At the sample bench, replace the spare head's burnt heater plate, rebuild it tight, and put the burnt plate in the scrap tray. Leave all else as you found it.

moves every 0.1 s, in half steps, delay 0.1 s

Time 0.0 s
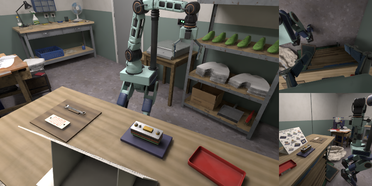C532 R572589498501600499592499461138e502520552

hold
R500496500
R500486500e500486500
R500474500e500470500
R500462500e500460500
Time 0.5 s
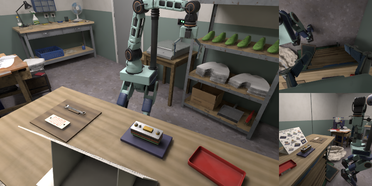C532 R572586498501600499592499461138e502517552

R500452500e500460500
R500448500e500458500
R500452500e500458500
R500456500e500458500
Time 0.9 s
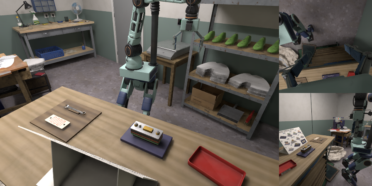C532 R572575498501600499592499461138e502508552

R500458500e500458500
R500460500e500458500
R500462500e500458500
R500462500e500460500
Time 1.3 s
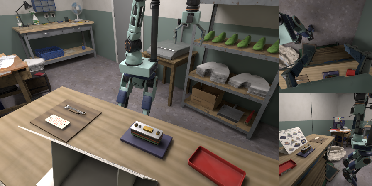C532 R572566498501600499592499461138e502499552

R500460500e500460500
R500460500e500460500
R500462500e500460500
R500462500e500460500
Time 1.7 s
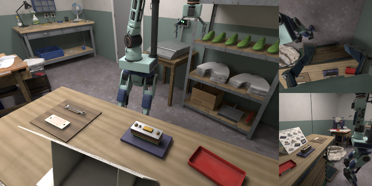C532 R572557498501600499592499461138e502490552

R500466500e500460500
R500478500e500466500
hold
hold
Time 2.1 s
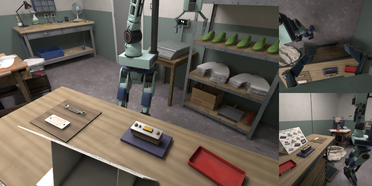C532 R572552498501600499592499461138e502483552

hold
hold
hold
hold
B501502499
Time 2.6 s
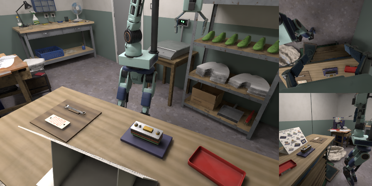C532 R572552498501600499592499461138e502483552

B502505498
R500500498 B504509496
B505513494
B506517493
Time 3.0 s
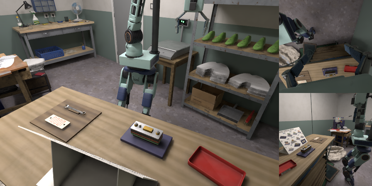C532 R574552494501600499592499460138e505483549

B507520492
B509523490
B510525489
B511528488
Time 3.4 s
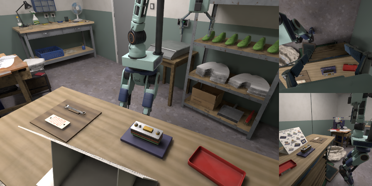C532 R579552485501600499591499458138e511483542

B512530487
B513533486
B514534485
B514535485
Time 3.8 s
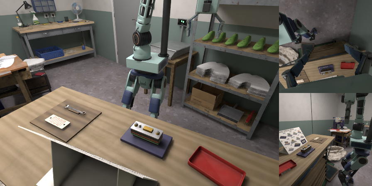C532 R586552470501600499589499454138e521483530

B515537484
B515538483
B516539483
B516539483
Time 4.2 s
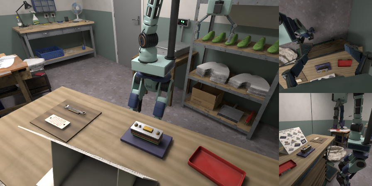C532 R593552453501600499586499449138e531483516

B515538484
B515537484
B514536484
B514536484
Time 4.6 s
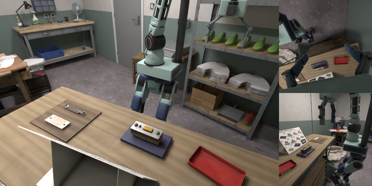C532 R599552435501600499584499445138e540483501

B514534486
B513532487
B512530487
B510527488
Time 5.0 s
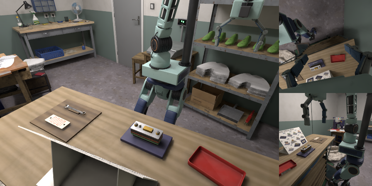C532 R604552420500600499581499442138e548483488

B510524489
B509522490
B507518492
B506515494
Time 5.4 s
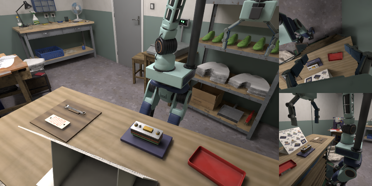C532 R607552409500600499579499439138e553483479

B505512495
B503509496
B501505498
hold
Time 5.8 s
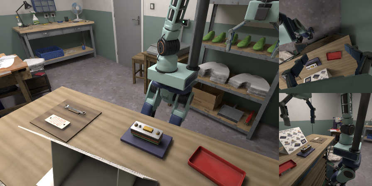C532 R608552405500600499579499438138e555483475

hold
hold
hold
R478514494500514500460
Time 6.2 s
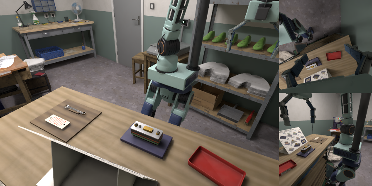C532 R608552405500600499579499438138e555483476

R453530486502530500460
R430544478502542500460
R418554473500552500460
R414556475500554500471
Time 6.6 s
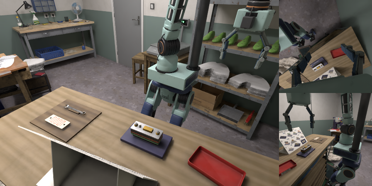C532 R595561401500600500557500418105e552483477

R410558475500556502500
R412556475500556502500
R414556475500554500500
R412558473500556500500
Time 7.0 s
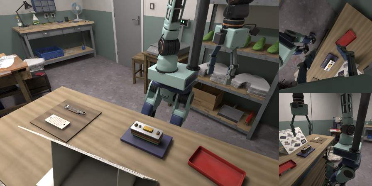C532 R575574395501600500518500402090e549483476

R412558473500556502500
R414556473498554502500
R414556473498554502500
R412556475500556502500
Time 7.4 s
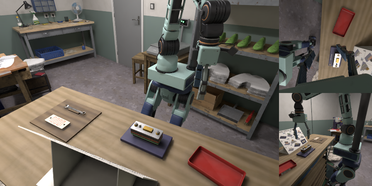C532 R556587389500600500476500403090e547484470

R412556473500556502500
R412556473498556502500
R414556473498554500500
R416556473500552500500
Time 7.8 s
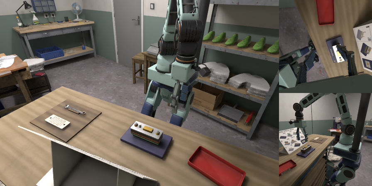C532 R536599383501600500437501422090e544488460

R418554473500552502500
R431544480498544502500
R451532486498532502500
R475514492498516502500
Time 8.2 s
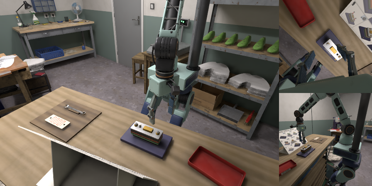C532 R521609379501600501415501447090e541493450

R492504497
hold
hold
hold
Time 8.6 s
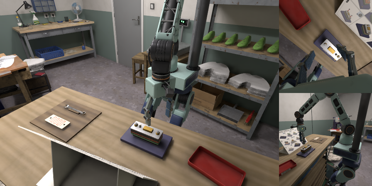C532 R520610378500600500414500449090e541493450

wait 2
R502522500500500500460
R502546498500498500460
R502556498502498500460
R500550498500500500460
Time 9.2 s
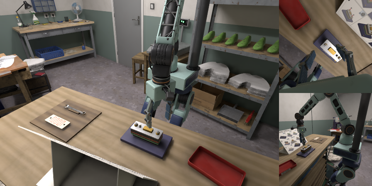C532 R520616378500600500415500448074e541496446

R500542500500500500460
R500528500500500500468
R500520500
R500518502
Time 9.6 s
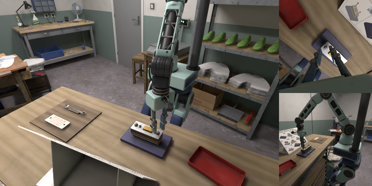C532 R520625378500600501415500448021e540498442

R500512500
hold
hold
R500500500500500500487
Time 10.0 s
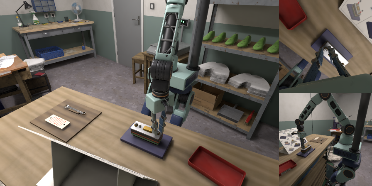C532 R520627378500600501415500448021e540499441

hold
hold
hold
hold
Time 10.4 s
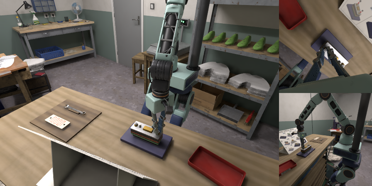C532 R520627378500600501415500448013e540499441

R500498500500500500495
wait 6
R500496500498452500500
R500496500498404498500
R500496500500388498500
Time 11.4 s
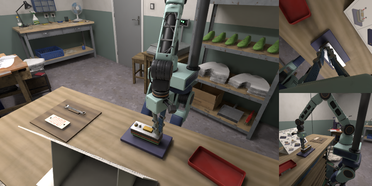C532 R520627378500600500439500421013e537499442

R500496500500388498500
R500496500498388498500
R498496500498388498500
R498496498500390500500
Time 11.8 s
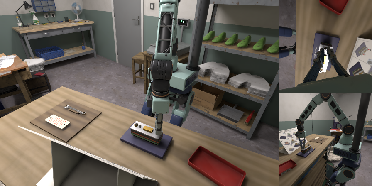C532 R520627378500600500518500402013e531498443

R498496498500386500500
R498496498498388498500
R498496498498386498500
R500496498500388498500
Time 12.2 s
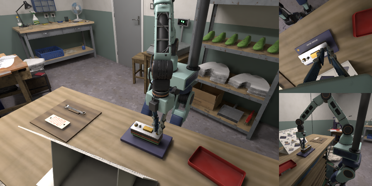C532 R520627379500600500587500451013e524499445

R500496496500388500500
R500496496498388498500
R500496496498386498500
R500496496498388498500
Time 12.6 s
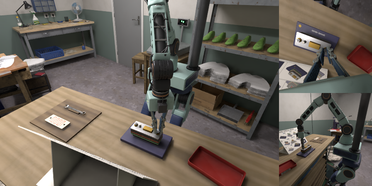C532 R520627379500600501594500534013e517501446

R500496496498388498500
R502496496498386498500e457514509
R502496496498388498500
R502496498498386498500
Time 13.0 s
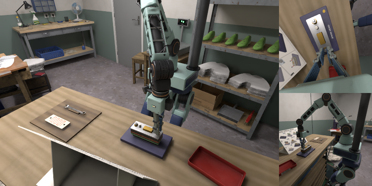C532 R520627378500600501536500593013e508503447

R502496498500388498500
R502496498500386498500
R502496498500386498500
R502496498498388498500
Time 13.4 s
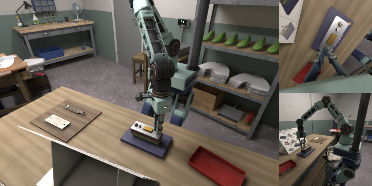C532 R520627378499600501453499588013e500507448

R502496498498396498500
R502496498500436498500
R500496500500476498500
hold
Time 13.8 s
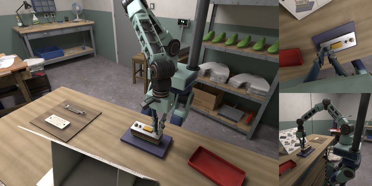C532 R520627378500600500416500554013e495511449

hold
R502496500500502500510
hold
hold
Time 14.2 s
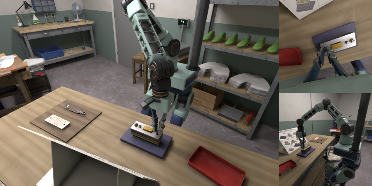C532 R520626378500600500416500554021e495510449

hold
R498502500500508500500
R500502500500548500500
R500500500500592500500e526482496
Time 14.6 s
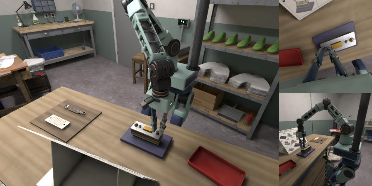C532 R520626378500600500425500567023e497509449

R502500502500612502500
R500500502500616502500
R500500500502614500500
R500500500500614500500
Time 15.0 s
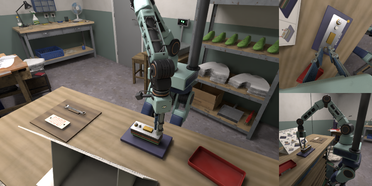C532 R520626378500600500501500600023e505505448

R500500500500616502500
R502500502500616502500
R500500500500614500500
R498500500500614500500
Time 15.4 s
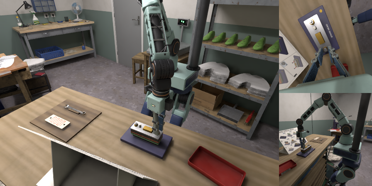C532 R520626378500600500578500563023e514501447

R498500500502614500500
R500500500500616500500
R502498500500614502500
R502498500502614502500e529496494
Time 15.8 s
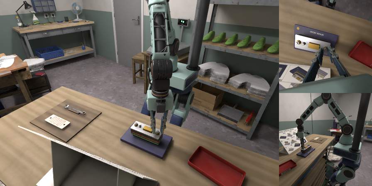C532 R520626378500600500598500480023e522499445

R500500498500614500500
R498502500500612500500
R500500502500614502500
R502500500502614502500
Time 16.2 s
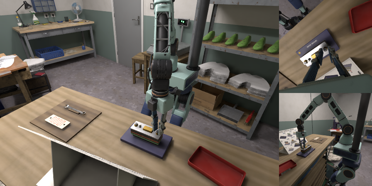C532 R520626378500600500548500412023e528498444

R500500500502614500500
R500500500500616500500
R500500500500614502500
R500500500500612502500
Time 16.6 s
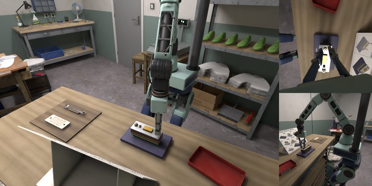C532 R520626378500600500463500407023e535498443

R500500500500612502500
R500500500502606500485
R500500500502566500500
R500500500500522502500
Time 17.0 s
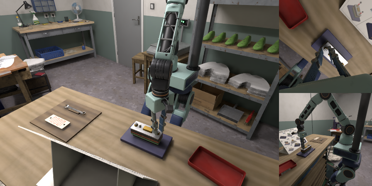C532 R520626378500600500411501454015e541499441

hold
hold
hold
R500500500500492498495
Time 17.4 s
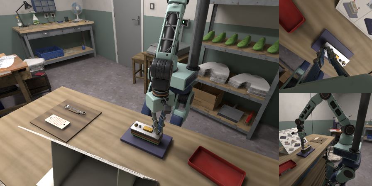C532 R520626378500600500411500455012e542499441

R500500500500452498500
R500500500500408500500
R500502502500388500504
R500504502500384498500
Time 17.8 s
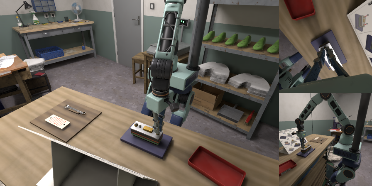C532 R520626378499600500450500414007e537498442

R498504500500384498500
R498504500500384498500
R498504498500386498500
R500504498498384498500e459502507
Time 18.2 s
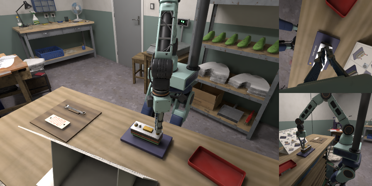C532 R520625378500600501535501406006e530498444

R500504498498386498500
R500504498500416498500
R500504498500464500500
hold
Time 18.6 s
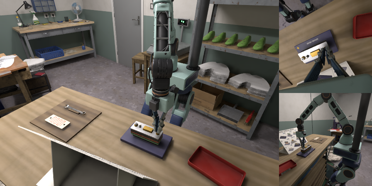C532 R520625378500600501581500441005e525499445

R500500498500504500500
hold
hold
hold
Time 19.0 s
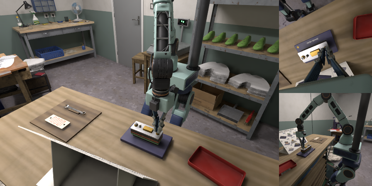C532 R520625378500600501580500440005e525499445

hold
R500494500500504500529
R500486500498512500500
R500486500498534500500
R500492500500558500500
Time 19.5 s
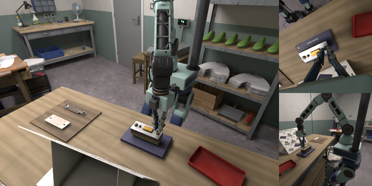C532 R520623378500600500572500430024e526497446

R500494500500574500500
R500494500500584500500
R500492500500588500500
R500494500500588500500
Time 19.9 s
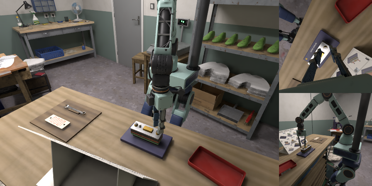C532 R520622378500600500519499402034e531496446

R500494500502588500500
R500494500502586500500
R500492500500588502500
R502492500500584502500
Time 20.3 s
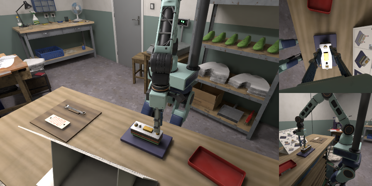C532 R520620378500600500454500411034e536496446

R502494500500570500500
R500498500500552500500
R498498500502526500500
R500500500500508500500
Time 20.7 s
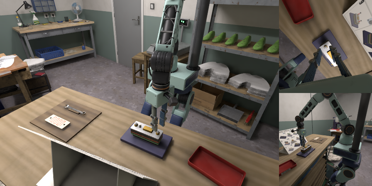C532 R520619378500600500423500436034e540496445

hold
hold
hold
hold
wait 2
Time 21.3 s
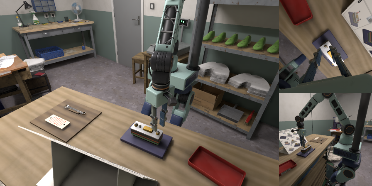C532 R520620378500600499423500436034e540496446

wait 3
R500504500502492500487
R500508500502484500500
R500512500500476500500
R500514500500470500500
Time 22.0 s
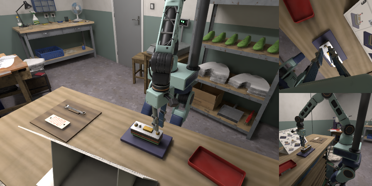C532 R520621378500600500431500428022e539496445

R498514500500470500500
R498512500500476500500
R500512500500484500500
R500512500
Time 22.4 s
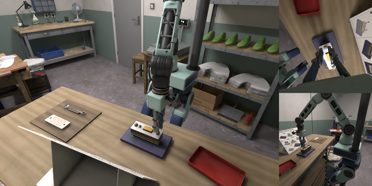C532 R520624378500600500445500417021e537498443

R500516500
R500518500
hold
hold
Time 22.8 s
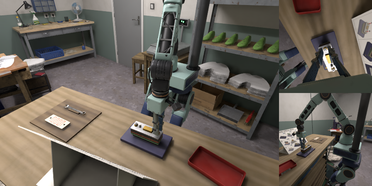C532 R520627378500600501445500416021e537499442

R500500500
R500500500498498500487
hold
R502500500500500500500
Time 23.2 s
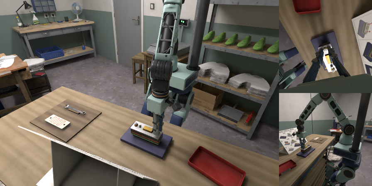C532 R520627378500600500446500416013e537499442

hold
hold
R500500500500500500495
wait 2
R500500498500454498500
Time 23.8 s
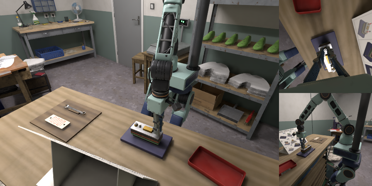C532 R520627378500600500446500416013e537499442

R500500498500406498500
R500498500500388498500
R500498500498386498500
R500498500498388498500
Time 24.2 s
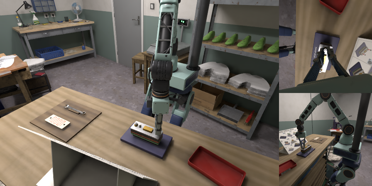C532 R520627378500600500520500402013e531499443

R500498500500388498500e459502507
R500498500500388498500
R500498500500388498500
R500498500500390498500
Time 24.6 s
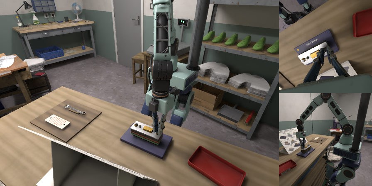C532 R520627378500600500588500452013e523499444

R500498500500390498500
R500498500498388498500
R500498500498388498500
R500498500500388498500
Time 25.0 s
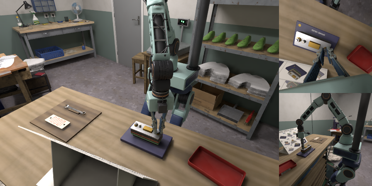C532 R520627378500600500594500533013e516501446

R498498500500386500500
R498498500500390500500
R498498500500386498500e455518506
R498498498500388498500
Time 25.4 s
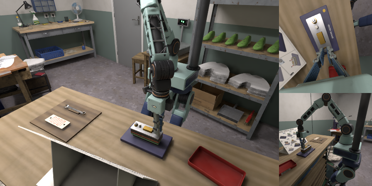C532 R520627378500600500536500593013e508504447

R498498498500386498500
R498498498498390498500
R498498498498388498500
R498498498498388500500
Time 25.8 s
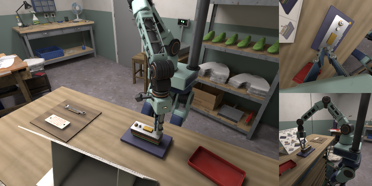C532 R520627378500600500453500588013e499508448

R498498498498396500500
R498498498500436500500
R498498498500478500500
hold
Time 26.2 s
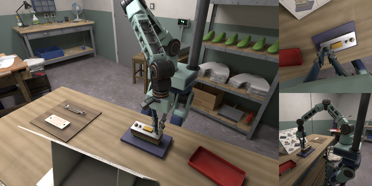C532 R520627378500600501416500554013e494511449

hold
R498498498498502500510
hold
hold
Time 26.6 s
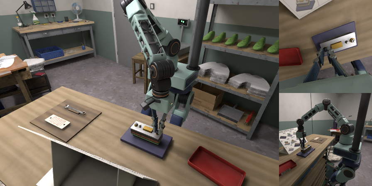C532 R520627378500600500416500554019e494511449

hold
R502502502500508500500
R502502502502548500500e512494497
R500502500502592500500
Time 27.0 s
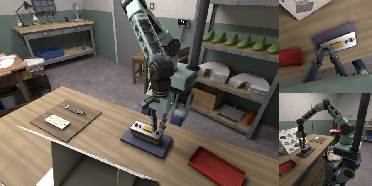C532 R520627378500600500426500567023e495510449

R500500498500610500500
R500498500500614502500
R502498502500616502500
R502500500500616500500
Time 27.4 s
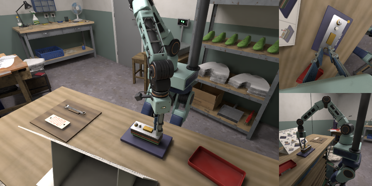C532 R520627378500600500501500600023e504505448

R500500500500616500500
R498500500500616502500
R500500500500616502500
R502500500500616500500
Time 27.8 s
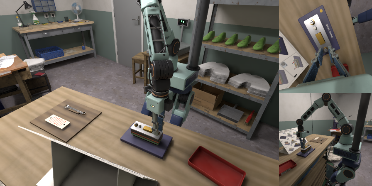C532 R520627378500600500578500562023e513501446

R500500500500614500500e529492494
R500500500502616500500
R500500500502614500500
R500500500500614502500
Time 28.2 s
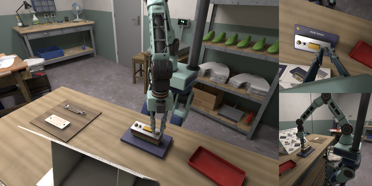C532 R520627378500600500598500480023e520500445

R500500502500612502500
R500500500500614500500
R500500500500614500500
R500500500500616502500
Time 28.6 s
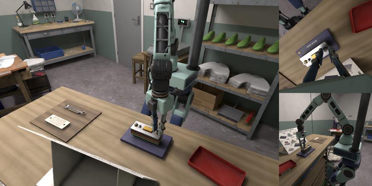C532 R520627378501600500549500413023e528499444

R502500500502616502500
R500500500502616500500
R500500500500616500500
R500500500500614502500
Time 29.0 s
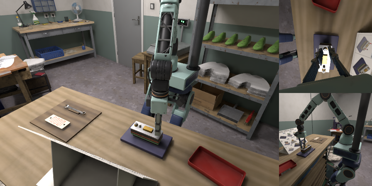C532 R520627378501600500463500407023e535499442

R500500500500612502500
R500500500500608502485
R500500500500566500500e512502497
hold
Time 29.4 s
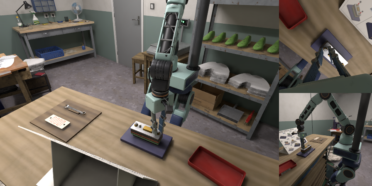C532 R520627378500600500411500454014e541499441

R500500500500502500500
hold
R500500500500500500495
R500500500500492500500
R500500500500450500500
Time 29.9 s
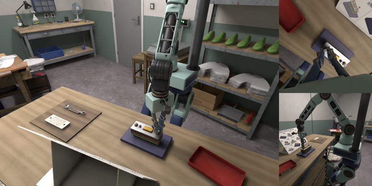C532 R520627378500600500411500455013e540499441

R500500500500408500500
R500500500500390500500
R498500500500386498500
R498500500500386498500
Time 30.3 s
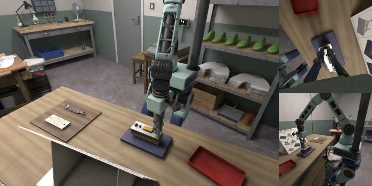C532 R520627378500600500460500408013e534498442

R498500500500388498500
R498500500500386498500
R498500500498384498500
R498500498498386498500
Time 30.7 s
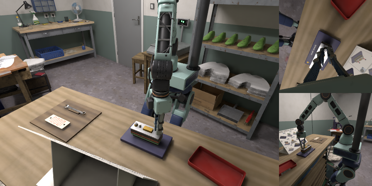C532 R520627378500600500544500410013e528499444

R498500498500384500500
R498500498500386500500e461506507
R498498498498388498500
R498498498498386498500
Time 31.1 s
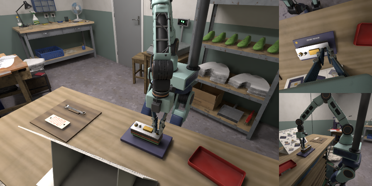C532 R520627378500600500597500476013e519500445

R498498498500386500500
R500498498500384500500
R500498498500386498500
R500498498498386498500
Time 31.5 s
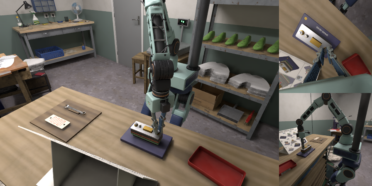C532 R520627378500600501581500559013e512502446

R500498498498386498500
R500498498500384498500
R500498498500384498500e453522506
R500498498498386498500
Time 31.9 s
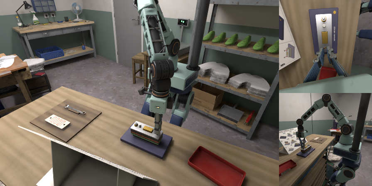C532 R520627378500600501507499600013e503506448

R500498498498386498500
R500498498500386498500
R500498498500394498510
R500498500498432498500
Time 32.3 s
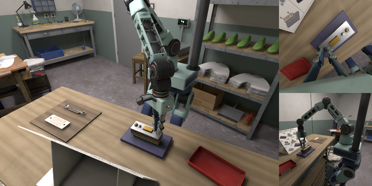C532 R520627378500600501429499570013e495511449

R500500502500476500500
hold
hold
hold
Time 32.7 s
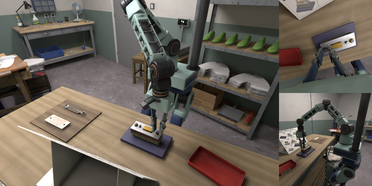C532 R520627378500600500416500555023e494511449

R500500500
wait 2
R500500500500548500500
R500500500500596500500
R502500500500614500500
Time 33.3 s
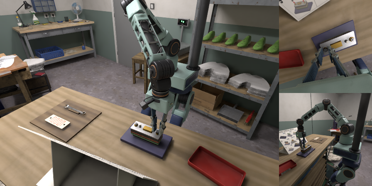C532 R520627378500600501432500574023e498509448

R502500502500616500500
R500500500500614502500e534480497
R500498500500614502500
R500500500500616502500
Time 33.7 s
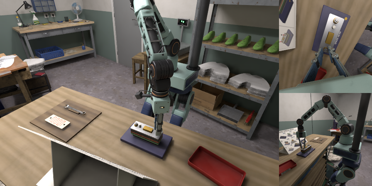C532 R520627378500600500513500599023e506504448

R500500500500616500500
R500500500500612500500
R500500500500614500500
R502500500502614502500
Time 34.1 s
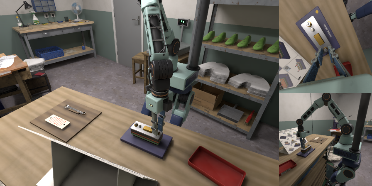C532 R520627378500600500584500553023e514501446

R500500500502614502500
R500500498500614500500
R500498500500614500500
R500500502500614502500
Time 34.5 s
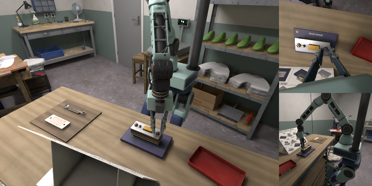C532 R520627378501600500595500469023e522499445

R500500500500614502500
R500500500500616500500
R500500500500616500500
R500500500502614502500e527500494
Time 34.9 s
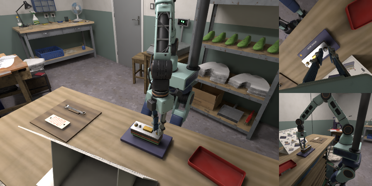C532 R520627378500600500538500407023e530498444

R502500500502612502500
R500500500500616500500
R500500500500614500500
R500500500500616502500
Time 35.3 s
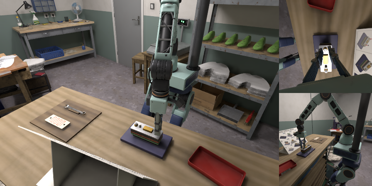C532 R520626378500600500453500412023e536498442

R500500500502604502485
R500500500500566500500
hold
hold
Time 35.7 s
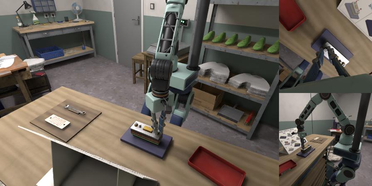C532 R520626378500600500411500455014e540499441

R500500500500492500500
R500500500500452500495
R500500500500408500500
R500500500500388500500
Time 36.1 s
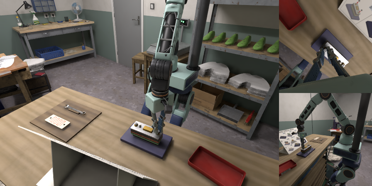C532 R520627378500600500424500435013e538499442

R500500500500384500500
R498500500500384498500
R498500500500384498500
R498500500500386498500
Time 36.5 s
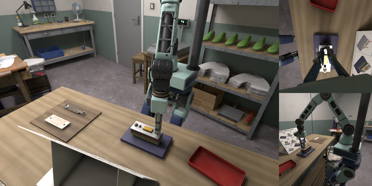C532 R520626378500600500502500400013e531498443

R498500500500384498500
R498500498498386498500
R498500498498386498500
R498500498500384500500e459506507
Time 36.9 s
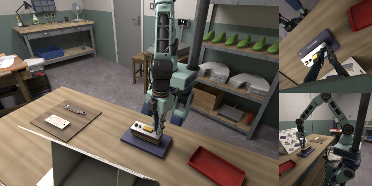C532 R520626378500600500578500437013e524499445

R498500498500386500500
R498500498500386498500
R498500498500384498500
R498500498498384498500
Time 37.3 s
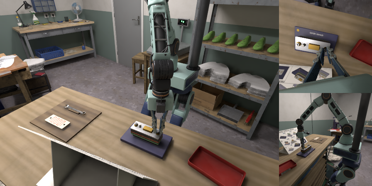C532 R520626378500600501598500518013e516501446

R500500498498384498500
R500500498500386498500
R500500498500386498500
R500500498500384498500
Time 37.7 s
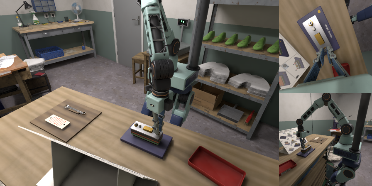C532 R520626378500600501549500587013e508503447

R500500498498384498500
R500498498498384498500
R500498498500384498500e455524506
R500498498500384498500
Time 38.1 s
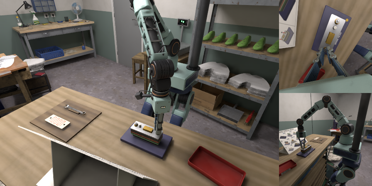C532 R520626378500600500464500593013e499508448

R500498498498392498510
R498498500498434500500
R500500500500478500500
hold
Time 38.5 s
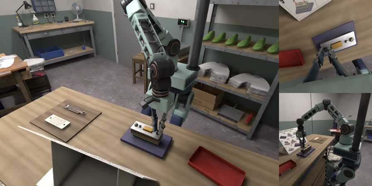C532 R520626378499600500416500555023e494511449

hold
hold
hold
R500500500500550500500
R500500500500598500500
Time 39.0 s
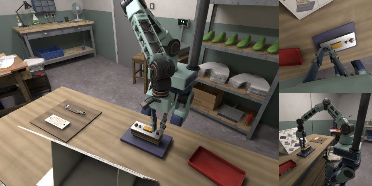C532 R520626378500600500419500559023e496510449

R500498500500612500500
R500500500500614502500e534480497
R500500500500614502500
R502500500500614500500
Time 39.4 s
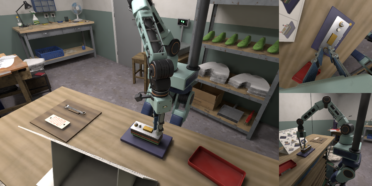C532 R520626378500600500491500600023e504505448

R500500500500614500500
R500500500500616502500
R500498500500614502500
R502500500500614500500
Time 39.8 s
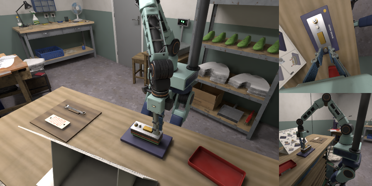C532 R520626378500600500571500570023e513501447

R500500500500614500500
R500500500500614500500
R500500500502614500500
R500500500502612500500
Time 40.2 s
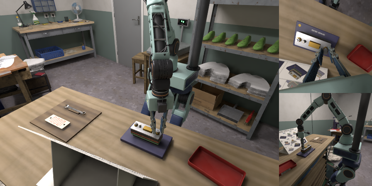C532 R520626378500600500600500491023e520500445

R500500500500614502500
R500500502500614502500
R500500500500614500500
R500500498500614500500
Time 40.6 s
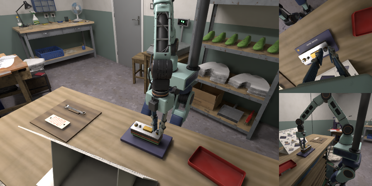C532 R520626378500600500557500418023e528498444

R500500500502616502500
R500500500502614502500e527500494
R500500500500612502500
R500500500500614500500
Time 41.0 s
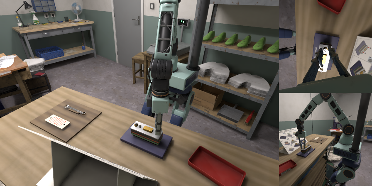C532 R520626378500600500474500403023e534498443

R502500500500616500500
R500500500500606502485
R500500500500566502500
R500500500500522500500
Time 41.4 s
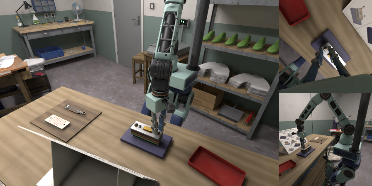C532 R520626378500600500413500451020e540499442

hold
hold
hold
R500500500500492500495
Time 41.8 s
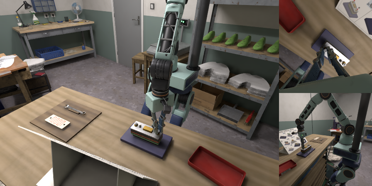C532 R520626378500600500411500455013e540499442

R500500500500454500500
R500500500500414500500
R498500500500396500500
R498500500500392498500
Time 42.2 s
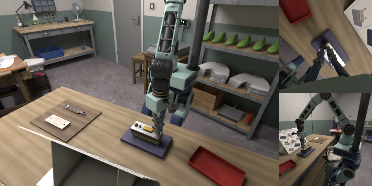C532 R520626378500600500438500422012e537498442

R498500500500390498500
R498500500500392498500
R498500500500392500500
R498500500498390500500
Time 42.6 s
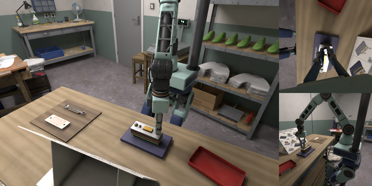C532 R520626378500600500516500401013e530498444

R498500498498394498500
R498500498500394498500
R498500498500394500500e461506505
R498500498500394500500
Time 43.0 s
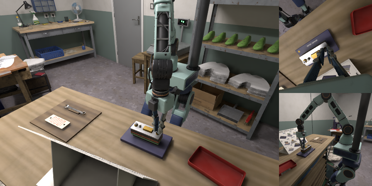C532 R520626378500600500583500444013e523499445

R498500498500390498500
R498500498500392498500
R498500498498394498500
R500500498498392498500
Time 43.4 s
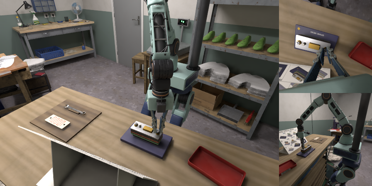C532 R520626379500600501597500523013e515501446

R500500498500390498500
R500500498500392500500
R500500498498390498500
R500500498500392498500
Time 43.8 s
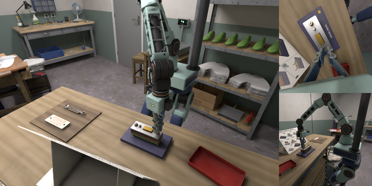C532 R520626378500600500549500587012e508503447

R500500498500394498500
R500500498498392498500
R500500500498394498500e457522507
R500500500500392500500
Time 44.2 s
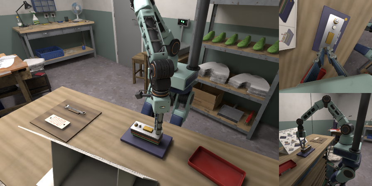C532 R520626378500600500470500595012e500507449

R500500500500390500500
R500500500500400500500
R500500500500438500500
R500500500500480500500
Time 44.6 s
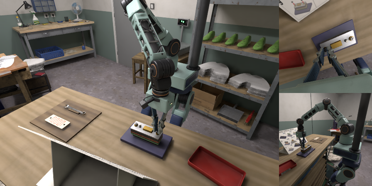C532 R520626378500600500413500548012e493512449

hold
hold
R500486500
R500472502
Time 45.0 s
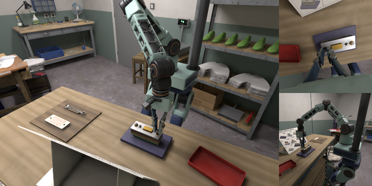C532 R520626378500600500411500546013e493511450

R504474506500506500500
R507484513500514498500
R511492519502524500500
R514496525502532500500
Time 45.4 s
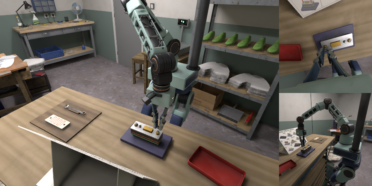C532 R521621380500600500415500552013e495507453

R518498530500536500500
R518500532500536500500
R516500529500536500500
R516500529502538500500
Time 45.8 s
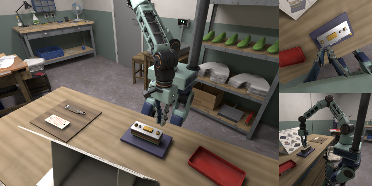C532 R525620386500600500431500573013e501502456

R516500531502538500500
R518500532500536500500
R516502529500536500500
R514504525500538500500
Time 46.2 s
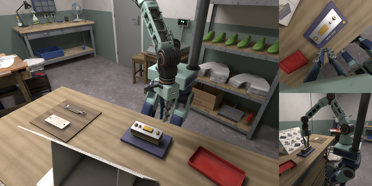C532 R528620393500600500455500589013e506496460

R514506523500536500500e515490509
R512512523502534500500e512494503
R512530523502530500500
R514550523500522500500
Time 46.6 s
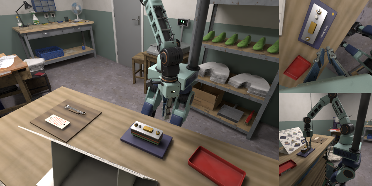C532 R531623398500600500481500598013e510495460

R509574517
R504588506
R502578500
R500556500
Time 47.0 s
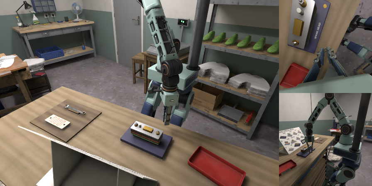C532 R533640401500600501488499599013e509502449

R500538500498502500500
R500526500498502500513
R500514500
hold
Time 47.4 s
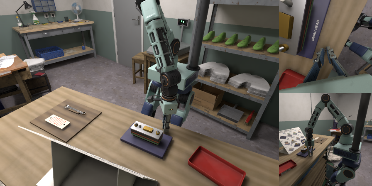C532 R533648401500600500489500599017e509505444

hold
hold
hold
R500474500
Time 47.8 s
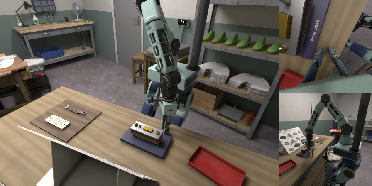C532 R533648401500600500489500599026e509505444

R500444500
R500420500
R498408500500500500508
R486408497502506500500
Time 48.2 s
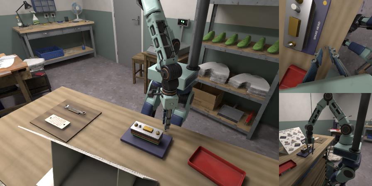C532 R533634401500600499488501599026e510496456

R472418496502514500500
R457444490500534498500
R447470488500554498500
R435488485502564500500
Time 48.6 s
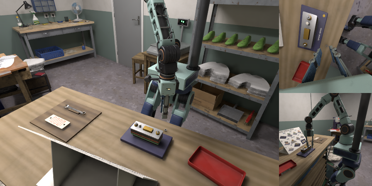C532 R526619400500600499507501600034e512491466

R427496484502566500500
R425498486500564500500
R425498486500564502500
R429498484500562502500
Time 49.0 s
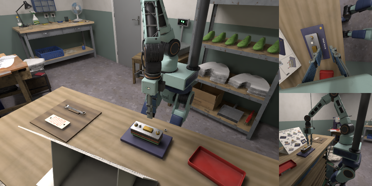C532 R510618397501600500554500584034e510493465

R433498485500560500500
R441498489500550500500
R458498493500534502500
R478500496500518502500
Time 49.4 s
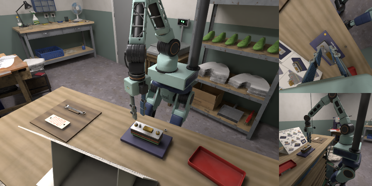C532 R496617394501600500583499556034e507495463

R494500498500506502500
hold
hold
hold
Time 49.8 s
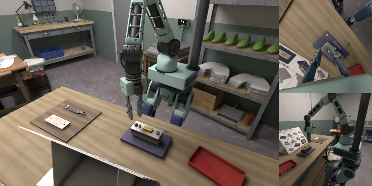C532 R494617393500600500586500551034e507495463

hold
hold
R500520502500500500488
R498536502
R498536502e481516488
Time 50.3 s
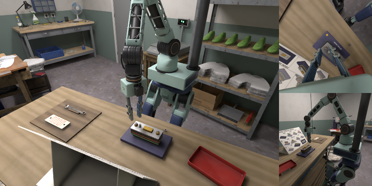C532 R494621394500600500586500552022e506496461

R500526502
R500522500
R500520498500498500500
R500512500
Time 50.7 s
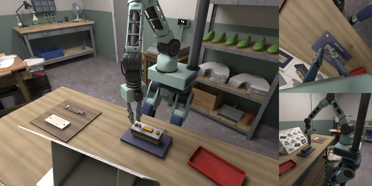C532 R494627394500600500585500552022e503499459

hold
hold
R500500500500500500486
hold
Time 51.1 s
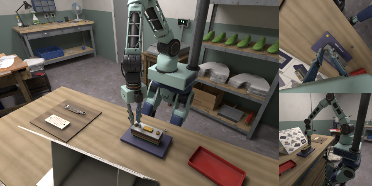C532 R494627394500600500585500552022e503499459

hold
hold
hold
hold
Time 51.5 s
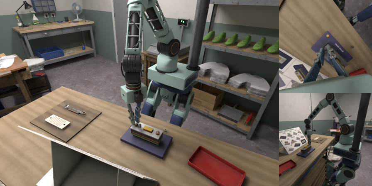C532 R494627394500600500585500552012e503499459

R500500500500500500495
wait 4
R498500498500458500500
R496500496500414498500
R496498494500398498500
R498498494498396498500
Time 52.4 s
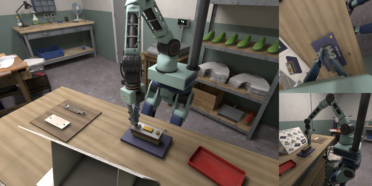C532 R493627393500600501549499587012e498501460

R498498494498396500500
R500498494498396498500
R502498494500396498500
R504498494500402498500
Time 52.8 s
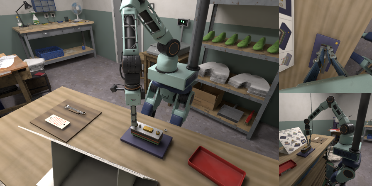C532 R493627391500600500473499596012e491505462

R502498498498438498500
hold
R502498502500498500500
hold
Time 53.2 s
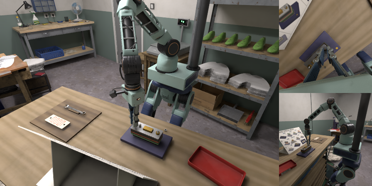C532 R493627390500600500448500585012e488507463

hold
R500498502500502500510
R500498502500502500507
hold
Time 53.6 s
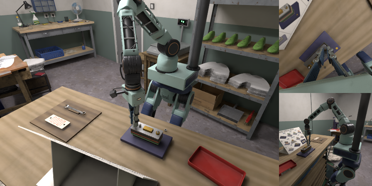C532 R493627391500600500448500585018e489507463

R500500500
R500502500500508500500
R500502504500546500500
R499500508500588500500e523484494
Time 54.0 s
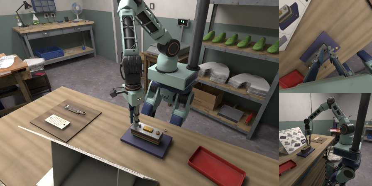C532 R493627391500600500462500592020e490506463

R499498508502606500500
R499500508500610500500
R502500506500610500500
R504500506500610500500
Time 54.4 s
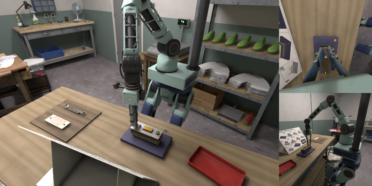C532 R493627393500600500542500591020e497501461

R505500506502610500500
R507500507502610500500
R508498503500608502500
R506500502500600502489
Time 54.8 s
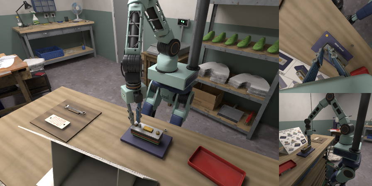C532 R495627394500600500596500529020e506497458

R504500502500562500500
R502500500
hold
R500500500502500500500
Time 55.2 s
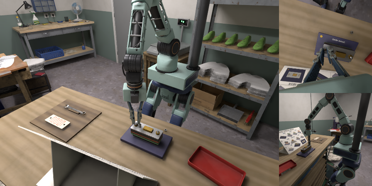C532 R495627394500600500600500502013e508497457

R500500500502500500495
R500500500500492500500
R496500500498452500500
R494500500500412500500
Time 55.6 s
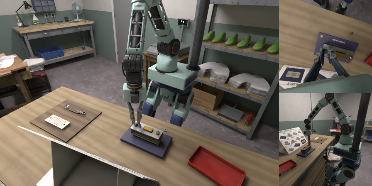C532 R495627394500600500598500517012e507497457

R492500497500394500500
R494500496500390498500e457516517
R495500494500390498500
R496500494498390498500
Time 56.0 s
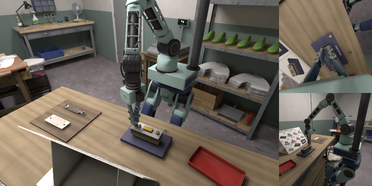C532 R493627393500600501555499583012e499501460

R498500494498388500500
R500500494498390500500
R500500494500392498500
R502498494500398498510
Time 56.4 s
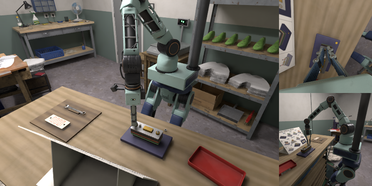C532 R493627391500600500475500597012e491505462

R502498496500436498507
R502500500498478500500
R500502500
R500500500500508500500
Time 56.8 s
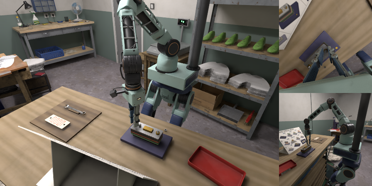C532 R494627391500600500448500586020e489507463

R498500502500546500500
R498500506500588500500
R499500508500606500500e529480494
R501500508500610500500
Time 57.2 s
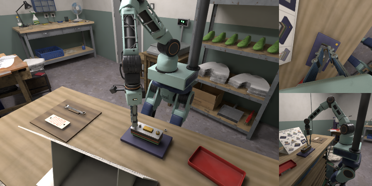C532 R493627392500600500501500600020e493503462

R503500508500610500500
R504500506500612500500
R505500506502610500500
R505500506502610500500
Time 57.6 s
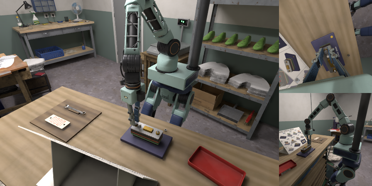C532 R494627394500600500575500566020e502499459

R508500503502608502500
R506500502500602502488
R504498500500562500500
R502498500500524500500
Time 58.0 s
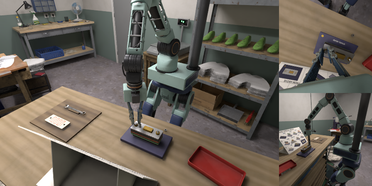C532 R495627394500600500600500503014e508497457

hold
R498498500500490500500
R496500500500452500495
R494498498500412500500
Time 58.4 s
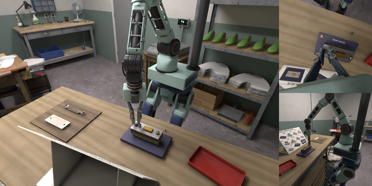C532 R495627394500600500598500517012e507497457

R492498497500394498500
R494498496500390498500e457516517
R495498494498390500500
R496498494498390498500
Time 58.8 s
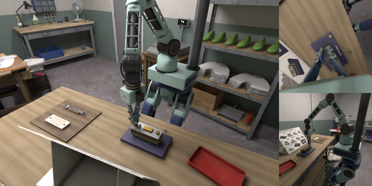C532 R493627393500600501555500584012e499501460

R498498494498390498500
R501498492498388498500
R502498494498392498500
R502498494500398498510
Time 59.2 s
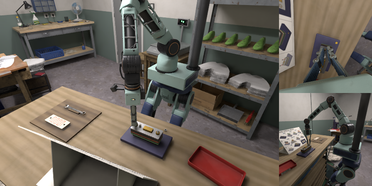C532 R493627391500600500474500597012e491505462

R502498498500438500507
R500500500498478500500
hold
R500500500500508498500
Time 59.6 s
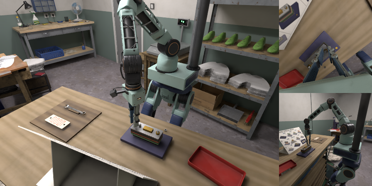C532 R493627391500600500448500586020e489507463

R500500504500546498500
R500500506500588500500
R501500508500606502500
R501500508500612502500e535480491
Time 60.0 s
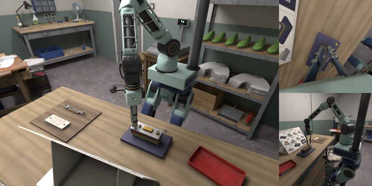C532 R493627392500600500501500600020e494503462

R501500508500610500500
R504500506500612500500
R506500504502608500500
R506500504502608500500
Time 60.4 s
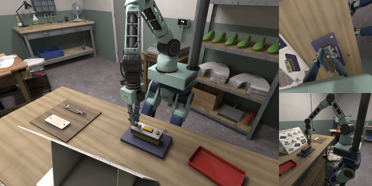C532 R494627393500600500575500566020e501499460

R506498504500610500500
R508498503500602500488
R504500502500562500500
R502502500500524500500
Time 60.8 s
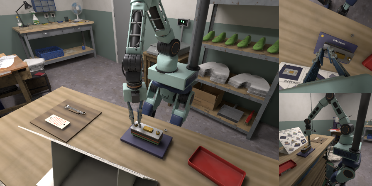C532 R495627394500600500600500504014e508497458

hold
hold
hold
R496500500500452500495
R492500497500406500500
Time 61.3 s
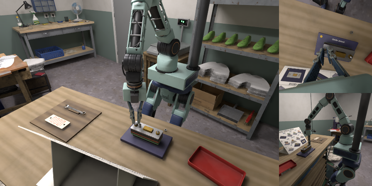C532 R495627394500600500600500506012e507497458

R492500495500390500500
R494500496500392500500
R495500494500390500500
R496500494498390500500e457520515
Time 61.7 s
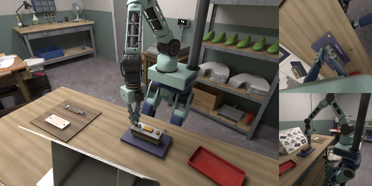C532 R493627393500600500563500577012e500500460

R499500492498390498500
R501500492500388498500
R503500492500390498500
R502500494498396498510
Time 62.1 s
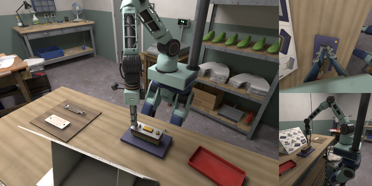C532 R493627391500600501484499599012e491505462

R502500498498438498507
R500500500500478500500
hold
R500500500500508500500
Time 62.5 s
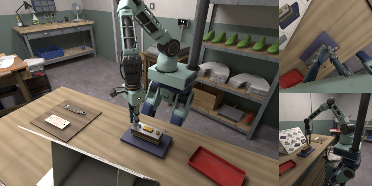C532 R493626391499600500448499585020e488507463

R500500504500548498500
R500500506500588500500
R499500508500606502500
R501500508500608500500
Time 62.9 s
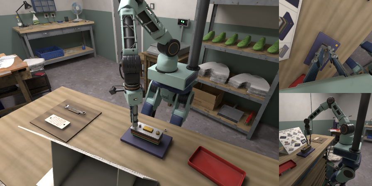C532 R493627392500600500490500600020e494503462

R501500508500612500500
R504500506500612500500
R505500506500610502500
R506500504502610502500
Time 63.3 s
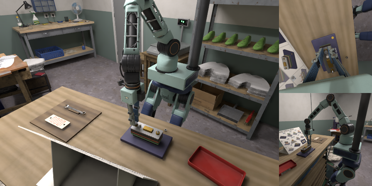C532 R494627393500600500567500574020e502499460

R508498503502610500500e531490488
R508498501500602500488e525492492
R504500502500566500500
hold
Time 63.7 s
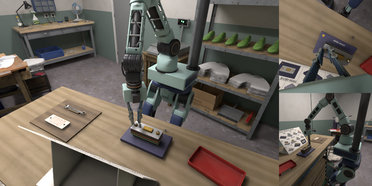C532 R495626394500600500600500506015e508497458

hold
R500500500500492500500
R496500500500454500495
R494500500500412500500
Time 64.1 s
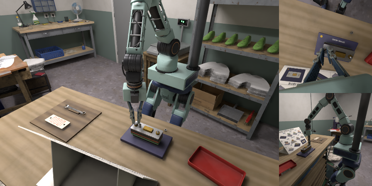C532 R495626394500600500600500509012e506497458

R492500497500394500500
R494500496500390500500
R495500494500390500500
R496500494498390498500
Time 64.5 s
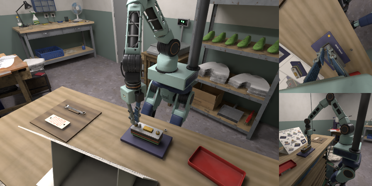C532 R494626393500600501564500577012e499500460

R498500494498388498500
R498500494500390498500
R500500494500392500500
R502500494498400498510e461526513
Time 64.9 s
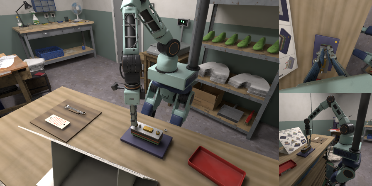C532 R493626391500600501484499599012e491505462

R502500498498436498507
R500500500
R502500500500496500500
R500500500500508500500
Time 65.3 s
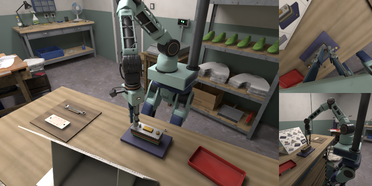C532 R493626391500600500448500586020e488507464

R500500502500548500500
R500500506500588500500
R499500508500606500500
R499500508500610500500
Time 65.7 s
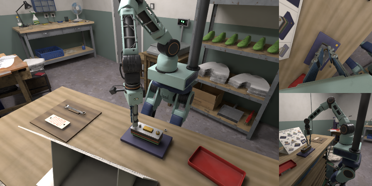C532 R493627392500600500490500599020e493503462

R502500506502612502500
R504500506502612502500
R505500506500610500500
R505500506500608500500
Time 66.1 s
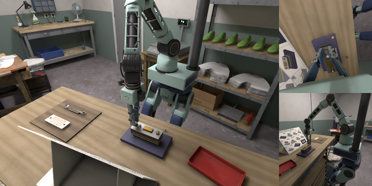C532 R494627393500600500568500574020e502499460

R508500505502610500500e529488488
R508500501500602500488e527490490
R504500500500564500500e519494493
hold
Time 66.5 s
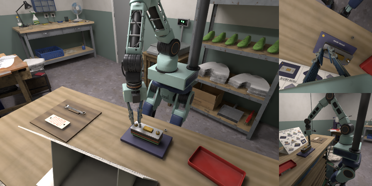C532 R495627394500600500600500506017e508497457

hold
R500500500500500500500
R500500500500500500495
R500498500500492500500
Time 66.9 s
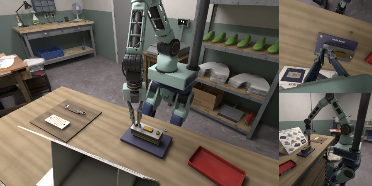C532 R495627394500600500600500502012e508497457

R496498500500452500500
R494498500500412500500
R492498497500394500500
R494498496498388500500
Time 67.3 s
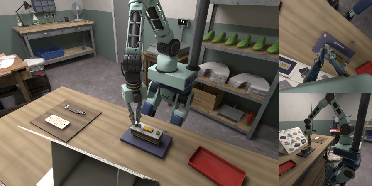C532 R494627394500600501584500555012e503499459

R495498494498390500500
R496498494500390500500e457520515
R498498494500392498500
R498498494498392498500
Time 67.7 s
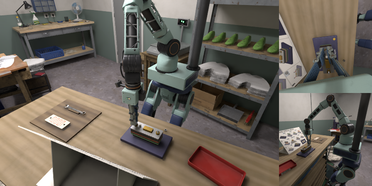C532 R493627392500600501516499599012e494503462

R500498494498390498500
R502498494500400498510
R502498496500436498507
R500500500
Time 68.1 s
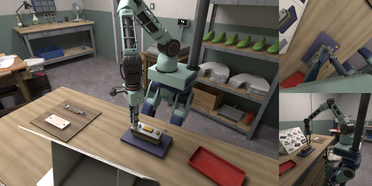C532 R493626391500600501449500586020e488507463

hold
R502502500500508500500
R500500504500546500500
R500500506500588500500
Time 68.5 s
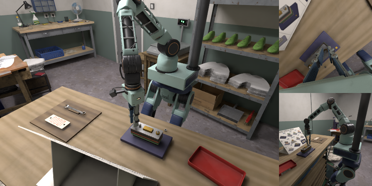C532 R493626391500600500461500592020e489506463

R499500508500608502500
R501500508500610502500
R501498508500610500500
R504500506500608500500
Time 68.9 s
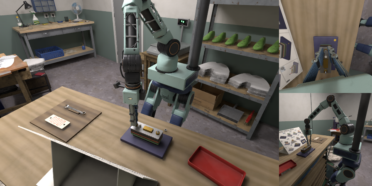C532 R493626393500600500541500591020e498501461

R504500506502610500500
R508500505502612500500
R508500505500610502500
R506500502500604502488
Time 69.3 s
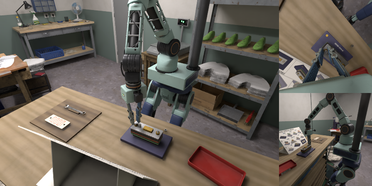C532 R495627394500600500596500530020e506497458

R504498500500562500500
R502500500500522500500
R500500500
hold
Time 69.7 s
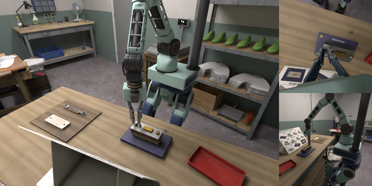C532 R495626394500600500600500502013e509497457

R500500498500498500495
hold
R500500498500500500500
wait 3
R496500498500454500500e477506508
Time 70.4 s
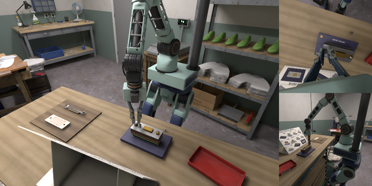C532 R495626394500600500600500502012e509497457

R492500497500406500500
R492500495498388498500
R495500494498390498500
R496500494500390500500
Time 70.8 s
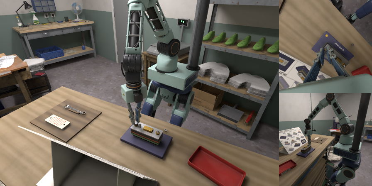C532 R494626394500600500578500563012e501499460

R497500492500388500500
R499500492500392498500
R501500492498392498500
R503498492498392498500
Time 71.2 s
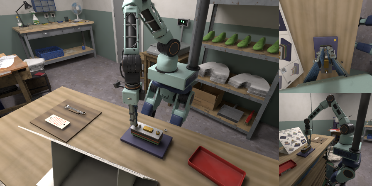C532 R493626392500600501506499600012e493504462

R504498494498396498510
R502498498500436498507
R500500500
hold
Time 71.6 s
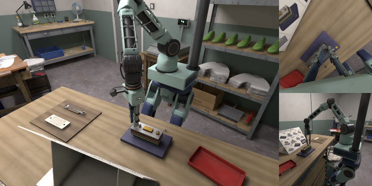C532 R493626391500600500448500586020e488507463

R500502500500508500500
R500502504500546500500
R499500508500588500500e524482498
R499498508500608500500e530478496
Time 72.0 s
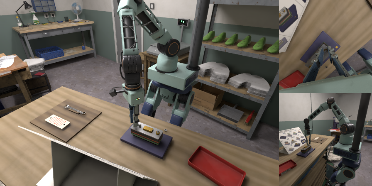C532 R493626391500600500470500595020e491505463

R499500508500612502500e537478491
R502500506500612502500
R504500506500610500500
R505500506500610500500
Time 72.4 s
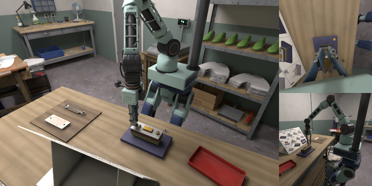C532 R493626393500600500551500586020e499500461

R505500506502608500500
R508498505502610500500
R508500501500602502488
R504500500500564502500
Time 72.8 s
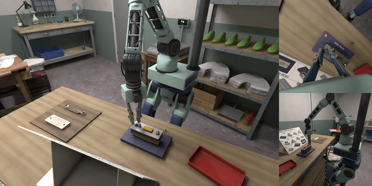C532 R495626394500600500598500520020e508497458

hold
hold
R500498500500492500500
R496498500500454500500
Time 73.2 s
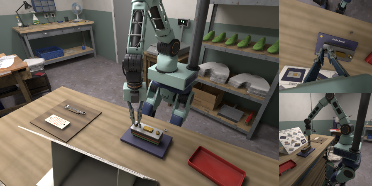C532 R495626394500600500600500503013e508497458

R494498500500412500500
R492498497500392498500
R492498495500388498500
R495498494498390500500e459518515
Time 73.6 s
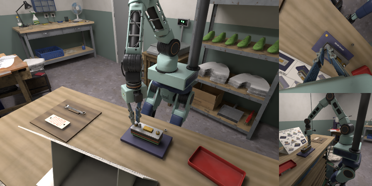C532 R494626393500600501578499563013e501499460

R496498494498392500500
R499498492498390498500
R501498492498392498500
R503498492498390498500
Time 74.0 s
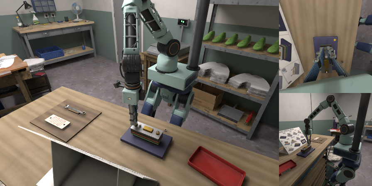C532 R493626392500600500505500600012e493504462

R502498494500398498510
R502498498500434498507
hold
R500502500498498500500
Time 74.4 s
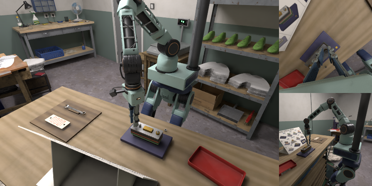C532 R493626391500600501448499585020e488507463

R502502500498508500500
R500500504500546500500
R498500506500588500500
R500500506500608500500
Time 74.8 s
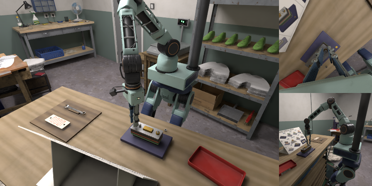C532 R493626391500600500470500595020e492504463

R501500508502610500500
R501500508502610500500e533482491
R504500506500610502500e533482491
R505500506500610502500
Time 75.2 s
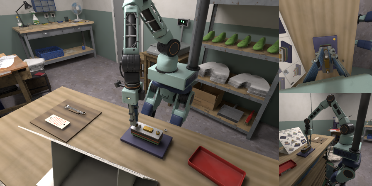C532 R493626393500600500550500586020e499500461

R507500507500612500500
R506498504502612500500
R506498502502602500489
R506500500500564500500
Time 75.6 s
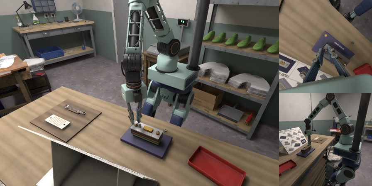C532 R495626394500600500598500521020e507497458

R502500500500522500500
R500500500
hold
hold
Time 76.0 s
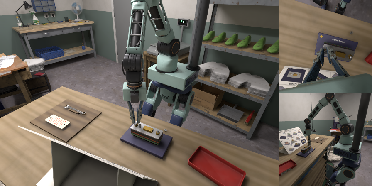C532 R495626394500600500600500502013e508497458

R500500498500492500495
R496500498500454500500
R494500498500412500500
R492500495498390500500
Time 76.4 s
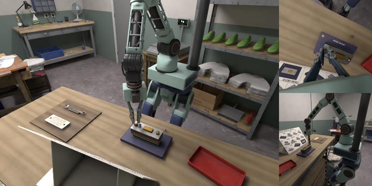C532 R494626394500600501593500536012e505498458

R494500496498390498500
R496500494500392498500
R497500492500392500500e459520513
R499500492498390500500
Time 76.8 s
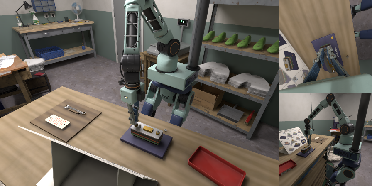C532 R493626393500600501536499593012e497501461

R501500492498390498500
R503500492498390498500
R502500494498398498510
R502500498500436498507
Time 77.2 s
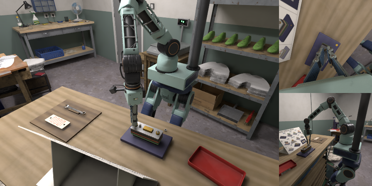C532 R493626391500600500457500590013e489506463

hold
hold
R502500500500508500500
R500500502500546500500
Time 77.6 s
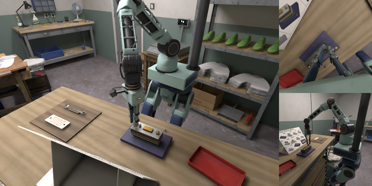C532 R493626391500600500450500587020e488507463

R500500506500588500500
R499500508500608500500
R499500508500610502500
R501500508500612502500
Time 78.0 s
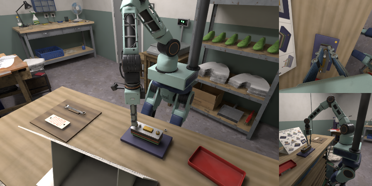C532 R493626392500600500522500598020e496502461

R504498506500610500500
R505498506500608500500e531486492
R506500504500610500500
R508500505502610500500
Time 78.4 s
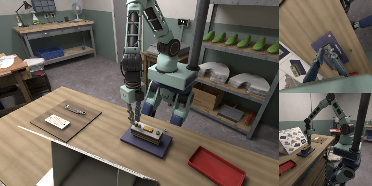C532 R494626394500600500587500549020e503498460

R508500503502602500488
R504500500500564500500
hold
R500500500500502500500
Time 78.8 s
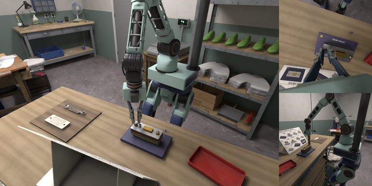C532 R495626394501600500600499502013e508497458

hold
R500500500500500500495
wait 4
R496500500500454500500
R492500497500406500500
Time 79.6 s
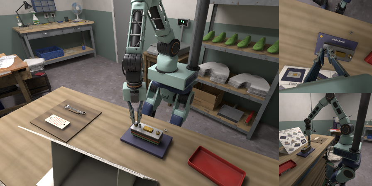C532 R495626394500600500600500506012e507497458

R492500497500390500500
R494500496498390500500
R495500494498392500500
R496500494500392500500e457520513
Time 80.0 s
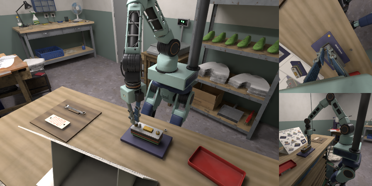C532 R493626393500600500563500577012e499500461

R499500492500388500500
R498500494500390498500
R500500494500390498500
R502498494498398498510
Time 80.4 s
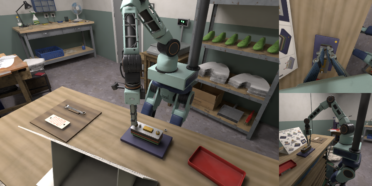C532 R493626391499600501484499599012e491505463

R502498498498438498507
R500500500
hold
R500502500500508500500
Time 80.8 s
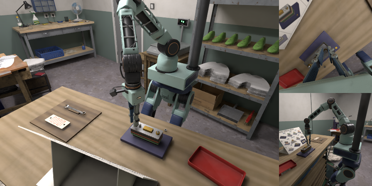C532 R493626391500600500448500585020e488507464

R500500504500546500500
R500500506500588500500
R500500506500608500500
R499500508502610500500
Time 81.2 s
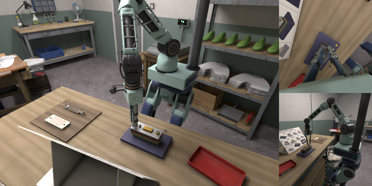C532 R493626392500600500491500600020e493503462

R501498508502608500500
R504498506500610502500
R505500506500610502500
R507500507500612500500
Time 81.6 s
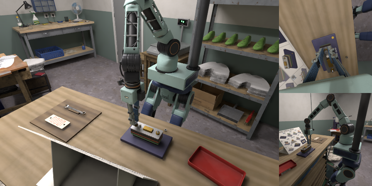C532 R494626393500600500568500573020e502499460

R508500505500608500500
R506500500502600500488e525492490
R504500500502564500500
hold
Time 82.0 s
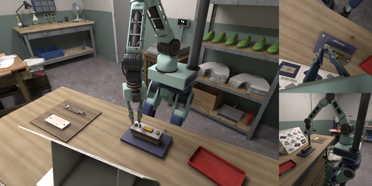C532 R495626394500600500600500506018e508497458

hold
R500500500500500500500
R500500500500500500495
R500500500500492500500
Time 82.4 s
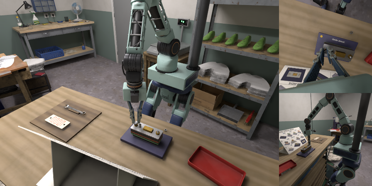C532 R495626394500600500600500502012e508497458

R496500500500452500500
R494500500500412500500
R492500497498394500500
R494500496498390498500
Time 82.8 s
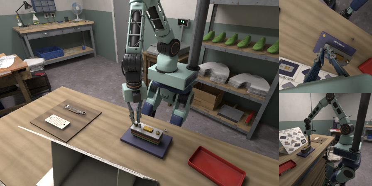C532 R494626394500600500589500545012e503498459

R495500494500390500500
R496500494500388500500
R498500494498388498500
R498500494498392498500e457524515
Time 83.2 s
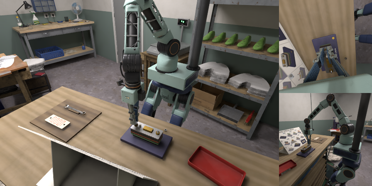C532 R493626392500600500526500597012e495502462

R500498494500390500500
R502498494500396500510
R502498496500436498507
R500500500500478498500
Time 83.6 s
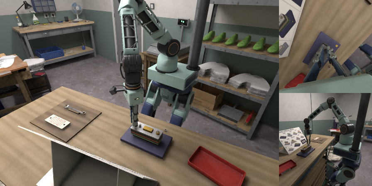C532 R493626391500600500452500587016e488507463

hold
R500500500498508500500
R500500504500546500500
R499500508500588500500
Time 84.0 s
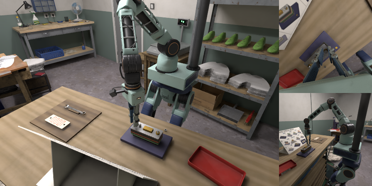C532 R493626391500600500454500589020e489506463

R502500506500608500500
R501500508500610500500
R501500508500610502500
R504500506502610502500e533482491
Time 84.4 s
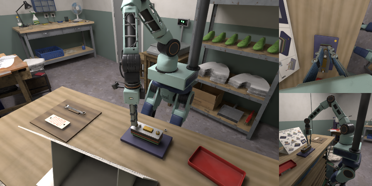C532 R493626393500600500532500595020e498500461

R505498506502610500500
R504500504500610500500
R506500502500610500500
R508500503500604500488
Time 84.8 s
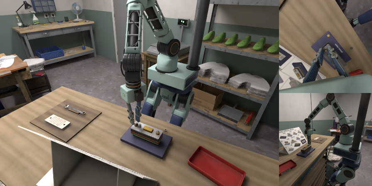C532 R494626394500600500592500540020e505497459

R506500502502564500500
hold
R500500500500502500500
hold
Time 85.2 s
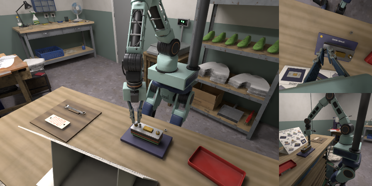C532 R495626394500600500600500502013e508497458

R500500500500500500495
R500500500500492500500
R496500500500454500500
R494500498500412500500
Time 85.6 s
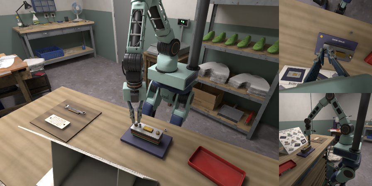C532 R495626394500600500600500508012e507497458

R492500495500392500500
R494500496498390500500
R495500494498390498500
R496500494500392498500
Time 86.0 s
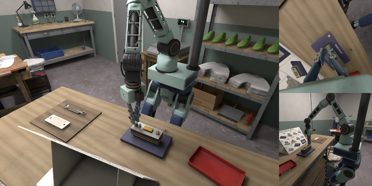C532 R493626393500600500563500578012e499500461

R499498492500390500500e459522513
R501498492498388500500
R502498494498390498500
R502498494500400498510
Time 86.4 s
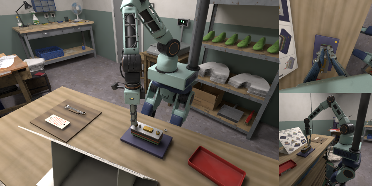C532 R493626391499600500484500599012e491505463

R502498498500438498507
hold
hold
R500502500500508500500
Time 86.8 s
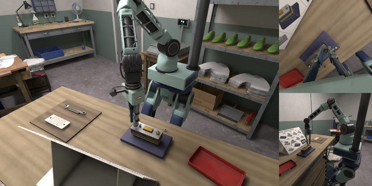C532 R493626391500600500448500585020e488507464

R500502502500546500500
R500500506500588500500
R499500508500608500500
R499500508500610500500
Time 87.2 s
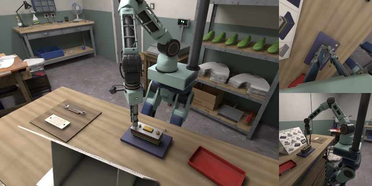C532 R493626392500600500490500600020e493503462

R501500508500612502500
R504498506500610502500
R505498506502610500500
R506500504502608500500
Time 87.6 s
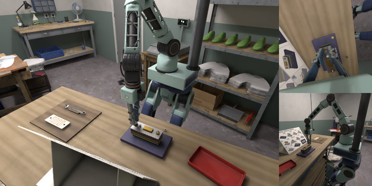C532 R494626393500600500568500573020e502499460

R508502503500608500500e529490490
R508500503500604502488e527490492
R504500502500564500500e519494493
R502500500500522500500
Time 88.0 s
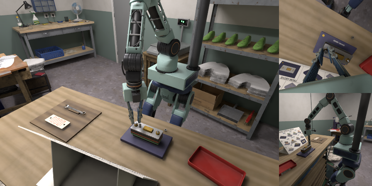C532 R495626394500600500600500506016e508497458

hold
hold
R500500500500500500495
hold
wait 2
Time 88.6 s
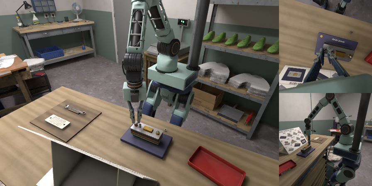C532 R495626394500600500600500502012e508497458

hold
R496500500500460500500
R494500500500422500500
R494500498500408500500
R494500498500408500500
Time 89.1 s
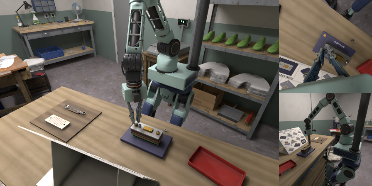C532 R494626394500600500588500547012e504498459

R494500496500410498500
R496500496500416498500
R498500496500446500500
hold
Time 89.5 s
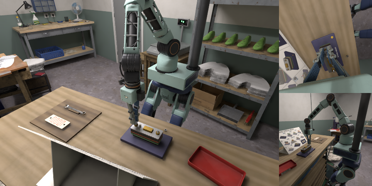C532 R493626393500600500549500587012e499500461

R500500500500498500500
hold
hold
R500484502
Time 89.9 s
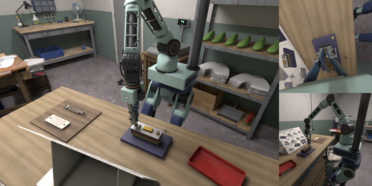C532 R493626393500600500548500588012e499500461

R502472504e505488518
R510472521
R521482540
R535492563
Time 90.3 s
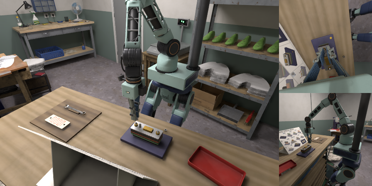C532 R496621397500600500548500588012e502496466

R546502582500500500500
R546528582
R537554569
R521580540
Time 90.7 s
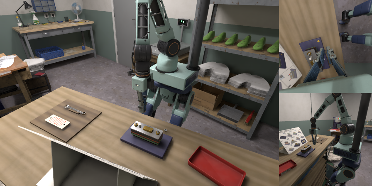C532 R505626414500600499548501588012e509490472

R509592515
R502580500
R500560500
R500538500
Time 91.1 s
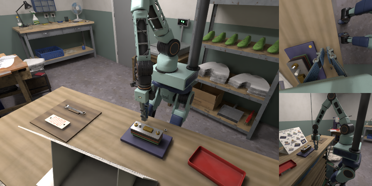C532 R506644416501600500548499588012e502498461

R500526500500500502513
R500514500
R500504500500500500500
hold
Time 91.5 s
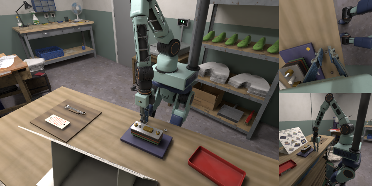C532 R506647416500600500548500588026e502500458

hold
hold
R498474500
R498446500
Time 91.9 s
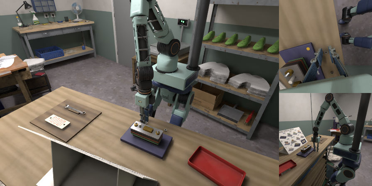C532 R506645416500600500548500588026e502499459

R500424500
R502410498500500500540
R501404486500500500540
R501412468500500498540
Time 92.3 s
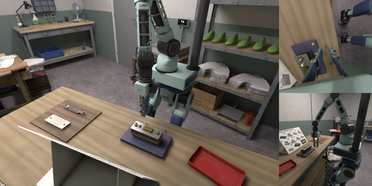C532 R506626415499600500548501588032e510490473

R503438438502500498540
R505466414502500498540
R504484400500500498532
R504490406e468536443
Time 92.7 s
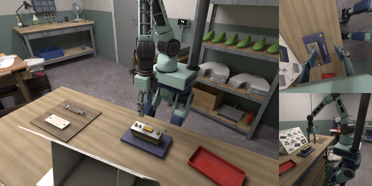C532 R507617398500600500548499588086e508493467

R504494422e478532452
R503496442e489524463
R502498470e495512482
R501500492e498502496
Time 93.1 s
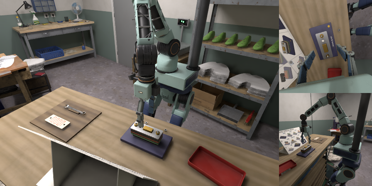C532 R507616385501600501548499588090e504498459

Re500498500
R500500500
hold
hold
hold
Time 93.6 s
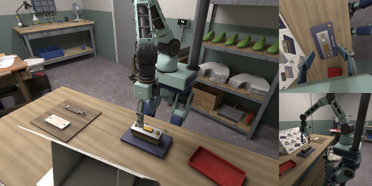C532 R507616385501600500548500588090e504498459

R500526500500500502480
R500550500
R502556498
R500546500
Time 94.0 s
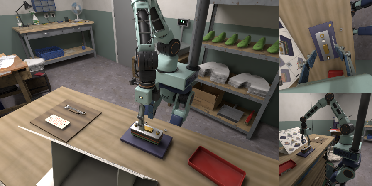C532 R507624385500600500548500588070e503501455

R500540502
R500538500
R502536500
R500532500
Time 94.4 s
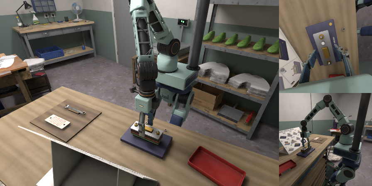C532 R508633385500600500548500588070e501505451

R500518500
hold
R500500500
R500500500500500500470
hold
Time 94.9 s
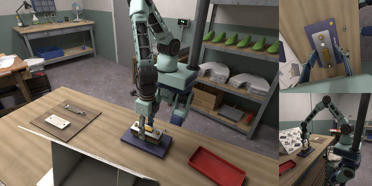C532 R508635385500600500548500588070e501506450

hold
hold
R498500500
hold
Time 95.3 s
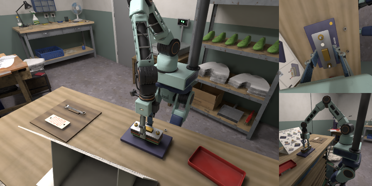C532 R508635385500600500548500588055e501506450

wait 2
R498484500
R498468500
R500452498
R500446500
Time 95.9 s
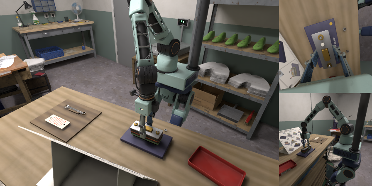C532 R507632385500600500548500588055e502504452

R500440500
R500442500
R500446500
R496456504
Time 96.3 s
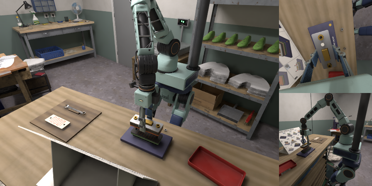C532 R507622385500600500548500588055e504499456

R479462510
R462468523
R441480533
R427486540e475498538
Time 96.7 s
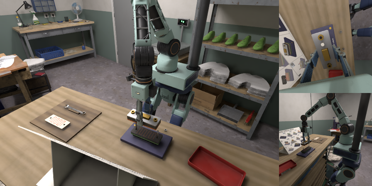C532 R501616388500600500548500588055e503497462

R422490546e473502538
R422490544e479500534
R422490544500502500500e481498531
R422490544e481500531
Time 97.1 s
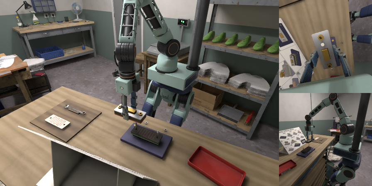C532 R484616398500600500548500588055e497497470

R422492546e481504531
R424494544e480506526
R433508539e474512518
R445528530e471518508
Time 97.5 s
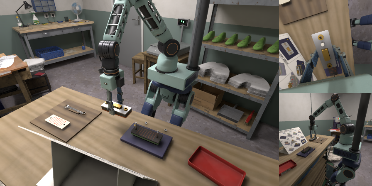C532 R467617407500600500549500587055e491499476

R466546521e470526496
R485554509e473528486
R498558504e476528478
R502558500
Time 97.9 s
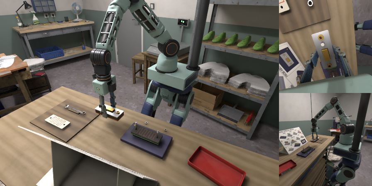C532 R460630411500600501549499587055e485506474

R504552500
R504542500
R502526500
R500512502
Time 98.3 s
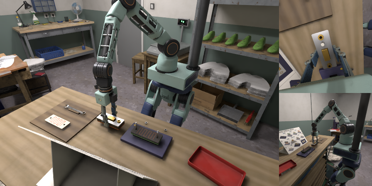C532 R460643411500600500549500587055e481511469

R502506500
R502506500
R502500500
hold
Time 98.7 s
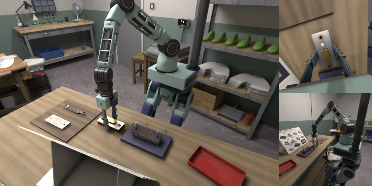C532 R460647411500600500549500587055e480513468

hold
hold
hold
R502490502
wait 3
R500500500500500500517
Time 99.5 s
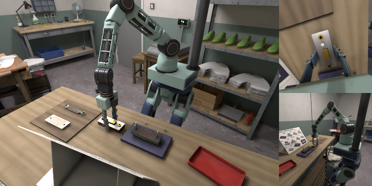C532 R460647411500600500549500587055e480513468

hold
hold
hold
R502496502
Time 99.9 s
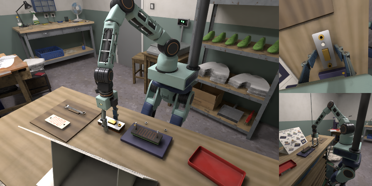C532 R460647411500600500549500587072e480513468

R502472502
R502444500
R506416498
R517406493500500500518
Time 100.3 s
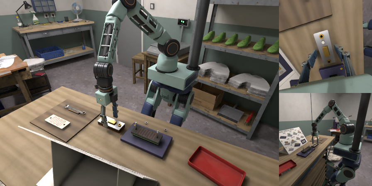C532 R461636411500600500549500587072e484507472

R542420479
R569446463
R586468451
R593484447
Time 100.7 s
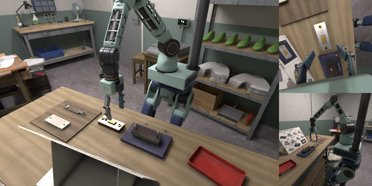C532 R474623403499600500549501587090e494499471

R595490447
R594490449
R594490449
R590490449
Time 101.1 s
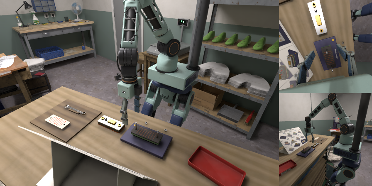C532 R495620392499600500549500587090e501498462

R574492458
R553494470
R529498484
hold
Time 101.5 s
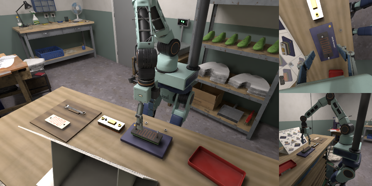C532 R508619385499600500549500587090e505499457

hold
hold
hold
hold
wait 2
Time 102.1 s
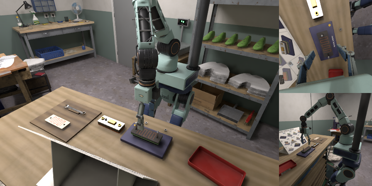C532 R507619385500600500549500587090e505499457

R502522500500500500480e489512493
R502542502
R500546500
R500540500
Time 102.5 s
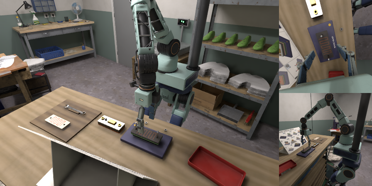C532 R508626385500600500549500587090e502502454

R500536502
R500534500
R500532498
R500530500
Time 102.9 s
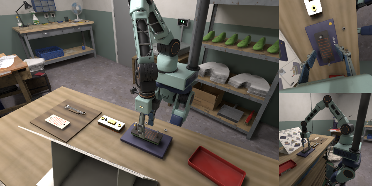C532 R508634385500600500549500587070e501505450

R500518500
hold
hold
R500500500500500500475
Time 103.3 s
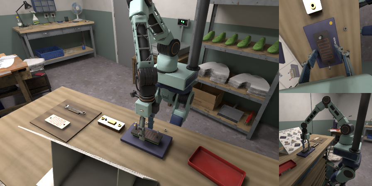C532 R508636385500600500549500587070e500506449

hold
hold
hold
hold
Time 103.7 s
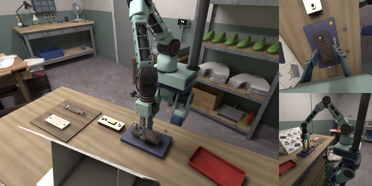C532 R508636385500600500549500587055e500507449

hold
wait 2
R500478502
R500456502
R500446500
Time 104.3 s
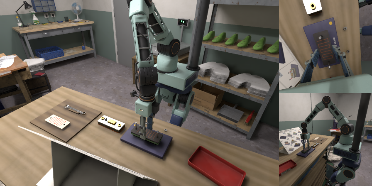C532 R508633385500600500549500587055e501504452

R502448498
R504450496
R515452493
R538468477500504500500
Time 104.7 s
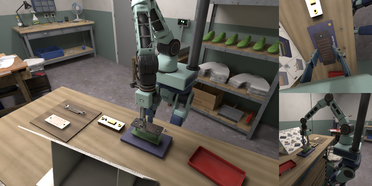C532 R509622385500600500549500587055e504500456

R565486461500506500500
R584496451502508500500
R591500447500510500500
R593500447498510500500
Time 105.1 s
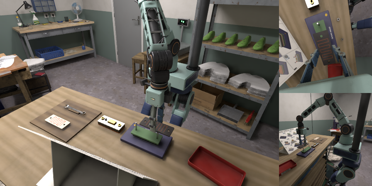C532 R523619376500600501553499585055e511502447

R593500445498510500500
R595500445498510500500
R595500445498510500500e538532447
R591498447498510500500e540534449
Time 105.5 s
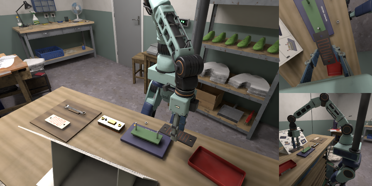C532 R544619364500600500560500580055e520508436

R591500445498510500500
R593502445498510500500
R593506447498510500500
R582528452498508498500
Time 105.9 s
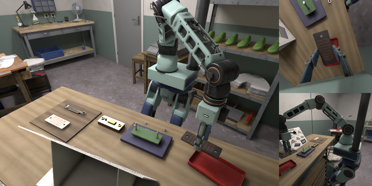C532 R565619352500600500566500575055e533517424

R565552463498506498500
R538562477498504500500
R515554491
R502532498
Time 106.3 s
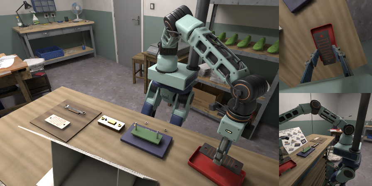C532 R577630345499600500569500572055e540527417

hold
hold
hold
hold
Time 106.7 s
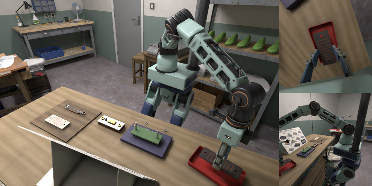C532 R577633345500600500569500572055e540527417

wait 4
R498500500
hold
hold
hold
R498520504
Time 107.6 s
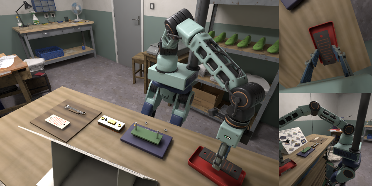C532 R576633345500600500569500572055e539527417

R497538508
R497540508
R498528504500498500500
R500526502
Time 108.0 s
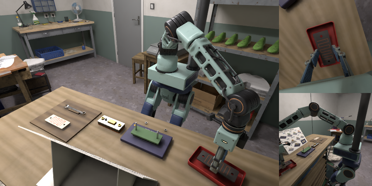C532 R576640346500600500569500573055e539530416

R500526500
R500524500
R500522502500500500510
R500514502500500500509
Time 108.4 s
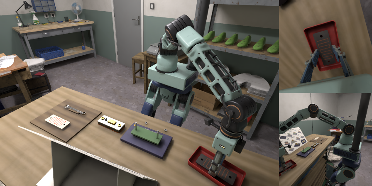C532 R576646347500600500568500573055e540533414

R500504500
hold
hold
hold
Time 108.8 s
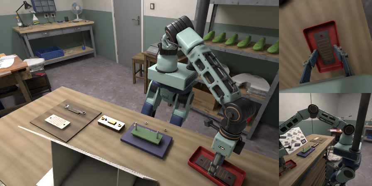C532 R576646347500600500568500573064e540533414

hold
hold
R500472500
R500440500
R494414502
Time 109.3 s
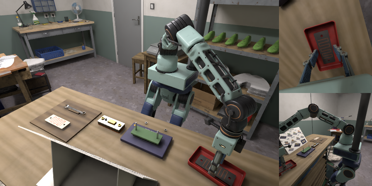C532 R576640347500600500568500573064e539529416

R482406505500500500526
R453418512e461452533
R422442524
R401466528
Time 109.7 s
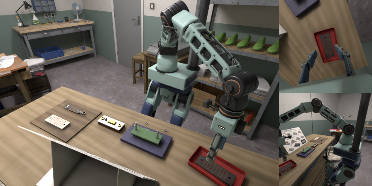C532 R566623349500600499568501573087e532518424

R399480530
R397486530
R393486531
R395486532
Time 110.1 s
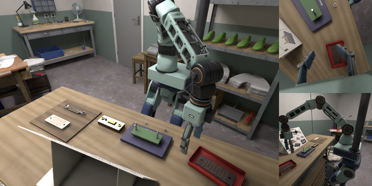C532 R543619356500600499568501573090e520511433

R397488532502500500500
R395492534
R395494534502498500500
R395496536502496502500
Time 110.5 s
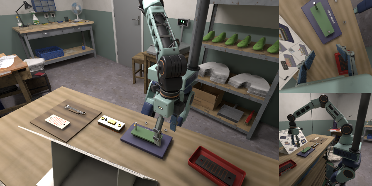C532 R520617364500600500568500574090e510507442

R397500536502496502500
R399502536502496502500e457500531
R397504538504494502500e455504530
R396506540502494502500
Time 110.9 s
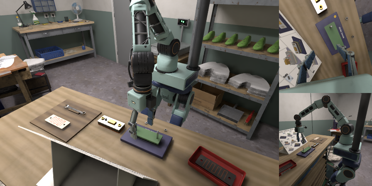C532 R497617372499600501565500576090e501506449

R401506538502494502500
R399506538502494502500
R397506538502496502500
R399506538502496502500
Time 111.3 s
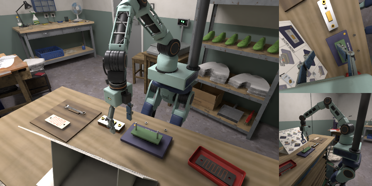C532 R474618380498600502562500579090e493508455

R398504540502494502500
R398506540502494502500
R397506538500496502500
R399506536500496502500
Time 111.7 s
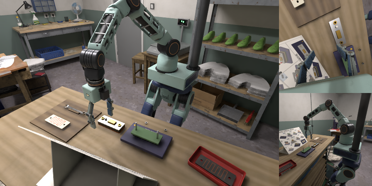C532 R452620389497600503558500581090e485512460

R399506538502494502500
R399506538502494504500
R396506540500494504500e460534521
R397506538500496502500
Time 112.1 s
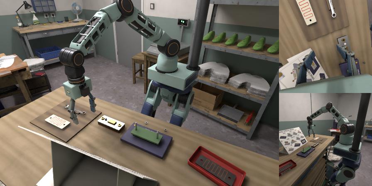C532 R429621398495600503554500584090e477519464

R397506538502496502500
R399506536502494504500
R399506538500494504500
R399506538500494502500
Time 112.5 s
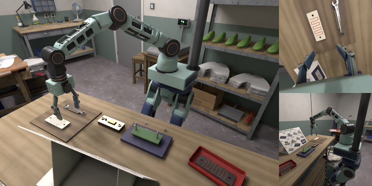C532 R407622406494600504551500586090e469530466

R401506536500496502500
R417506529500496504500
R440504521
R467502511
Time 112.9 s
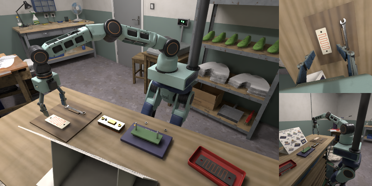C532 R389623413493600504548500588090e464544463

R490502503502500502500
hold
hold
hold
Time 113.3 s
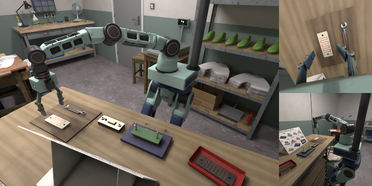C532 R387623414492600505548500588090e463545462

hold
hold
R498526500500500502480
R496552500
R496558502
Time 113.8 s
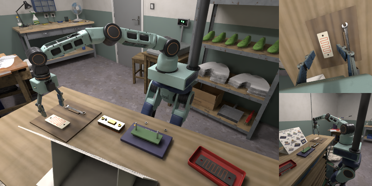C532 R387629414492600505548500588082e463547462

R496550500502500502500
R498542500
R500538500
R500536502
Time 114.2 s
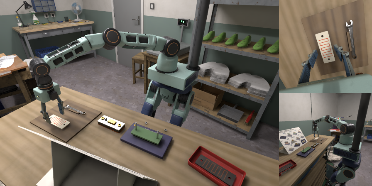C532 R387639414491599506548499588070e462551462

R500534500
R500520498
R498506500
hold
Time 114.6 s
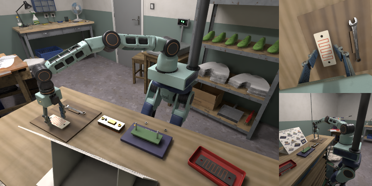C532 R386643414491599506548500588070e462554461

R500500500500500500475
hold
hold
hold
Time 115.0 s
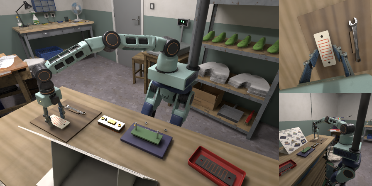C532 R386643414491599506548500588055e462554461

hold
hold
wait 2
R502478500
R508454499
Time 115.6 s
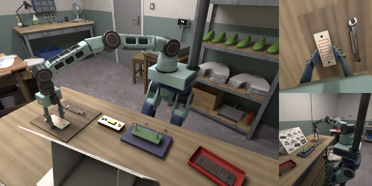C532 R387643414491599506548499588055e462553462

R527440494
R547444490e514428525
R570448484
R586454481
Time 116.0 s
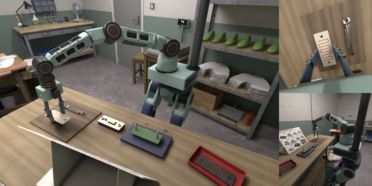C532 R394631412490599505548500588055e465537466

R594456478
R596462478
R598470478
R600478476
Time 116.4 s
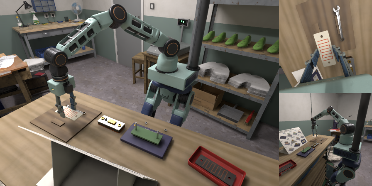C532 R415622407490599505548500588055e474520468

R598488476
R600496476
R604500474
R602500476
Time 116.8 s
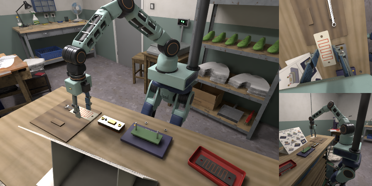C532 R436620402490599505548500587055e483510467

R602502476e533474489
R602502476e531478488
R598502476
R602500476
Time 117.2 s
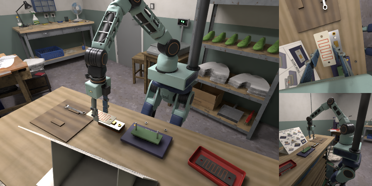C532 R459621397491599505548500588055e491505464

R602500476
R600502476
R600502476
R600502476
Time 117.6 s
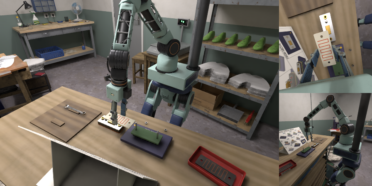C532 R482621391491599505548500587055e499501459

R598502478500500500500
R594502478
R578500480
R557500487
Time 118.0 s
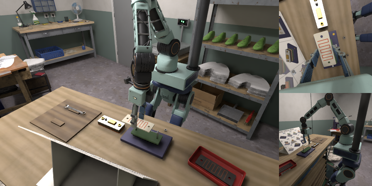C532 R503622386490599505548500587055e507500453

R531500494
hold
hold
hold
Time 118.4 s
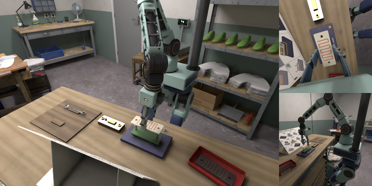C532 R508622385491599505548500587055e508500452

hold
hold
hold
R498508500
R498514500
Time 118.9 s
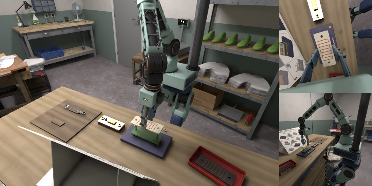C532 R508622385491599505548500587055e508500452

R500516500
R500516500
R500516500
R500516500
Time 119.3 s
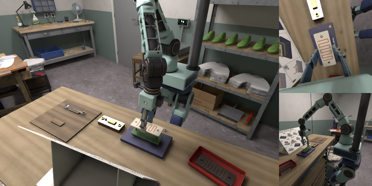C532 R508626385491599505548500588055e507502450

R500524500e489512489
R500530500
R500534500
R500530500
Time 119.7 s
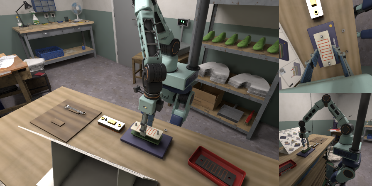C532 R508632385491599505548500587055e505505447

R500524500
R500518500
R500510500
hold
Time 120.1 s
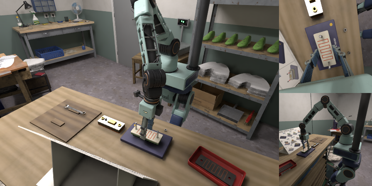C532 R508637385491599505548500587055e505507445

hold
R500502500500500500517
hold
hold
hold
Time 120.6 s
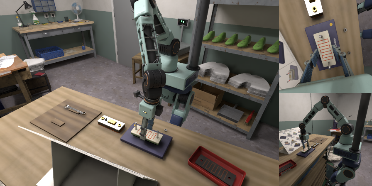C532 R508637385491599505548500588066e504507445

hold
hold
R500486500
R500462500
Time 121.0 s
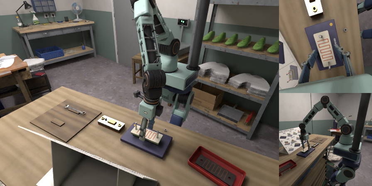C532 R508636385491599505548500588072e505506445

R490444505500500500518
R471434516
R450448528498500496500
R429478540498500494500
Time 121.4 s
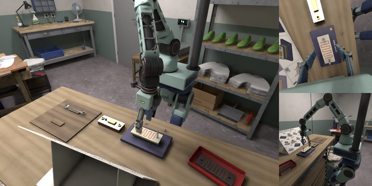C532 R502623388492600504548500588090e505500455

R414502547498500494500
R414510547498500496500
R414508547496500496500
R414508547496500496500
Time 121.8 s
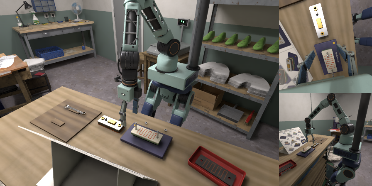C532 R483624398496600502548500588090e497499465

R416508547498500496500e458512543
R416508543498500496500e459516541
R425508540498502496500
R443506532
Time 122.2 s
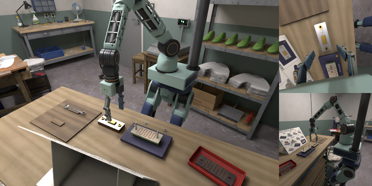C532 R465626408500600500549500587090e489502474

R466504519500500500500
R485502507500500500500
hold
hold
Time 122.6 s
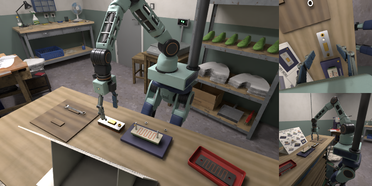C532 R460626411500600500549500587090e487503475

hold
hold
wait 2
R500528502500500500480
R498554502
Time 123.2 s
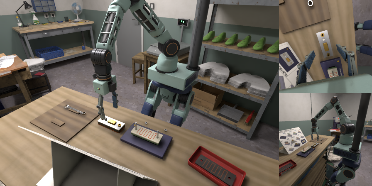C532 R460627411500600500549500587090e486504475

R498560500
R500554498
R502546500
R500540500
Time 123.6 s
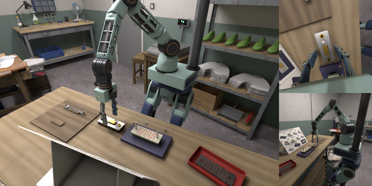C532 R460640411500600500549500587070e482510470

R498536500
R500534500
R500522500
hold
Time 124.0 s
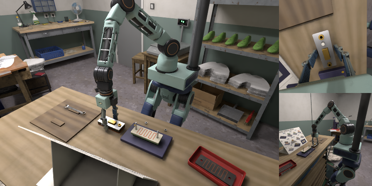C532 R460647411500600500549500587070e480513468

hold
R500498500500500500470
hold
hold
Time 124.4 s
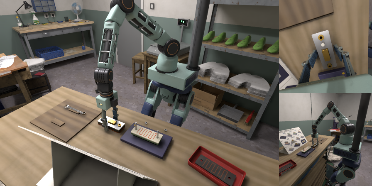C532 R460647411500600500549500587065e480513468

hold
hold
hold
hold
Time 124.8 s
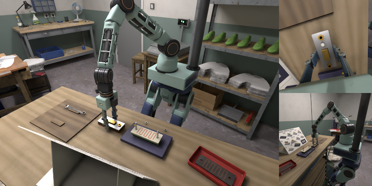C532 R460647411500600501549500587055e480513468

hold
R500478500
R500454500
R498432498
R500416498
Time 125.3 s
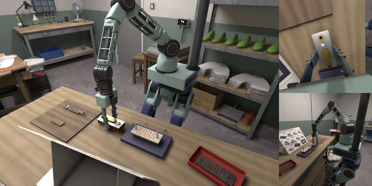C532 R460641411500600501549499587055e482510470

R500418498
R500424500
R508434497
R517438489
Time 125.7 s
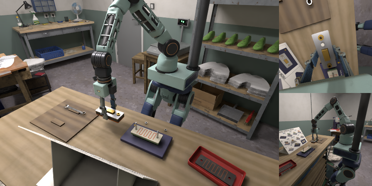C532 R461626411500600500549500587055e488503475

R538450479
R559464471
R573480464
R575488460e516496475
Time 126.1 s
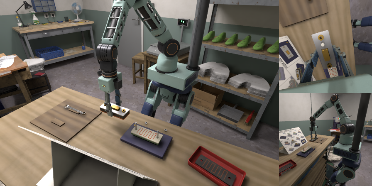C532 R472620404500600500549500587055e494499473

R575494460e514500471
R573492460
R575492460
R575492462
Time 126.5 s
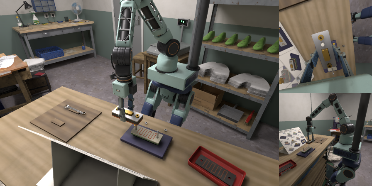C532 R489621395500600501549500587055e498499466

R575492460
R573492460
R563492467498498500500
R550492476
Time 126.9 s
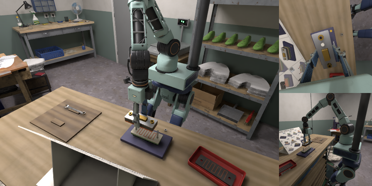C532 R504622387500600500548500588055e503500458

R527490488
hold
hold
hold
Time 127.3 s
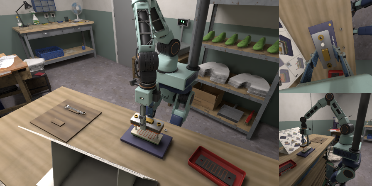C532 R508622385500600500548500588055e503500456

hold
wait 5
R502488502
hold
hold
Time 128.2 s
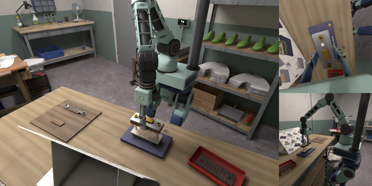C532 R508622385500600500548500588055e504500456

R500488500
hold
R500496502
R500504504
R500508504
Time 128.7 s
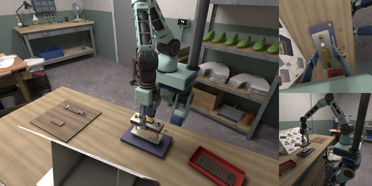C532 R508623385500600500548500588055e503500456

R500506502
R500504502
R500506502
R500510500
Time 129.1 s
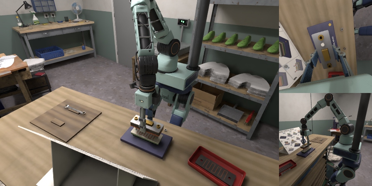C532 R508626385500600500548500588055e502502454

R500514500
R502516502
R502514502
R500510502
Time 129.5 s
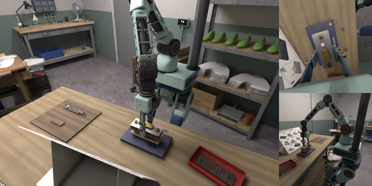C532 R508632385500600500548500588055e501504451

R500506502
R500498500
hold
hold
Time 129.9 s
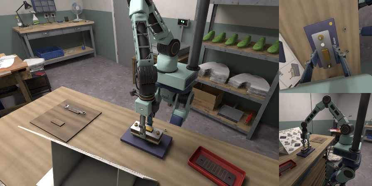C532 R508635385500600500548500588055e501505450

hold
R502498502500502500517
hold
R502498502500500500500
hold
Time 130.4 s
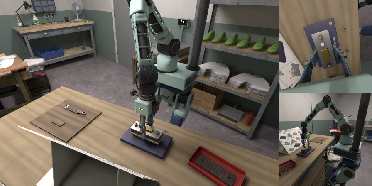C532 R508634385500600500549500587069e501505450

hold
R500502502
R500488502
R500466502
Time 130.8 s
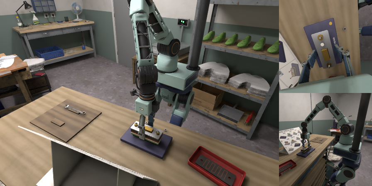C532 R508634385500600500548500588072e501505451

R502446502500498500462
R508434505500496500500
R527442516500482500500
R555472537502460500500
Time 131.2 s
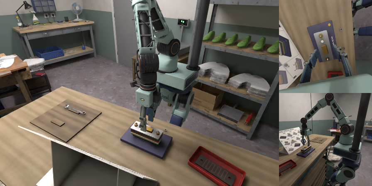C532 R510621387500600499543501590050e505498458

R574492548502446500500e514480525
R580500551500440500500e512484523
R573516546500446498500e511490509
R561540541502454498500
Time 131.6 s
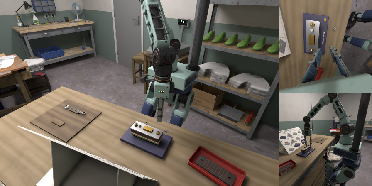C532 R527622398499600499502501600034e509494462

R542552527502468498500
R521552512
R506536502
R500516500
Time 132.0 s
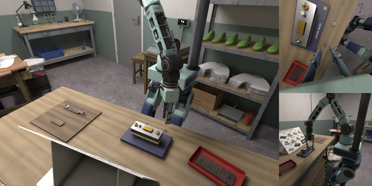C532 R533632401500600500488500599034e508498456

hold
hold
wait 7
R500500498
hold
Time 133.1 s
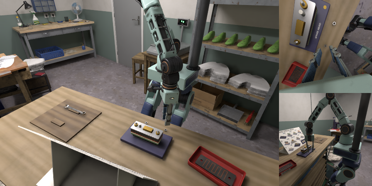C532 R533632401500600500488500599034e508498456

hold
hold
R500520500500500500491
R502540500
R502548500
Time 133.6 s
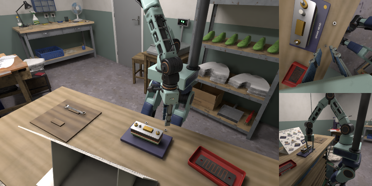C532 R533635401500600500488500599031e507500452

R502546500
R502534500
R500524498
R500520500
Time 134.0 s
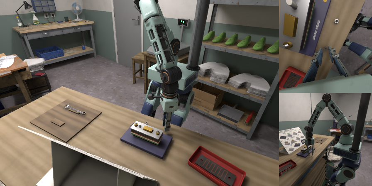C532 R533644401500600500488500599025e507504447

R500520500
R500512500
hold
hold
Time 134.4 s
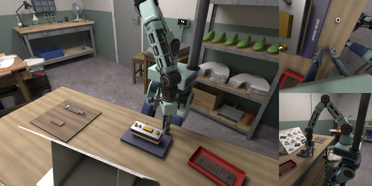C532 R533647401500600500488500599025e507506445

R500500500500500500483
hold
hold
hold
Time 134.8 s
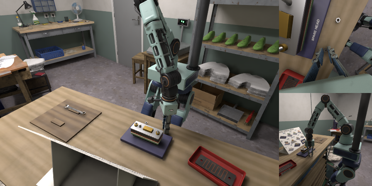C532 R533647401500600500488500599013e507506445

hold
hold
R500500500500500500495
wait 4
R500474500500488500500
R500448500500474500500
R496424496500462500500
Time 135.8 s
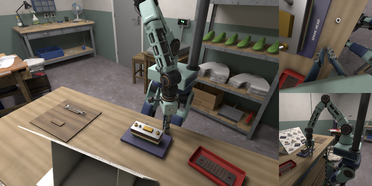C532 R533643401500600500482500598013e506503449

R493414487500458500500
R484412469500472500500
R476424452502488500500
R465452433502480498500
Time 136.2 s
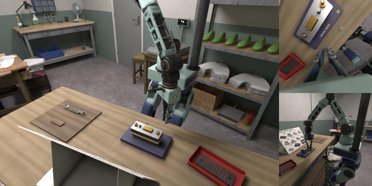C532 R531625396499600499460501591013e504498458

R462480425502464498500
R465504433500462500500
R476514452498468502500
R488512475498480500500
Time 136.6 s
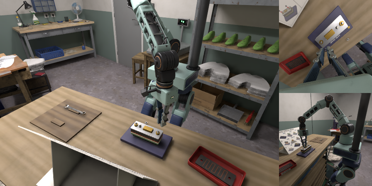C532 R523622382500600501439499579013e497507451

R496504494
Re496502504
hold
hold
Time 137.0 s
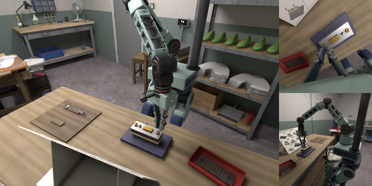C532 R522623380500600500435500576013e496508451

hold
hold
R493502493
R487504487
R489508489
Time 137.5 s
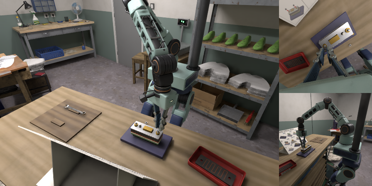C532 R521623379500600500435500576013e495509450

R494510496
R500510498
R500510500498508502500
R500508500500548502500
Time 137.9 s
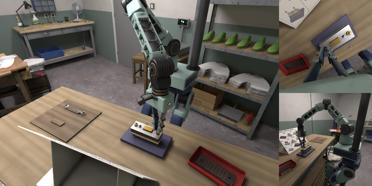C532 R520625378500600500435500576013e495510449

R500502500500592500500
R500502500500610500500
R500502500500614502500
R500502500500614502500e535482493
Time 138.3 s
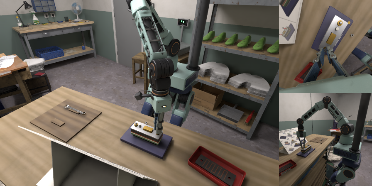C532 R520626378500600500497500600013e503505448

R500502500500616502500
R500502498500616500500
R500502498500616500500
R500502498500612502500
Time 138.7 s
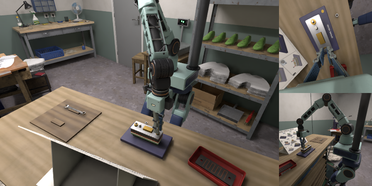C532 R520626378500600500575500567013e511502447

R500502498500616502500
R500502498500616502500
R500502498500616500500
R500502498500614500500
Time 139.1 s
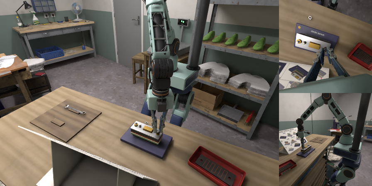C532 R520626379500600500599500485013e519499446

R500502498500614502500
R500502498500614502500
R500502498500614502500
R500502498500614502500
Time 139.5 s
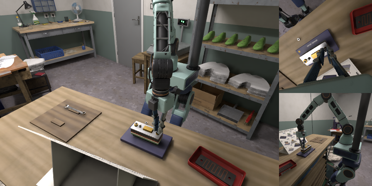C532 R520626378500600500552500415013e527498444

R500502498500614502500e525500494
R500502500500614500500
R500502500500614500500
R500502500500616502500
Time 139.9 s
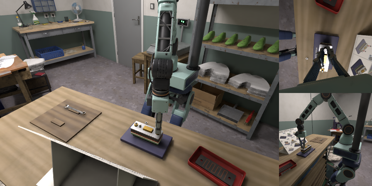C532 R520626378500600500468500405013e533498443

R500502500502614502500
R500502500502614500500
R500502500500608500510
R500502500500566502500
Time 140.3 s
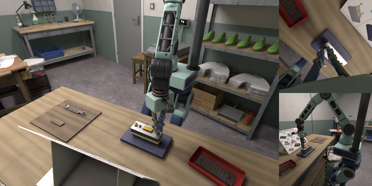C532 R520626378501600500407500463013e540498442

hold
R500500500500504500500
R500500500500492500500
R500500500500450500500
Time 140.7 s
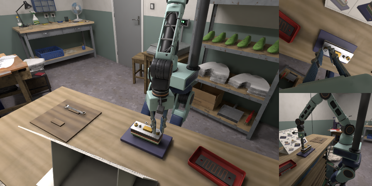C532 R520626378500600500402500481023e541499441

R500500500500408500500
R498500500500388500500
R500500500500384498500
R500500500500386498500
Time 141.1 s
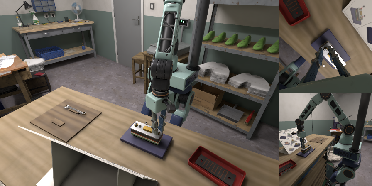C532 R520626378500600500435500424023e535498443

R500500500500384500500
R500500500500386500500
R500500500500384498500
R500500500500384498500
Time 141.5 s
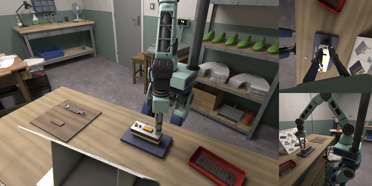C532 R520626378499600500518500402023e528498444

R500500500500386498500e459504509
R500500502500384498500
R498500500500386498500
R500500500500386500500
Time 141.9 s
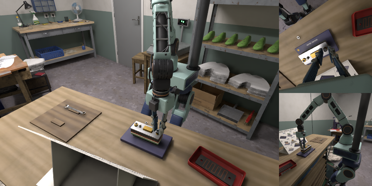C532 R520626378500600500587500450023e520499445

R500500500500386500500
R500500500500386498500
R500500500500384498500
R500500500500386500500
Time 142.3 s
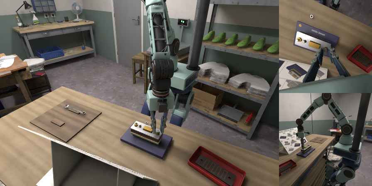C532 R520626378500600500594500535023e513501447

R500500500500388500500e457516507
R498500500500386498500
R498502500500384498500
R500500498500384500500
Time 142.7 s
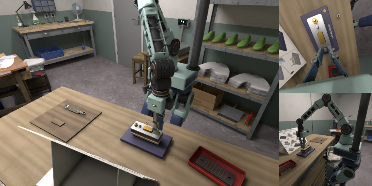C532 R520626378500600500535500594023e504505448

R500500500500384500500
R500500500500386498500
R500500500500392498485
R500500500500434500500
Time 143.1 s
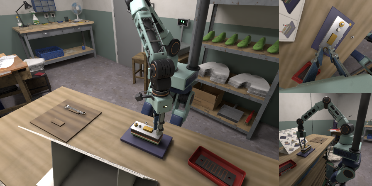C532 R520626378500600500450500587023e496510449

R500502500500478500500
hold
hold
hold
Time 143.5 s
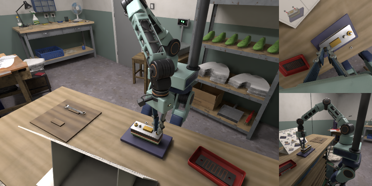C532 R520626378500600500435500576013e495510449

R500500500500500500495
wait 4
R500500500500548500500
R500500500500598500500
R502502500500612502500e537478495
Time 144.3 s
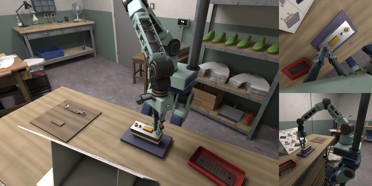C532 R520626378501600500466500594013e498508449

R502502500500612502500
R502502500500614500500
R502502498500614500500
R502502498502616502500
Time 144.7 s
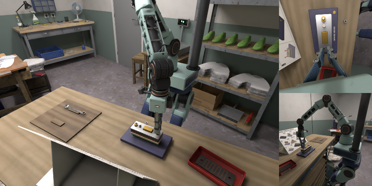C532 R520626378500600500549500587013e507503448

R502502498502616502500
R502502498500614502500
R500502498498614500500
R500502498500614500500
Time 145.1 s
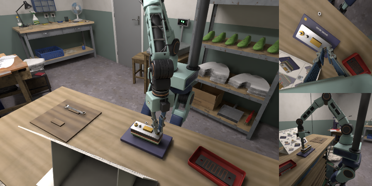C532 R520626379500600500598500518013e515500446

R500502498500616502500
R500502498500614502500
R500502498500614502500e529496494
R500502498500612502500
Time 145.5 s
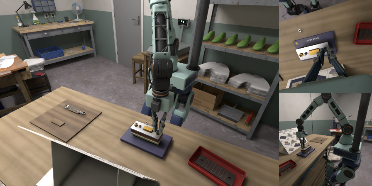C532 R520626378500600500577500436013e523499445

R500502498500614502500
R500502498500616502500
R500502498500614502500
R498502500500616502500
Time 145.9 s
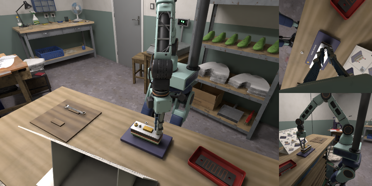C532 R520626378500600500501500400013e530498444

R498502500500614502500
R500502500500614502500
R500502500500616502500
R500502500502614500500
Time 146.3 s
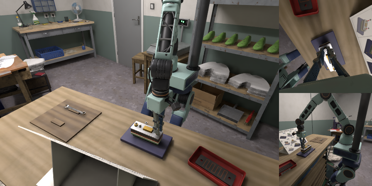C532 R520626378500600500423500436013e538498442

R500502500502606500510
R500502500500566502500
R500502500500522502500
hold
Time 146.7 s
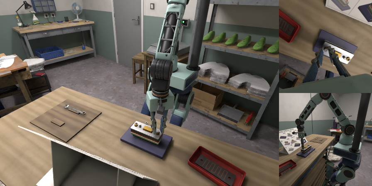C532 R520627378500600500402500481023e542499441

R500500500500492500500
R500500500500450500500
R500498500500408500500e467496507
R500498500500388500500
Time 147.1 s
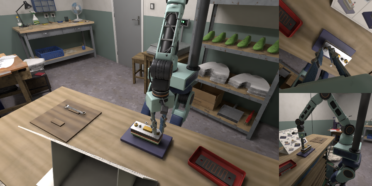C532 R520626378500600500415500448023e538499442

R500500500500386498500
R502500500500386498500
R500500500500386498500
R500500502500386500500
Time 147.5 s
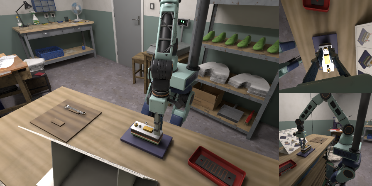C532 R520626378500600500485500401023e531498443

R500500500500386500500
R500500500500386498500
R498500500500384498500
R498500500500384498500
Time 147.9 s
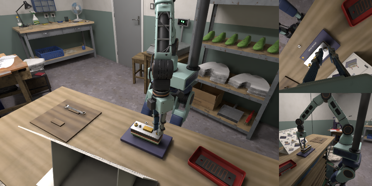C532 R520626378500600500566500425023e525499445

R500500500500386498500e459506507
R500500500500386500500
R500502500500384500500
R500502500500386498500
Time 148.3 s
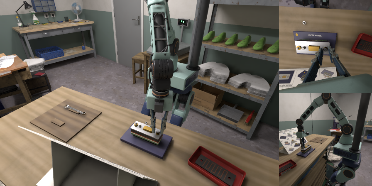C532 R520626378499600500600500503023e517500446

R498500500500388498500
R498500500500386498500
R500500500500386500500
R500500500500386500500e457518507
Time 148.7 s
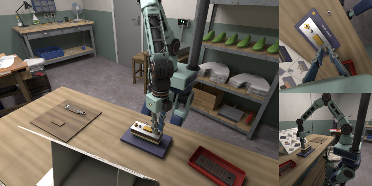C532 R520626378500600500562500578023e509503447

R502500500500386500500
R500500498500386498500
R500500500500386498500
R500500500500384498500
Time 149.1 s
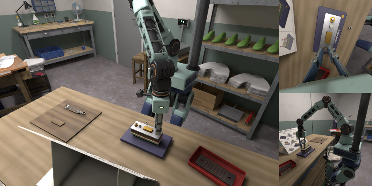C532 R520626378500600500481500598023e500507448

R500500500500392500485
R500500500500436500500
R500500500500478500500
R500500500
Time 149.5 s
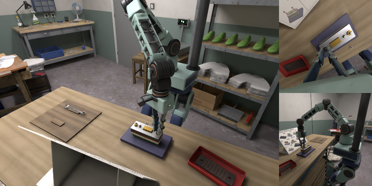C532 R520626378500600500434500575013e495511449

hold
R500500500500502500495
hold
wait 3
R500500500500548500500
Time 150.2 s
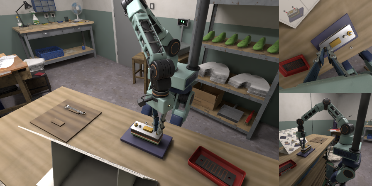C532 R520626378500600500435500576013e495511449

R500500500500596500500
R500500500500614502500e536478497
R502500500500614502500
R502500500500614502500
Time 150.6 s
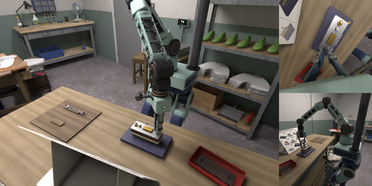C532 R520626378500600500498500600013e502506448

R502502500500614500500
R500502498500614500500
R500500498500616502500
R502502498500614502500
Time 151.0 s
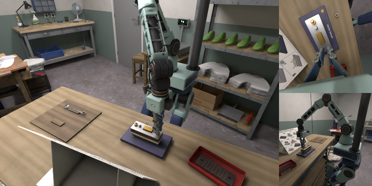C532 R520626379500600500575500566013e511502447

R500502498500612502500
R500502498500612500500
R500502498500614500500
R500502498500616502500
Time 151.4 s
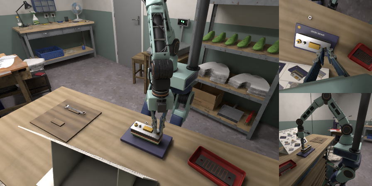C532 R520626379500600500599500485013e519500446

R500502498500614502500e529494492
R500502498500614502500
R500502498500616500500
R500502498500616502500
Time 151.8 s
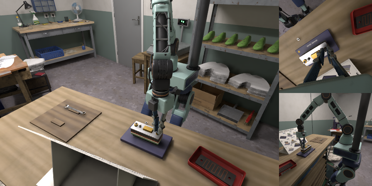C532 R520626378500600500552500415013e526498444

R500502498500614502500
R500502498500612502500
R500502500500612500500
R500502500500614500500
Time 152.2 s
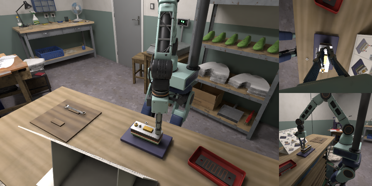C532 R520626378500600500468500405013e534498443

R500502500502614502500
R500502500502616502500
R500502500502606502510
R500502500500564500500
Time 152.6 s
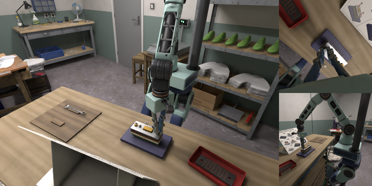C532 R520626378500600500407500463013e541499441

R500502500500524500500
hold
R500500500500490502500
R500500500500450500500
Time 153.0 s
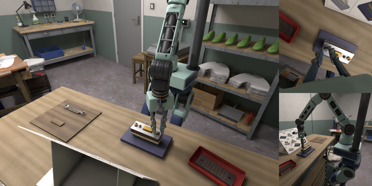C532 R520627378500600500402500481023e542499441

R500498500500408500500e467496509
R500498500500390500500
R500500500500386498500
R500500500500386498500
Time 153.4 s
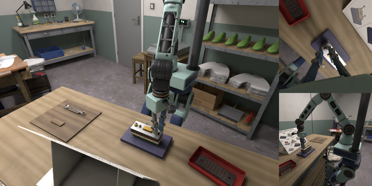C532 R520627378499600500436500424023e535498442

R498500500500384498500
R500500502500386498500
R500500500498384498500
R500500500498386498500
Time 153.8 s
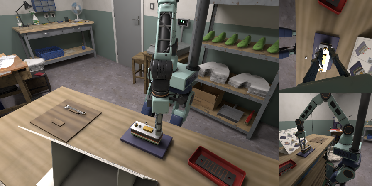C532 R520627378500600500518500402023e528499444

R500500500500388500500
R500500500500388500500
R500500500500386500500
R500500500500386500500e459508507
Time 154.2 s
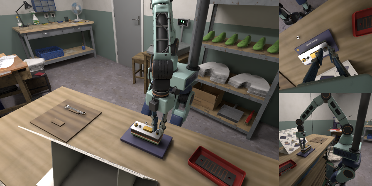C532 R520627378500600500586500450023e521499445

R500500500500384498500
R498500500500386498500
R500500500500388500500
R500502500500386500500
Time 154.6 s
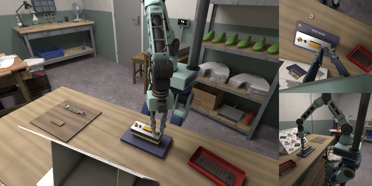C532 R520626378500600500594500535023e512502447

R500502500500386500500
R500500500500384498500
R500500500500386498500
R498500500500386500500
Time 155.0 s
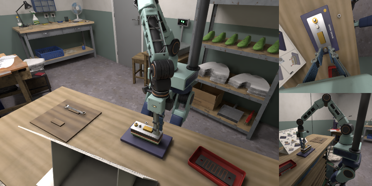C532 R520627378500600500534500594023e504505448

R500500500500386500500e457524505
R502500500500388500500
R498500500500394500485
R500500500500434500500
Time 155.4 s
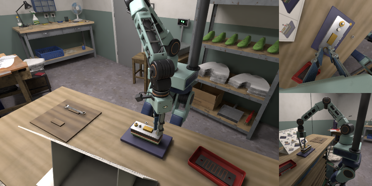C532 R520627378500600500451500587023e496510449

R500500500500476500500
hold
hold
hold
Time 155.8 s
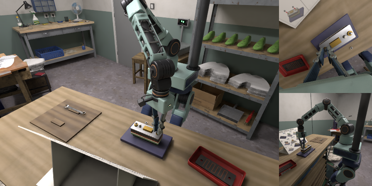C532 R520627378500600500434500576013e495511449

R500500500500500500495
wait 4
R500500500500548500500
R500502500500598500500
R500502500500614500500
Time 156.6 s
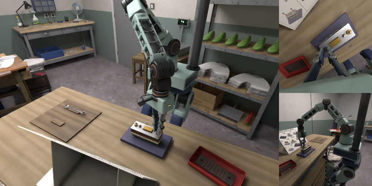C532 R520627378500600500455500589013e498508449

R502502500500614500500
R502502500500614502500e537482493
R502502498502614502500
R500502498500616500500
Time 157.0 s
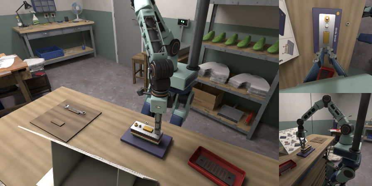C532 R520627378500600500540500592013e506504447

R500502498500614500500
R500502498500614500500
R502502498500614502500
R500502498500614502500
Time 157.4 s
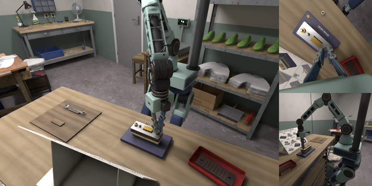C532 R520627379500600500596500529013e515501446

R500502498500614502500
R500502498500616502500
R500502498500614500500
R500502498500614500500
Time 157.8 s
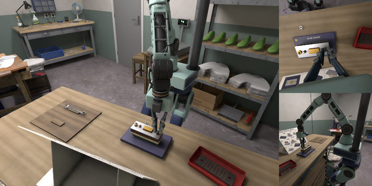C532 R520627378500600500584500445013e523499445

R500502498500616502500
R500502498500614502500e529498494
R500502498500616502500
R500502498500614502500
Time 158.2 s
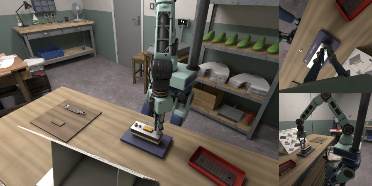C532 R520627378500600500511500401013e530498444

R500502500500612502500
R500502500500614500500
R500502500502616500500
R500502500502614502500
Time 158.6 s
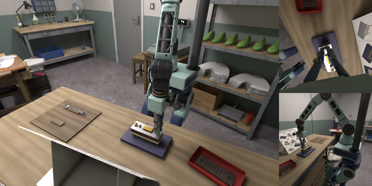C532 R520627378500600500431500428013e537499442

R500502500502606502510
R500502500500566502500
R500502500500520500500
R500500500500504500500
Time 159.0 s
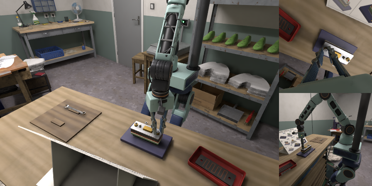C532 R520627378500600500402500481023e542499441

R498500500500492500500
R500500500500450500500
R500500500500408500500
R500500500498388500500
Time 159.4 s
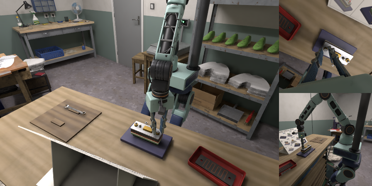C532 R520627378500600500410500457023e539499441

R500498500498384500500
R500498502500384498500e459498509
R500500500500388498500
R498502500500388500500
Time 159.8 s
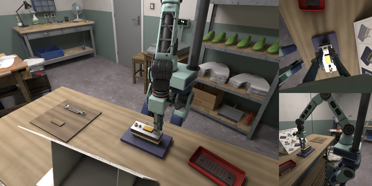C532 R520627378500600500474500403023e531498443

R502500500500386500500
R502500500500384498500
R498500500500384498500
R498500500500386500500
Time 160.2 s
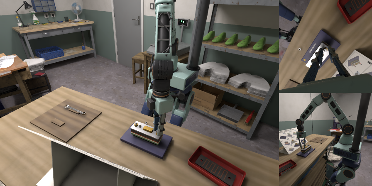C532 R520627378500600500558500418023e524499444

R500500500500386500500
R500500500500386498500
R500500500500388498500e457510507
R500500500500384500500
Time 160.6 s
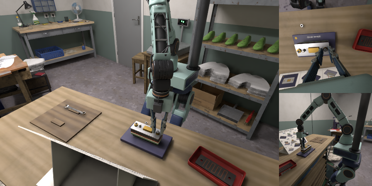C532 R520627378500600500600500492023e516500446

R500500500500386500500
R500502500500384498500
R498500500500386498500
R498500500500386500500
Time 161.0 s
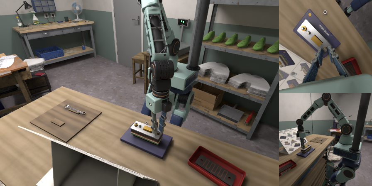C532 R520627378500600500570500571023e508503447

R500500500500386500500
R502500500500386500500e457524507
R500500500500384500500
R500500500500386498500
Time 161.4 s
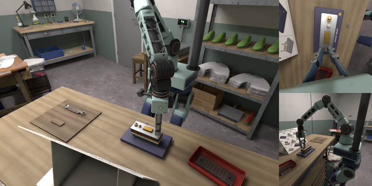C532 R520627378500600500491500600023e499508448

R500500500500394498485
R498500500500432500500
hold
R500500500
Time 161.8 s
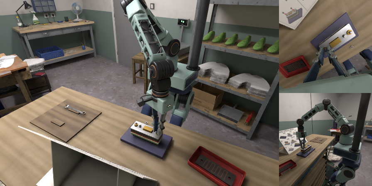C532 R520627378500600500434500575014e494511449

hold
R500500500500500500494
hold
hold
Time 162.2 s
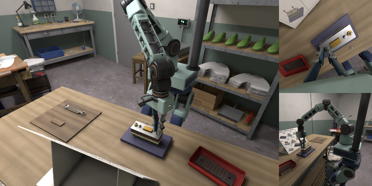C532 R520627378500600500434500575012e495511449

R500500500500548500500
R500500500500596500500
R502502500500614500500
R502502500500612502500
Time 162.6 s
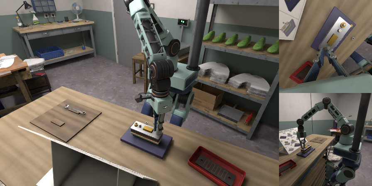C532 R520627378500600500486500599012e500507448

R502502500500612502500
R502502498500610500500e533484493
R502502498500612500500
R502502498500612500500
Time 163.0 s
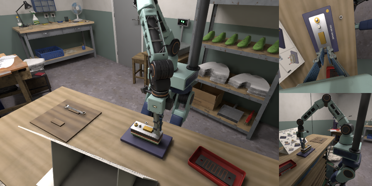C532 R520627379500600500565500576012e508503447

R502502498500612500500
R502502498500614502500
R500502498502612502500
R500502498500612500500
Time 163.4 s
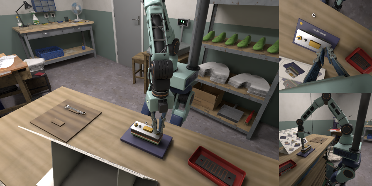C532 R520627379500600500600500500012e517500446

R500502498500612500500
R500502498500614502500e531496494
R500502498500612502500
R500502498500612502500
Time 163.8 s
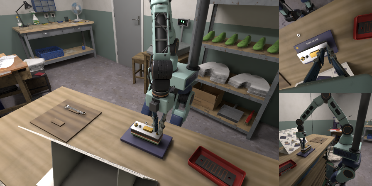C532 R520627378500600500566500425012e524499445

R500502498500612502500
R498502498500612502500
R498502498500612502500
R498502500502612502500
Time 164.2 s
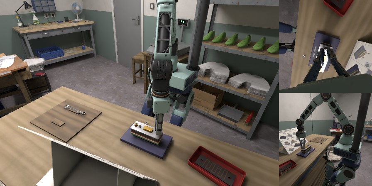C532 R520627378500600500486500401012e531498443

R500502500500612502500
R500502500500604502500
R500502500500566500500
hold
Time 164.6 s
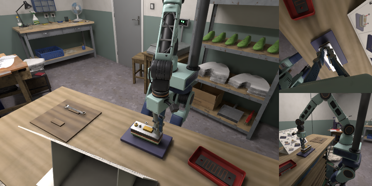C532 R520627378500600500426500433013e537499442

R500502500500504500500
hold
R500502500500502500510
hold
hold
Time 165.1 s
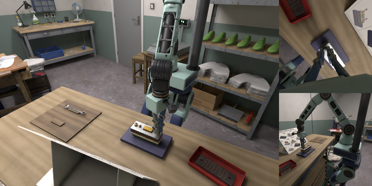C532 R520627378500600500425500434017e537499442

hold
R500496502500500500511
R498476506500498500500
R495460510500490500500
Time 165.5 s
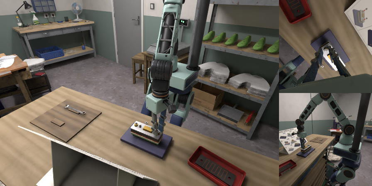C532 R520626378500600500424500434033e537498443

R492468521500462500500
R489486533502432500500
R487496541500418500500
R486498545500416500500
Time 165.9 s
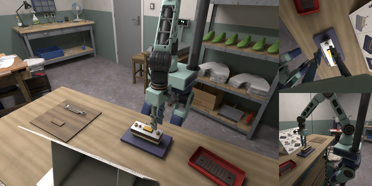C532 R518621384500600500452500412034e534493450

R486498547500416500500
R486500545502416498500
R484500545502416498500
R484500545500416500500
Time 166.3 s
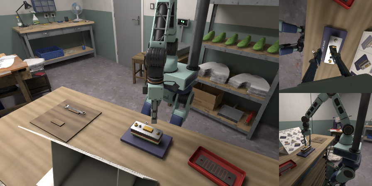C532 R515620394500600500515500401034e530490458

R486500545500418500500
R486500547500414500500
R484500545500416500500
R486502545502416498500e481492531
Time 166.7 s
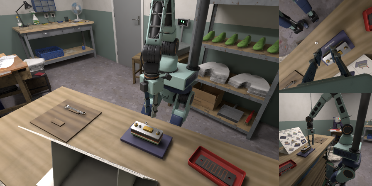C532 R512620404500600499571500430034e527487465

R487506541502416498500e480494524
R487512537500418500500
R489524535500430500500
R491538531502448500500
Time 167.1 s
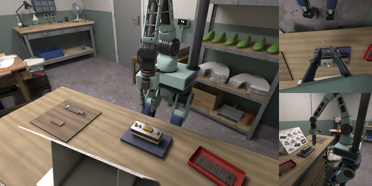C532 R509622413500600499599500484034e524486469

R494548522502470500500
R497546510
R500528502
R500510500
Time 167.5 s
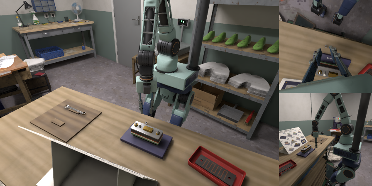C532 R508632417500600500600500503034e519489465

hold
hold
hold
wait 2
R500520500500500500491
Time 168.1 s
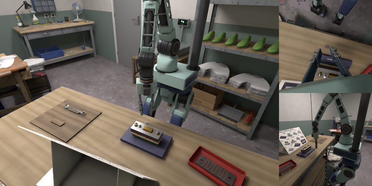C532 R508632417500600500600500502034e519489464

R500540500500502500500
R500548500
R500544500498502500500
R500534500
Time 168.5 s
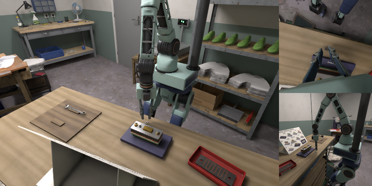C532 R508642417500600500600500501025e516494457

R502524500
R500520500
R500520500
R500512500
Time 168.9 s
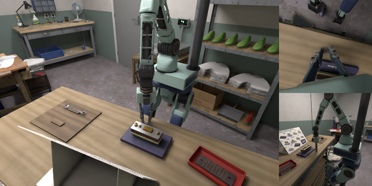C532 R508647417500600500600500501025e514497453

hold
hold
R500500500500500500483
hold
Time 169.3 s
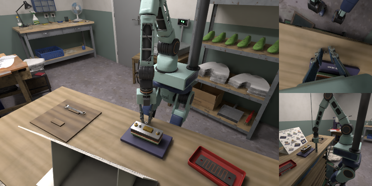C532 R508647417500600500600500501022e514497452

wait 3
R500500500500500500495
hold
hold
R500472500500484500500
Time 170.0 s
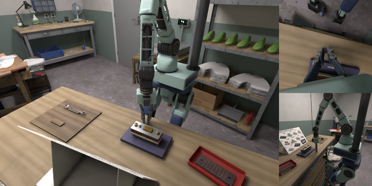C532 R508647417500600500600500501012e514497452

R498442498500468500500
R495418492500456500500
R490408479502452500500
R481414458502470498500
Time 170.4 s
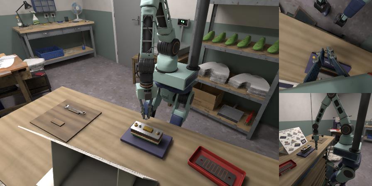C532 R507634415499600499597501526012e517490465

R475426442502484498500
R474454444500470498500
R478478454500446500500
R484496469500428500500
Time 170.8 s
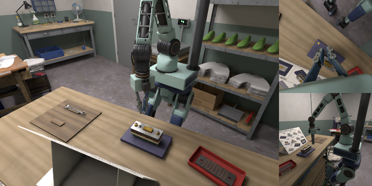C532 R502620404500600500587500549012e514490467

R490500475498418500500
R492504479498414500500
R490506479500412500500
R490508479500412500500
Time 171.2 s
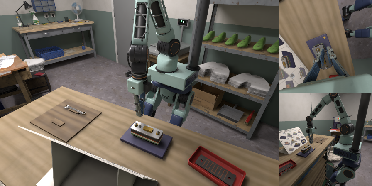C532 R500620399500600500542500591012e507494465

R490508479498414500500
R490508477498412500500
R492508479500416500500e454528496
R493506483500432500500e462526497
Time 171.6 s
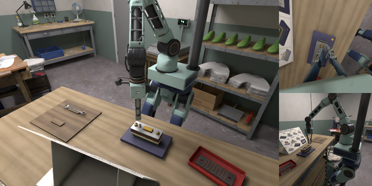C532 R497622394500600500477500597012e499499464

R493504487500450498500e474518498
R496502494498474500500
R498502498498492500500
hold
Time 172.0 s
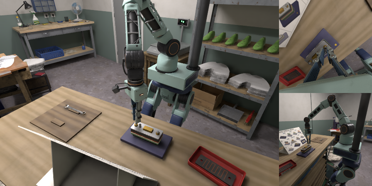C532 R496623392500600499449500586012e495501464

R500500500
R500500500502500500500
hold
hold
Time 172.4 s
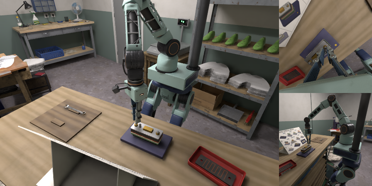C532 R496623392500600500449500586012e495501463

hold
R492502495
R485504491
R487508493
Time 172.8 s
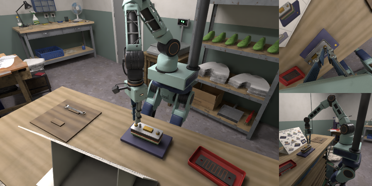C532 R495623392500600500449500586012e494502463

R494510496
R498510498
R500510500500508500500
R500506504500546500500
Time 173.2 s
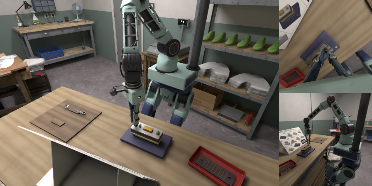C532 R494625391500600500449500586012e493504462

R500502506500588502500
R499502508500606502500
R501502508500610500500
R503502508502610500500
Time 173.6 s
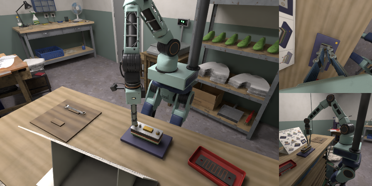C532 R493626392500600499512501599012e500499460

R505502506502608500500
R505502506502612500500
R508502505502612500500
R508502503502608500500
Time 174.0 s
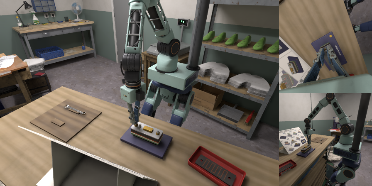C532 R494626393500600499581500558012e508497458

R508502501502604500510
R506502500500564500507
R502500500500522500500
hold
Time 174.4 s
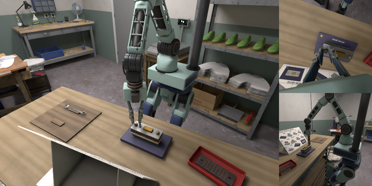C532 R495626394500600499600500502020e513496456

R498500500500492500500
R496500498500452500500
R494500498500410500500
R492500497500394500500
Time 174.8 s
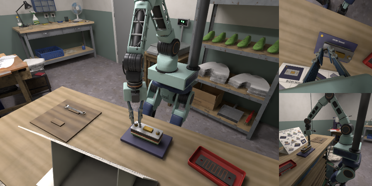C532 R495626394500600500597500526020e510496457

R492500495500390500500
R494500496500390500500
R496500494500390498500
R499500492500392498500e457518513
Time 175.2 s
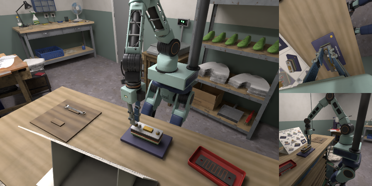C532 R494626393500600500545500589020e502499459

R498500494500392500500
R498500494500390500500
R503500492500396500488
R502500494498434500500
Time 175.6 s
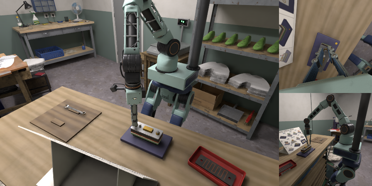C532 R493626391500600500466500594020e494503461

hold
R500500500
R500500500500508500500
R498500504500546500495
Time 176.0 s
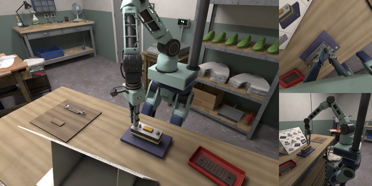C532 R494626391500600500449500586013e494503462

R498500506500590500500
R499500508502608500500
R499500508502608500500
R501502508502610500500
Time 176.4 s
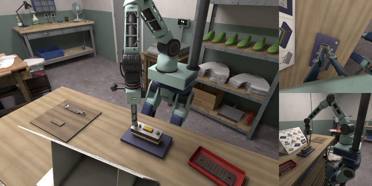C532 R493626392500600499512500599013e500500460

R504502506502610500500
R505502506502610500500
R506502504502610502500
R508502505502610500500
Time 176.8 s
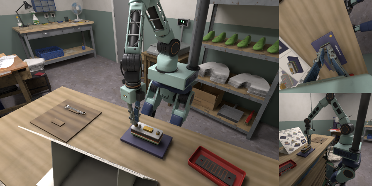C532 R494626393500600499582500558013e508497457

R508502503502602500510
R504502502502562500506
R502500500
R500498500500502500500
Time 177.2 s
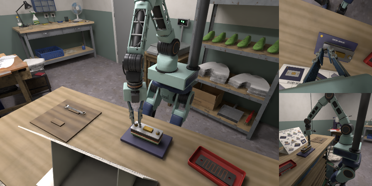C532 R495626394500600500600500502019e513496455

R500500500500492500500
R496500498500454500500
R494500498500410500500
R492500497500392498500
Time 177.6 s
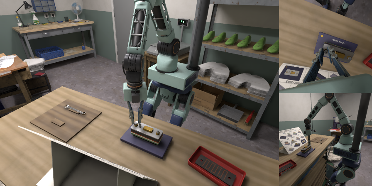C532 R495626394500600500597500526019e510496456

R492500495500392498500
R495500494498390500500e461514515
R496500494498390500500
R496500494500390500500
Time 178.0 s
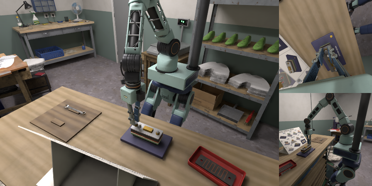C532 R494626393500600500545500589019e502499459

R498500494500390500500
R501500492500390498500
R502500494500398498489
R502500494500438500500
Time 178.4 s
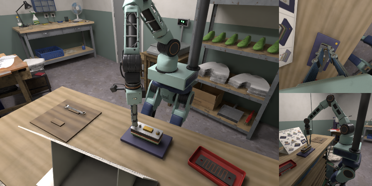C532 R493626391500600500465500594019e494503461

R500500498500478500500
R500500500
R500500500498508500500
R500500504500548500495
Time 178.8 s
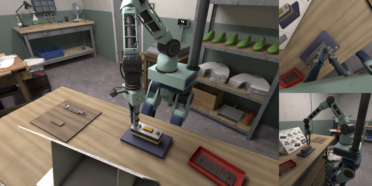C532 R494626391500600500449500586013e494504461

R498500506500588500500
R499500508500606502500
R501500508502610502500
R503500508502612500500
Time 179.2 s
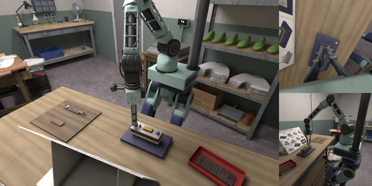C532 R493626392500600499512501599013e501500460

R504500506502610500500
R505500506502608500500
R506500504502610500500
R508500503502608500500
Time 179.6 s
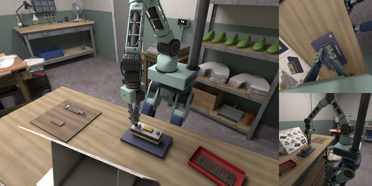C532 R494626393500600499582500558013e508497457

R508500503502602500510
R504500500500562500506
R502500500500522500500
hold
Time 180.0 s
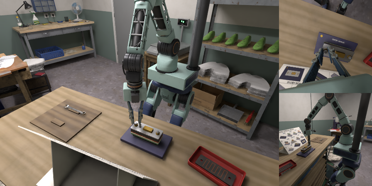C532 R495626394500600500600500502019e513496456

hold
hold
R496500500500454500500
R492500497500408500500
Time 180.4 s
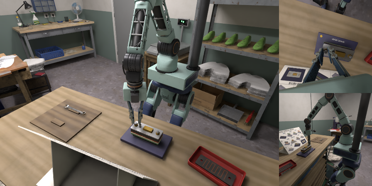C532 R495626394500600500599500516019e512496456

R492502497500392500500
R494502496500388500500
R495500494500388500500e459514515
R495500494500390498500
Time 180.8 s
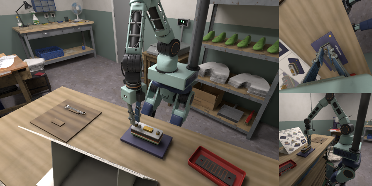C532 R494626393500600500555500584019e504499458

R496500494500390498500
R500500494498390500500
R501500492498390500500
R500500494500398500489
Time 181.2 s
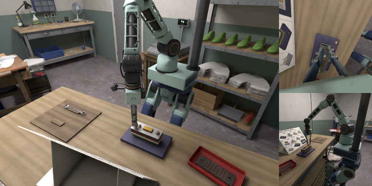C532 R493626391500600500474500597019e496502461

R500500494500438500500
R502500498500480500500
hold
R500500502500508500500
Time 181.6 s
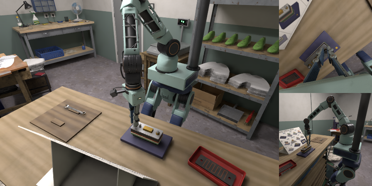C532 R494626391500600500448500586013e493504461

R500500504500546500500
R498500506500588500500
R499500508500608500500
R501500508502608500500
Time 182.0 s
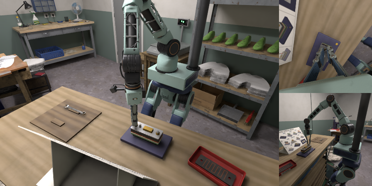C532 R493626392500600499501501600013e498501460

R503500508502610500500
R504500506502610500500
R505500506502610500500
R506500504502610502500
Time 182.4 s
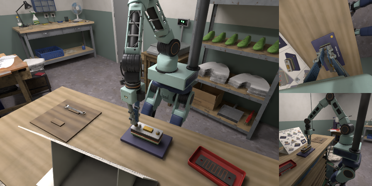C532 R494626393500600499575500566013e506498458

R508500505502610500500
R508500503500602500510
R504500500500564500506
R502500500
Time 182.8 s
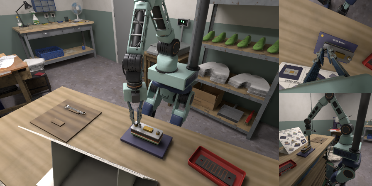C532 R495626394500600499600500503019e513496456

hold
R500500500500492500500
R496500500500454500500
R494500500500410500500
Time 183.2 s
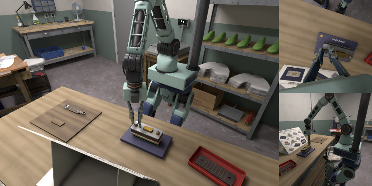C532 R495626394500600500599500516019e512496456

R492500497500392500500
R494500496500390500500
R495500494500390500500
R495500494500390500500
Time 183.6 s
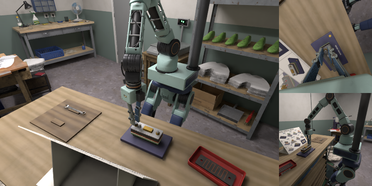C532 R494626393500600500554500584019e504498458

R497500492500392498500e457518513
R501500492500390498500e457520513
R501500492500390500500e461518511
R502500494500398500489e467518509
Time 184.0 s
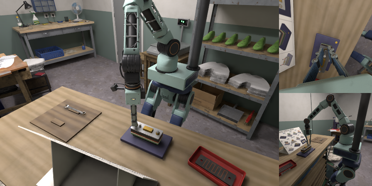C532 R494626391500600500474500597019e496502461

R500500496500438500500
hold
R500500500500498500500
hold
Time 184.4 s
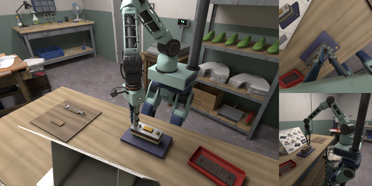C532 R494626391500600500448499586013e493504461

R500500500498500500495
R500500502500508500500
R500500504500546500500
R500500506500588500500
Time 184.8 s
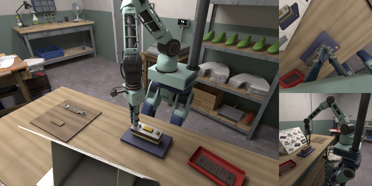C532 R493626391500600500461500592013e494503461

R499500508500608500500
R501500508502610500500
R503500508502610500500
R504500506502610500500
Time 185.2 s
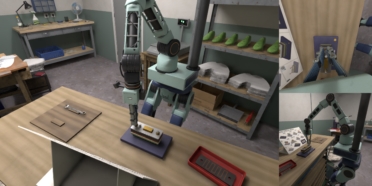C532 R493626393500600499542501591013e502499459

R505500506502610500500
R508500505502610500500
R508500503502610500500
R508500503502602500510
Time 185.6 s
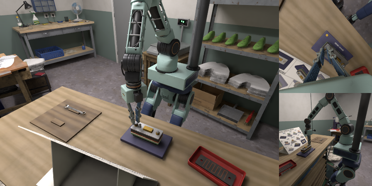C532 R495626394500600500595500530013e510497457

R506500500500564500506
R502500500500520500500
hold
R498500500500492500500
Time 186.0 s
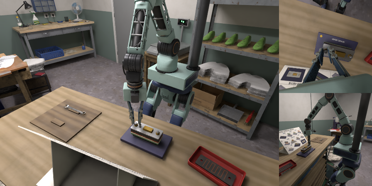C532 R495626394500600500600500502019e513496456

R496500500500454500500
R494500500500412500500
R492500497500394500500
R494500496500390500500
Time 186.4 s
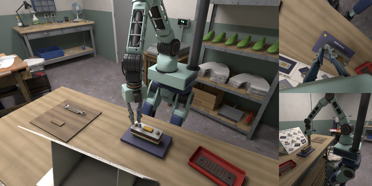C532 R494626394500600500584500554019e508497457

R495500494500390500500
R496500494500390500500
R497500492500392498500
R498500494500392498500e457520513
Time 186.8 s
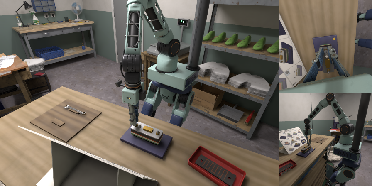C532 R493626392500600500516500599019e500500459

R501500492500392500500
R502500494498398500489
R502500496498438500500
R500500500500478500500
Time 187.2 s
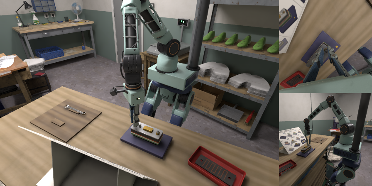C532 R494626391500600500450500586014e493504462

R500500500
hold
R500500500500502500495
R500500500500508500500
R498500504500546500500
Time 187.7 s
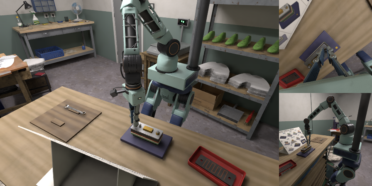C532 R494626391500600500449500586013e494504461

R498502506500588500500
R499502508500608500500
R501502508502610500500
R501502508502610500500
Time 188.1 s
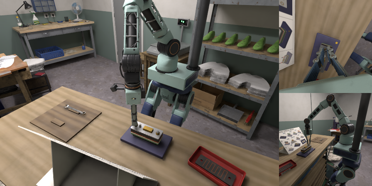C532 R493626392500600499511501599013e500500460

R504502506502612502500
R505502506502610502500
R506502504502610500500
R508502505502610500500
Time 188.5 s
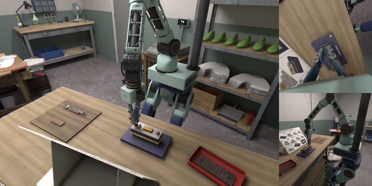C532 R494626393500600499582501558013e508497457

R508502503502602500510
R504502502502562500506
R502500500500522500500
R500498500500502500500
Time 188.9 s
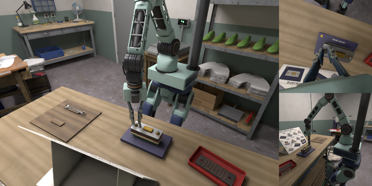C532 R495627394500600500600500502019e513496455

R500500500
hold
hold
hold
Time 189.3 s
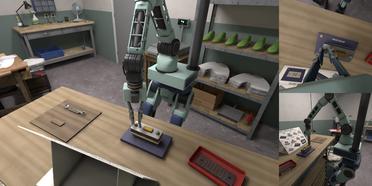C532 R495626394500600500600500502019e513496455

R496500500500454500500
R494500498500406500500
R492500497500392498500
R494500496500390498500
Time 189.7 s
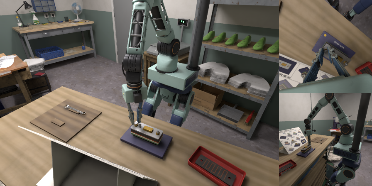C532 R494627393500600500584500554019e508497457

R495500494498390500500e459514515
R496500494498388500500
R496500494500388500500
R499500492500388500500
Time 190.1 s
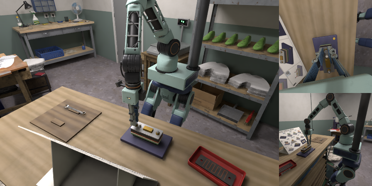C532 R493626392500600500516500599019e500500460

R501500492500390498500
R500500494500396498489
R500500496500436500500
R502500498
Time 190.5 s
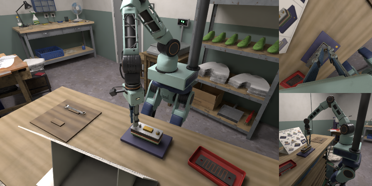C532 R493626391500600500449500586014e493504461

hold
R500500502500508500500
R500500504500546500500
R499500508500588500495
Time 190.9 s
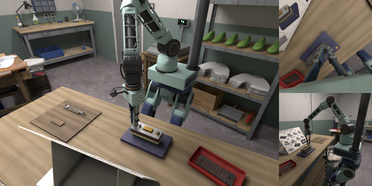C532 R493626391500600500462500592012e495503461

R501500508500606500500
R501500508500612500500
R503500508502612500500
R505500506502608500500
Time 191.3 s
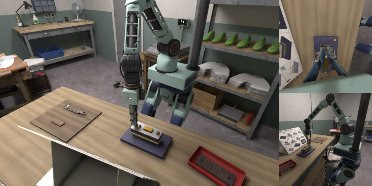C532 R493626393500600499542501591012e502499459

R508500505502608500500
R508500505502610500500
R508500503502612500500
R508500501500604500510
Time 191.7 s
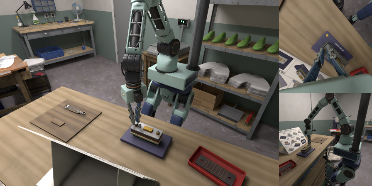C532 R495626394500600500595500530012e510497456

R506500500500564500507
R502500498500522500500
hold
hold
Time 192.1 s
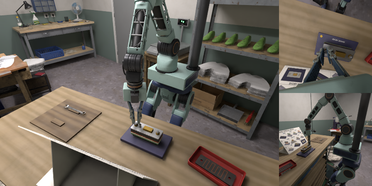C532 R495626394500600500600500501012e513496456

hold
hold
hold
R500500502500492500500
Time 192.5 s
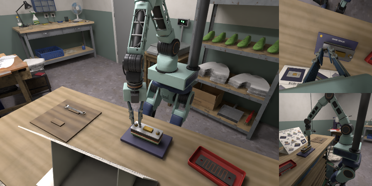C532 R495626394500600500600500502020e513496456

R496500500500454500500
R494500498500412500500
R492502497500394500500
R492500495500390500500
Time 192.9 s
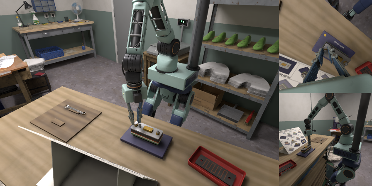C532 R494627393500600500584500555020e508497457

R494500496500392500500
R496500494500390498500e459516513
R499500492500390498500
R498500494500390500500
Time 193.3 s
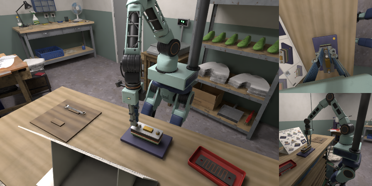C532 R493627392500600500515500599020e500501460

R501500492498392500500
R500500494500400500489
R500500496500434500500
hold
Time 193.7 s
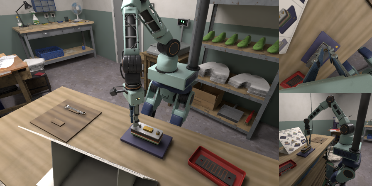C532 R494627391500600500449500586013e494504461

hold
R500500502500508500500
R500500504500546500495
R500500506500588500500
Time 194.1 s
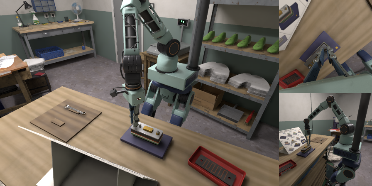C532 R493627391500600500462500592013e495503461

R499500508500606500500
R501500508502610500500
R503500508502610500500
R505500506502608500500
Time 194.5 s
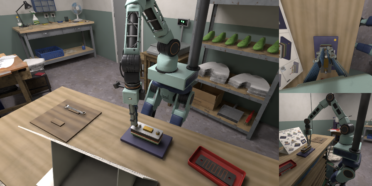C532 R493627393500600499543500591012e503499459

R506500504502608500500
R508500505502610500500
R508500503502610500500
R508500501502602500510
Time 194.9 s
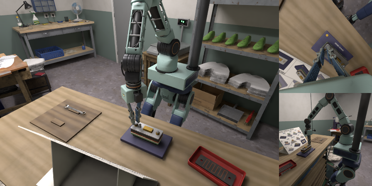C532 R495627394500600500595500530012e510497456

R506500500500564500507
R502500500500522500500
hold
R498502500500492500500
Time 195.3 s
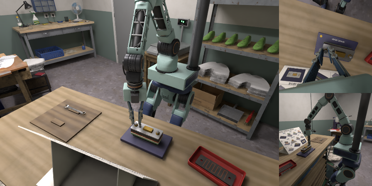C532 R495627394500600500600500502020e513496455

R496500500500452500500
R494500500500412500500e467508511
R492500497500394500500
R492500495500390500500
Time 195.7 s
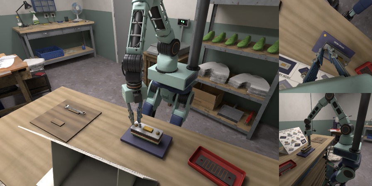C532 R494627394500600500584500554020e507497457

R496500494500390500500
R496500494500390498500
R497500492500392498500
R498500494500392500500
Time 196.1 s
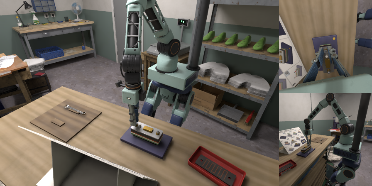C532 R493627392500600501516499599020e500501459

R501500492498390500500
R503500492498396500488
R500500496500436500500
R500500498500478500500
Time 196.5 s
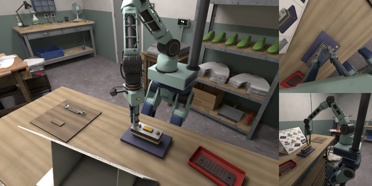C532 R494627391500600500450500586014e494504461

R500500500
hold
R500500500500502500495
R500500502500508500500
R500500504500546500500
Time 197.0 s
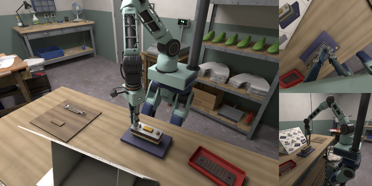C532 R494627391500600500449500586013e494504461

R500500506500588500500
R499500508500608500500
R501500508502610500500
R503500508502608500500
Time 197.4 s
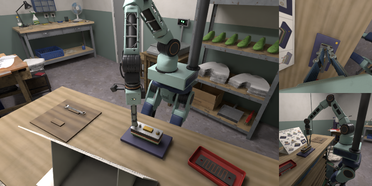C532 R493627392500600499512501599013e500500460

R504500506502608500500
R505500506502610500500
R508500505502610500500
R508500503502612500500
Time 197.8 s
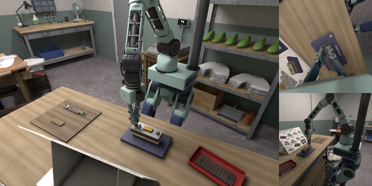C532 R494627393500600499581500558013e508497457

R508500503502602500510
R504500500500562500506
hold
hold
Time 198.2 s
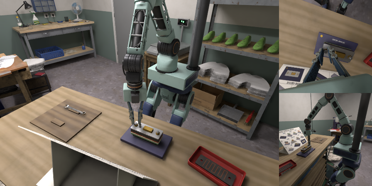C532 R495627394500600499600500502019e513496455

R500502500502500500500
hold
R500500500
hold
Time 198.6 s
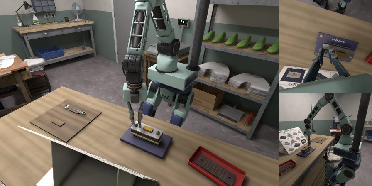C532 R495627394500600500600500502019e513496455

hold
R498500500498454500500
R494500498498406500500
R492500497500392500500e459512513
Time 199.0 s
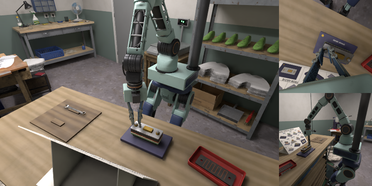C532 R495627394500600500593500536019e510497456

R494500496500390500500
R495500494500390500500
R496500494500390500500
R497500492500390498500
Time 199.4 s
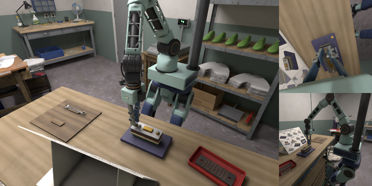C532 R494627392500600500536500593019e502499459

R498500494500390498500
R501500492500390500500
R502500494500398500489
R502500496500436500500
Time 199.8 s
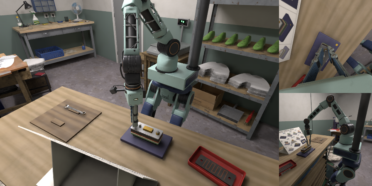C532 R494627391500600500457500590018e494503461

hold
hold
R500500500500508498500
R498500504500546500494
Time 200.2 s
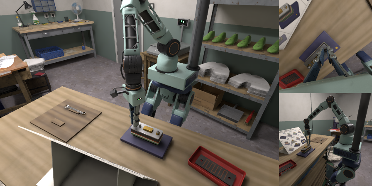C532 R494627391500600500450500587013e493504461

R498500506500588500500
R499500508500608502500
R501500508500610502500
R501500508502610502500
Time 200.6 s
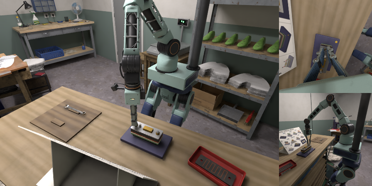C532 R493627392500600499522501597012e500500460

R504500506502608500500
R505500506502610500500
R506500504502610500500
R508500505502610500500
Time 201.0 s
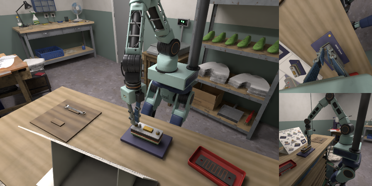C532 R494627393500600500587500549012e508497457

R508500503500602500510
R504500502500564500507
R502500500502522500500
hold
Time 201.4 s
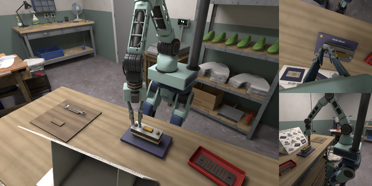C532 R495627394500600500600500501020e513496455

R500502500500492500500
R496500500500452500500
R494500500500410500500
R492500497500394498500
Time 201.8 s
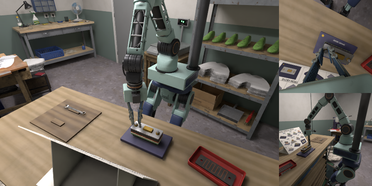C532 R495627394500600500593500536020e510497456

R492500495500392498500
R495500494500388500500
R496500494498390500500e461514515
R499500492498392500500
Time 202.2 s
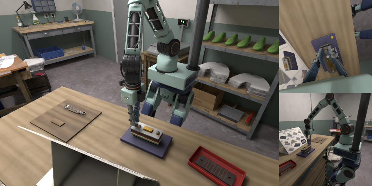C532 R494627392500600500536500593020e502500459

R498500494500392500500
R501500492500388500500
R500500494500398498488
R500500496500438498500
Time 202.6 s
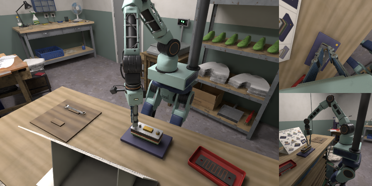C532 R493627391500600500457500590019e494504461

R500500498500480500500
hold
R500500502500508500500
R500500504500546500495
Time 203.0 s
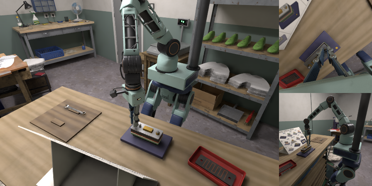C532 R493627391500600500450500587012e493504461

R500500506500588500500
R501500508500608500500
R501500508502608502500
R503502508502610502500
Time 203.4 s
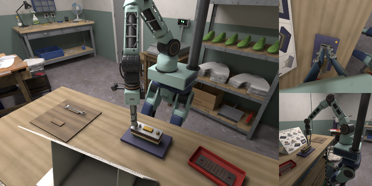C532 R493627392500600499522501598012e500500459

R505502506502610500500
R506502504502608500500
R508502505502608500500
R508502503500610500500
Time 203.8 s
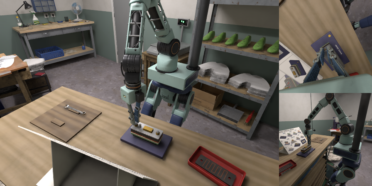C532 R494627394500600500587500549012e508497457

R508502501500602500510
R506500500500562500507
R502500500502522500500
hold
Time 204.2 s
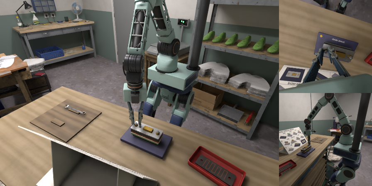C532 R495627394500600500600500501020e513496455

R498500500500492500500
R496500500500452500500
R494500500500412500500
R492502495500394498500
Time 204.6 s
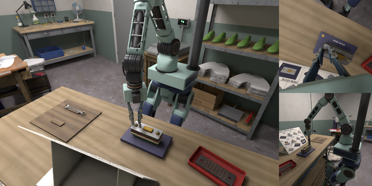C532 R495627394500600500593500536020e510497456

R493500493500392498500e459514515
R495500494498390500500e459514517
R496500496498390500500
R498500494500390500500
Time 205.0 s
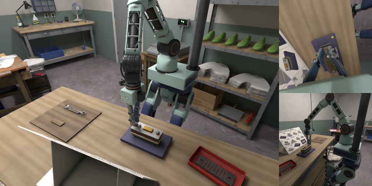C532 R493627393500600500536500593020e501500459

R499500492500390500500
R501500492500388498500
R500500494500398498488
R500500494500438500500
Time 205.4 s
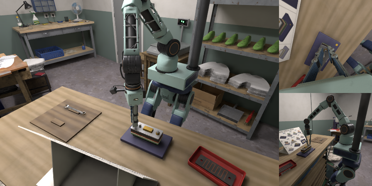C532 R493627391500600500456500590019e493504461

R502500498500480500500
hold
R502500502498508500500
R500500504500550500500
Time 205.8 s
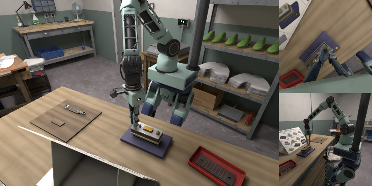C532 R493627391500600500450500587012e493504461

R499500508500594500495
R501500508500612500500
R503500508502616500500
R505500508502616500500
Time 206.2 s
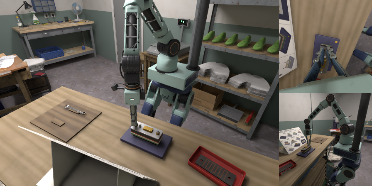C532 R493627392500600499526500597012e500500459

R505500506502616500500
R508500505502616500500
R508500503502614500500
R510502503502614500500
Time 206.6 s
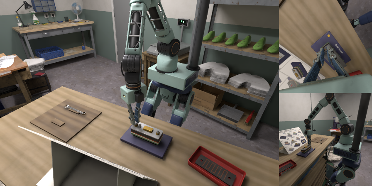C532 R494627394500600500591500542012e509497457

R508502501500608500500
R506500498500566500500
R502500498500524500500
hold
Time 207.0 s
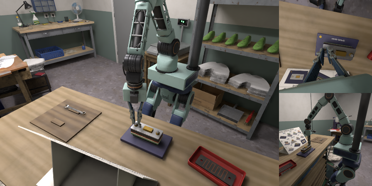C532 R495627394500600500600500491012e513496455

hold
R500500498500500500510
R500500498500500500508
hold
hold
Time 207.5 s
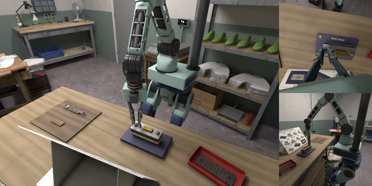C532 R495627394500600500600500491020e513496455

R500498500500500500530
R494478504500498500500
R481460509500494500500
R452466524500484500500
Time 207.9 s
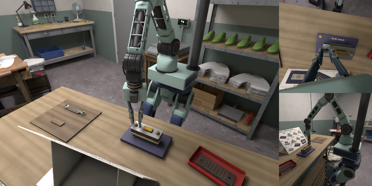C532 R494624394500600500600500492032e514494458

R423486538500472500500
R404498546500466500500
R400502548500464500500
R400502548500464500500
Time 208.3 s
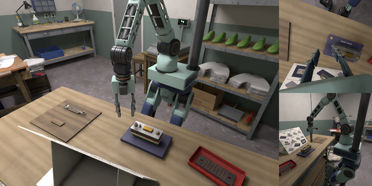C532 R477621403500600500599500513050e506495464

R400502550500464500500
R402502548500466500500
R400502548500464500500
R402502546500464500500e449522532
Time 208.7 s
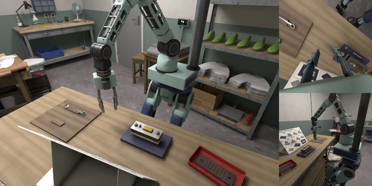C532 R455621413501600500592499539050e496498470

R400500548500464502500e449526534
R400500548500466502500
R402502548500466502500
R402502548500464502500
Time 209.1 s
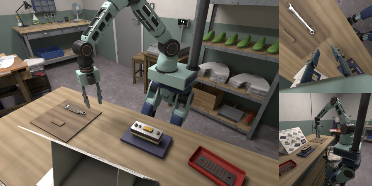C532 R434621424500600500578500562050e484505478

R400502548500464500500
R402502546500466500500
R404502546500468502500
R423502538500472502500
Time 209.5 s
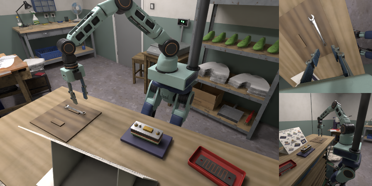C532 R412622435501600500559499581050e473515483

R444500528500480502500
R469500514500490502500
hold
hold
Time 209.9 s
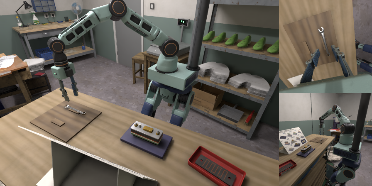C532 R401622440501600500548500588050e470519485

hold
R500500500
hold
hold
R498522502500500500472
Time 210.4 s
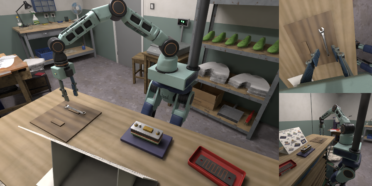C532 R401622440500600500548500588050e470519485

R496546502
R494564504
R494566504
R496552504
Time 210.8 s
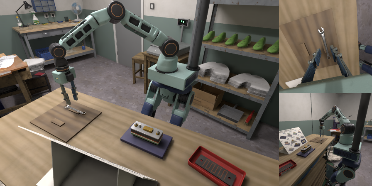C532 R400632441500600500548499588026e466525484

R496536502
R498526500
R500524500
R500524500
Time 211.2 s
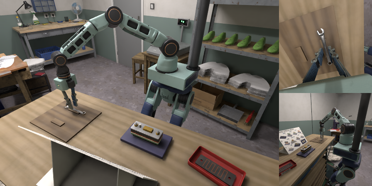C532 R400640441500600500548500588022e464529483

R500520500
R500512500
hold
hold
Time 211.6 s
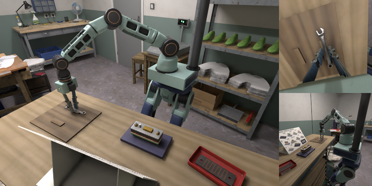C532 R400644441500600500548500588022e464530483

R500500500500500500484
hold
hold
hold
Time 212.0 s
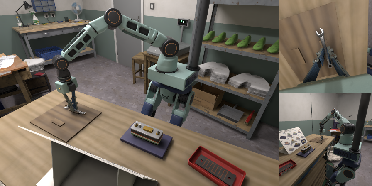C532 R400644441500600500548500588014e464530483

hold
hold
R500472500
R500440500
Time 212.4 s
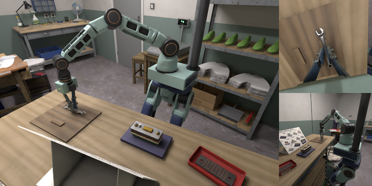C532 R400642441500600500548500588013e464529483

R502412500
R510404497
R539422483500496500500
R571450472500492500500
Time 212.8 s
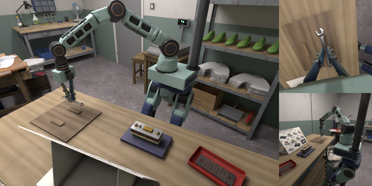C532 R403623439499600500547501588013e471518485

R591476463500490498500
R598492460500490498500
R602500458500490498500
R602500458500488498500
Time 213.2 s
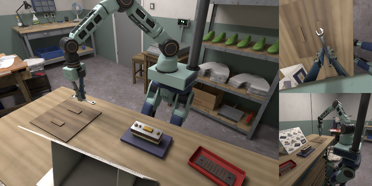C532 R424620431499600500541501591013e481506483

R602500458500488498500
R600500460502490498500e535472489
R600500458500490498500
R600500458500488500500
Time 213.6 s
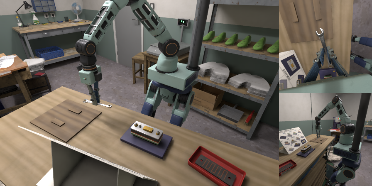C532 R447620421500600500533500595013e490500480

R602500458500488500500
R600500460500490498500
R600500460500490498500
R600498458500488498500
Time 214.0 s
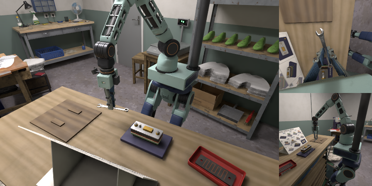C532 R469620412499600500524500597013e498495475

R602498458500488498500
R600500460500490500500
R600502460500490500500
R600500458500490498500
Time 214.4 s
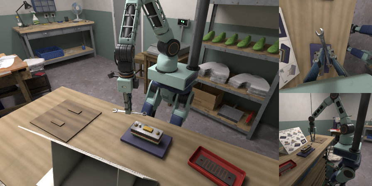C532 R491620403499600500516500599013e505493469

R600500458500488498500
R598500460498488500500
R602500458498490500500
R602498458500490498500
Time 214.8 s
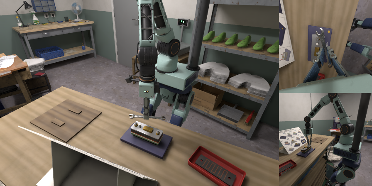C532 R514620394499600500508500600013e511494461

R600500458500488498500
R598500458500488500500
R596500460498490500500
R585506465498492498500
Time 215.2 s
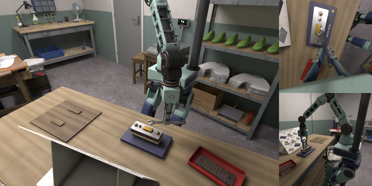C532 R535620384499600500500500600013e517497451

R556520476500494498500
R527532488500496500500
R510524497
hold
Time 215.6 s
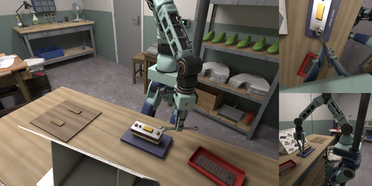C532 R544626381500600500496499600013e519500445

hold
hold
hold
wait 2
R496502494500508500500
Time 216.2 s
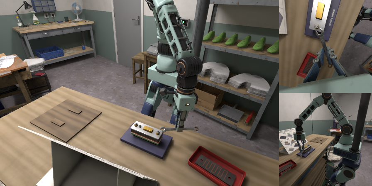C532 R544625381500600500496500600013e519500445

R493504487500516500500
R493504487500514500500
R493502491498510500500
R488500495498506500500
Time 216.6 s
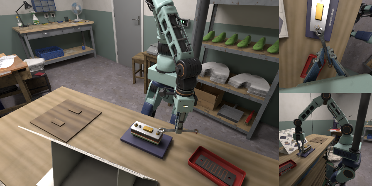C532 R542626379500600500505500600013e519501444

R486498497
R484500497
R486500497
hold
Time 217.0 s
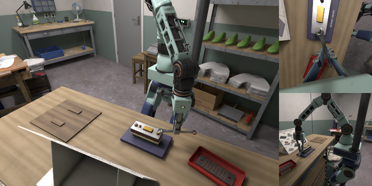C532 R540626378500600500507500600013e518502444

hold
hold
hold
R497500492500514500500
R495500482500528500500
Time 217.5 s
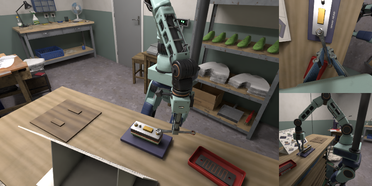C532 R539626378500600499508501600013e518502443

R492500475500538500500
R490500471500546500500
R486500471500548500500
R484500471500548502500
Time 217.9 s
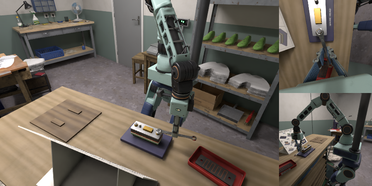C532 R538626372501600501537499593013e520504440

R480500472498550502500
R478500474498550502500
R476500476498550502500
R474500478498548504500
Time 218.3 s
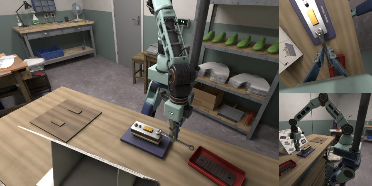C532 R534626366501600501568499573013e521506437

R472500480500548504500
R469500481500550502500
R469500485500550502500
R467500487500550504500
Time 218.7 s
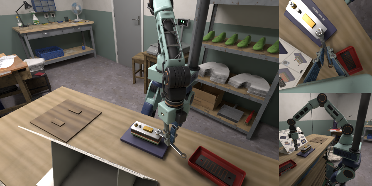C532 R529626362501600500590499544013e522508435

R467500491500548504500
R466500493500550504500
R464500497500550504500
R464500499500550502500
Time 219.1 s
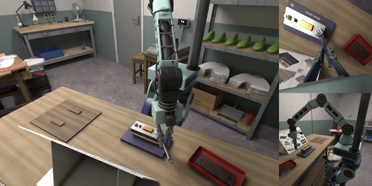C532 R523626360501600500599499510013e523508434

R464500503500552502500
R463500507502552502500
R465500509502550504500
R469500512502546504500
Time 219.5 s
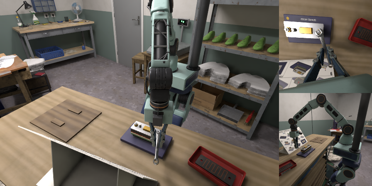C532 R516626360501600499597498474013e523508434

R473500512502540502500
R477502512502534502500
R479502514504532502500
R481502514504532502500
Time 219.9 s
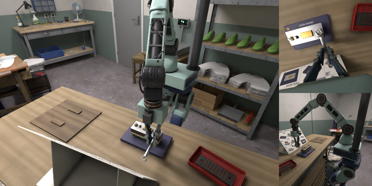C532 R512626362501600499586499450013e523507435

R481500514502530502500
R483500515502526500500
R489502511504518500500
R493502507
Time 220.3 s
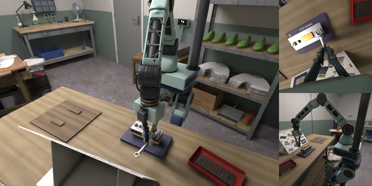C532 R509626363501600499576499435014e523507436

hold
hold
R491500509502512500500
R489500513502518500500
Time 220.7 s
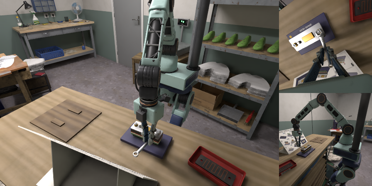C532 R509626364500600499575499434014e524507436

hold
hold
hold
R491502511502512500500
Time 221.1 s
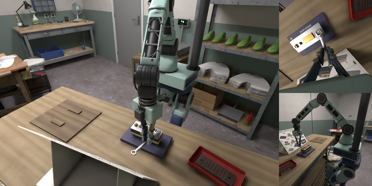C532 R508626364500600499571499430014e524506436

R489502513502520500500
hold
R491502511
hold
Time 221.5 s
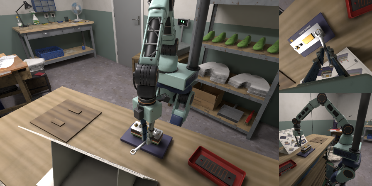C532 R508626365501600498567498425014e524506436

R491502511504506502500
hold
hold
R495504508504496500500
R500504504504488500500
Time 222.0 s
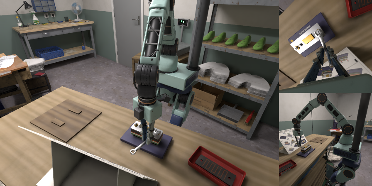C532 R508626365500600498567498426014e524506436

R504502500504484500500
R504502496502484502500
R499502486500488502500
R490496475
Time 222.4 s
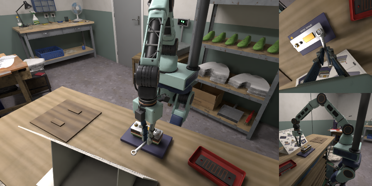C532 R508626364500600500575500434013e524507435

R488480479
R485464493500496498500
R465468515500478500500e472486522
R439486531500460500500e456488529
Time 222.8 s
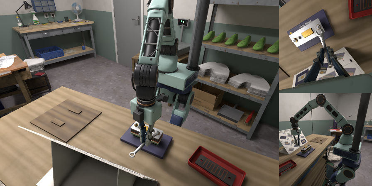C532 R505621361500600500578500437013e521507436

R431502537500454498500e456494527
R437508533500458498500
R460520519500474500500
R481528509
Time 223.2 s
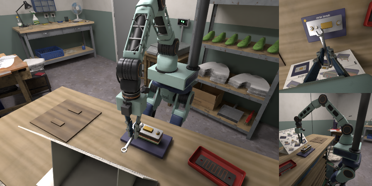C532 R491622368500600500593500464013e512507440

R496520504
hold
hold
R500500500500498500500
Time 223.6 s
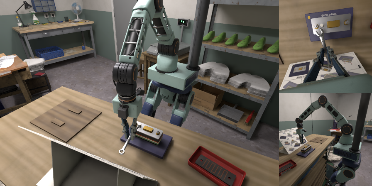C532 R490625369500600500594500466013e512508440

hold
hold
hold
R497504508500502500500
R497508516
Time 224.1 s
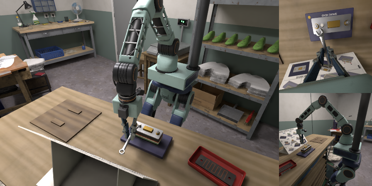C532 R490625369500600500594500466013e512508440

R497504518
R499500514
R501500516
R501500516
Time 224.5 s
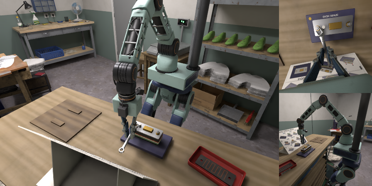C532 R489627372500600500594500465013e512506441

hold
hold
R498500500
hold
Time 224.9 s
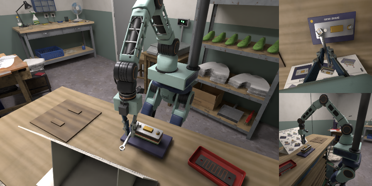C532 R489626374500600500594500465013e512505442

R498500502500502500500
R490500505500514500500
R483500509500526500500
R477498514500538502500
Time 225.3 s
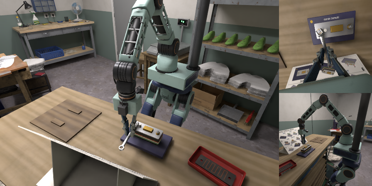C532 R488627375501600500591499458013e511505442

R474498518500546502500
R474500520502548500500
R476500522502548500500
R478500524502548500500
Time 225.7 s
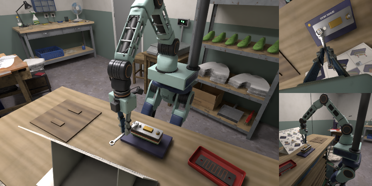C532 R483626378501600499571499430013e512504443

R482500527502548502500
R484500529504548500500
R488500529504546500500
R489500531502548500500
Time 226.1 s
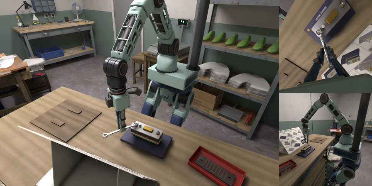C532 R479626383500600499541499409013e513502445

R491500533502548500500
R495500534504548500500
R497500534504548500500
R501500534502550500500
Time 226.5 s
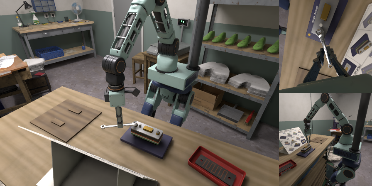C532 R477626390500600499505499400013e516500447

R505500535502548498500
R507500533504548498500
R511500535504550498500
R513500533502550498500
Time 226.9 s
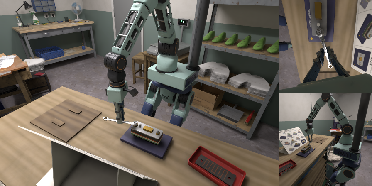C532 R477626397499600499469499405013e520497449

R518500532502548498500
R520500530504548498500
R522500528504548498500
R526500526502550498500
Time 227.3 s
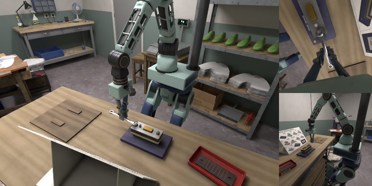C532 R480626403499600499436498423013e524495451

R528500524502550498500
R530500521502548496500
R531500519502548496500
R529500514502540496500
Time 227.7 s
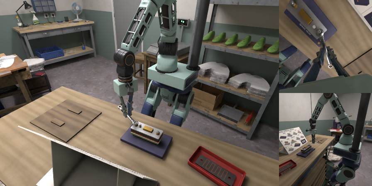C532 R485626407499600499412498452013e529493452

R525500510502532496500
R523500508502530496500
R523500508502530498500
R524500506502528498500
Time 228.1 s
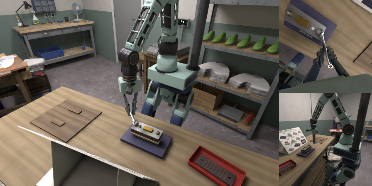C532 R489626409499600499403499475013e533492453

R522500506502524496500
R516500503502514496500
hold
hold
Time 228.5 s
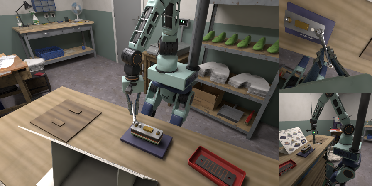C532 R492626410499600500401499488013e534492453

R512500503500508498500
R516500503500516498500
R514500503
R510500501
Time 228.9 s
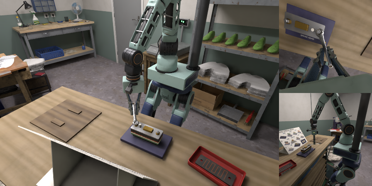C532 R493626410499600499400499494013e535491453

hold
hold
R514500501502510498500
R518500501502516498500
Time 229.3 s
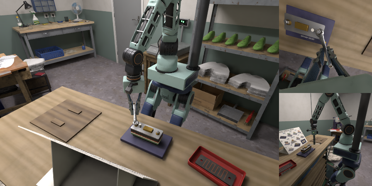C532 R493626410499600499400499497013e536491453

R514500501502512498500
hold
hold
R512500501500508498500
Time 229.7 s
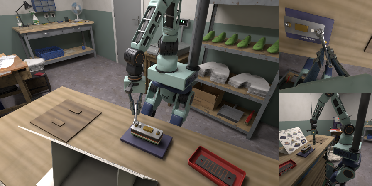C532 R494626410499600500400499502013e536491453

R516500501500516498500
R516500501
R516500501
hold
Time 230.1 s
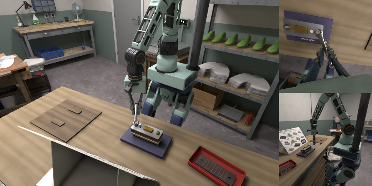C532 R494626410498600499400498508014e537491453

R516500501502504496500
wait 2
R510500501502496496500
R504500500502486496500
R500500500500482496500
R496500504500482498500
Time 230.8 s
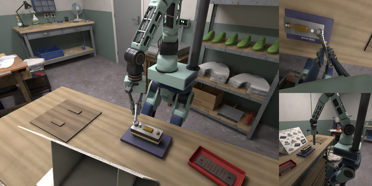C532 R494626410499600500400499501014e536491453

R491498515500486500500
R490494527
R490470523500496500500
R487450513502490500500
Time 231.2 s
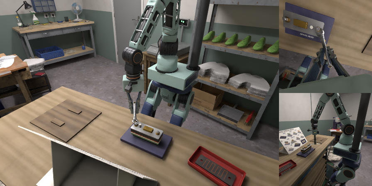C532 R492625414500600500400500494013e535489457

R469460510502462500500
R453484512500434498500
R443498513500422498500
R441502515498422500500
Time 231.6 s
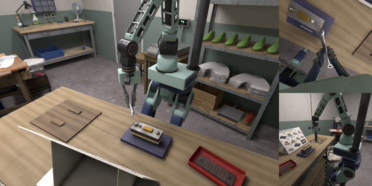C532 R484618417501600500408501461013e530488461

R439502515498422502500
R438502517498422502500
R438502517500418500500
R438502517500420500500
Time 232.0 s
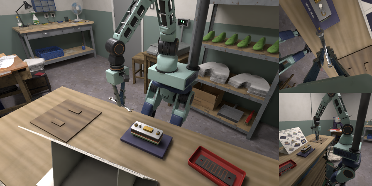C532 R471619421500600500447500415013e521490461

R438502517500422500500
R438502517498420502500
R438502517498418502500
R440502517500420500500
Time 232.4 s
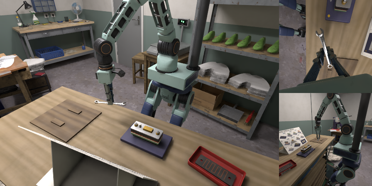C532 R457620425500600500505500400013e511493463

R440502517500422500500
R438502517500422500500
R438502517498422502500
R438502517498420502500
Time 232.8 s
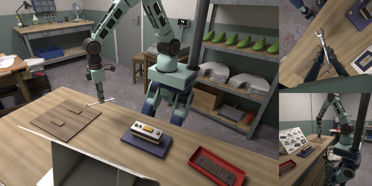C532 R444620428500600500561500421013e501496466

R438502517500420500500
R438502517500420500500
R438502517500420500500
R438502517498420502500
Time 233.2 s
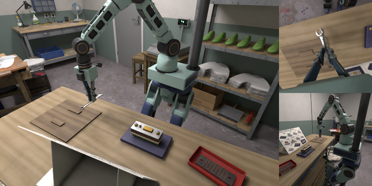C532 R430621432500600500595500469013e491502470

R438502517498420502500
R438502517498420502500
R438502517500420500500
R440502517500420500500
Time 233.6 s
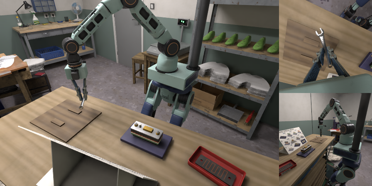C532 R417621436500600500595500530013e481508475

R443506515500422502500
R445510516498424502500
R449528514498434502500
R459548513500450502500
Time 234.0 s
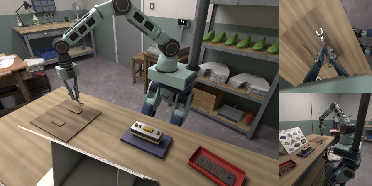C532 R404623440500600500563500577013e472517480

R477568506500472502500
R492574501
R500560500
R502540498
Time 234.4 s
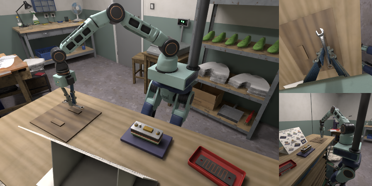C532 R400638441500600500549500587013e467526479

R502524498
R500520500
R500512502
hold
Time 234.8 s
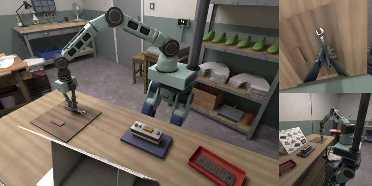C532 R400643441500600500549500587013e466528479

hold
hold
R500500500500498498519
hold
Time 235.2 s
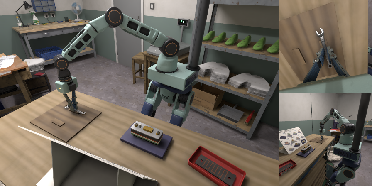C532 R400643441500600500548500587017e465528479

hold
R500500498
hold
hold
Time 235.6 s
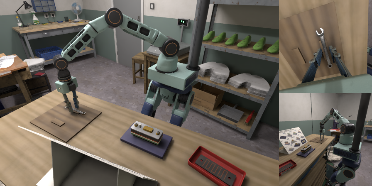C532 R400643441500600500548500588032e465528479

R500486500
R500462500
R504436502
R510416505
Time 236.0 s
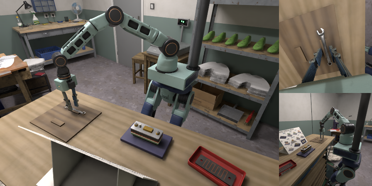C532 R400636441500600500548500588032e468524480

R521408508500500500540
R537408513500500500540
R554418522502500500540
R566428527502500498540
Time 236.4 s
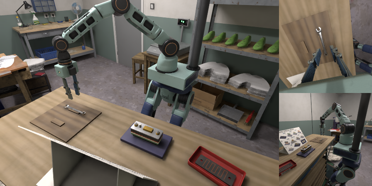C532 R408616444499600500548501588051e478509484

R574438528500500498529
R574444530
R568452528
R553464520
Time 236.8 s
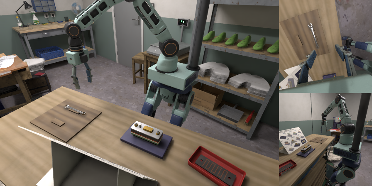C532 R424604450499600499548501587080e494495489

R533478511
R514492505
hold
hold
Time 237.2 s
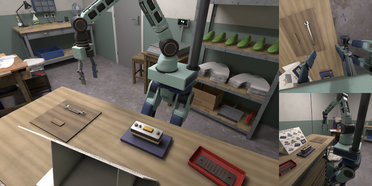C532 R428601452499600500548501588080e498492490

hold
hold
hold
hold
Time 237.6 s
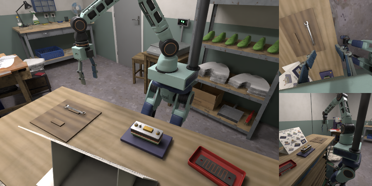C532 R428601452500600500548500588080e498493490

hold
hold
hold
hold
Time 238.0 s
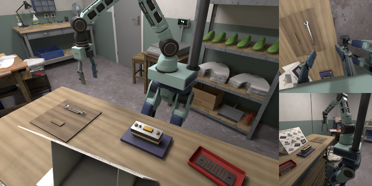C532 R428601452500600500548500588080e497493490

done
